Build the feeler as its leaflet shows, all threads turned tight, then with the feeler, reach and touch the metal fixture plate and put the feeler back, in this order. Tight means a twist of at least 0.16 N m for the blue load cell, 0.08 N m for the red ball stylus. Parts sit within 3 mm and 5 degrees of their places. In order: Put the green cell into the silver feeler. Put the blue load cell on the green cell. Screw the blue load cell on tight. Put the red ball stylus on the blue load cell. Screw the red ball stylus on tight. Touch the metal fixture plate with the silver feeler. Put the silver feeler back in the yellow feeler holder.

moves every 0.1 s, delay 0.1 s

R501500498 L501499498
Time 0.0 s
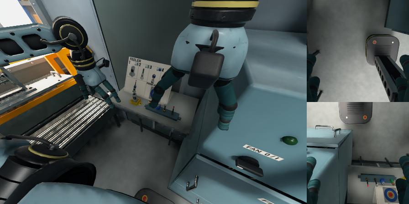C545 R515537284500600500408500539112t519434631i519566631m481566631r481434631e579501247 L445569325500600500592500461112t519566631i519434631m481434631r481566631e388522275

B500502500
B501506500
B502512500
L498500500 B504518501
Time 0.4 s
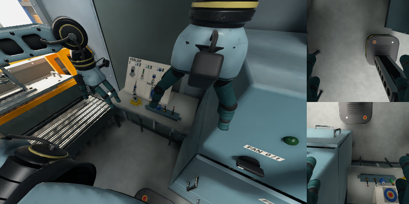C545 R515537284500600500408500539112t519434631i519566631m481566631r481434631e579501247 L445569325500600500592500461112t519566631i519434631m481434631r481566631e387522275

B505524501
B506530502
B506535502
B508540502
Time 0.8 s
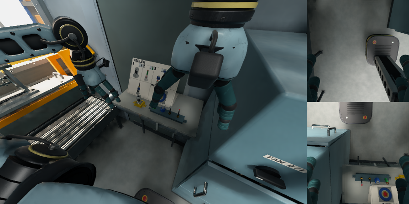C545 R515537284500600500408500539112t519434631i519566631m481566631r481434631e580501246 L445569325500600500592500461112t519566631i519434631m481434631r481566631e389522275

B509545502
B509550502
B510554502
B511557502
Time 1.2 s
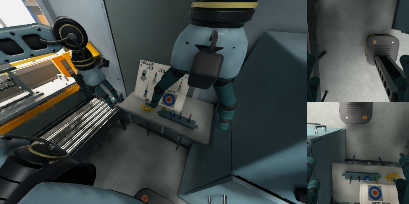C545 R515537284500600500408500539112t519434631i519566631m481566631r481434631e581501245 L445569325500600500592500461112t519566631i519434631m481434631r481566631e389522274

B511560503
B511562503
R500499498 B512564503
B513565502
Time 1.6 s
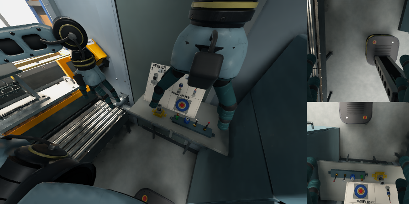C545 R515537284500600500408500539112t519434631i519566631m481566631r481434631e581501245 L445569325500600500592500461112t519566631i519434631m481434631r481566631e390522273

B513565503
B512565503
B512565503
B512564502
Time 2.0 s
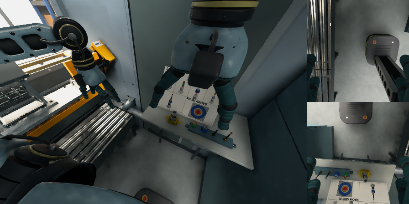C545 R515537284500600500408500539112t519434631i519566631m481566631r481434631e582501244 L445569325500600500592500461112t519566631i519434631m481434631r481566631e391522273

B512562503
B511559503
B510556502
B510552502
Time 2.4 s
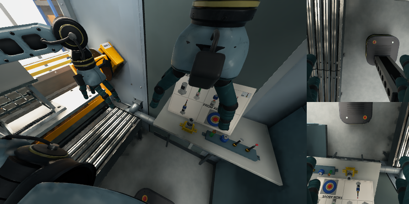C545 R515537284500600500408500539112t519434631i519566631m481566631r481434631e582501245 L445569325500600500592500461112t519566631i519434631m481434631r481566631e391522273

B509548502
B508544502
B507540502
B507534502
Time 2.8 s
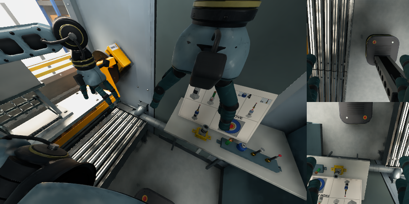C545 R515537284500600500408500539112t519434631i519566631m481566631r481434631e581501245 L446569325500600500592500461112t519566631i519434631m481434631r481566631e390522274

B506528501
B504523501
B503517501
B502511500
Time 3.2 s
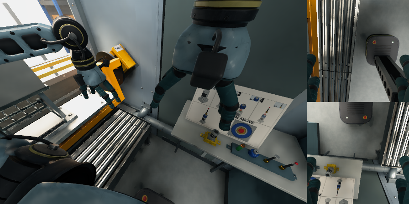C545 R515537284500600500408500539112t519434631i519566631m481566631r481434631e581501245 L446569324500600500592500461112t519566631i519434631m481434631r481566631e389522274

hold
hold
hold
hold
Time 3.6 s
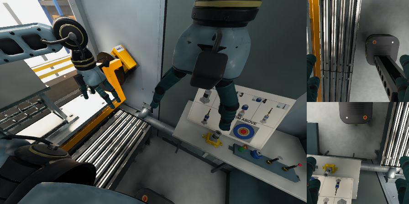C545 R515537284500600500408500539112t519434631i519566631m481566631r481434631e580501246 L446569325500600500592500461112t519566631i519434631m481434631r481566631e388522275

hold
hold
hold
hold
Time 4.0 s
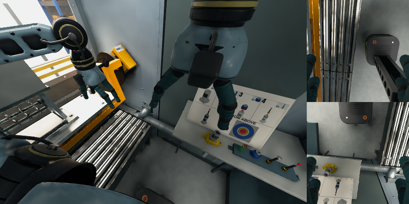C545 R515537284500600500408500539112t519434631i519566631m481566631r481434631e579501247 L445569325500600500592500461112t519566631i519434631m481434631r481566631e388522275

hold
hold
R505500502501499501500
R514502510501495502500
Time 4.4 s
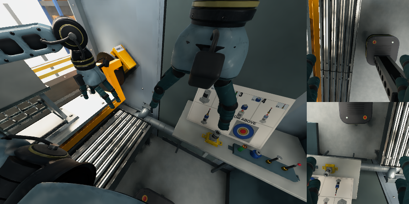C545 R515537284500600500408500539112t519434631i519566631m481566631r481434631e579501247 L445569325500600500592500461112t519566631i519434631m481434631r481566631e387522275

R529506522503490505500
R549513535505484507500e538524501
R570524544507479508500e549534497
R590538548508475506500e557545492
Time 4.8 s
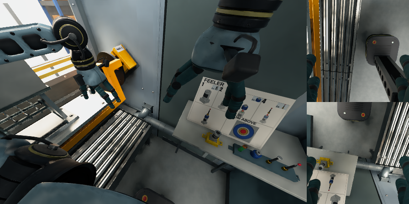C545 R525539293494600503404493527112t519434631i519566631m481566631r481434631e586505247 L445569325500600500592499461112t519566631i519434631m481434631r481566631e388522275

R605555545509472504500e560555486
R617571536509471500500
R623586521507470496500
R623596502504470492500
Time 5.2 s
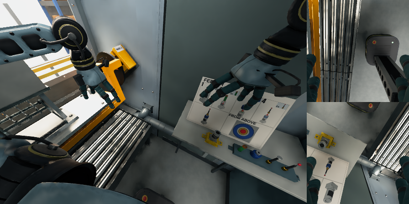C545 R559558308486599509401487494112t519434631i519566631m481566631r481434631e605522243 L445569325500600500592500461112t519566631i519434631m481434631r481566631e387522275

R616600482501470490500
R603595467498472489500
R586584458496475489500
R566568457494479490500
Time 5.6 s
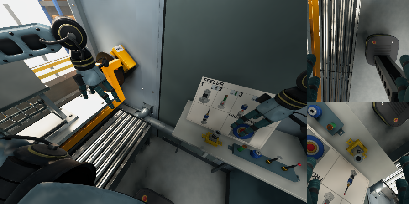C545 R596590304492600506408495461112t519434631i519566631m481566631r481434631e619542228 L445569325500600500592500461112t519566631i519434631m481434631r481566631e387523275

R545548465495485493500
R526528477496491495500
hold
hold
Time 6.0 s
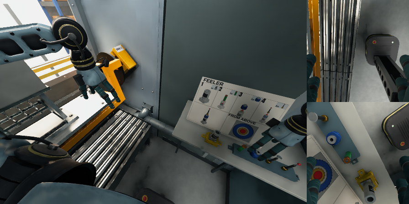C545 R612606293499600500416499446112t519434631i519566631m481566631r481434631e622549217 L445569325500600500592500461112t519566631i519434631m481434631r481566631e387523275

hold
hold
hold
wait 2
R499499498
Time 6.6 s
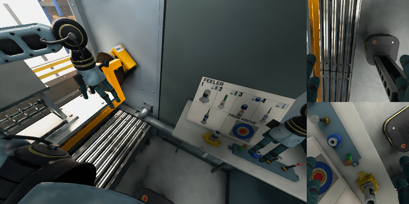C545 R612606293500600500416500446112t519434631i519566631m481566631r481434631e622549217 L445569325500600500592500461112t519566631i519434631m481434631r481566631e387522275

hold
hold
hold
R499503501500497500500t500504500i500495500m500495500r500505500
R499507504500493500500t500512500i500488500m500488500r500512500
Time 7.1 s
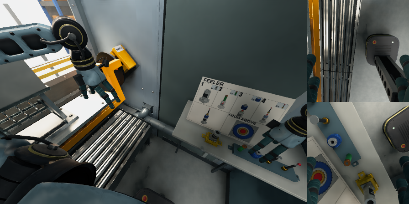C545 R612606292500600500416500446112t519434631i519566631m481566631r481434631e622549217 L445569325500600500592500461112t519566631i519434631m481434631r481566631e387522275

R498512508500489500500t500512500
R498515511500487500500t500511500i500489500m500489500r500511500
R498517513500485500500t500511500i500489500m500489500r500511500
R497518514501484500500t500511500i500489500m500489500r500511500
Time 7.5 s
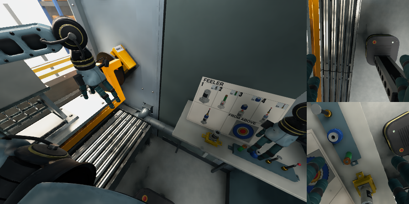C545 R612610295500600499423500436089t519448631i519553631m481553631r481447631e622550219 L445569325500600500592500461112t519566631i519434631m481434631r481566631e387522275

R497518513501483500500t500511500i500489500m500489500r500511500
R497518513501483500500t500511500i500489500m500489500r500511500
R497518513501484500500t500511500i500489500m500489500r500511500
R497517513501485500500t500511500i500489500m500489500r500511500
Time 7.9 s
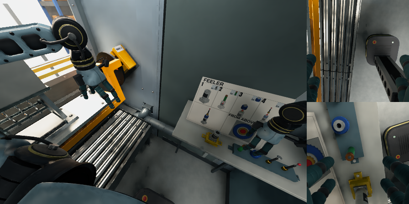C545 R611616300500600499437499422063t519461631i519541632m481541632r481459632e621552224 L445569325500600500592500461112t519566631i519434631m481434631r481566631e387522275

R497515511501486500500t500512500i500488500m500489500r500511500
R498512508500489499500t500512500i500488500m500488500r500512500
R499507505500493499500t500506500i500489500m500489500r500511500
Rt500504499i500494499m500494499r500506499
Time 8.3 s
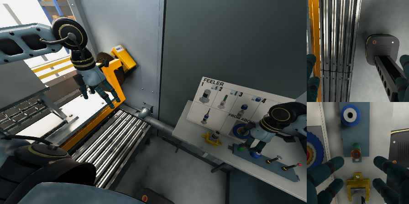C545 R610622304500600500450500414036t519475632i519528632m481528632r481472632e620554229 L445569325500600500592500461112t519566631i519434631m481434631r481566631e387522275

Rt500504499i500495499m500495499r500505499
Rt500510497i500488496m500488496r500512496
Rt500503500i500494499m500494499r500506499
Rt500498501i500501501m500500501r500500501
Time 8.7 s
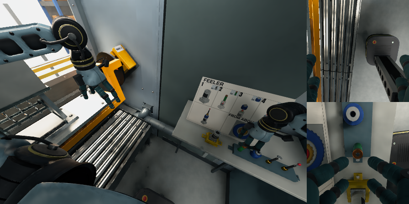C545 R610622305500600500451500413020t519482630i519519630m481519630r481481630e620554230 L445569325500600500592500461112t519566631i519434631m481434631r481566631e387522275

R500503499i500505502m500505502r500495502
R500509499
R500515499
R500519499501500501500m500501500r500499500
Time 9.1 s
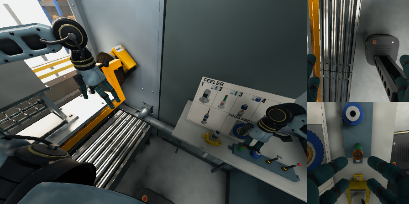C545 R610624305500600500451500413027t519478631i519521631m481521631r481479631e620555230 L445569325500600500592500461112t519566631i519434631m481434631r481566631e387522275

R500519499
R500517498
R499511499
hold
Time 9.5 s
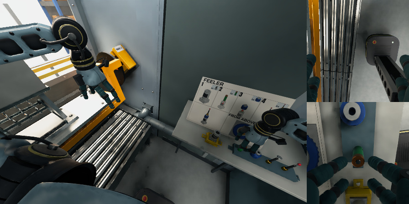C545 R610630305499600500451500413027t519478631i519522631m481522631r481478631e619557230 L445569325500600500592500461112t519566631i519434631m481434631r481566631e387522275

hold
R500500499
Rt500506500i500494500m500495500r500505500
hold
Rm500495500r500505500
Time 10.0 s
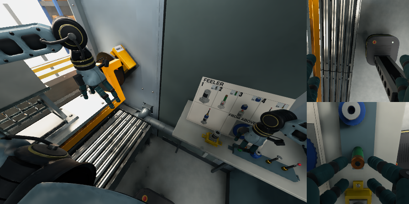C545 R610631305499600500451500413023t519481631i519520631m481520631r481480631e619558230 L445569325500600500592500461112t519566631i519434631m481434631r481566631e387522275

Rt500506500i500494500m500495500r500505500
Ri500495500m500495500r500505500
Rt500502499i500498499m500498499r500502499
Rt500504498i500492497m500494498r500506498
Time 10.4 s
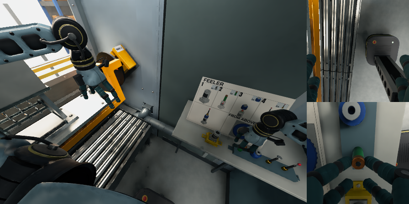C545 R610631305499600500451500413015t519485632i519516632m481515631r481485631e619558230 L445569325500600500592500461112t519566631i519434631m481434631r481566631e387522275

Rt500508496i500486494m500490495r500510495
Rt500510496i500484493m500488495r500512495
Rt500509496
Rt500510497i500484494m500494498r500506498
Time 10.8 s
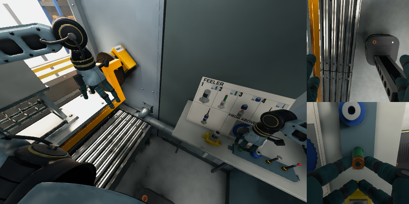C545 R610631305499600500451500413013t519486631i519515631m481507628r481493628e619558230 L445569325500600500592500461112t519566631i519434631m481434631r481566631e387522275

Rt500508497i500486495m500497499r500503499
Rt500505499i500491497m500501501r500499501
Ri500492497m500502501r500498501
Rt500504499
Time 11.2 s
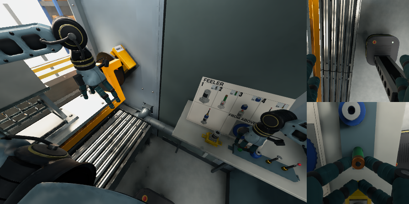C545 R610631305499600500451500413013t519486631i519515631m481507628r481493628e619558230 L445569325500600500592500461112t519566631i519434631m481434631r481566631e387522275

Rt500505498
R500497499
R500489499
R500478499
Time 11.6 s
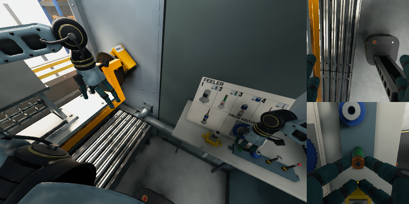C545 R610631305499600500451500413014t519485631i519515631m481508629r481492629e619558230 L445569325500600500592500461112t519566631i519434631m481434631r481566631e387522275

R499465498
R498457499
R495452501t500506498i500490497m500499500r500501500
R489453505t500507498i500489496m500498499r500502499
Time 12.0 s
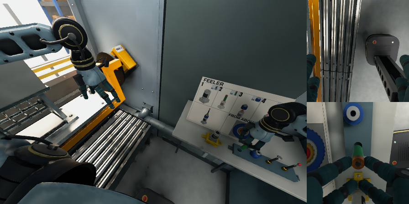C545 R610620305499600501451500413013t519486631i519515631m481508629r481492629e620555229 L445569325500600500592500461112t519566631i519434631m481434631r481566631e387522275

R477460512t500508497i500487495m500496498r500504498
R466471519t500509497i500486495m500495498r500505498e490486527
R454483525t500510496i500484493m500494497r500506497e486490535
R448492528t500506498i500489496m500499500r500501500
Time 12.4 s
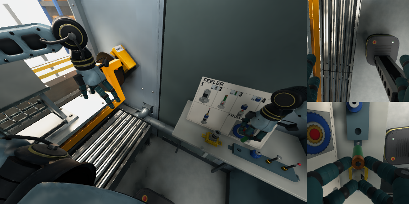C545 R602607309499600500451500413013t519486631i519515631m481507628r481493628e619550233 L445569325500600500592500461112t519566631i519434631m481434631r481566631e387522275

R447499528t500504499i500492497m500502501r500498501
R452504525500500500500t500505499i500491497
R463507519t500506498i500490497m500499500r500501500
R475508512t500508497i500488496m500497499r500503499
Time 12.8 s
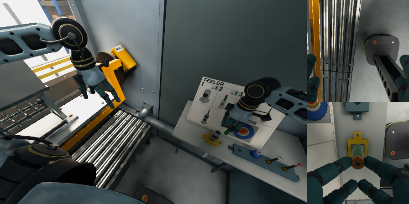C545 R585607318500600500451500413013t519485631i519515631m481508629r481492629e613549245 L445569325500600500592500461112t519566631i519434631m481434631r481566631e387522275

R487506506t500509497i500487495m500496498r500504498
Rt500505498i500491497m500501500r500499500
Ri500492497
hold
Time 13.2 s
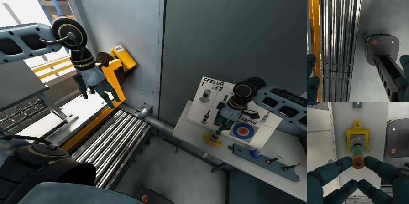C545 R581609321500600500451500413013t519486631i519515631m481507628r481493628e609550250 L445569325500600500592500461112t519566631i519434631m481434631r481566631e387522275

hold
hold
hold
hold
R501499498
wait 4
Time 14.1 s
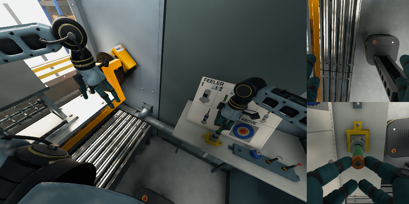C545 R581609321500600500451500413013t519486631i519515631m481508629r481492629e610550250 L445569325500600500592500461112t519566631i519434631m481434631r481566631e387522275

R500501499
R500501500499500501500
R499503500
R500504499
R500506499
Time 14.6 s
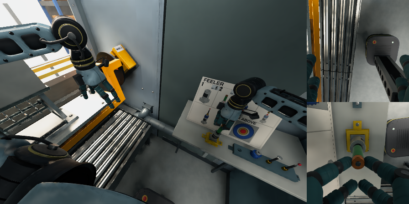C545 R581609321499600499451499413013t519486631i519515631m481508629r481492629e609551250 L445569325500600500592500461112t519566631i519434631m481434631r481566631e387522275

R500507498
R500507498
R500507498
R500506499
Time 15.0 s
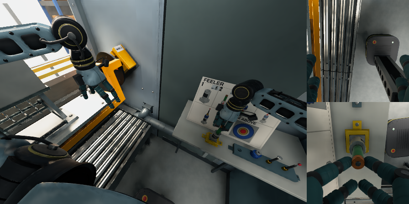C545 R581612321499600499451499413013t519486631i519515631m481508629r481492629e609552250 L445569325500600500592500461112t519566631i519434631m481434631r481566631e387522275

R500506499
R500506499
R500506499
R500506499
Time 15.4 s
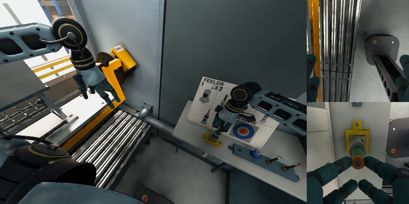C545 R581614321499600499451499413013t519486631i519515631m481508629r481492629e609553250 L445569325500600500592500461112t519566631i519434631m481434631r481566631e387522275

R500506498
R500507498
R500507498e499499502
R500506499
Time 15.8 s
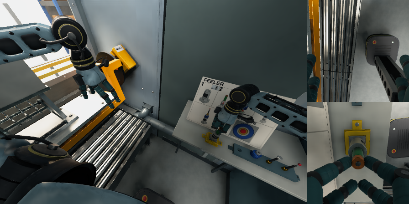C545 R581616321499600499451499413013t519486631i519515631m481508629r481492629e609554250 L445569325500600500592500461112t519566631i519434631m481434631r481566631e387522275

R500506499
R500506499
R500506499
R501506499
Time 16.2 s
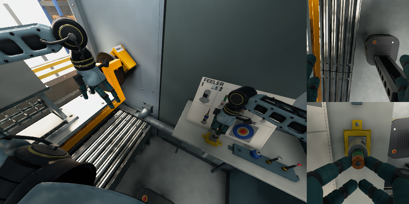C545 R581619321499600499451499413013t519486631i519515631m481508629r481492629e609554251 L445569325500600500592500461112t519566631i519434631m481434631r481566631e387523275

R501506498
R501506498
R500506498
R500507499
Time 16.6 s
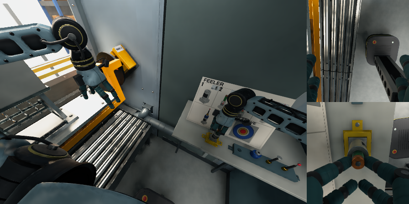C545 R581621321499600499451499413013t519486631i519515631m481508629r481492629e609555251 L445569325500600500592500461112t519566631i519434631m481434631r481566631e387523275

R500506499
R500504499
R500502498
R500499498i500490497
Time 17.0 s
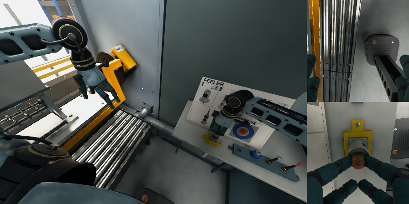C545 R581623321499600499451499413013t519486631i519515631m481508629r481492629e609556251 L445569325500600500592500461112t519566631i519434631m481434631r481566631e387523275

Ri500490496m500499499r500501499
hold
Rm500499500r500501500
hold
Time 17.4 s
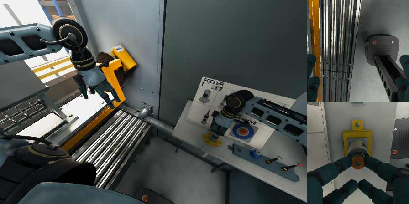C545 R581623321499600499451499413013t519485631i519515631m481508628r481492628e609556251 L445569325500600500592500461112t519566631i519434631m481434631r481566631e387523275

hold
Rt500504499i500493498
Rt500501500i500498500
R500499499t500499500i500501500m500501500r500499500
Rt500497500i500503500m500504500r500496500
Rt500495499i500505499m500507500r500493500
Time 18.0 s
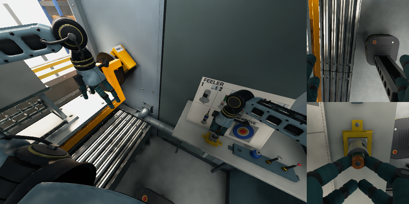C545 R581623321499600499451499413015t519485631i519516632m481508629r481492629e609556251 L445569325500600500592500461112t519566631i519434631m481434631r481566631e387523275

Rt500494499i500506499m500509501r500491501
Rt500496500i500504500m500509502r500491502
Ri500502500m500507502r500493502
hold
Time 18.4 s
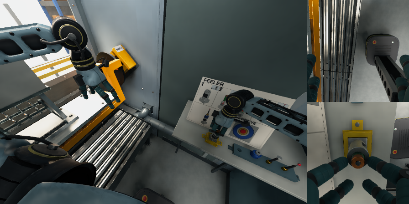C545 R581623321499600499451499413026t519479631i519521631m481516629r481484629e609556251 L445569325500600500592500461112t519566631i519434631m481434631r481566631e387523275

Rt500501500m500503501r500497501
hold
hold
R501492498500502500500t500497500i500503500m500504500r500496500
R503484497500505500500
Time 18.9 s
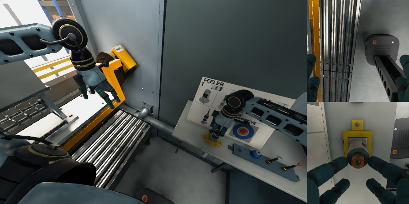C545 R581623321499600499451499413026t519479631i519521631m481520631r481480631e609556251 L445569325500600500592500461112t519566631i519434631m481434631r481566631e387523275

R508477494500515500500
R514477491500526499500i500501500
R522481487500541499500
R529488484499553499500e511494482
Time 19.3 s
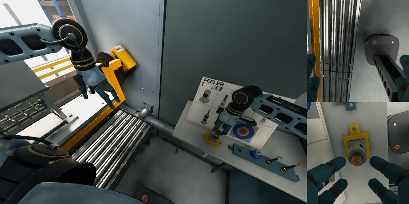C545 R583616320499600500435499424032t519476631i519524631m481524631r481476631e610554249 L445569325500600500592500461112t519566631i519434631m481434631r481566631e387523275

R534493482499562500500e513496478
R536497480499567500500e513496476
R536499479499568500500e512498477
R536500479499569499500
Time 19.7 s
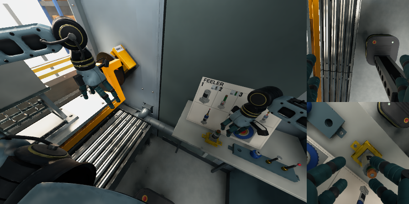C545 R594614314499600499401499484032t519476631i519524631m481524631r481476631e615552242 L445569325500600500592500461112t519566631i519434631m481434631r481566631e387523275

R536500480500569499500
R536500480500569499500
R536501480500569499500
R536504480499569500500e507500479
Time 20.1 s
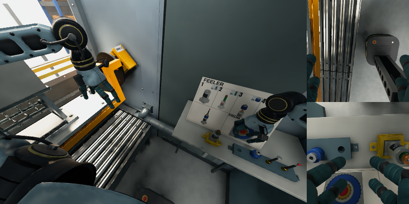C545 R606614308499600500420500560032t519476631i519524631m481524631r481476631e618552233 L445569325500600500592500461112t519566631i519434631m481434631r481566631e387523275

R536509480499569500500e507501481
R536515480500568500500e506502482
R535522480500567499500e504506483
R533525481500564499500e503507485
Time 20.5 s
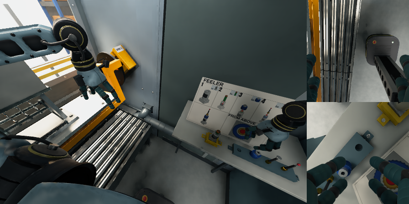C545 R619618302499600500487500599032t519476631i519524631m481524631r481476631e621553226 L445569325500600500592500461112t519566631i519434631m481434631r481566631e387523275

R529524483500556499500
R523521486500545499500
R515513491500529499500
hold
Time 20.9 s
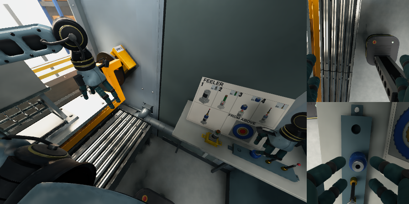C545 R628626297500600500548501588032t519476631i519524631m481524631r481476631e621555222 L445569325500600500592500461112t519566631i519434631m481434631r481566631e387523275

R501501498
hold
hold
hold
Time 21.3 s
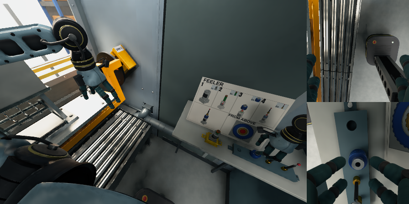C545 R629627296500600500555500584032t519476631i519524631m481524631r481476631e622556221 L445569325500600500592500461112t519566631i519434631m481434631r481566631e387523275

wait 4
R499505500
R499511500
R499517500
R499520499501501500500
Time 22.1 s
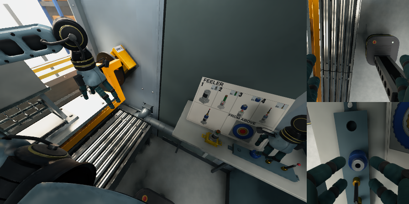C545 R629628296500600500554500584032t519476631i519524631m481524631r481476631e622556222 L445569325500600500592500461112t519566631i519434631m481434631r481566631e387523275

R499521499
R500520498
R500516499500500500500
R499511499
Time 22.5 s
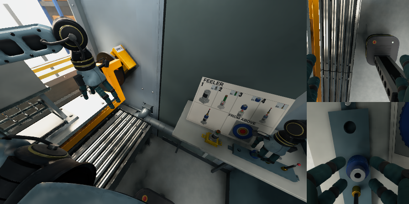C545 R629635296500600500555500583032t519476631i519524631m481524631r481476631e621559223 L445569325500600500592500461112t519566631i519434631m481434631r481566631e387523275

R499506499
hold
hold
Rt500506500i500494500m500494500r500506500
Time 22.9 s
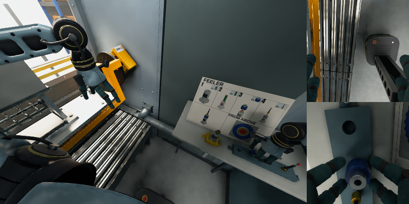C545 R629638296500600500555500584032t519476631i519524631m481524631r481476631e621560223 L445569325500600500592500461112t519566631i519434631m481434631r481566631e387523275

Ri500495500m500495500r500505500
Rt500505499i500493498m500493498r500507498
Rt500504500i500496500m500496500r500504500
Rt500505500i500495500m500496500r500504500
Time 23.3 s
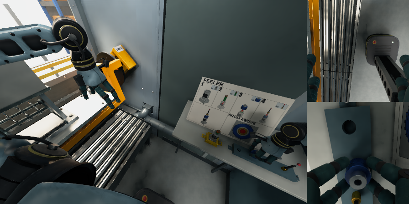C545 R629638296500600500555500584021t519482631i519519630m481518630r481482630e621560223 L445569325500600500592500461112t519566631i519434631m481434631r481566631e387523275

Ri500497501m500497501r500503501
Rt500499500i500496500m500501500r500504500
Rt500502499i500497499m500497499r500502499
Rt500507497i500490496m500490496r500509496
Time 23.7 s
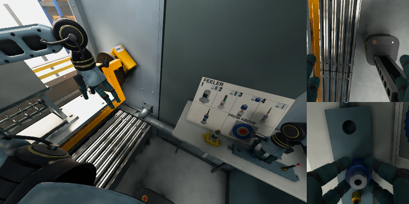C545 R629638296500600500555500584016t519484631i519516631m481518631r481484631e621560223 L445569325500600500592500461112t519566631i519434631m481434631r481566631e387523275

Rt500513495i500484493m500482493r500516493
Rt500513495i500482492m500481492r500518492
hold
hold
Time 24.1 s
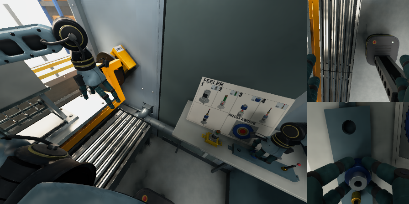C545 R629638296500600500555500584008t519488629i519513630m481515630r481486630e621560223 L445569325500600500592500461112t519566631i519434631m481434631r481566631e387523275

R499490499
R499479499
R499466499
R499457499500499500500e502486494
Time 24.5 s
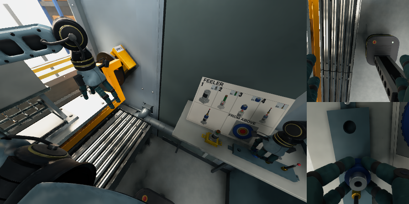C545 R629634296500600500555500584007t519489629i519512630m481514630r481486630e621559223 L445569325500600500592500461112t519566631i519434631m481434631r481566631e387523275

R498452500500495500500e502483496
R495452502500489500500
R489460505500476500500
R484469507499462500500
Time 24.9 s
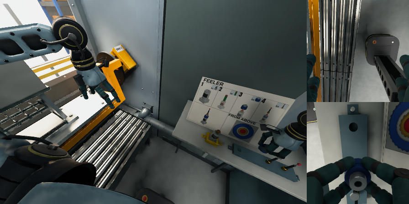C545 R628619297500600501548499587007t519489629i519512630m481514630r481486630e622554221 L445569325500600500592500461112t519566631i519434631m481434631r481566631e387523275

R478481510499447500500
R474489513499437500500
R471496514500431500500e496497517
R470498514500428500500
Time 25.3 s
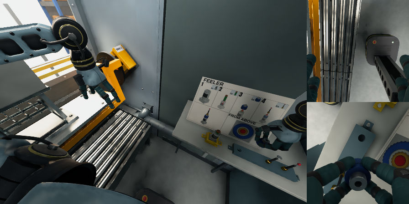C545 R621612300500600500490500600007t519489629i519512630m481514630r481486630e621552223 L445569325500600500592500461112t519566631i519434631m481434631r481566631e387523275

R469499514500428500500
R469499515500428501500
R470499515500428501500e494500519
R470500514500428500500e493499521
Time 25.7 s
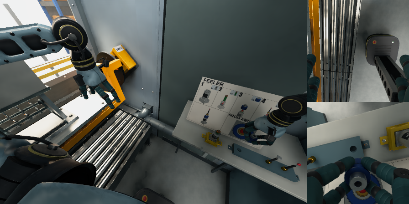C545 R611612306500600500420500560007t519489629i519512630m481514630r481486630e620552229 L445569325500600500592500461112t519566631i519434631m481434631r481566631e387523275

R470500514500428500500e493499519
R470500514500428500500e492500520
R470499514500427500500e491500521
R470499514501427500500e491499520
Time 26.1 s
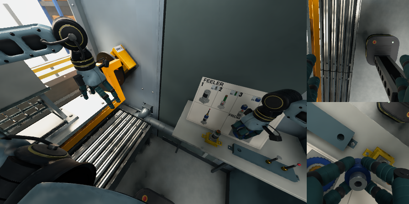C545 R601613311500600499402500480007t519489629i519512630m481514630r481486630e618552235 L445569325500600500592500461112t519566631i519434631m481434631r481566631e387523275

R470499514501427500500e490500521
R471499514501429500500e489501522
R473502513500434500500e489503520
R476505511500442500500e489503519
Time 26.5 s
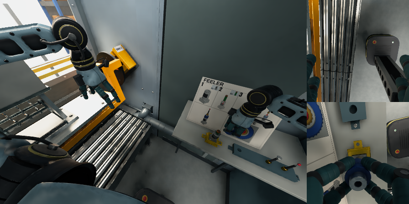C545 R591613316500600500449500414007t519489629i519512630m481514630r481486630e615552242 L445569325500600500592500461112t519566631i519434631m481434631r481566631e387523275

R482507508500456500500
R488507504501469500500
R494505501501483500500
hold
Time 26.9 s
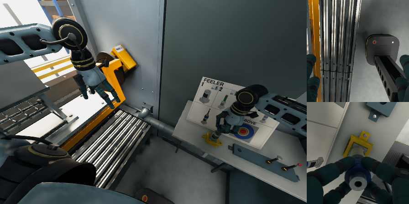C545 R585615319501600500497500400007t519489629i519512630m481514630r481486630e612553247 L445569325500600500592500461112t519566631i519434631m481434631r481566631e387523275

hold
R500500499
hold
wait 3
R500500499499500502500
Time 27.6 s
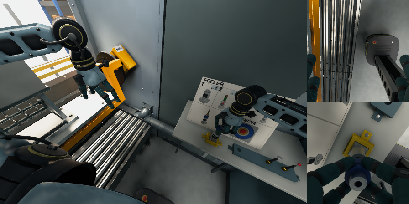C545 R585615319501600500501500400007t519489629i519512630m481514630r481486630e611553247 L445569325500600500592500461112t519566631i519434631m481434631r481566631e387523275

R501501499
R501503499499500502500
R501505499499500501500
R500506498
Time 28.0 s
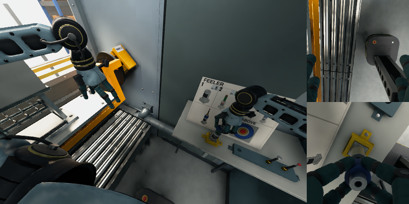C545 R585616319499600499501499400007t519489629i519512630m481514630r481486630e611554247 L445569325500600500592500461112t519566631i519434631m481434631r481566631e387523275

R500506498
R500506498
R500506499
R500506499
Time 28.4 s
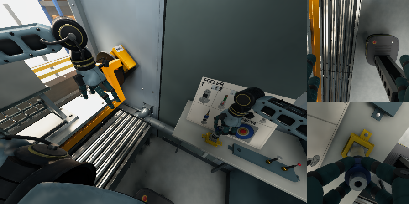C545 R585618319498600498501498400007t519489629i519512630m481514630r481486630e611555248 L445569325500600500592500461112t519566631i519434631m481434631r481566631e387523275

R500506499
R500506498
R500506498
hold
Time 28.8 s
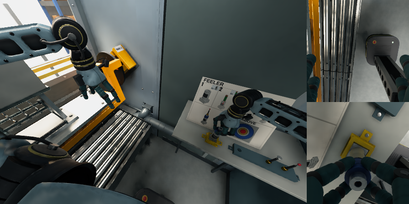C545 R585621319498600498501498400007t519489629i519512630m481513630r481487630e611556248 L445569325500600500592500461112t519566631i519434631m481434631r481566631e387523275

R500499499
hold
hold
hold
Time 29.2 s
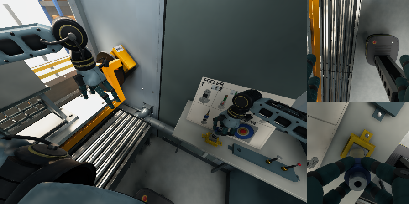C545 R585621319498600498501498400007t519489629i519512629m481513629r481487630e611556248 L445569325500600500592500461112t519566631i519434631m481434631r481566631e387523275

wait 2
R500499498501512499500
R500500498502527498500
R500500498502547498500
R500500498501561499500
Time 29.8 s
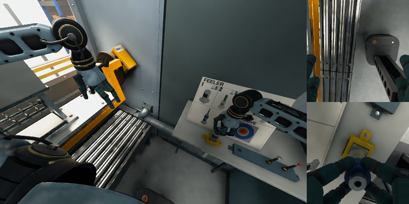C545 R585621319499600499490499401007t519489629i519512629m481513629r481487630e611556247 L445569325500600500592500461112t519566631i519434631m481434631r481566631e387523275

R500500499500570499500e499500501
R500500499500574500500
R500500499500575500500
R500500499500575500500e499498502
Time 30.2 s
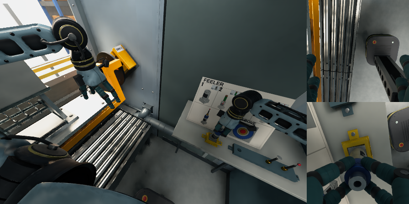C545 R585621319500600500425500434007t519489629i519512629m481513629r481487630e611556247 L445569325500600500592500461112t519566631i519434631m481434631r481566631e387523275

R500500499500575500500
R500500499500576500500
R500500499500576500500
R500500499500576500500e499501501
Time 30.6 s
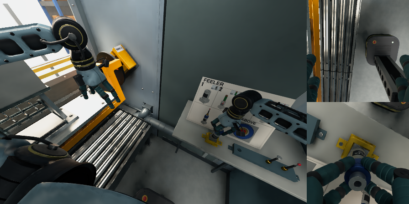C545 R585621319500600500401500515007t519489629i519512629m481513629r481487630e611556247 L445569325500600500592500461112t519566631i519434631m481434631r481566631e387523275

R500500499500575500500
R500500499500575500500
R500500499500575500500e499501501
R500500498500576501500
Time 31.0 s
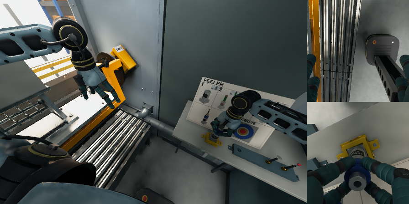C545 R585621319501600500448500585007t519489629i519512629m481513629r481487630e611557248 L445569325500600500592500461112t519566631i519434631m481434631r481566631e387523275

R500500498500576501500e500500500
R500500498500576501500
R500500498500575500500
R500500498500575500500e499501502
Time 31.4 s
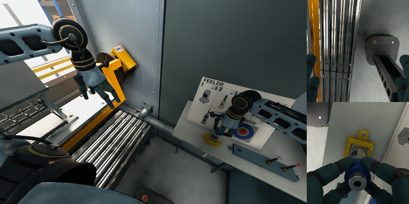C545 R585621319500600500532500595007t519489629i519512629m481513629r481487629e611557247 L445569325500600500592500461112t519566631i519434631m481434631r481566631e387523275

R500500498500575500500
R500499499500575500500e499498502
R500500499500575500500
R500500499501574500500
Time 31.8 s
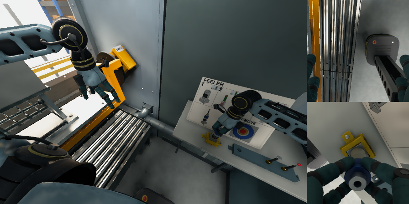C545 R585621319500600499593500537007t519489629i519512629m481513629r481487629e611557247 L445569325500600500592500461112t519566631i519434631m481434631r481566631e387523275

R500500498501564500500
R500500498501551500500t499508497m500485494e500499501
R500500499500534500500t499504498i500491496m500491496r500510496
R500500499500521500500t499495501i500502500m500501500r500499500
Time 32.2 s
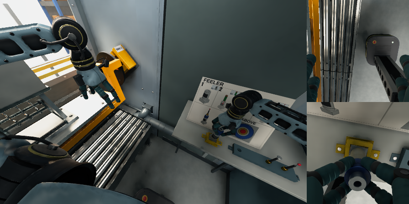C545 R585621319500600500592500462007t519489629i519512629m481513629r481487629e611557247 L445569325500600500592500461112t519566631i519434631m481434631r481566631e387523275

Rt499490501i500510501m500509501r500492501
Rt499489502i500511502m500509502r500490502
Rt499490502i500511502m500510502r500490502
Rt500496501i500507501m500506501
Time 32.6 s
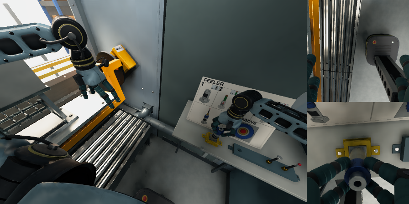C545 R585621319500600500584500446021t519480631i519518630m481519630r481482630e611557247 L445569325500600500592500461112t519566631i519434631m481434631r481566631e387522275

Ri500502500m500502500r500498500
Rt500501500r500501500
R500499499500494500500i500499500m500499500
R500499499500481500500i500499500
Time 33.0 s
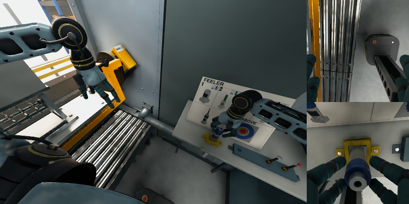C545 R585621319500600500584500446031t518477632i519524631m481524631r481477631e611557247 L445569325500600500592500461112t519566631i519434631m481434631r481566631e387523275

R500499499500464500500
R500499499500447500500
R500499499500435500500
R500500498500430500500e499497502
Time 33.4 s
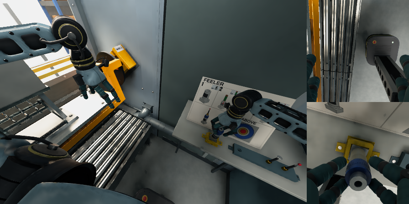C545 R585621319500600500599500486030t518477632i519523631m481523631r481478631e611557247 L445569325500600500592500461112t519566631i519434631m481434631r481566631e387523275

R500500498500428500500
R500500499500427501500
R500499499500427501500
R500499499500427501500
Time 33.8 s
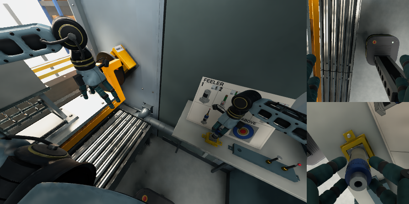C545 R585621319500600499577500564030t518477632i519523631m481523631r481478631e611557248 L445569325500600500592500461112t519566631i519434631m481434631r481566631e387523275

R500499498500427500500e499498502
R500500498500427500500
R500500499500427500500
R500500499500427500500
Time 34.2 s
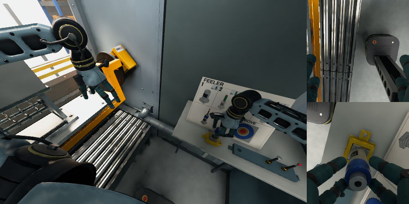C545 R585621319500600499503501600030t518477632i519523631m481523631r481478631e611557248 L445569325500600500592500461112t519566631i519434631m481434631r481566631e387523275

R500499499500427500500e499497502
R501499499500427500500
R501499499500427500500
R500499499500428500500
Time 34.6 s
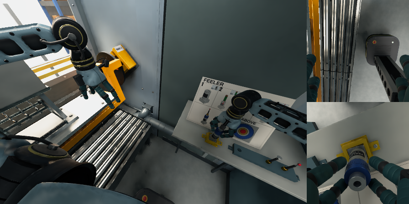C545 R585621319500600500427501569030t518477632i519523631m481523631r481478631e611556248 L445569325500600500592500461112t519566631i519434631m481434631r481566631e387523275

R500500498500428500500e500498500
R500500498500427500500
R500499499500427500500
R500499499500427500500
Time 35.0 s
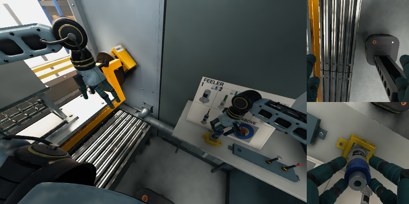C545 R585621319500600500400500492030t518477632i519523631m481523631r481478631e611556247 L445569325500600500592500461112t519566631i519434631m481434631r481566631e387523275

R500500499500433500500t500507500i500489500m500489500r500506500
R500500499500443500500e499499502
R500500499500458500500i500495500m500494500r500506500
R500499499500473500500t500506500i500495500m500495500r500506500
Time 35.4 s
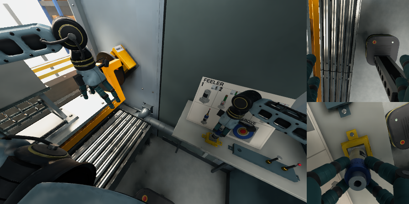C545 R585621319500600500433500426017t518482632i519516632m481515631r481482631e611556247 L445569325500600500592500461112t519566631i519434631m481434631r481566631e387523275

R500499498500486500500t500503499i500497499m500498499r500502499
R500499498501494500500t500507497i500489496m500491496r500509496
Rt500510495i500483493m500485493r500514493
Rm500486494r500514494
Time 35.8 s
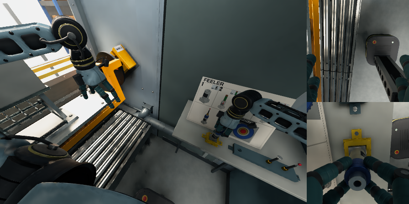C545 R585621319500600500447500415013t519485631i519515631m481513631r481484631e611556247 L445569325500600500592500461112t519566631i519434631m481434631r481566631e387522275

R500499499500500500500t500508497i500485494
hold
hold
R500498499500512500500
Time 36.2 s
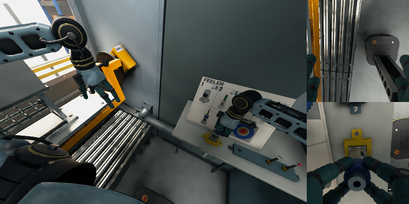C545 R585621319500600500447500415011t519487630i519514631m481511630r481485630e611556247 L445569325500600500592500461112t519566631i519434631m481434631r481566631e387523275

R500498499500527500500
R500498499500546500500
R500499499500560500500t499508497i500485494r500513495e499500501
R500499499500569500500t499509496i500483492m500487494r500515494
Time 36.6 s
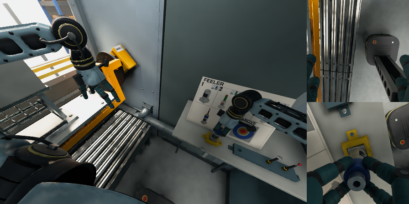C545 R585621319500600500422500437011t519486630i519514631m481511630r481485630e611556247 L445569325500600500592500461112t519566631i519434631m481434631r481566631e387523275

R500498499500572500500t499511495i500481491m500485493r500517493
R500498499500573500500i500480491m500484493e499498502
R500498499500573500500
R500499498500573500500
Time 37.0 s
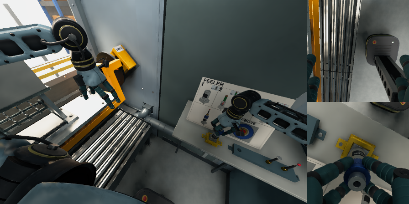C545 R585621319500600500401500515010t519487630i519513631m481510630r481486630e611557247 L445569325500600500592500461112t519566631i519434631m481434631r481566631e387523275

R500499498500573500500
R500499498500573500500e500499500
R500498498500573500500
R500498498500573500500
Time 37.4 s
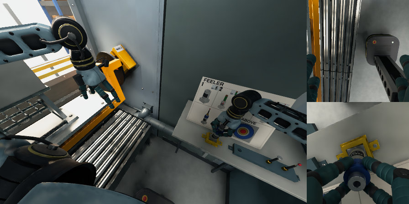C545 R585621319500600500445500584010t519487630i519513631m481510630r481486630e611556247 L445569325500600500592500461112t519566631i519434631m481434631r481566631e387522275

R500498498500573500500
R500499498500573500500e499499502
R500499499500573500500
R500499499500573500500
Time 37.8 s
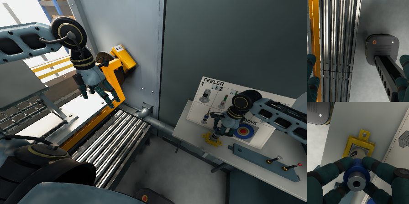C545 R585621319500600499526501596010t519487630i519513631m481510630r481486630e611556247 L445569325500600500592500461112t519566631i519434631m481434631r481566631e387523275

R500499499500573500500
R500498498500573500500
R499498498501573500500e500501500
R499498498501573500500
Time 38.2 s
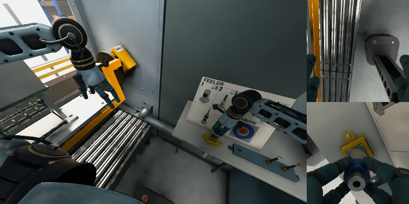C545 R585621319500600499590500544010t519487630i519513631m481510630r481486630e611557247 L445569325500600500592500461112t519566631i519434631m481434631r481566631e387523275

R499499499500572500500
R500499499500563500500e499498502
R500499499500550500500t499508497i500485494m500488495r500513495
R500498499501534500500t500503499i500495498m500496498r500504498
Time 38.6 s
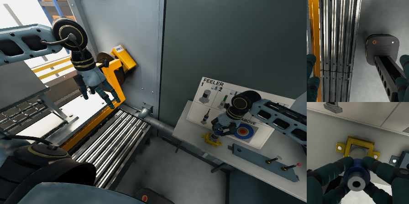C545 R585622319500600500595500467010t519487630i519513631m481510630r481486630e611558247 L445569325500600500592500461112t519566631i519434631m481434631r481566631e387523275

R499498499500520500500t500499500i500501500m500501500r500499500
R499498499500510500500t500497500i500503500m500503500r500497500
Rt500495500i500505500m500505500r500495500
Rt499492500i500508500m500511500r500492500
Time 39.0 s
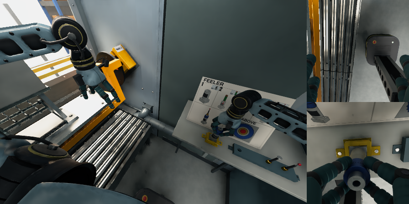C545 R585621319500600500584500446016t519484631i519516631m481513630r481484630e611557247 L445569325500600500592500461112t519566631i519434631m481434631r481566631e387523275

Rt499492500i500508499m500512500r500491500
Rt499496500i500504499m500511500r500496500
Ri500501500m500504501
Rm500499500
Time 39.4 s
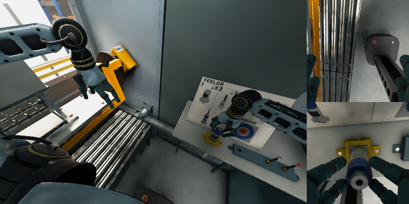C545 R585621319500600500584500445030t518477631i519523631m481525631r481476631e611557248 L445569325500600500592500461112t519566631i519434631m481434631r481566631e387523275

R501500498
Rm500498500
R501500498
hold
Rt500500501r500501501
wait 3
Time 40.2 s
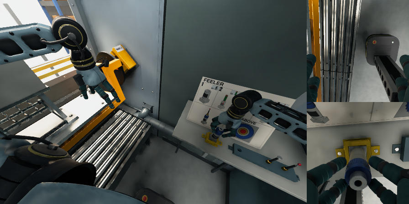C545 R585621319500600500584500445030t518477631i519523631m481523631r481477631e611557247 L445569325500600500592500461112t519566631i519434631m481434631r481566631e387523275

R500500499501487500500
R500500499501473500500
R500500499501454500500
R500500499500441500500
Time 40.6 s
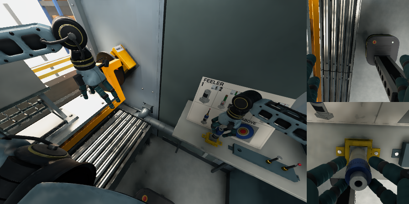C545 R585621319500600500592500461029t518477631i519523631m481523631r481478631e611557247 L445569325500600500592500461112t519566631i519434631m481434631r481566631e387523275

R500500498500432500500e499499502
R500499499500428500500
R500499499500427500500
R500499499500427500500e499497502
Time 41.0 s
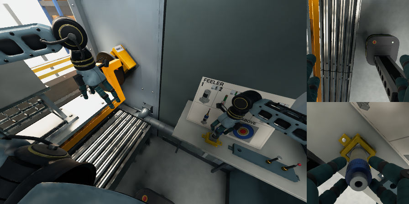C545 R585621319500600500593500536029t518477631i519523631m481523631r481478631e611557247 L445569325500600500592500461112t519566631i519434631m481434631r481566631e387523275

R500500498500427500500
R501500498500427500500
R500499499500427500500
R500499499500427500500
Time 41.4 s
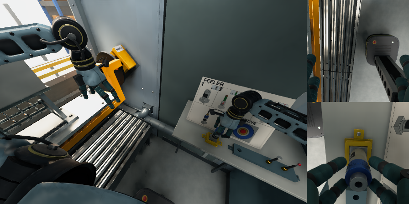C545 R585621319500600500535500594029t518477631i519523631m481523631r481478631e611557247 L445569325500600500592500461112t519566631i519434631m481434631r481566631e387523275

R500499499500427500500e499497502
R500500499500427500500
R500500499500427500500
R500499499500427500500
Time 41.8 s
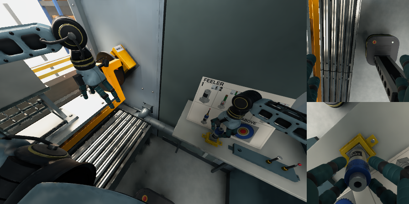C545 R585621319500600500453500588029t518477631i519523631m481523631r481478631e611556247 L445569325500600500592500461112t519566631i519434631m481434631r481566631e387523275

R500499498500428500500e499498502
R501499498500428500500
R500499499500427500500
R500500499500427499500
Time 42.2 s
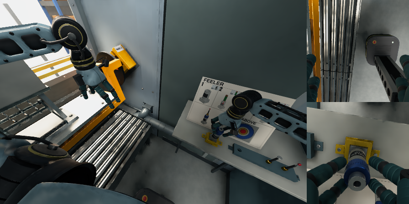C545 R585621319500600500403500524029t518477631i519523631m481523631r481478631e611556247 L445569325500600500592500461112t519566631i519434631m481434631r481566631e387523275

R500500499500427499500e499500501
R500500499500429500500t500506500i500494500m500494500r500506500
R500499499500438500500i500489500m500489500
R500500498500450500500t500506500i500495500r500506500
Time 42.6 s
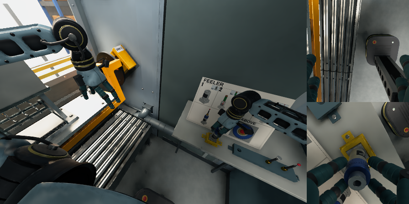C545 R585622319500600500417500444025t518479632i519521631m481521631r481480632e611557247 L445569325500600500592500461112t519566631i519434631m481434631r481566631e387523275

R500499498500466500500t500506500i500495500m500495500r500506500
R501500498500480500500t500503499i500496499m500498499r500504499
R500500499500490500500t500507497i500489496m500492496r500511496
Rt500508496i500485494m500487494r500513494
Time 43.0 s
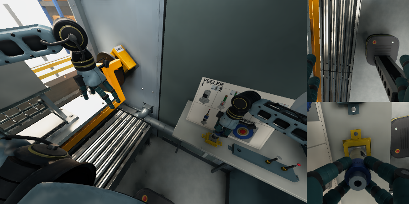C545 R585622319500600500445500416015t518485631i519516631m481514631r481485632e611557247 L445569325500600500592500461112t519566631i519434631m481434631r481566631e387523275

R500499499r500513494
Ri500486494m500488495
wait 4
R500497499
hold
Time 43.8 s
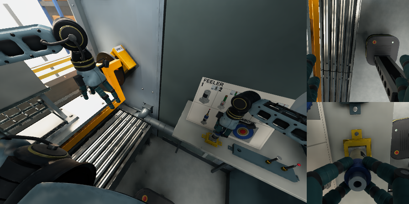C545 R585622319500600500447500415012t518486630i519514631m481512630r481486630e611557247 L445569325500600500592500461112t519566631i519434631m481434631r481566631e387523275

hold
hold
R500498498501513500500e500496501
R500499498501527500500
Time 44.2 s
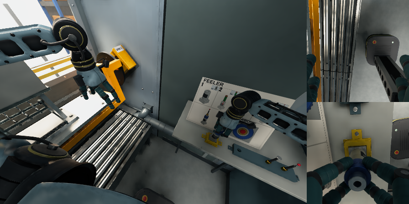C545 R585622319500600500447500415012t518486630i519514631m481512630r481486630e611557247 L445569325500600500592500461112t519566631i519434631m481434631r481566631e387523275

R500499498501546500500
R500498499500559500500t500508497i500485493m500487494r500514494
R500498499500568500500t500509496i500483492m500486493r500516493e499501501
R500498499500572500500t500510496m500485493
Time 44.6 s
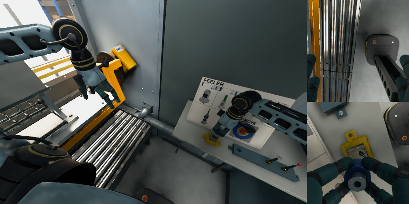C545 R585621319500600500416500445011t519486630i519513630m481512630r481486630e611556247 L445569325500600500592500461112t519566631i519434631m481434631r481566631e387523275

R500499499500573500500e499497502
R500499498500573500500r500516492
R500499498500573500500
R500498498500573500500
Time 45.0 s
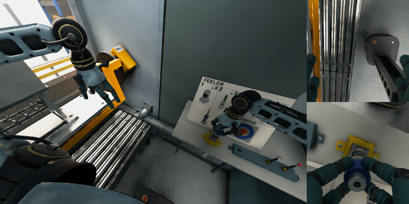C545 R585621319501600500403501525010t519487630i519513630m481511629r481487630e611556248 L445569325500600500592500461112t519566631i519434631m481434631r481566631e387523275

R500498499500573500500
R500499499500573500500e499500501
R500499499501573500500
R500499498501573500500
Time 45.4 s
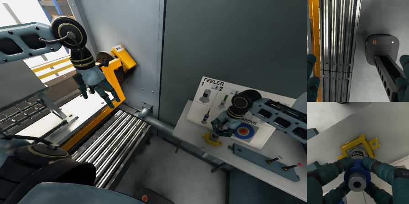C545 R585621319500600499455501589009t519487630i519513630m481511629r481487630e611556248 L445568325500600500592500461112t519566631i519434631m481434631r481566631e387522275

R500499498501573500500e500501500
R500498498500573500500
R500498499500573500500
R500498499500573500500e499499502
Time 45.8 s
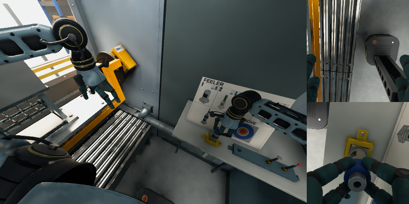C545 R585622319500600500536500593009t519487630i519513630m481511629r481487630e611557247 L445569325500600500592500461112t519566631i519434631m481434631r481566631e387523275

R500499498500573500500
R500499498500573500500
R499499498501574500500
R499499499501572500500e500499500
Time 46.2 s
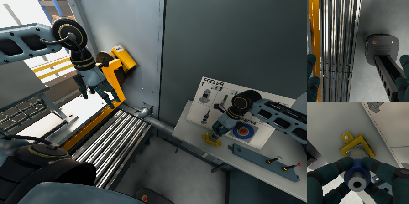C545 R585621319500600499594500535009t519487630i519513630m481511629r481487630e611557247 L445569325500600500592500461112t519566631i519434631m481434631r481566631e387523275

R500498499500562500500
R500498499500550500500t499506497i501487494m501489495r501512495
R500498499500534500500t500502499i500496498m500496498r500504498
R499499498500521500500t500499500i500501500m500501500r500499500
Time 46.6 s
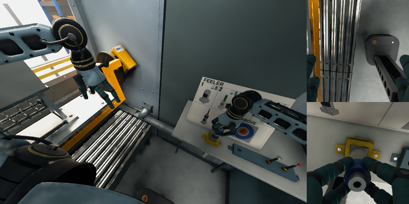C545 R585621319500600500592500462010t519487630i519513630m481511629r481487630e611557247 L445569325500600500592500461112t519566631i519434631m481434631r481566631e387523275

Rt500497500i500503500m500503500r500497500
Rt500495500i500505500m500505500r500495500
R500498499t500493500i500508500m500508500r500493500
Rt500493501i500508501m500509501r500493501
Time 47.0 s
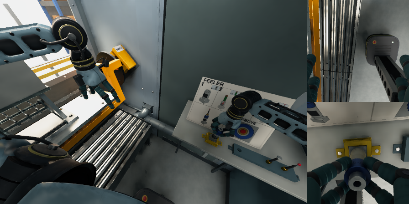C545 R585622319500600500584500445016t519483630i519516630m481515630r481484630e611557247 L445569325500600500592500461112t519566631i519434631m481434631r481566631e387523275

Rt500496501m500509501r500496501
Ri500502501m500504501
Rm500501500
Rm500499500
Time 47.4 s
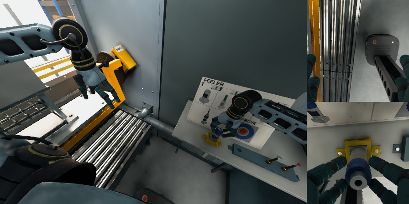C545 R585621319500600500584500445029t519477631i519523631m481524631r481478631e611557247 L445569325500600500592500461112t519566631i519434631m481434631r481566631e387523275

R501501498
hold
hold
R500500499
hold
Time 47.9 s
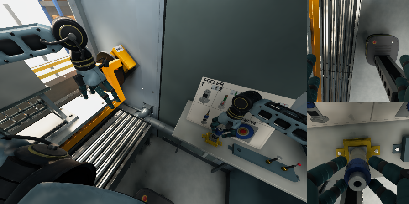C545 R585622319500600500584500445029t519477631i519523631m481523631r481478631e611557247 L445569325500600500592500461112t519566631i519434631m481434631r481566631e387523275

hold
R500499499501488500500
R500499499501473500500
R500499499501454500500
R500500499500440500500e499499501
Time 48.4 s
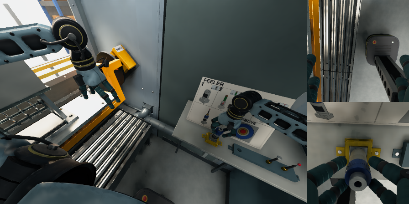C545 R585622319500600500592501461029t519477631i519523631m481523631r481478631e611558247 L445569325500600500592500461112t519566631i519434631m481434631r481566631e387523275

R500500499500432500500
R500500499500428500500
R500499499500427500500e499497502
R500499499500427500500
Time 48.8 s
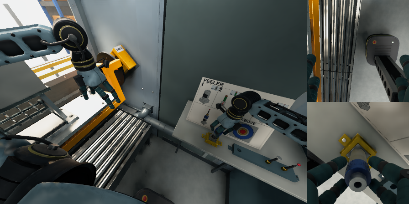C545 R585622319500600500593500536029t519477631i519523631m481523631r481478631e611558247 L445570325500600500592500461112t519566631i519434631m481434631r481566631e387523275

R500499499500427500500
R500500498500427500500
R500500498500427500500e499498502
R500500498500427500500
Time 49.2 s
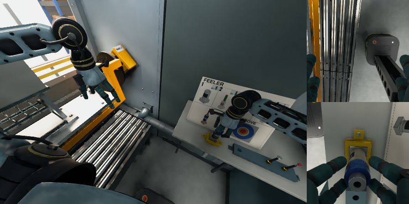C545 R585621319500600500535500594029t519477631i519523631m481523631r481478631e611557248 L445569325500600500592500461112t519566631i519434631m481434631r481566631e387523275

R500499499500428500500
R500499499500427500500
R500499499500427500500e499498502
R501500499500427500500
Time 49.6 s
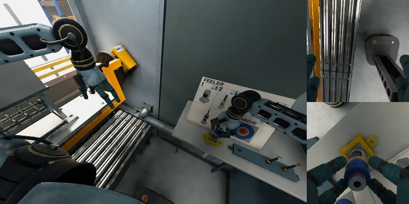C545 R585621319500600500453500588029t519477631i519523631m481523631r481478631e611557248 L445569325500600500592500461112t519566631i519434631m481434631r481566631e387523275

R500500499500427500500
R500499499500427500500
R500499498500427500500e499499502
R500499498500428500500
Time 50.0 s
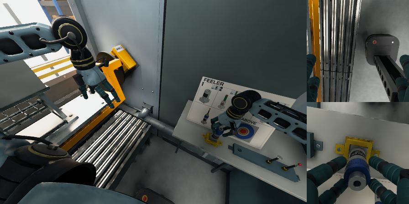C545 R585621319500600500403500523029t519477631i519523631m481523631r481478631e611556248 L445569325500600500592500461112t519566631i519434631m481434631r481566631e387523275

R500500498500428500500
R500500499500429500500t500506500i500494500m500495500r500506500
R500500499500438500500t500511500m500489500r500510500e499497502
R500499499500450500500t500507500r500505500
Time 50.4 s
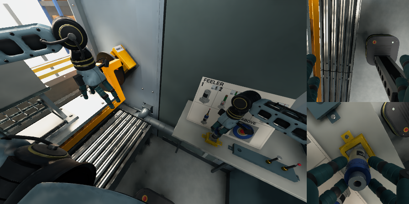C545 R585622319500600500417500444024t519480631i519521631m481521631r481480631e611557248 L445569325500600500592500461112t519566631i519434631m481434631r481566631e387523275

R501499499500466500500t500505500i500494500m500496500r500505500
R500499499500479500500t500501500i500498500r500501500
Rt499506498i500491497m500493497r500510497
Rt499511495i500483492m500484493r500517492
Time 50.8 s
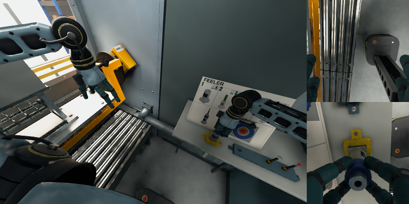C545 R585621319500600500445500416014t519486631i519516632m481515631r481485631e611555248 L445569325500600500592500461112t519566631i519434631m481434631r481566631e387523275

Rt499515493i500478489m500478490r500522489
R500499498t500513494i500480490m500480490
Ri500481491r500519491
hold
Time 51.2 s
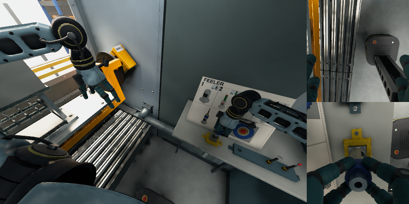C545 R584621319500600500447500415008t519488630i519513630m481513630r481488630e611555248 L445569325500600500592500461112t519566631i519434631m481434631r481566631e387523275

R500498498501507500500
R501498498501519500500m500481491
R501498498501536500500t499507497i500488495m500488495r500513495
R500498499500552500500t499508497i500487495m500486494r500514494
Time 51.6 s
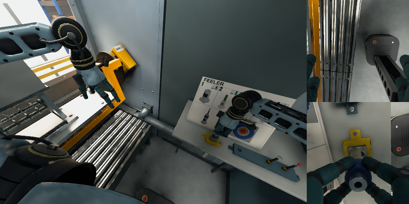C545 R585621319500600500437500422008t519488630i519513630m481512630r481488630e611556247 L445569325500600500592500461112t519566631i519434631m481434631r481566631e387523275

R500498499500563500500t499510496i500485493m500484493r500516493
R500498499500569500500t500512495i500483492m500482491r500518491e498498504
R500498498500571500500i500482491m500481490r500519490
R500498498500572500500
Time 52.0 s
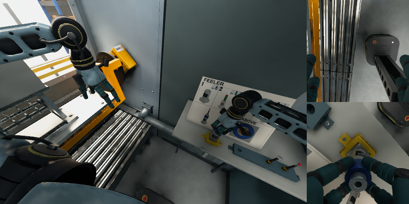C545 R585621319500600500402500482009t519488630i519513630m481513630r481488630e611556247 L445569325500600500592500461112t519566631i519434631m481434631r481566631e387523275

R500499498500572500500m500481491
R500499499500572500500e498501503
R500499499500571500500
R500499499500571500500
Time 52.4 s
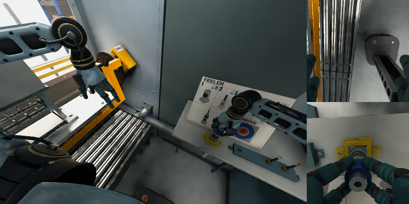C545 R585621319501600500421501561008t519488630i519513630m481512630r481488630e611556247 L445569325500600500592500461112t519566631i519434631m481434631r481566631e387523275

R500499498500572501500e500500500
R500499498500572501500
R500498498500572500500
R500498499500572500500
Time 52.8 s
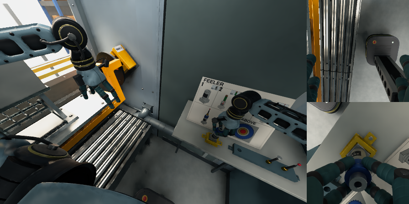C545 R585622319500600499491501600008t519488630i519513630m481512630r481488630e611557247 L445569325500600500592500461112t519566631i519434631m481434631r481566631e387523275

R499498499500572500500e499499502
R500499499501572500500
R500499498501566500500
R500499498501557500500
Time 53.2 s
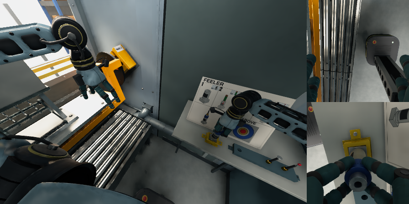C545 R585622319500600499568501574008t519488630i519513630m481512630r481488630e611557247 L445569325500600500592500461112t519566631i519434631m481434631r481566631e387523275

R500498499500545500500
R500498499500535500500
R500498499500528500500e499497502
R500498499500525500500t499510496i500485494m500484493r500516493
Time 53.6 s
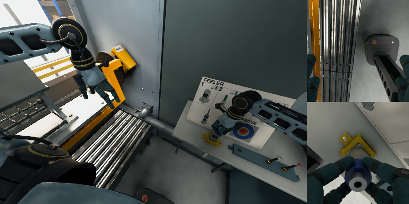C545 R585622319500600500595501530008t519488630i519513630m481512630r481488630e611557247 L445569325500600500592500461112t519566631i519434631m481434631r481566631e387523275

R500498499500523500500t499508497i500489496m500488495r500512495
R499499499501523500500
R500499498501523500500i500488495
R500499498501523500500
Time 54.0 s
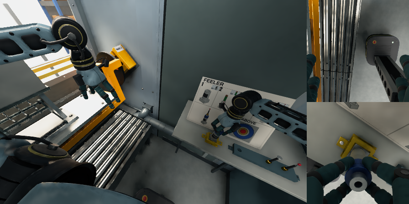C545 R585622319500600500600500503009t519488630i519513630m481513630r481488630e611557247 L445569325500600500592500461112t519566631i519434631m481434631r481566631e387523275

R500499499500523500500
R500499499500523500500
R500499499500523500500t499510496i500486494m500484493r500515494
R500498499500524500500t500511495i500484493m500482492r500517492
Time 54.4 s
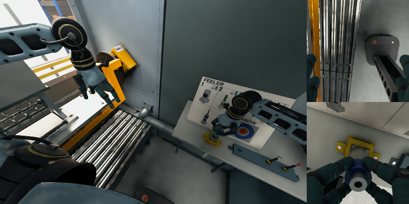C545 R585622319500600500597500476009t519488630i519513630m481513630r481488630e611557247 L445569325500600500592500461112t519566631i519434631m481434631r481566631e387523275

R500498499500524500500t500513494i500482491m500480490r500518491
R500498499500524500500e499496502
R500498498500521500500i500483492m500479490
R500498498500516500500
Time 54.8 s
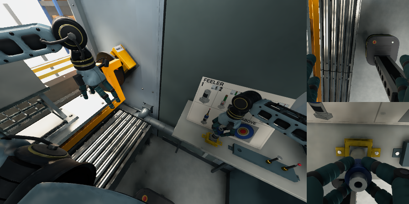C545 R585622319499600500587500451008t519488630i519512630m481513630r481489630e611558247 L445569325500600500592500461112t519566631i519434631m481434631r481566631e387523275

R500499499500500500500
hold
hold
hold
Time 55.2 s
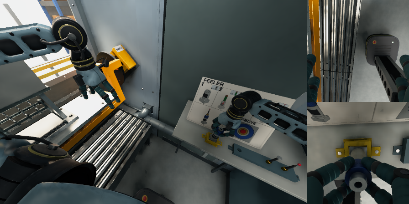C545 R585622319500600500586500449008t519488630i519512630m481513630r481489630e611557247 L445569325500600500592500461112t519566631i519434631m481434631r481566631e387523275

hold
Rt499511495m500481491r500517492
Rt500506498i500492497m500491496r500508497
R500498498t500499500i500501500m500501500r500499500
Rt500498500i500502500m500502500r500498500
Rt500496500i500504500m500504500r500496500
Rt500493500i500507500m500507500r500492500
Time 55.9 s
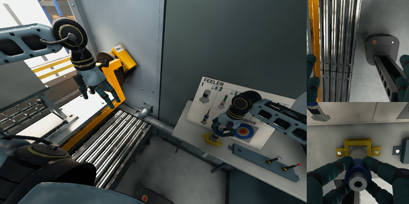C545 R585622319499600500586500449012t519486630i519515631m481515630r481487631e611557247 L445569325500600500592500461112t519566631i519434631m481434631r481566631e387523275

Rt499492500i500508500m500508500r500491500
Rm500505500r500492500
Rt499498500i500502500r500496500
R500500499t500500501m500500501r500500501
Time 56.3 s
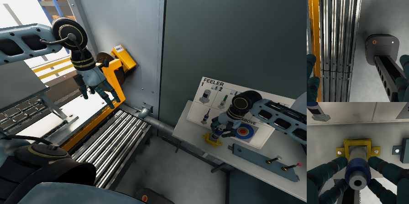C545 R585621319500600500586500449028t519478630i519522631m481522630r481478631e611557247 L445569325500600500592500461112t519566631i519434631m481434631r481566631e387523275

hold
Rr500501500
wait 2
R500491498
R502482497500499500500
R509474494500495500500
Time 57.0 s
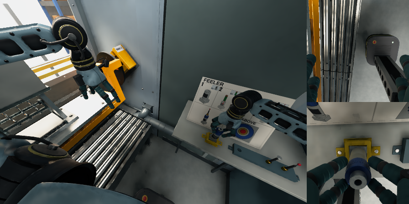C545 R585620319500600500586500449027t519479631i519522631m481522631r481478631e611557247 L445569325500600500592500461112t519566631i519434631m481434631r481566631e387523275

R518471488500491500500
R533475480500484500500
R545482472500478500500
R555490466500472500500
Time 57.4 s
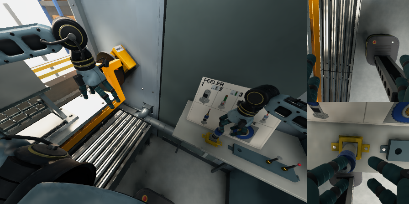C545 R592612315500600500591500459027t519479631i519522631m481522631r481478631e614554243 L445569325500600500592500461112t519566631i519434631m481434631r481566631e387523275

R560495463500469500500
R562498462500468500500e515498457
R563500461500468500500e512498459
R563500461500468499500e508498462
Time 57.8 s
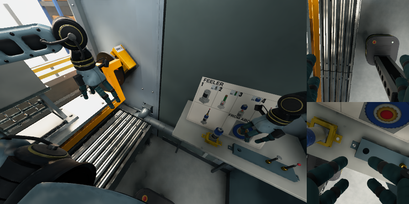C545 R611610303499600501600501494027t519479631i519522631m481522631r481478631e620554229 L445569325500600500592500461112t519566631i519434631m481434631r481566631e387523275

R563500461500467499500e506500465
R563500462500467499500e504500470
R562501462499467499500
R561505462499468499500
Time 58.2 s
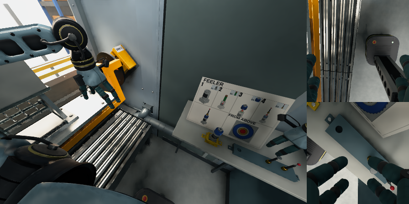C545 R633610291499600501595501531027t519479631i519522631m481522631r481478631e622553216 L445569325500600500592500461112t519566631i519434631m481434631r481566631e387523275

R559509463500470499500
R551513468500473499500
R541514474500478499500
R525510484500486499500
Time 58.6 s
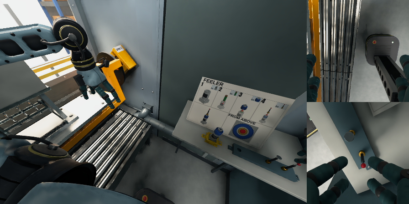C545 R652614280499600500579500561027t519479631i519522631m481522631r481478631e623554209 L445569325500600500592500461112t519566631i519434631m481434631r481566631e387523275

R512505492
hold
hold
hold
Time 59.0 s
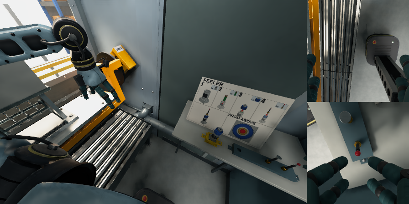C545 R657616277500600501574500568027t519479631i519522631m481522631r481478631e623555208 L445569325500600500592500461112t519566631i519434631m481434631r481566631e387523275

hold
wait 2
R498499500
hold
hold
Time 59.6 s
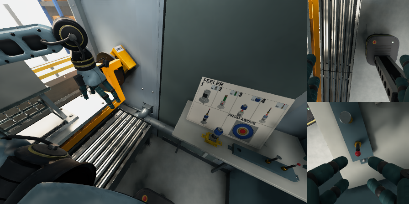C545 R657616277500600500574500568027t519479631i519522631m481522631r481478631e623555208 L445569325500600500592500461112t519566631i519434631m481434631r481566631e387523275

hold
hold
R499506500
R499514500
R499525500499499500500
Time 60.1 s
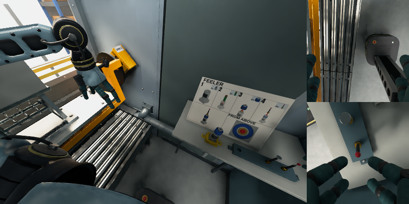C545 R656617277500600500574500567027t519479631i519522631m481522631r481478631e623555208 L445569325500600500592500461112t519566631i519434631m481434631r481566631e387523275

R499532500
R499537499
R500538499
R499535499
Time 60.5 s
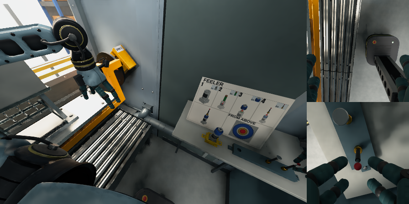C545 R656627277500600499573501568027t519479631i519522631m481522631r481478631e623557210 L445569325500600500592500461112t519566631i519434631m481434631r481566631e387523275

R499530499e499505506
R499523498
R500515499
R499508499
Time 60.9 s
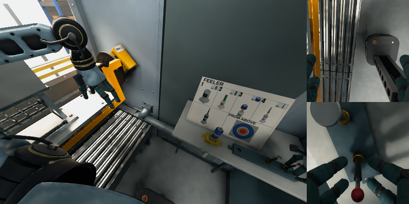C545 R656637277500600499573501568027t519479631i519522631m481522631r481478631e622559212 L445569325500600500592500461112t519566631i519434631m481434631r481566631e387523275

hold
hold
Rt500506500i500496501m500494500r500504501
Rr500504501
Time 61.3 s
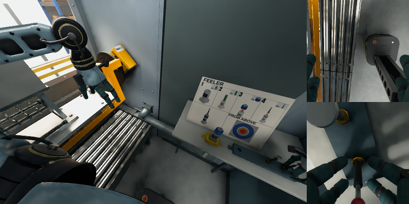C545 R656639277500600499573501568027t519479631i519522631m481522631r481478631e622560213 L445569325500600500592500461112t519566631i519434631m481434631r481566631e387523275

Ri500496500r500505500
Rt500506500i500495500m500494500r500506500
Rt500506500i500494500m500494500r500506500
Rm500494500r500506500
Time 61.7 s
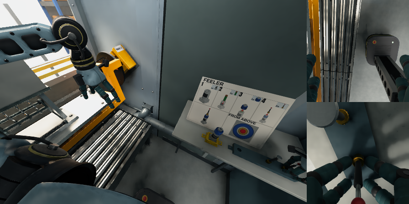C545 R656639277500600499573501568015t519486631i519517631m481515631r481484631e622560213 L445569325500600500592500461112t519566631i519434631m481434631r481566631e387523275

Rt500502499i500498499m500498499r500502499
Rt500506497i500491496m500493497r500507497
Rt500511495i500484493m500487494r500513494
Rt500513494i500479490m500483491r500517491
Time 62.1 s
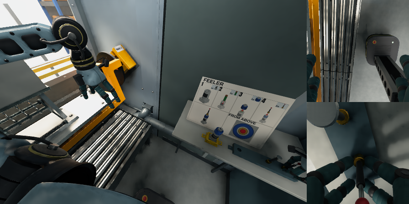C545 R656639277500600500573500568012t519488631i519516631m481509630r481490630e622560213 L445569325500600500592500461112t519566631i519434631m481434631r481566631e387523275

Ri500480491m500487493r500513493
Rt500513495i500479491m500488494r500512494
hold
hold
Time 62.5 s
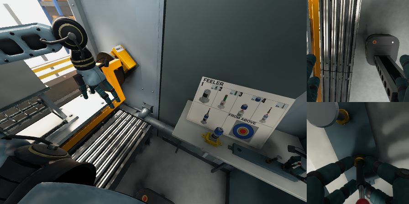C545 R656639277500600499573501568010t519489631i519515631m481505628r481494628e622560213 L445569325500600500592500461112t519566631i519434631m481434631r481566631e387523275

R500490499
R500480499
R500467499
R499459499
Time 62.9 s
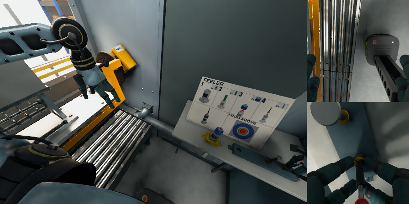C545 R656635277500600499573500568010t519489631i519515631m481505628r481494628e622559212 L445569325500600500592500461112t519566631i519434631m481434631r481566631e387523275

R499453499
R498450500
R496451501500496500500
R492453504500489500500
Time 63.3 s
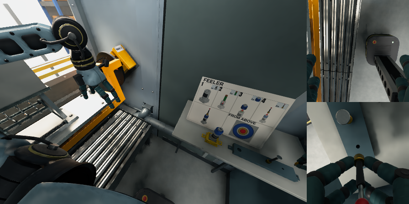C545 R656620277500600500573500568010t519489631i519515631m481505628r481494628e623556209 L445569325500600500592500461112t519566631i519434631m481434631r481566631e387523275

R483461508500476501500
R475470513500463501500
R465481518500449500500e499494508
R458489522500439500500e500496513
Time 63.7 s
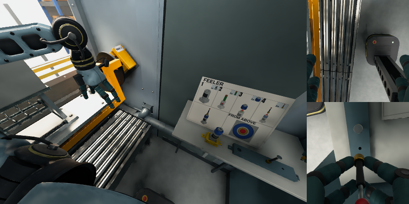C545 R651607280500600500550500586010t519489631i519515631m481505628r481494628e623553208 L445569325500600500592500461112t519566631i519434631m481434631r481566631e387523275

R454496524499434500500e499496514
R453499525499432501500e499498517
R453499525500431501500
R453499525500430501500
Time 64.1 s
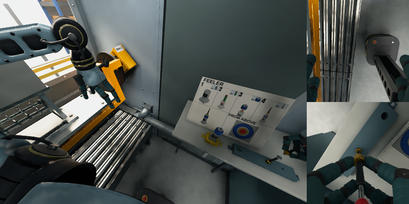C545 R636606288500600500477501597010t519489631i519515631m481505628r481494628e623552212 L445569325500600500592500461112t519566631i519434631m481434631r481566631e387523275

R453499524500430500500
R453499524500431500500
R453500524500431501500e495498527
R453500525500431501500e494496530
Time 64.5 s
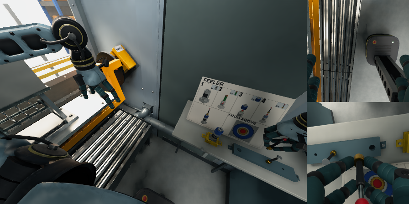C545 R621606297501600499414501551010t519489631i519515631m481505628r481494628e622552219 L445569325500600500592500461112t519566631i519434631m481434631r481566631e387523275

R454499525500430501500
R454499524501430500500
R454499524501431501500
R453499524501431501500
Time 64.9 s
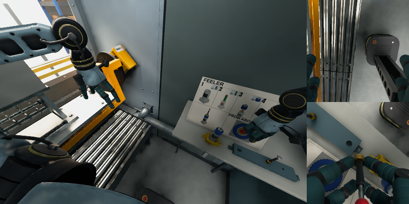C545 R605606305500600499404500472010t519489631i519515631m481505628r481494628e620551229 L445569325500600500592500461112t519566631i519434631m481434631r481566631e387523275

R453500524500431500500e485499536
R454500524500432500500e484499534
R458502522501437500500e484500531
R464504519501445501500e485501526
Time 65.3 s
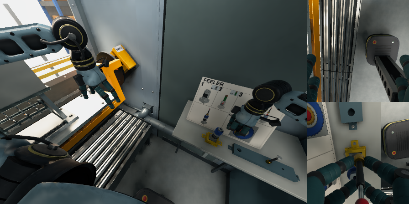C545 R590606314501600499453500412010t519489631i519515631m481505628r481494628e615552240 L445569325500600500592500461112t519566631i519434631m481434631r481566631e387523275

R473507513501459500500
R482508508501472500500
R491506504501485500500
hold
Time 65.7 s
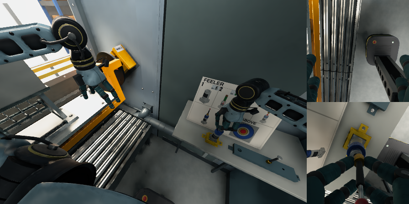C545 R581608318501600500498500400010t519489631i519515631m481505628r481494628e611552248 L445569325500600500592500461112t519566631i519434631m481434631r481566631e387523275

R499500499
hold
R500499498500500500500
hold
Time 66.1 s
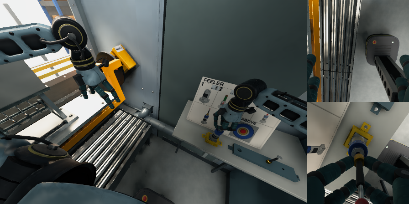C545 R580609319500600500501500400010t519489631i519515631m481505628r481494628e611552248 L445569325500600500592500461112t519566631i519434631m481434631r481566631e387523275

hold
R500500499
R500501500499500499500
R500502500
R500503500
R500505499
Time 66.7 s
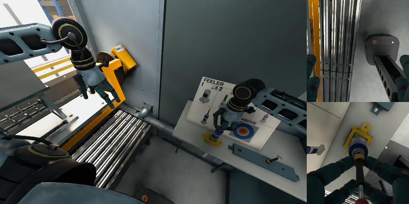C545 R580609319501600499501499400010t519489631i519515631m481505628r481494628e610552249 L445569325500600500592500461112t519566631i519434631m481434631r481566631e387523275

R501506499
R501506498
R501506498
R500506498
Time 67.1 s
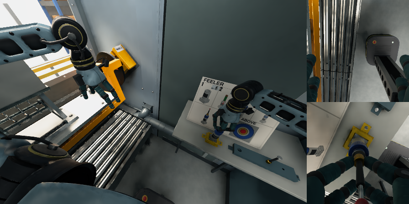C545 R580611319501600499501499400010t519489631i519515631m481505628r481494628e610553249 L445569325500600500592500461112t519566631i519434631m481434631r481566631e387523275

R500506499
R500505499
R500499499
hold
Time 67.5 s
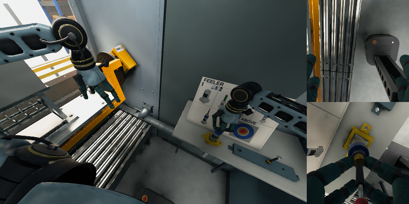C545 R580612319502600499501499400010t519489631i519515631m481505628r481494628e610554250 L445569325500600500592500461112t519566631i519434631m481434631r481566631e387523275

hold
hold
hold
hold
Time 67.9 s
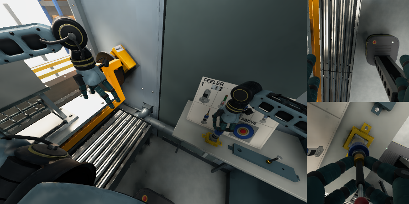C545 R580612319501600499501499400010t519489631i519515631m481505628r481494628e610554249 L445569325500600500592500461112t519566631i519434631m481434631r481566631e387523275

R501500500500513501500
R501500502501527501500
R503500505501547501500
R504500507501561501500e497502504
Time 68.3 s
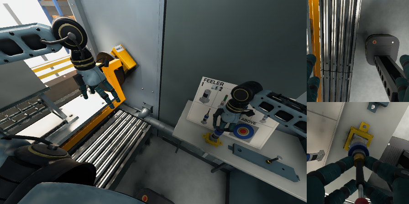C545 R580612320500600499484499401010t519489631i519515631m481505628r481494628e610554249 L445569325500600500592500461112t519566631i519434631m481434631r481566631e387523275

R507500507501570500500e497500504
R509501506501574500500e497499505
R510501504500575500500e499498501
R511500502500575500500
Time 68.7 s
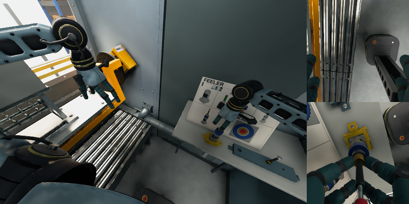C545 R583612323500600500418500443010t519489631i519515631m481505628r481494628e609554250 L445569325500600500592500461112t519566631i519434631m481434631r481566631e387523275

R512500500500575500500
R512500497500576500500
R512500495501576500500
R510500492501576500500e506499492
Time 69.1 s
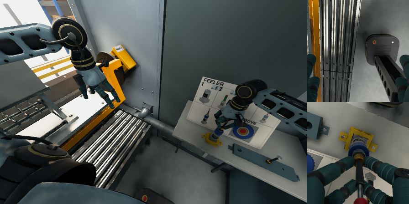C545 R586612323500600500403500526010t519489631i519515631m481505628r481494628e609554250 L445569325500600500592500461112t519566631i519434631m481434631r481566631e387523275

R509501490500575500500
R506501488500575500500
R504500488500575500500
R502500487500575500500e506499491
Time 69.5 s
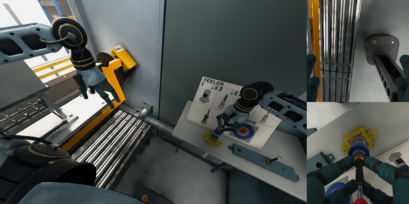C545 R589612320500600500458500591010t519489631i519515631m481505628r481494628e611554247 L445569325500600500592500461112t519566631i519434631m481434631r481566631e387523275

R500501487500575500500
R497500487500576500500
R494500488500576500500
R492500490500576500500e502499497
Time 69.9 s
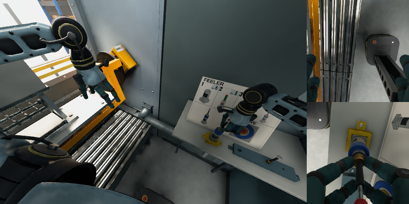C545 R589612316500600500542500591010t519489631i519515631m481505628r481494628e613554244 L445569325500600500592500461112t519566631i519434631m481434631r481566631e387523275

R491501492500575500500
R489500494500575500500
R489500496500575500500
R489500499500574500500
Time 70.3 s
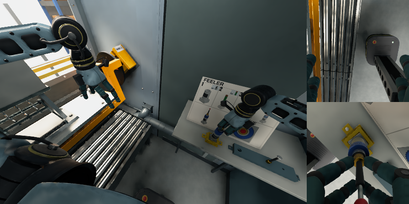C545 R586612314501600500597499526010t519489631i519515631m481505628r481494628e614554243 L445569325500600500592500461112t519566631i519434631m481434631r481566631e387523275

R490501500500564501500e497499506
R492501501500551500500t500509496i500484493m500491496r500509496e497498505
R495500501500534500500t500503499i500494498m500497499r500503499
R498500500500521500500t500499500i500501500m500501500r500499500
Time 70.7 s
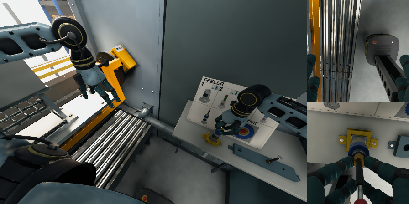C545 R582612315500600500590500457010t519489631i519515631m481505628r481494628e613554244 L445568325500600500592500461112t519566631i519434631m481434631r481566631e387522275

Rt500497500i500503500m500503500r500497500
Rt500495500i500505500m500505500r500495500
Rt500492500i500508500m500511501r500491501
Rt500493500i500505500m500511502r500490502
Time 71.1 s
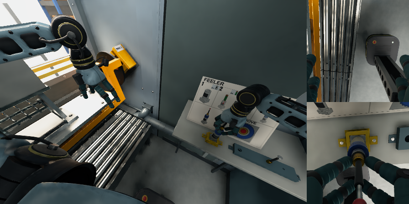C545 R582612315500600499584500445018t519484631i519518631m481509629r481490629e613554245 L445568325500600500592500461112t519566631i519434631m481434631r481566631e387522275

Rt500496500i500501500m500509502r500492502
Rm500506501r500495501
Rr500497501
hold
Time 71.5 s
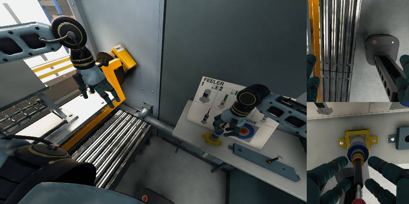C545 R582612315500600499584500445026t519479631i519521631m481519631r481481631e613554245 L445568325500600500592500461112t519566631i519434631m481434631r481566631e387522275

hold
Rr500499500
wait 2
R503500497500488500500
R505500497501473500500
R508500496501453500500
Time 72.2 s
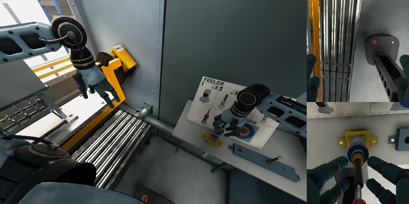C545 R582612315500600499587500451026t519479631i519521631m481520631r481480631e613554245 L445568325500600500592500461112t519566631i519434631m481434631r481566631e387522275

R510499497500440500500
R511499498500431500500e502499496
R511500500500427500500e501496499
R510500503500426500500
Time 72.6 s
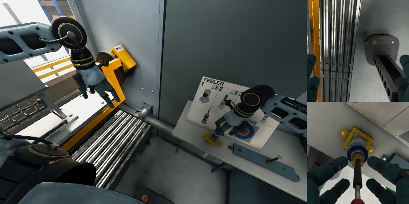C545 R586612314500600500599500516026t519479631i519521631m481520631r481480631e614555243 L445569325500600500592500461112t519566631i519434631m481434631r481566631e387523275

R509500505500426500500
R508499507500426500500
R506499508500426500500
R504500509500426500500e495500508
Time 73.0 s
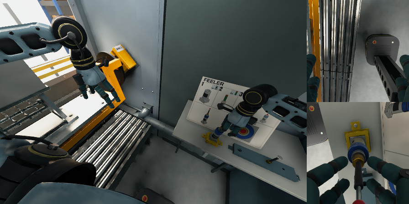C545 R589612316500600500552500585026t519479631i519521631m481520631r481480631e614554243 L445568325500600500592500461112t519566631i519434631m481434631r481566631e387523275

R501500509500426500500e494498510
R499500509500426500500e494498509
R497499509501426500500e494498510
R495499508501426500500
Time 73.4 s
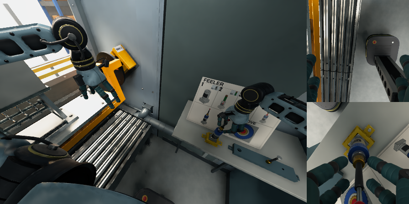C545 R589613320500600500469500595026t519479631i519521631m481520631r481480631e612555246 L445569325500600500592500461112t519566631i519434631m481434631r481566631e387523275

R493499507501425500500
R491499505500425500500
R490499503500426500500e494499509
R489500501500426500500e495499507
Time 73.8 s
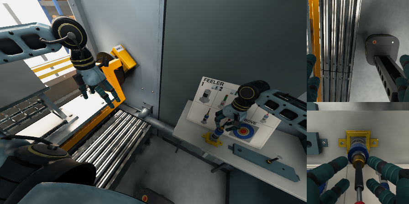C545 R587612322500600500408500538026t519479631i519521631m481520631r481480631e610554249 L445569325500600500592500461112t519566631i519434631m481434631r481566631e387523275

R489500499501426500500e497497505
R489500496501426500500
R490499494501428500500t500505500i500495500m500496500r500505500
R492499493500437500500
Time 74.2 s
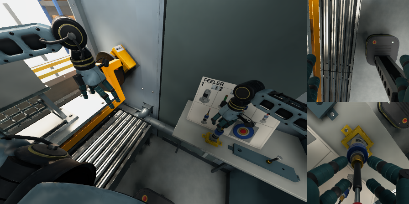C545 R583612322500600500410500455025t519479631i519521631m481520631r481480631e609554250 L445569325500600500592500461112t519566631i519434631m481434631r481566631e387523275

R495499493500450500500t500505500i500495500
R497500495500466500500t500506500i500495500m500496500r500505500
R499500496500480500500t500506500i500495500m500496500r500505500
R499500497500490500500t500500499i500495500m500496500r500505500
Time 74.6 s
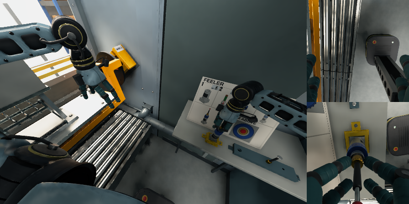C545 R581612321500600500448500415014t519485632i519515631m481516631r481485631e610555250 L445569325500600500592500461112t519566631i519434631m481434631r481566631e387523275

Ri500500499m500496500r500504500
Ri500500499m500496500
Rt500509498i500493497m500495498r500506497
Rt500513496i500484494m500489495r500512494
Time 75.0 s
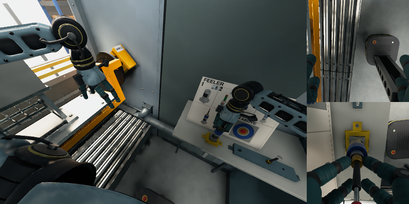C545 R581612320500600500453500412014t519484631i519514631m481511631r481490631e610555249 L445569325500600500592500461112t519566631i519434631m481434631r481566631e387523275

Rt500516495i500479491m500484492r500517491
R501499500500506500500m500487493r500513493
R502499502500518500500i500479490e498497503
R503499503500534500500m500489494
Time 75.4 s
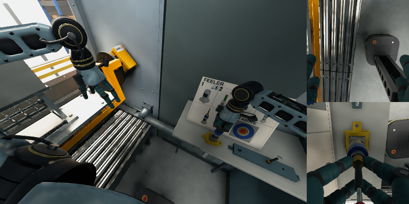C545 R581612321500600500450500413010t519487631i519513631m481507628r481495628e610555249 L445569325500600500592500461112t519566631i519434631m481434631r481566631e387523275

R506499504501552500500
R508499504501564499500
R510499504500571500500e499499501
R510499502500574500500e499499501
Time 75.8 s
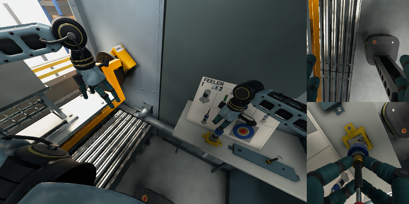C545 R583612322500600500410500456010t519487631i519513631m481507628r481495628e609554250 L445569325500600500592500461112t519566631i519434631m481434631r481566631e387523275

R510499499500574500500e501497499
R511499496500574500500
R511499494500574500500
R509499492500574500500
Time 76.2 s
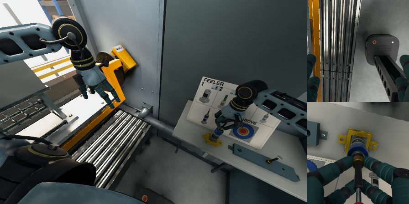C545 R586612323500600500408500538010t519487631i519513631m481507628r481495628e610554250 L445569325500600500592500461112t519566631i519434631m481434631r481566631e387523275

R507499491500574500500
R506499489500574500500e505500493
R504499488500575500500e505497493
R501499488500575500500
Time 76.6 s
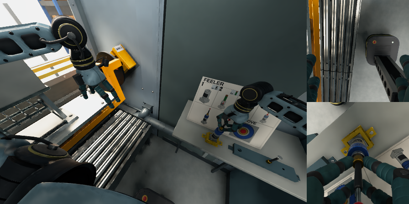C545 R589612320500600500469500595010t519487631i519513631m481507628r481495628e611555247 L445569325500600500592500461112t519566631i519434631m481434631r481566631e387523275

R499499488500575500500
R497499488500574500500
R495499489500574501500e504500493
R493499490500574501500e502499497
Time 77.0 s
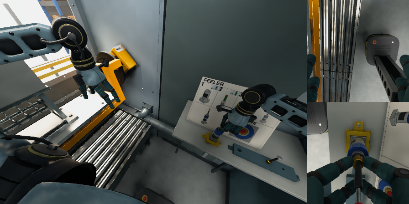C545 R589613316501600500552500585010t519487631i519513631m481507628r481495628e613555244 L445569325500600500592500461112t519566631i519434631m481434631r481566631e387523275

R491499492500574500500e501498498
R489499494500574500500e499501502
R489499497500574500500e498499504
R489499499500569500500
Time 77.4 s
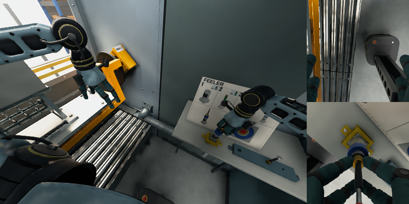C545 R586613314500600500599500517010t519487631i519513631m481507628r481495628e614555243 L445569325500600500592500461112t519566631i519434631m481434631r481566631e387523275

R491499500500559500500
R493499500500544500500t500507497i500488496m500494497r500506497
R496499500501529500500t500501500i500499500m500499500r500501500
R498499500501516500500t500498500i500502500m500502500r500498500
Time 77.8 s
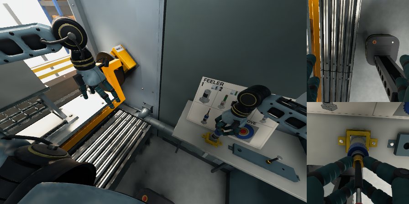C545 R583613315500600500588500453010t519487631i519514631m481507628r481495628e613555244 L445569325500600500592500461112t519566631i519434631m481434631r481566631e387523275

Rt500496500i500504500m500504500r500496500
Rt500493499i500507499m500508500r500490500
Rt500493500i500507500m500509502r500489502
Rt500496500i500503500m500509502r500490502
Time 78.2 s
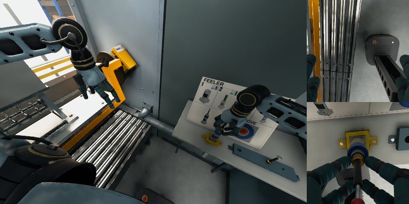C545 R582612315500600500584500445021t519482631i519519631m481512629r481489628e613555245 L445569325500600500592500461112t519566631i519434631m481434631r481566631e387523275

Rr500493502
R500500498500499500500m500504501
R502500497500489500500r500497501
R504500496500475500500
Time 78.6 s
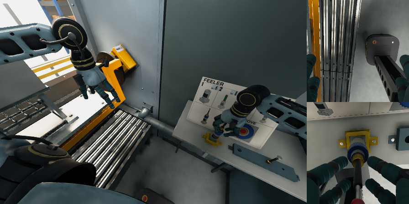C545 R582612315500600500584500446025t519479631i519521631m481519631r481481631e613555244 L445569325500600500592500461112t519566631i519434631m481434631r481566631e387523275

R507500496500456500500
R509500497500441500500m500501500e501499499
R510500499500431500500e501496499
R511499501500428500500
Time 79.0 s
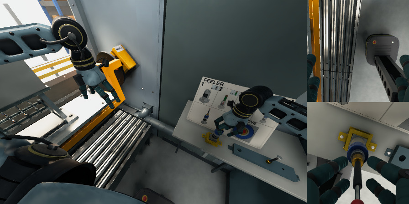C545 R585613314500600500600500493025t519479631i519521631m481520631r481480631e614555243 L445569325500600500592500461112t519566631i519434631m481434631r481566631e387523275

R510499503500426500500
R510499504500426500500
R508499506500426500500
R506500508500426500500e496498507
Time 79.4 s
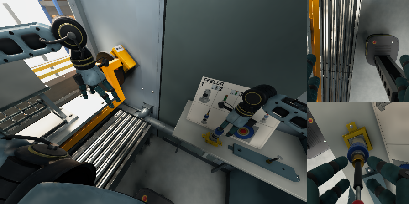C545 R588612316500600500571500571025t519479631i519521631m481520631r481480631e614554243 L445569325500600500592500461112t519566631i519434631m481434631r481566631e387523275

R503500509500426500500
R501500510500426500500
R499499509501426500500
R497499509501426500500
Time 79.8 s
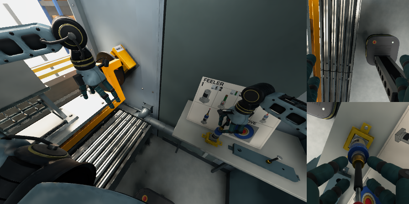C545 R589613319500600499493501600025t519479631i519521631m481521631r481480631e612554246 L445569325500600500592500461112t519566631i519434631m481434631r481566631e387523275

R495499508501426500500e494500509
R493500507500426500500e493496511
R491500505500426500500
R491500503500426500500
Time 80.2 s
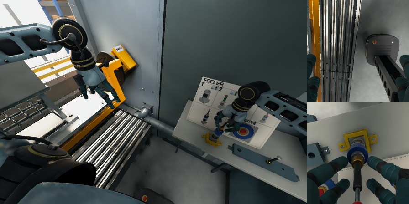C545 R587613322500600500420500560025t519479631i519521631m481521631r481480631e610555248 L445569325500600500592500461112t519566631i519434631m481434631r481566631e387523275

R489499501501426500500
R489499499501426500500
R489499496501426500500e499498502
R491499494500427500500t500505500i500495500m500496500r500505500
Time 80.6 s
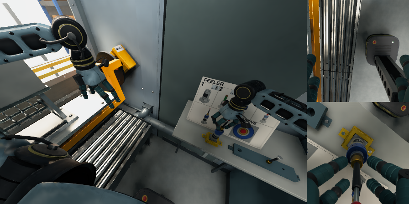C545 R584612323500600500402500478025t519479631i519521631m481521631r481480631e609555250 L445569325500600500592500461112t519566631i519434631m481434631r481566631e387523275

R493499493500436500500
R495499494500448500500t500505500i500495500m500496500r500505500
R497500495500465500500t500505500i500495500m500496500r500505500
R498500496500478500500t500505500i500495500m500496500r500505500
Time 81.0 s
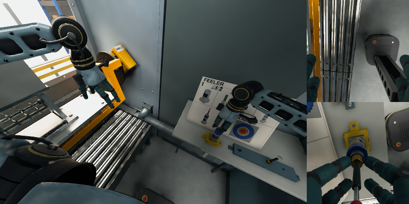C545 R581612321500600500441500420016t519484631i519516631m481517631r481484631e610554250 L445569325500600500592500461112t519566631i519434631m481434631r481566631e387523275

Rt499500500i500495500m500496500r500505500
Rt500499500i500499500m500496500
R500500499500499500500t500502499i500497499m500499500r500501500
R500500499t500509497i500492496m500494497r500507497
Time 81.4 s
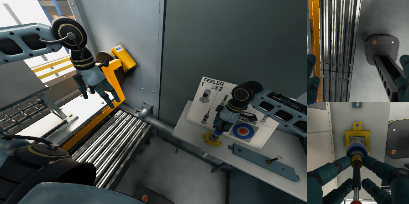C545 R581612321500600500452500412014t519484632i519514632m481513631r481489631e610555250 L445569325500600500592500461112t519566631i519434631m481434631r481566631e387523275

Rt500513495i500484493m500487494r500513493
Rt500515494i500480490m500483492r500517491
R500499499501506500500
R501499501501518500500m500489494
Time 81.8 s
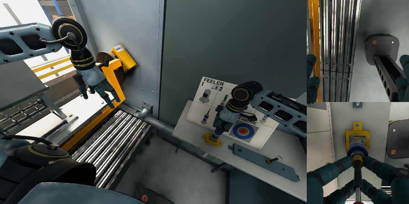C545 R581613321500600500452499412010t519487631i519513631m481507628r481495628e610555250 L445569325500600500592500461112t519566631i519434631m481434631r481566631e387523275

R503499502501534500500e499497502
R506499504500552500500
R508499504500564500500
R510499503500571500500
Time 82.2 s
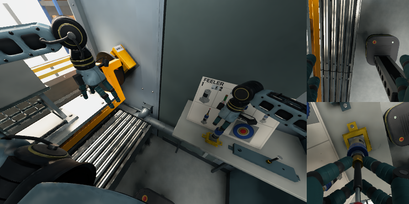C545 R582612322500600500421500439010t519487631i519513631m481507628r481495628e609554250 L445569325500600500592500461112t519566631i519434631m481434631r481566631e387523275

R511499501500573500500e500500500
R511499499500574500500e501498499
R511499497500574500500
R510499494500574500500
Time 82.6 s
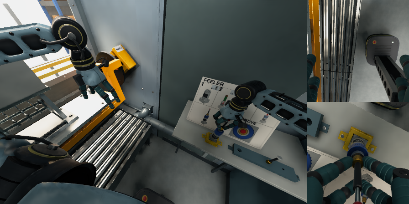C545 R585613323500600500402500518010t519487631i519513631m481507628r481495628e609554250 L445569325500600500592500461112t519566631i519434631m481434631r481566631e387523275

R509499492500574500500
R507499490500574500500e505500493
R505499489500574500500e505500492
R503499488500574500500e505497493
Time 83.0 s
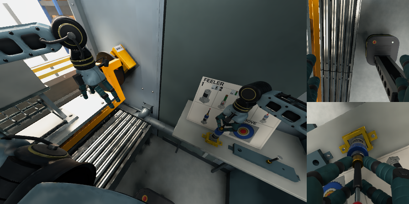C545 R588613321500600500450500586010t519487631i519513631m481507628r481495628e611555248 L445569325500600500592500461112t519566631i519434631m481434631r481566631e387523275

R501499488500575500500
R499499488500575500500
R497499488500574501500
R494499489500574501500
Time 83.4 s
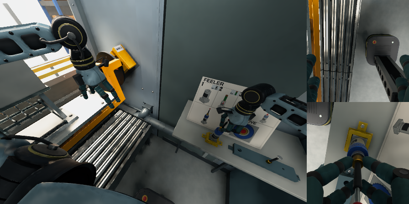C545 R589613317501600500533500594010t519487631i519513631m481507628r481495628e613554245 L445569325500600500592500461112t519566631i519434631m481434631r481566631e387523275

R493499490500574501500e502499497
R491499492500574500500e501498498
R490499494500574500500e500498500
R489499497500574500500e498499504
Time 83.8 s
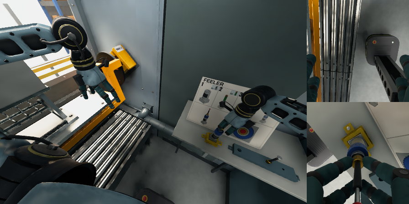C545 R586613315500600500593500537010t519487631i519513631m481507628r481495628e614555243 L445569325500600500592500461112t519566631i519434631m481434631r481566631e387523275

R489499499500569501500
R491499500500559501500
R493499500500544500500t500507497i500488495m500494497r500506497
R496499500500528500500t500501500i500499500m500499500r500501500
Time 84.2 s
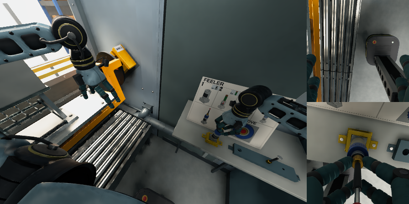C545 R583613314499600500593500462010t519487631i519513631m481507628r481495628e613554244 L445569325500600500592500461112t519566631i519434631m481434631r481566631e387523275

R498499500500516500500t500498500i500502500m500502500r500498500
Rt500496500i500504500m500504500r500496500
Rt500493500i500506500m500507501r500490501
Rt500493500i500507500m500509502r500489502
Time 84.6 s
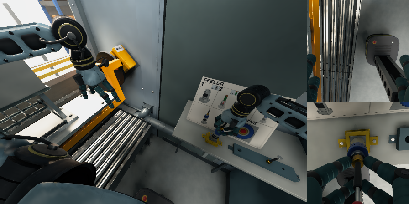C545 R582612315500600500584500445016t519484631i519516631m481509628r481493628e613555245 L445569325500600500592500461112t519566631i519434631m481434631r481566631e387523275

Rt500497500i500504500m500509502r500490502
Rr500493502
R500500498500498500500m500504501
R501500497500489500500m500503501r500497501
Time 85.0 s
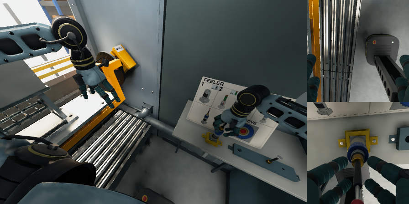C545 R582612315500600500584500445025t519479631i519521631m481518630r481482631e613555245 L445569325500600500592500461112t519566631i519434631m481434631r481566631e387523275

R503500497501475500500
R507500497501457500500
R509499497501441500500e502498497
R511499498500431500500e501496499
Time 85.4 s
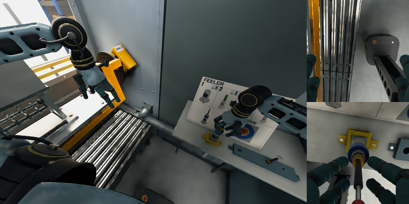C545 R584613314500600500597500474025t519479631i519521631m481520631r481480631e614555244 L445569325500600500592500461112t519566631i519434631m481434631r481566631e387523275

R511499500500427500500
R510500502500426499500
R509499504500426500500
R508499506500426500500e497500505
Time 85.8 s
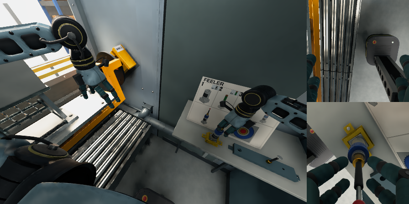C545 R587613315500600500584500554025t519479631i519521631m481520631r481480631e614554243 L445569325500600500592500461112t519566631i519434631m481434631r481566631e387523275

R506500508500426500500e496498507
R504500509501426500500e495497509
R502500510501426500500
R499499510500426500500
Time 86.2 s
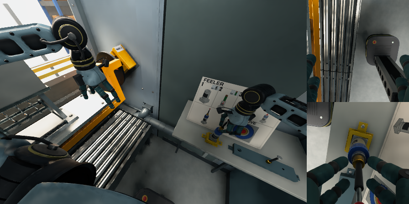C545 R589613318500600500514500599025t519479631i519521631m481520631r481480631e613554245 L445569325500600500592500461112t519566631i519434631m481434631r481566631e387523275

R497499509500426500500
R495499508500426500500
R493500507501426500500e494500509
R491500505501426500500e495497507
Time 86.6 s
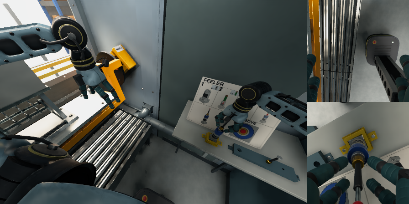C545 R588613321500600499434500575025t519479631i519521631m481520631r481480631e611555248 L445569325500600500592500461112t519566631i519434631m481434631r481566631e387523275

R490499504501426500500e495497507
R489499501500426500500e495499507
R489499499500426500500e497499504
R490499496500426500500
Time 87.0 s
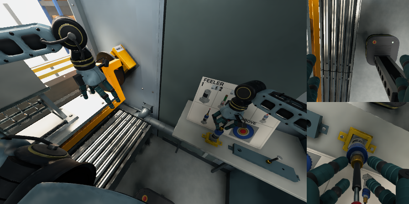C545 R585613323500600500400500500025t519479631i519521631m481520631r481480631e609554250 L445569325500600500592500461112t519566631i519434631m481434631r481566631e387523275

R490500494501427500500
R492499493500436500500
R494500493500448500500t500505500i500494500m500495500r500505500
R497499495500465500500
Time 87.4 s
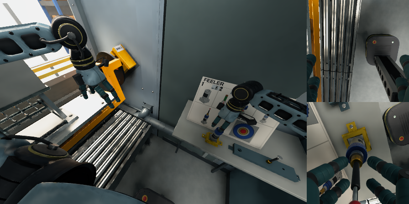C545 R581612322500600500431500428025t519480631i519521631m481520631r481480631e609554250 L445569325500600500592500461112t519566631i519434631m481434631r481566631e387523275

R499500496500479500500t500505500i500494500m500495500r500506500
R500500498500490500500t500505500i500494500m500495500r500506500
R500500498t500499500i500494500m500495500r500506500
Rt500499500i500498500m500495500
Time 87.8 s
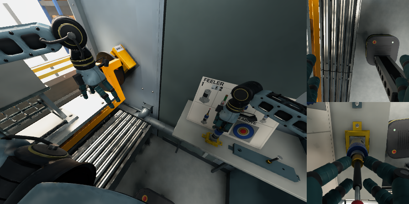C545 R581613321500600500452500412013t519485631i519514632m481515631r481486631e610555250 L445569325500600500592500461112t519566631i519434631m481434631r481566631e387523275

Rt500507497i500489495m500491496r500509496
Rt500517493i500479489m500481490r500519489
Rt500523489i500470482m500473483r500527482
R501499500501505500500r500523485
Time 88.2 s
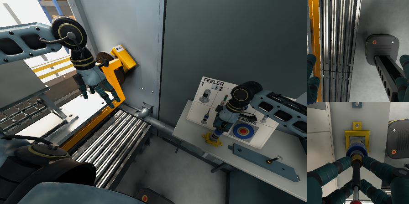C545 R581613321500600500452500412010t519486631i519512631m481506628r481495628e610555250 L445569325500600500592500461112t519566631i519434631m481434631r481566631e387523275

R502499501501517500500m500478486e499497502
R504499503501534500500
R506499504500552500500
R508499504500564500500
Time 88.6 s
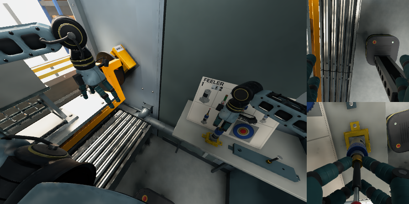C545 R582613322500600500433500426009t519486630i519512631m481506628r481495628e610554250 L445569325500600500592500461112t519566631i519434631m481434631r481566631e387523275

R510499503500570500500e499499501
R511499501500572500500e500499500
R511499499500573500500e501496499
R511499497500573500500
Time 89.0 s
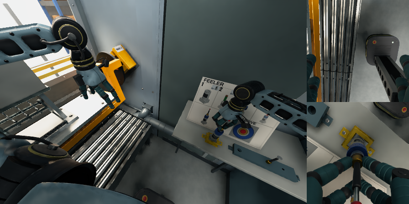C545 R585613323500600500400500496009t519486630i519512631m481506628r481495628e609555250 L445569325500600500592500461112t519566631i519434631m481434631r481566631e387523275

R510499495500573499500
R509499492500573500500
R508499490500573500500
R506499489500573500500e505500493
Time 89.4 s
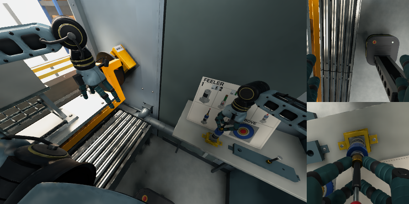C545 R588613322500600500431500572009t519486630i519512631m481506628r481495628e610554249 L445569325500600500592500461112t519566631i519434631m481434631r481566631e387523275

R504499488500573500500e505497493
R501499488500573500500
R499499487500573500500
R497499488500573500500
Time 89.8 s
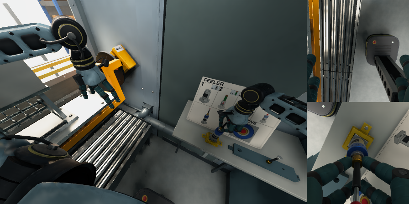C545 R589613318500600500509500600009t519486630i519512631m481506628r481495628e612554246 L445569325500600500592500461112t519566631i519434631m481434631r481566631e387523275

R495499489500573501500
R494499491500569501500e502499497
R493499492500559501500
R494499494500547500500
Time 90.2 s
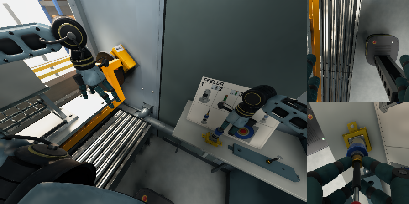C545 R587613315500600500579500561009t519486630i519512631m481506628r481495628e614555243 L445569325500600500592500461112t519566631i519434631m481434631r481566631e387523275

R494499496500536500500
R496499497500529500500
R496499498500525501500i500470482
R496499498500524501500t500518492i500472484m500481489r500519489
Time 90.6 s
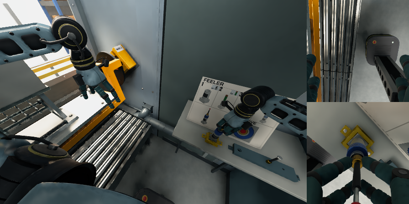C545 R586613314500600500597500523009t519486630i519512631m481506628r481495628e614555243 L445569325500600500592500461112t519566631i519434631m481434631r481566631e387523275

R496499498500523501500t500512496i500481491m500489495r500511495
R496499498500523500500t500509497i500486493m500494497r500506497
R496499499500523500500
R496499499500524500500e498498504
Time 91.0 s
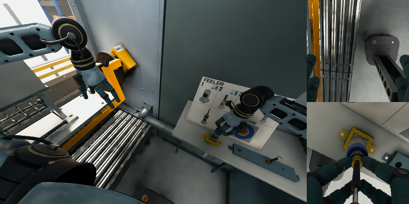C545 R585613314500600500600500496010t518486631i519512631m481506628r481495628e614555243 L445569325500600500592500461112t519566631i519434631m481434631r481566631e387523275

R496499499500524500500t501510496i500485493m500492496r500508496e498497504
R496499499500524500500
R496500500500524500500m500493497r500507497
R497500500500524500500t500509497
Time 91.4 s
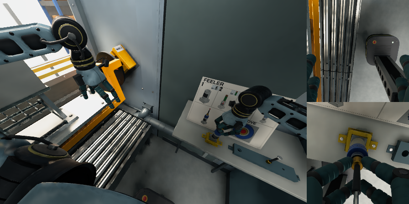C545 R583613314500600500595500469009t518486630i519512631m481506628r481495628e614555244 L445569325500600500592500461112t519566631i519434631m481434631r481566631e387523275

R497500500500523500500
R497500500500523500500t500510496i499483492m500490495r500510495
R497500501500523500500t500508497i499486494m500493496r500507496
R498499501500520500500t500508497i499485494m500492496r500509496
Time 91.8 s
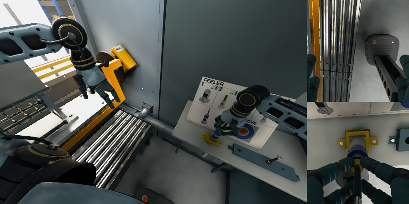C545 R582613315500600500583500444001t518490629i519508629m481506628r481495628e613555245 L445569325500600500592500461112t519566631i519434631m481434631r481566631e387523275

R499499500501513500500t500507497i500489495m500488494r500513494
R499499499t500509496i500486493m500485492r500515492
Rt500496502i500504502m500503502r500497502
R500499499500500500500t500504499i500493497m500492497r500508497
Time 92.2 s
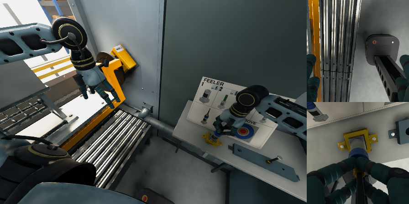C545 R582613315500600500574500432000t518492628i519504628m481506628r481495628e613556245 L445569325500600500592500461112t519566631i519434631m481434631r481566631e387523275

Rt500511495i500482490m500481490r500519490
Rt500501500i500498500m500497499r500503499
Rt500496502i500509503m500506502r500492502
Rt500487502i500518503m500515502r500483502
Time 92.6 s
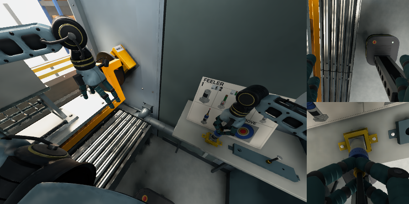C545 R582613316500600500574500433000t518491629i519504629m481507629r481495629e613556245 L445569325500600500592500461112t519566631i519434631m481434631r481566631e387523275

hold
Rm500510501r500489501
Rt500497500i500505500r500496500
Rm500501500
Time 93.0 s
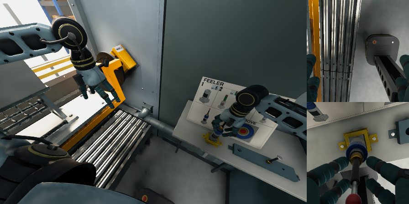C545 R582613316500600500574500433024t518480631i519520631m481520631r481480631e613556245 L445569325500600500592500461112t519566631i519434631m481434631r481566631e387523275

hold
hold
hold
hold
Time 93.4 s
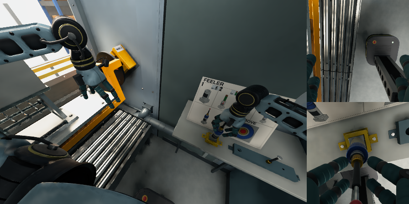C545 R582613316500600500574500433025t518479631i519521631m481520631r481480631e613556245 L445569325500600500592500461112t519566631i519434631m481434631r481566631e387523275

hold
R501500497500488500500
R502500495500474500500
R504500494500458500500
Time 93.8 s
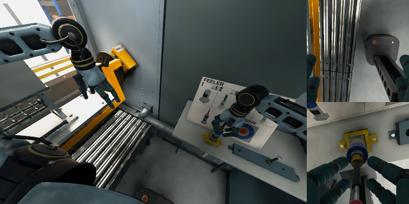C545 R582613315500600500578500437025t518479631i519521631m481520631r481480631e613556245 L445569325500600500592500461112t519566631i519434631m481434631r481566631e387523275

R506499494500449500500
R508499496500449500500
R507500497500455500500e502496497
R505500498500468500500e501497498
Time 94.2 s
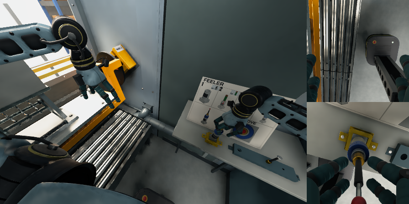C545 R584613314500600500599500487025t518479631i519521631m481520631r481480631e614556243 L445569325500600500592500461112t519566631i519434631m481434631r481566631e387523275

R503500499500480500500t500505500i500495500m500495500r500505500
R502499499500490500500
Rt500505500i500495500m500495500
Rt500505500i500495500m500495500r500505500
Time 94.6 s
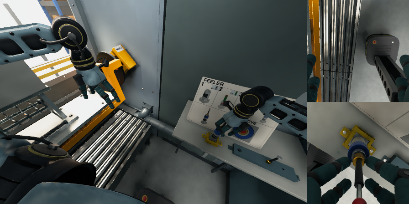C545 R585613314500600500599500512018t518483631i519517631m481517631r481483631e614555243 L445569325500600500592500461112t519566631i519434631m481434631r481566631e387523275

Rt500505500i500495500m500495500r500505500
Rt500505500i500498500m500495500
Rt500501499i500498499m500499499r500501499
Rt500508496i500486494m500489495r500511495
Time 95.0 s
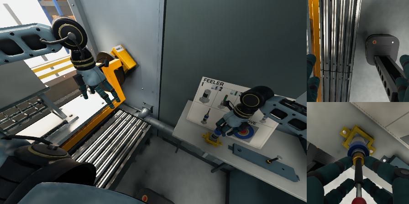C545 R585613314500600500599500512012t518487632i519516632m481512631r481488631e614555243 L445569325500600500592500461112t519566631i519434631m481434631r481566631e387523275

Rt500516492i500474487m500479488r500521488
Rt500520490i500468482m500473484r500527484
Rr500522487
Rt500520490m500479487
hold
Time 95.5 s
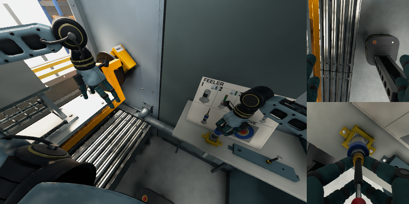C545 R585613314500600500599500512009t518488630i519513631m481505628r481495628e614555243 L445569325500600500592500461112t519566631i519434631m481434631r481566631e387523275

hold
R498499499501508500500
R497499499501516500500
R496499499501522500500
R496499499500524500500
R496499499500524500500
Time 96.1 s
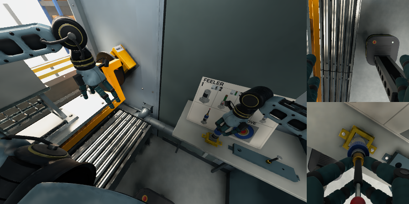C545 R584613314500600500600500498009t518488630i519513631m481505628r481495628e614556243 L445569325500600500592500461112t519566631i519434631m481434631r481566631e387523275

R496499500500524500500
R496499500500524500500
R496499500500523500500
R497499500500519500500
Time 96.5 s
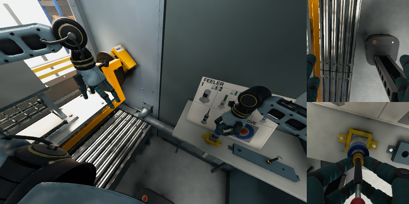C545 R583613314500600500596500471009t517488630i519513631m481505628r481495628e613556244 L445569325500600500592500461112t519566631i519434631m481434631r481566631e387523275

R498499500500514500500
R499499499500510500500e500497500
R499499499500509500500
R499499499501508500500
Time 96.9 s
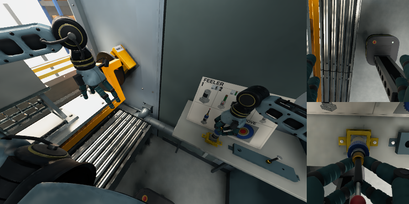C545 R582613315500600500589500453008t517489630i519513631m481505628r481495628e613556244 L445569325500600500592500461112t519566631i519434631m481434631r481566631e387523275

R499499500501508500500t501515493i499474486m500482490r500518490
Rt501509496i499482491m500490495r500510495
R500499499500503500500t501507497i499486494m500494497r500506497
R500499499i499486494m500494497
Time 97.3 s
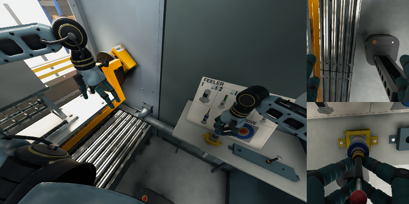C545 R582613315500600500584500446007t518489630i519513630m481505628r481495628e613556244 L445569325500600500592500461112t519566631i519434631m481434631r481566631e387523275

Ri499486494r500506497
Ri499486494
Ri499486494
Rt500504499i499493498m500497499r500503499
Rt499500500i500501500m500501500r500501500
Rt500498500i500502500m500502500r500498500
Rt500496500i500504500m500504500r500496500
Rt501493500i500506500m500508501r500491501
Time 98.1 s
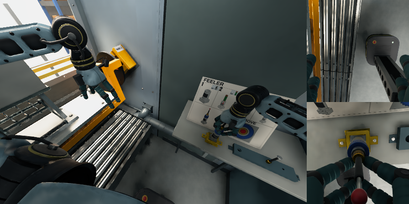C545 R582613315500600500584500445011t518487630i519515631m481508628r481493628e613556245 L445569325500600500592500461112t519566631i519434631m481434631r481566631e387523275

Rt501492501i500507500m500510502r500490502
Rt500495501m500509502r500491502
Ri500502500m500507502r500493502
hold
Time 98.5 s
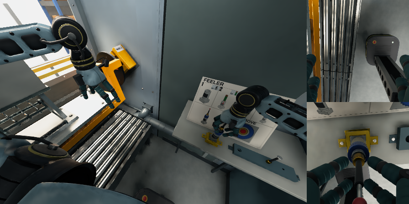C545 R582613315500600500584500445025t519480631i519521631m481517630r481483630e613556245 L445569325500600500592500461112t519566631i519434631m481434631r481566631e387523275

Ri500499500
hold
Rr500499500
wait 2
R502500498500487500500
R505500497500475500500
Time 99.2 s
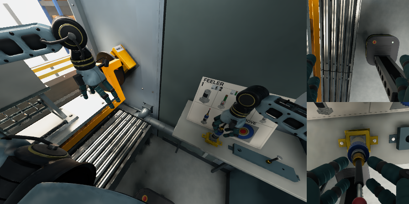C545 R582613315500600500584500445025t518480631i519521631m481520631r481480631e613556245 L445569325500600500592500461112t519566631i519434631m481434631r481566631e387523275

R506500497500467500500
R506499497500465500500
R506499498500464500500
R506499498500465500500e501496499
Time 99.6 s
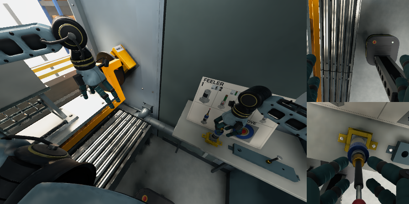C545 R584613314500600500598500479025t518480631i519521631m481520631r481480631e613556244 L445569325500600500592500461112t519566631i519434631m481434631r481566631e387523275

R505500498500472500500e501498498
R503500499500481500500t500506500i500495500m500495500r500505500e500499500
R501500499500490500500
Rt500506500i500495500m500495500r500505500
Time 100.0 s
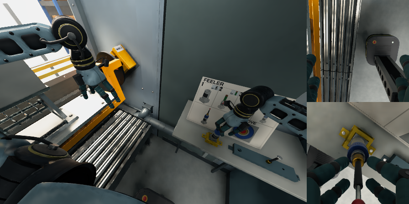C545 R585613314500600500600500510020t518482631i519519631m481518631r481481631e614555243 L445569325500600500592500461112t519566631i519434631m481434631r481566631e387523275

Rt500506500i500495500m500495500r500505500
Ri500495500m500495500r500505500
Rt500501500i500499500m500495500r500505500
Rt500505498i500493498m500495498r500505498
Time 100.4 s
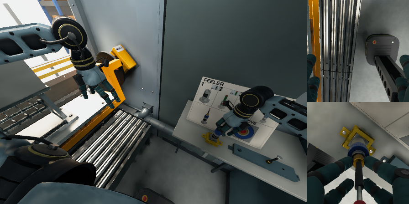C545 R585613314500600500599500512013t518487632i519516632m481513631r481487631e614556243 L445569325500600500592500461112t519566631i519434631m481434631r481566631e387523275

Rt500513493i500481491m500484492r500515492
Rt500520489i500471484m500476485r500524485
Rt500521489i500469482m500476485r500524485
hold
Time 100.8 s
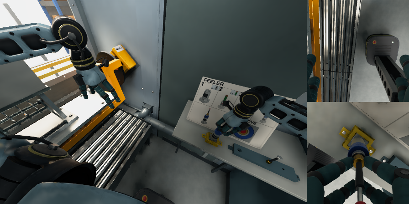C545 R585613314500600500599500512009t518489630i519514631m481505628r481495628e614556243 L445569325500600500592500461112t519566631i519434631m481434631r481566631e387523275

Ri500469482r500521487
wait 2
R499498498501508501500
R498498498501516501500
R497498498501522501500
R496498499500524500500
R496498499500524500500
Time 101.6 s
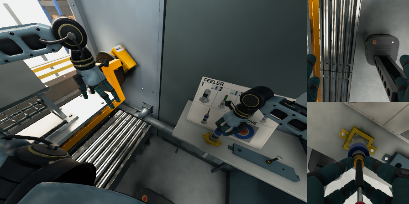C545 R584613314500600500600500498009t518489630i519514631m481505628r481495628e614556243 L445569325500600500592500461112t519566631i519434631m481434631r481566631e387523275

R496498499500523500500
R497498499500519500500
R498498499500514500500e499497502
R500499498500500500500
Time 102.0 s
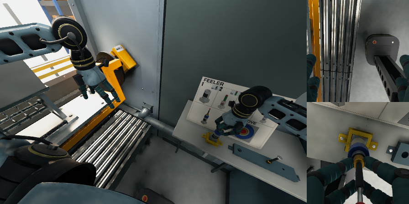C545 R583613314500600500596500472009t517489630i519514631m481505628r481495628e613556243 L445569325500600500592500461112t519566631i519434631m481434631r481566631e387523275

hold
hold
hold
R500499499
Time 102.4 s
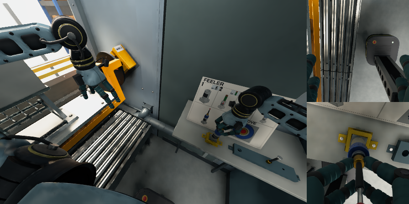C545 R583613314500600500596500472009t517489630i519514631m481505628r481495628e614556243 L445569325500600500592500461112t519566631i519434631m481434631r481566631e387523275

hold
R499499499500502500500
R499499499500506500500t502520490i499469481
R499499499500509500500i499469481
R499499499501510500500i499469481
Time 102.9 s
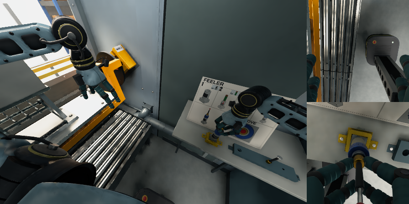C545 R583613314500600500595500469009t517489630i519514631m481505628r481495628e613556244 L445569325500600500592500461112t519566631i519434631m481434631r481566631e387523275

R499499499501510500500i499469482
R499499499501508500500i498469482
R499499499500506500500i498469482
Ri498469482
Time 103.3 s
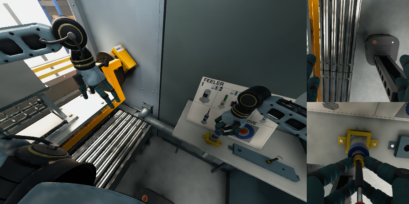C545 R583613314500600500592500460009t517489630i519514631m481505628r481495628e613556244 L445569325500600500592500461112t519566631i519434631m481434631r481566631e387523275

Ri498469481
Ri498469481
Ri498469481
Ri498469481
Rt501514494i498477489m500485492r500515492
Rt500504499i499493498m500495498r500505498
Rt500499500i500501500m500501500r500499500
Rt500497500i500503500m500503500r500497500
Rt501495499i500505499m500506500r500494500
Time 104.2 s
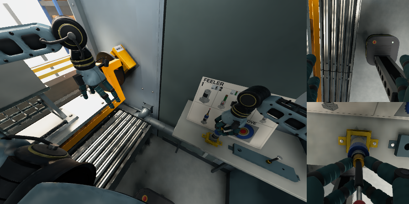C545 R583613315500600500591500458013t517487631i519516631m481506628r481493628e613556244 L445569325500600500592500461112t519566631i519434631m481434631r481566631e387523275

Rt501494499i500506499m500509501r500492501
Rt501495500i500504500m500509502r500491502
Ri500501500m500508502r500493502
R500496499t501493501i500506501m500512502r500488502 L502501498500501499500t500493500i500507500m500507500r500493500
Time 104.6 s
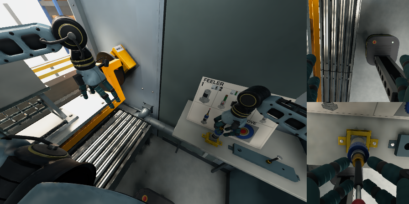C545 R583613315500600500591500458024t518481630i519521631m481515629r481485629e613556244 L445569325500600500592500461112t519566631i519434631m481434631r481566631e387523275

R500487499 L512507495502507495500t500488500i500512500m500512500r500488500
R500474499i500505500 L525515492503513489500t500488500i500512500m500512500r500488500
R500460498m500504500 L539524488504519482500t500489500i500511500m500511500r500489500
R500451498t500499500m500502500 L549530486503522476500t500489500i500511500m500511500r500489500
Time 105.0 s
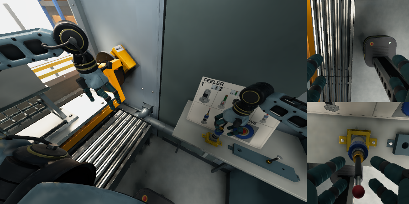C545 R583608315500600500591500458034t519475631i519526631m481524631r481476631e613555244 L450572324507600502588494453093t519554631i519445631m481445631r481555631e386525276

R500449499 L555533485502522471500t500489500i500511500m500511500r500489500
R501453498 L558534485500521468500t500489500i500511500m500511500r500489500
R505464495 L558534486498517467500t500489500i500511500m500511500r500489500
R512475491 L558534486496513466500t500490500i500511500m500511500r500489500
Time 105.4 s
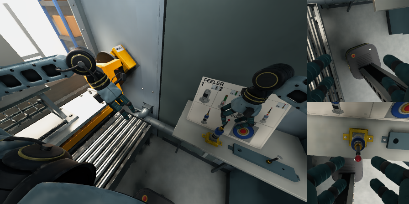C545 R583592315500600501591500458035t519474631i519526631m481526631r481475631e613549244 L469583319538592498568470433069t519541631i519457631m481457631r481543631e383538280

R524487483 L557533486494508466500t500496500i500506500m500506500r500494500
R535494476 L556532487494505466500t500484497i500524495m500524495r500476495
R545498469 L555532488494501467500t500496499i500506499m500506499r500494499
R552499464 L554532488494498468500t500483496i500524494m500524494r500476494
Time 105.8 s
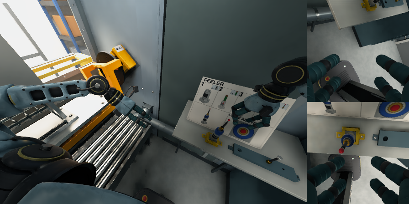C545 R591587309500600501591500458035t519474631i519526631m481526631r481475631e616547239 L488594315569571486544444430041t519529630i519472630m481472630r481528630e384547284

R554499462e515502455 L553531489494495470500t500506501i500493501m500493501r500507501
R553499463e511499459 L551530489495492472500
R545500468 L550530490497490475500
R536500475 L549529491498488478500
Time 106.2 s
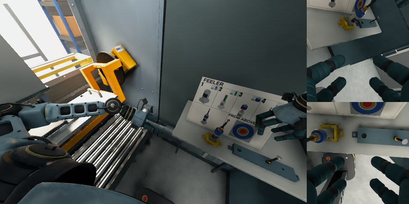C545 R608587298499600501591501458035t519474631i519526631m481526631r481475631e621548225 L507603312589543486525428436042t519530631i519472630m481472630r481528630e387562290

R522499484 L549528492500487482500i500497501m500497501
L547527492502487485500
L542521491504488488500e531528517
L535516491505490491500e532503532
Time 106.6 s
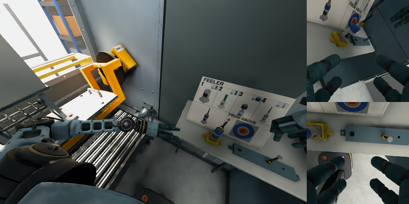C545 R616587293500600500591501458035t519474631i519526631m481526631r481475631e622548218 L523612310597523499518423439049t519532631i519468631m481468631r481532631e395582293

L530515494506491494500e533492537
L530519497508489497500
L535522497511488498500
L539523496514487500500
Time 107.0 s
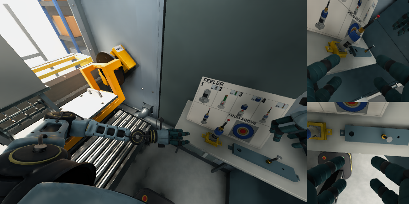C545 R616587293500600500591500458035t519474631i519526631m481526631r481475631e622548218 L535617308598515512519426435049t519532631i519468631m481468631r481532631e406585302

L541523495517486502500
L541521496520486504500
L540519496522486505500
L540518497525487507500
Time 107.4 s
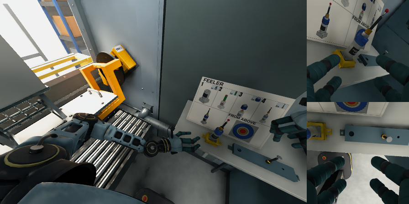C545 R616587293500600500591500458035t519474631i519526631m481526631r481475631e622548218 L549624308595512529530440426049t519533631i519468631m481468631r481532631e423593307

L539517497528487508500
L537516498530487509500
L535514498532486510500
L530512499531487510500
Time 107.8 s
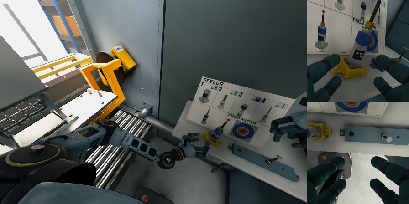C545 R616587293500600500591500458035t519474631i519526631m481526631r481475631e622548218 L562630308589508546546470417049t519533631i519468631m481468631r481532631e442600305

L524509499527489509500
L514506499519493506500
hold
hold
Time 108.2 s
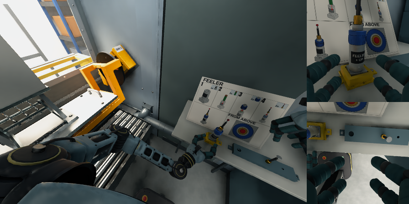C545 R616587293500600500591500458035t519474631i519526631m481526631r481475631e621548218 L569633308582500557557499418049t519533631i519468631m481468631r481532631e456604300

L499500500
hold
hold
hold
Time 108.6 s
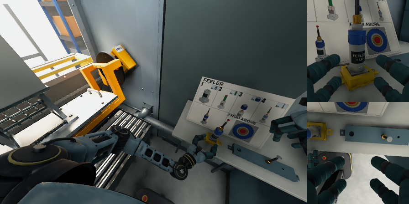C545 R616587293500600500591500458035t519474631i519526631m481526631r481475631e622548218 L570633308582500557557500418049t519533631i519468631m481468631r481532631e457605299

hold
R497499500 L498499499
hold
hold
hold
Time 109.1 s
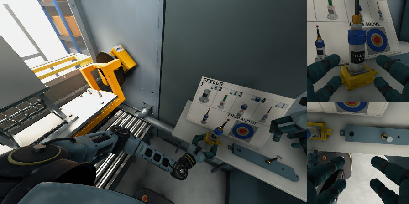C545 R616587293500600500591500458035t519474631i519526631m481526631r481475631e621548218 L570633308582500557557500418049t519533631i519468631m481468631r481532631e457605299

hold
L504499504
L511499508
L519500514
L524500517
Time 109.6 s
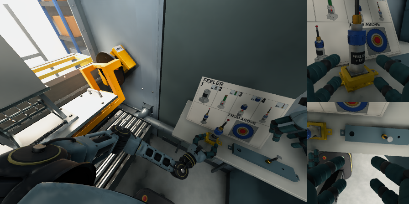C545 R616587293500600500591500458035t519474631i519526631m481526631r481475631e622548218 L571633309582500557557500418049t519533631i519468631m481468631r481532631e458605299

L524500518
L522500516
L517500513
R498499499 L512499509
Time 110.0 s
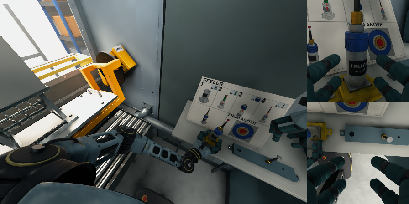C545 R615587293500600500591500458035t519474631i519526631m481526631r481475631e621548218 L579634315582500557557500418049t519533631i519468631m481468631r481532631e465603298

hold
hold
hold
hold
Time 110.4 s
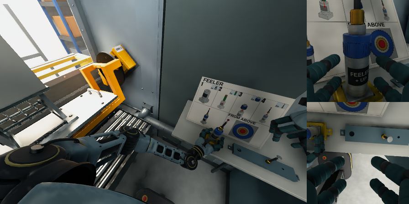C545 R615587293500600500591500458035t519474631i519526631m481526631r481475631e621548218 L583634318582500557557500418049t519533631i519468631m481468631r481532631e468602297

Lt500493499i500512498m500512498r500489499
Lt500497501i500503500m500503500r500498501
Lt500489498i500516496m500516496r500484497
Lt500497501i500503501m500503501r500497501
Lt500494500i500504500m500504500r500495500
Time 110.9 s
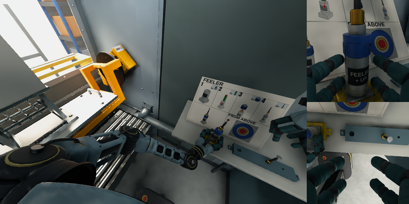C545 R615587293500600500591500458035t519474631i519526631m481526631r481475631e621548218 L583634318582500557557500418037t519528631i519474631m481474631r481526631e468602297

Lt500494498i500511497m500511497r500489497
Lt500483494i500526489m500526489r500474489
Lt500480491i500532484m500532484r500468484
hold
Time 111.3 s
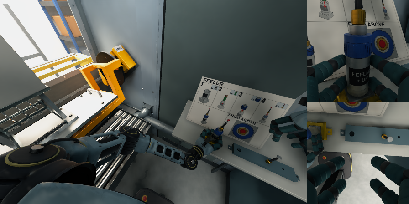C545 R616587293500600500591500458035t519474631i519526631m481526631r481475631e621548218 L583633318582500557557500418026t519521630i519479630m481479630r481521630e468602297

L499500499t500480491i500534482m500534482r500467482
Lt500479491i500535481m500535481r500466481
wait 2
L499496499
L499491499
L499481499
L498471499500500499500
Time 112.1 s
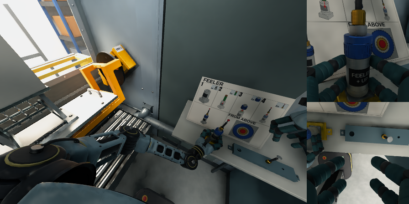C545 R616587293500600500591500458035t519474631i519526631m481526631r481475631e621548218 L583633318582500558558500418025t518520629i519479630m481479630r481520630e468602297

L495466501499500498500
L491467504497499497500
L482472511494499495500
L474479517490498493500
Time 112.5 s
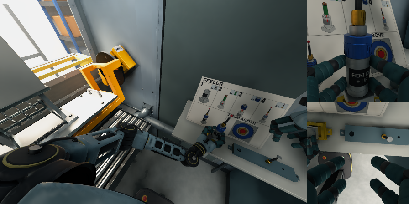C545 R615587293500600500591500458035t519474631i519526631m481526631r481475631e621548218 L582624318582500558558498418025t518520629i519479630m481479630r481520630e465600301

L463484524486497490500e464495516
L453487529482496487500
L442488535478495484500
L433487540475494481500
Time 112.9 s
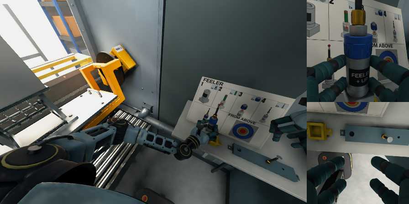C545 R615587293500600500591500458035t519474631i519526631m481526631r481475631e621548218 L571618325580502560559481422025t518520629i519479630m481479630r481520630e454599306

L425486543472493478500
L420484545470492476500
L417483544469491475500
L417483543470491474500
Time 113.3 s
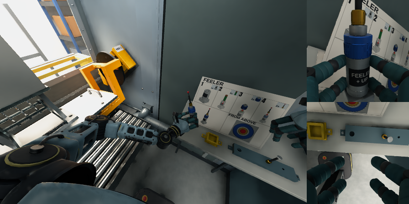C545 R616587293500600500591500458035t519474631i519526631m481526631r481475631e622548218 L548614338576503565556445438025t518520629i519479630m481479630r481520630e431596307

L417484541470490474500
L417484539471489473500
L418484537471488473500e445464480
L418484535472488472500e450459479
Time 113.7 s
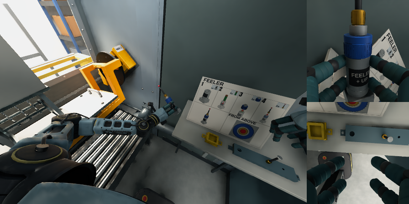C545 R616587293500600500591500458035t519474631i519526631m481526631r481475631e622548218 L521608352570506571539414468025t518520629i519479630m481479630r481520629e408587302

L419483533473487471500e456456478
L419483531474486471500e461453477
L420483528474485470500
L420483526475485470500
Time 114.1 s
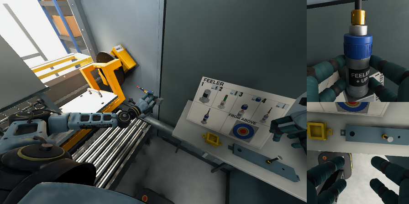C545 R616587293500600500591500458035t519474631i519526631m481526631r481475631e622548218 L494603364562508578510401502025t518520629i519479630m481479630r481520629e392573294

L421483524476484470500
L421483522478484469500
L421483520479483469500
L421483518480482468500
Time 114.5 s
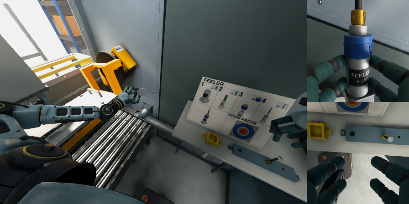C545 R616587293500600500591500458035t519474631i519526631m481526631r481475631e622548218 L468598372551512585474408529025t518520629i519479630m481479630r481520629e384555286

L421483516481481468500
L422482514482481467500
L422482512484480467500t500480492i500535480r500466482
L423482510485479466500
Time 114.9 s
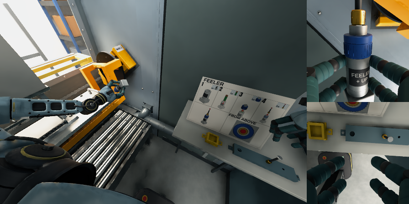C545 R616587293500600500591500458035t519474631i519526631m481526631r481475631e622548218 L442593378539515591437433538025t518520629i519479630m481479630r481520629e382541278

L426483507487479467500e496486474
L430484505489480469500
L438487502491482473500
L446491501493484476500
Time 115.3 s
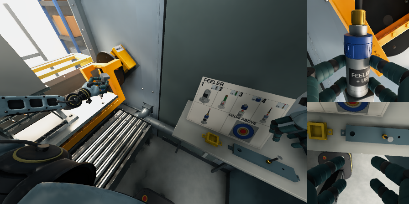C545 R616587293500600500591500458035t519474631i519526631m481526631r481475631e622548218 L417588381524519595410468529025t518520629i519479630m481479630r481520630e381535269

L457497499495486481500
L466504499497489485500
L477510498498492490500
L485512498499495493500
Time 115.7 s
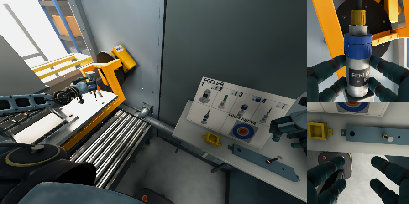C545 R616587293500600500591500458035t519474631i519526631m481526631r481475631e622548218 L401587382512521597401494514025t518520629i519479630m481479630r481520630e380534265

L492511498500497496500
L496507498
L499503498
hold
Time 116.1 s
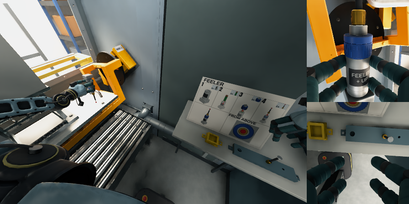C545 R616587293500600500591500458035t519474631i519526631m481526631r481475631e622548218 L397591382509521597400500509025t518520629i519479630m481479630r481520630e380537265

hold
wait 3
L501498498
L502498497
hold
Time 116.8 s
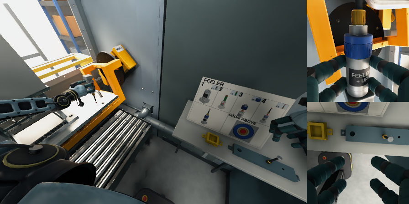C545 R616587293500600500591500458035t519474631i519526631m481526631r481475631e622548218 L397592382509521597400500509025t518520629i519479630m481479630r481520630e380537265

hold
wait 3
L500501498
L500503498
L501505498
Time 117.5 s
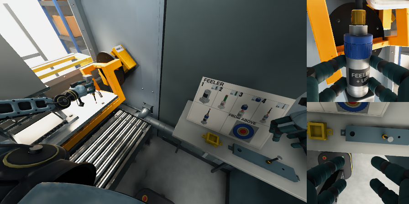C545 R616587293500600500591500458035t519474631i519526631m481526631r481475631e622548218 L397592381509521597400500509025t518520629i519479630m481479630r481520630e380537265

L501505499
L501505499
L500505498
L500505498
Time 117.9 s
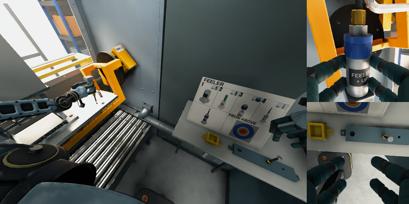C545 R616587293500600500591500458035t519474631i519526631m481526631r481475631e622548218 L397594381509521597400500509025t518520629i519479630m481479630r481520630e380538266

L500505498
L500498498
hold
hold
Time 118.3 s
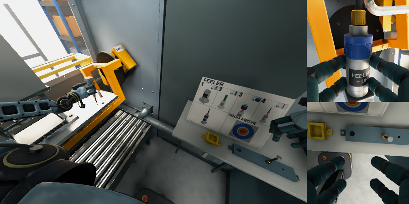C545 R616587293500600500591500458035t519474631i519526631m481526631r481475631e622549218 L397595382509520597400500509025t518520629i519480630m481479630r481520630e379539268

hold
hold
L501498498
hold
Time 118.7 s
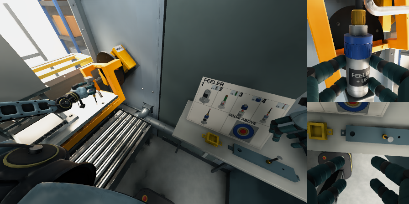C545 R616587293500600500591500458035t519474631i519526631m481526631r481475631e622548218 L397595381509521597400500509025t518520629i519480630m481479630r481520630e380538267

L502496498
L502492499500500501500
L506485499501501503500t501481493i499535480r499466482
L511478498501503505500
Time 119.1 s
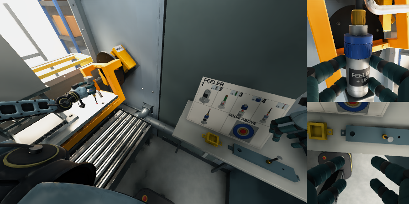C545 R616587293500600500591500458035t519474631i519526631m481526631r481475631e622548218 L398594381509521597400500509025t518520629i519480630m481479630r481520630e380538267

L518476498502506508500
L525478498503508511500
L533486498504510515500
L541495497506513519500
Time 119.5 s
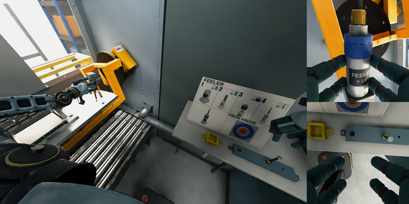C545 R616587293500600500591500458035t519474631i519526631m481526631r481475631e622548218 L404587382513520597402490516025t519521629i519480630m481479630r481520630e380535265

L550503496507515523500
L558509495509517526500
L563512493510518528500
L566513491512518529500
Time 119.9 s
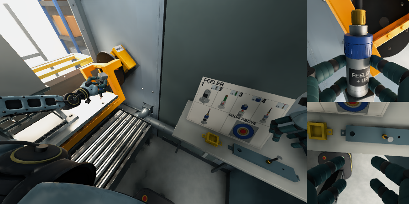C545 R616587293500600500591500458035t519474631i519526631m481526631r481475631e622548218 L421588381525518595412463530025t519521629i519480630m481479630r481520630e381535269

L567513489514518530500
L568513488515518530500
L568513486516517530500
L569513484517516529500
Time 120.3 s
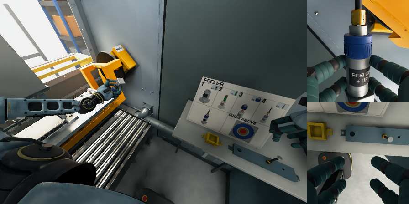C545 R616587293500600500591500458035t519474631i519526631m481526631r481475631e622548218 L443593378539515591438431537025t519521629i519480630m481479630r481520630e382541277

L569512482518516529500
L570512481519516528500
L569513479520515528500
L570513477521514527500
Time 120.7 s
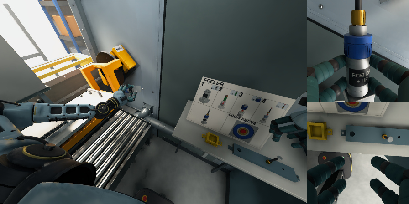C545 R616587293500600500591500458035t519474631i519526631m481526631r481475631e622548218 L467598373550511586472409529025t519521629i519480630m481479630r481520630e384553285

L570513475522514527500
L571512474523513527500
L572512472523513527500
L572512471524512526500e537543523
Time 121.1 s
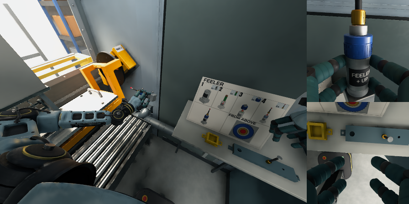C545 R616587293500600500591500458035t519474631i519526631m481526631r481475631e622548218 L490603365560508580505400506025t519521629i519480630m481479630r481520630e390570292

L572513469525512526500e541538523
L573513467526512525500
L573513465526511525500
L573513463527511524500
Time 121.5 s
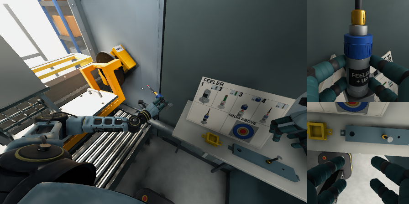C545 R616587293500600500591500458035t519474631i519526631m481526631r481475631e622548218 L515607356568506573533409476025t519521629i519480630m481479630r481520630e403584299

L573512461527510524500
L573512460528509523500
L574512459528509523500
L574513457529508523500
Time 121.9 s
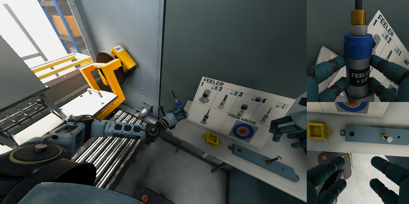C545 R616587293500600500591500458035t519474631i519526631m481526631r481475631e622548218 L539612344574503567551433447025t519521629i519480630m481479630r481520630e421594305

L572512456528508522500
L569511456527507520500
L563511459525506518500
L555511463523505516500
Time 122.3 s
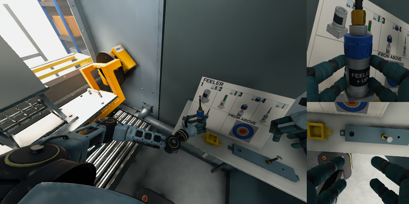C545 R616587293500600500591500458035t519474631i519526631m481526631r481475631e621548218 L564616330578501562559468426025t519521629i519480630m481479630r481520630e443599306

L545513468519504513500
L536516474515504511500
L527518480511503508500
L518518486508502506500
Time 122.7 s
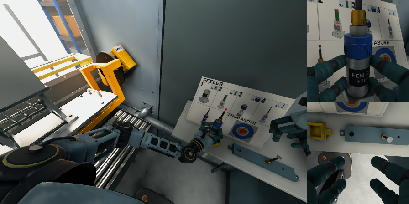C545 R615587293500600500591500458035t519474631i519526631m481526631r481475631e621548218 L579621320581500559559494419025t519521629i519480630m481479630r481520630e461600302

L509515491
L503510496
L500506498
hold
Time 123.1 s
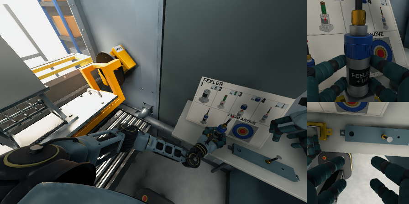C545 R615587293500600500591500458035t519474631i519526631m481526631r481475631e621548218 L583626317582500558558500418025t519521629i519480630m481479630r481520630e467601299

hold
hold
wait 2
L498498500
L496498500
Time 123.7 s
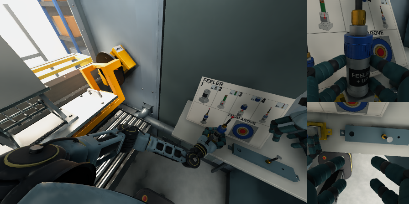C545 R615587293500600500591500458035t519474631i519526631m481526631r481475631e621548218 L583627317582500558558500418025t519521629i519480630m481479630r481520630e467601299

hold
hold
L498499500
hold
hold
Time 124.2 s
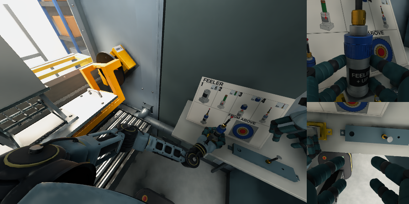C545 R615587293500600500591500458035t519474631i519526631m481526631r481475631e621548218 L583627318582500558558500418025t519521629i519480630m481479630r481520630e466601299

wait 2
L498500500500497500500
L498501500500496499500
L498503499
L498505499
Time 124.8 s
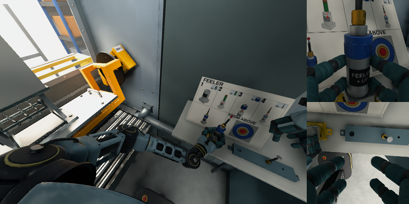C545 R615587293500600500591500458035t519474631i519526631m481526631r481475631e621548218 L583627318580500560560500420025t519521629i519480630m481479630r481520630e467602298

L499506499
L499506500
L499505499
L498505499
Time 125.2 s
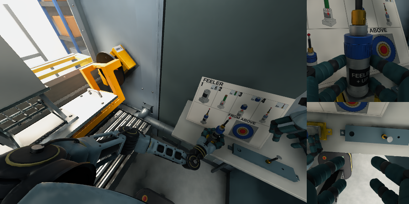C545 R615587293500600500591500458035t519474631i519526631m481526631r481475631e621548218 L583630318580500561561500420025t519521629i519480630m481479630r481520630e468602297

L498506499
L498506499
L498506499
L498505499
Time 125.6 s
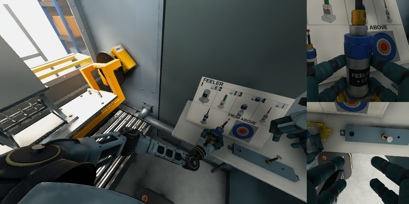C545 R615587293500600500591500458035t519474631i519526631m481526631r481475631e621548218 L583632318580500561561500420025t519521629i519480630m481479630r481520630e469603296

L499505499
L499505499
hold
L498499499
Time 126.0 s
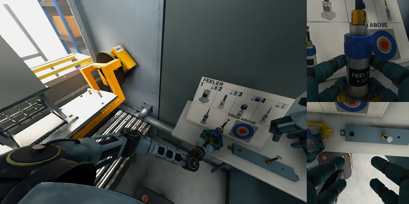C545 R615587293500600500591500458035t519474631i519526631m481526631r481475631e621548218 L583634318580499561561500420025t519521629i519480630m481479630r481520630e469603295

hold
Lt500481493i500535479m500535480
hold
hold
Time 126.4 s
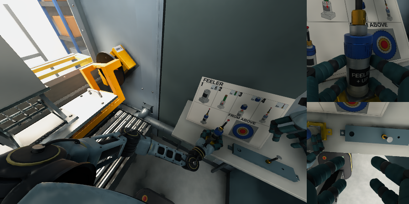C545 R615587293500600500591500458035t519474631i519526631m481526631r481475631e621548218 L583633318580500560560500420025t519521629i519480630m481480630r481521630e469603295

hold
Lt500484494i500531484m500531484r500470485
Lt500493498i500514495m500514495r500487495
Lt500501500i500499500m500499500r500501500
Lt500503500i500497500m500497500r500503500
Lt500504500i500496500m500496500r500504500
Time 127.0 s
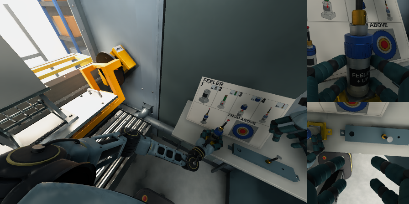C545 R615587293500600500591500458035t519474631i519526631m481526631r481475631e621548218 L583633318580500560560500420028t519522630i519478630m481478630r481522630e469603295

hold
Lm500498500
Lt500502500i500498500m500498500r500502500
Lt500504501i500495501m500495501r500505501
L494497496t500508501i500491501m500491501r500508501
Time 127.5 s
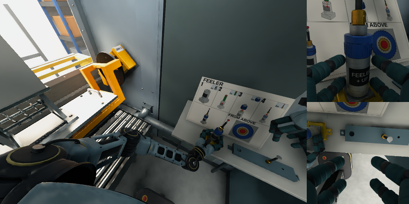C545 R615587293500600500591500458035t519474631i519526631m481526631r481475631e621548218 L583634318580500561561500420036t519526630i519475630m481475630r481526630e469603295

L488495492
L479493486r500505501
L473491481r500503500
L469489477501500500500t500501500i500498500r500502500
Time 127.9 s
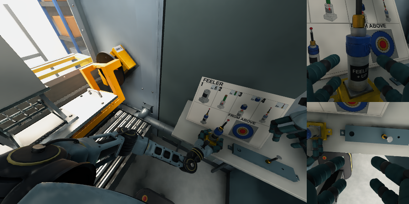C545 R615587293500600500591500458035t519474631i519526631m481526631r481475631e621548218 L579632315580500561561500420050t519534631i519467631m481467631r481533631e466604296

L467488476
L467488476
L468488477
L471490479
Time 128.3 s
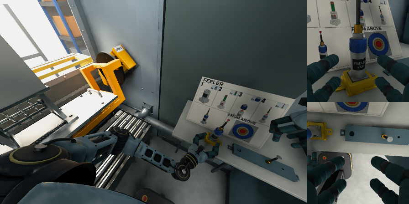C545 R616587293500600500591500458035t519474631i519526631m481526631r481475631e622548218 L568629307580500560560500420052t519534631i519466631m481466631r481534631e457606298

L476492482
L483494488
L491496494
hold
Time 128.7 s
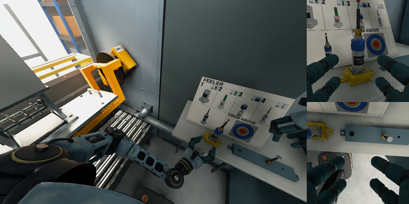C545 R616587293500600500591500458035t519474631i519526631m481526631r481475631e622549218 L561626302580500560560500420052t519534631i519466631m481466631r481534631e450607298

hold
hold
hold
hold
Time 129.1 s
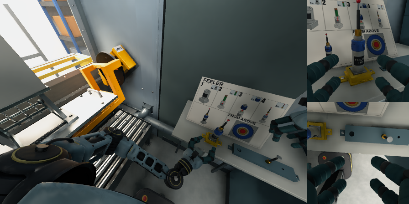C545 R616587293500600500591500458035t519474631i519526631m481526631r481475631e621548218 L561626301580500561561500420052t519534631i519466631m481466631r481534631e449607298

hold
hold
hold
hold
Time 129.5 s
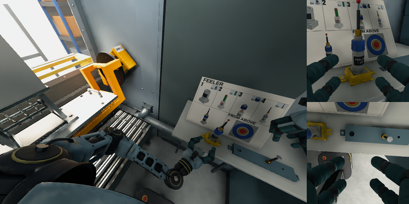C545 R616587293500600500591500458035t519474631i519526631m481526631r481475631e622548218 L561626301580500561561500420052t519534631i519466631m481466631r481534631e449607298

done
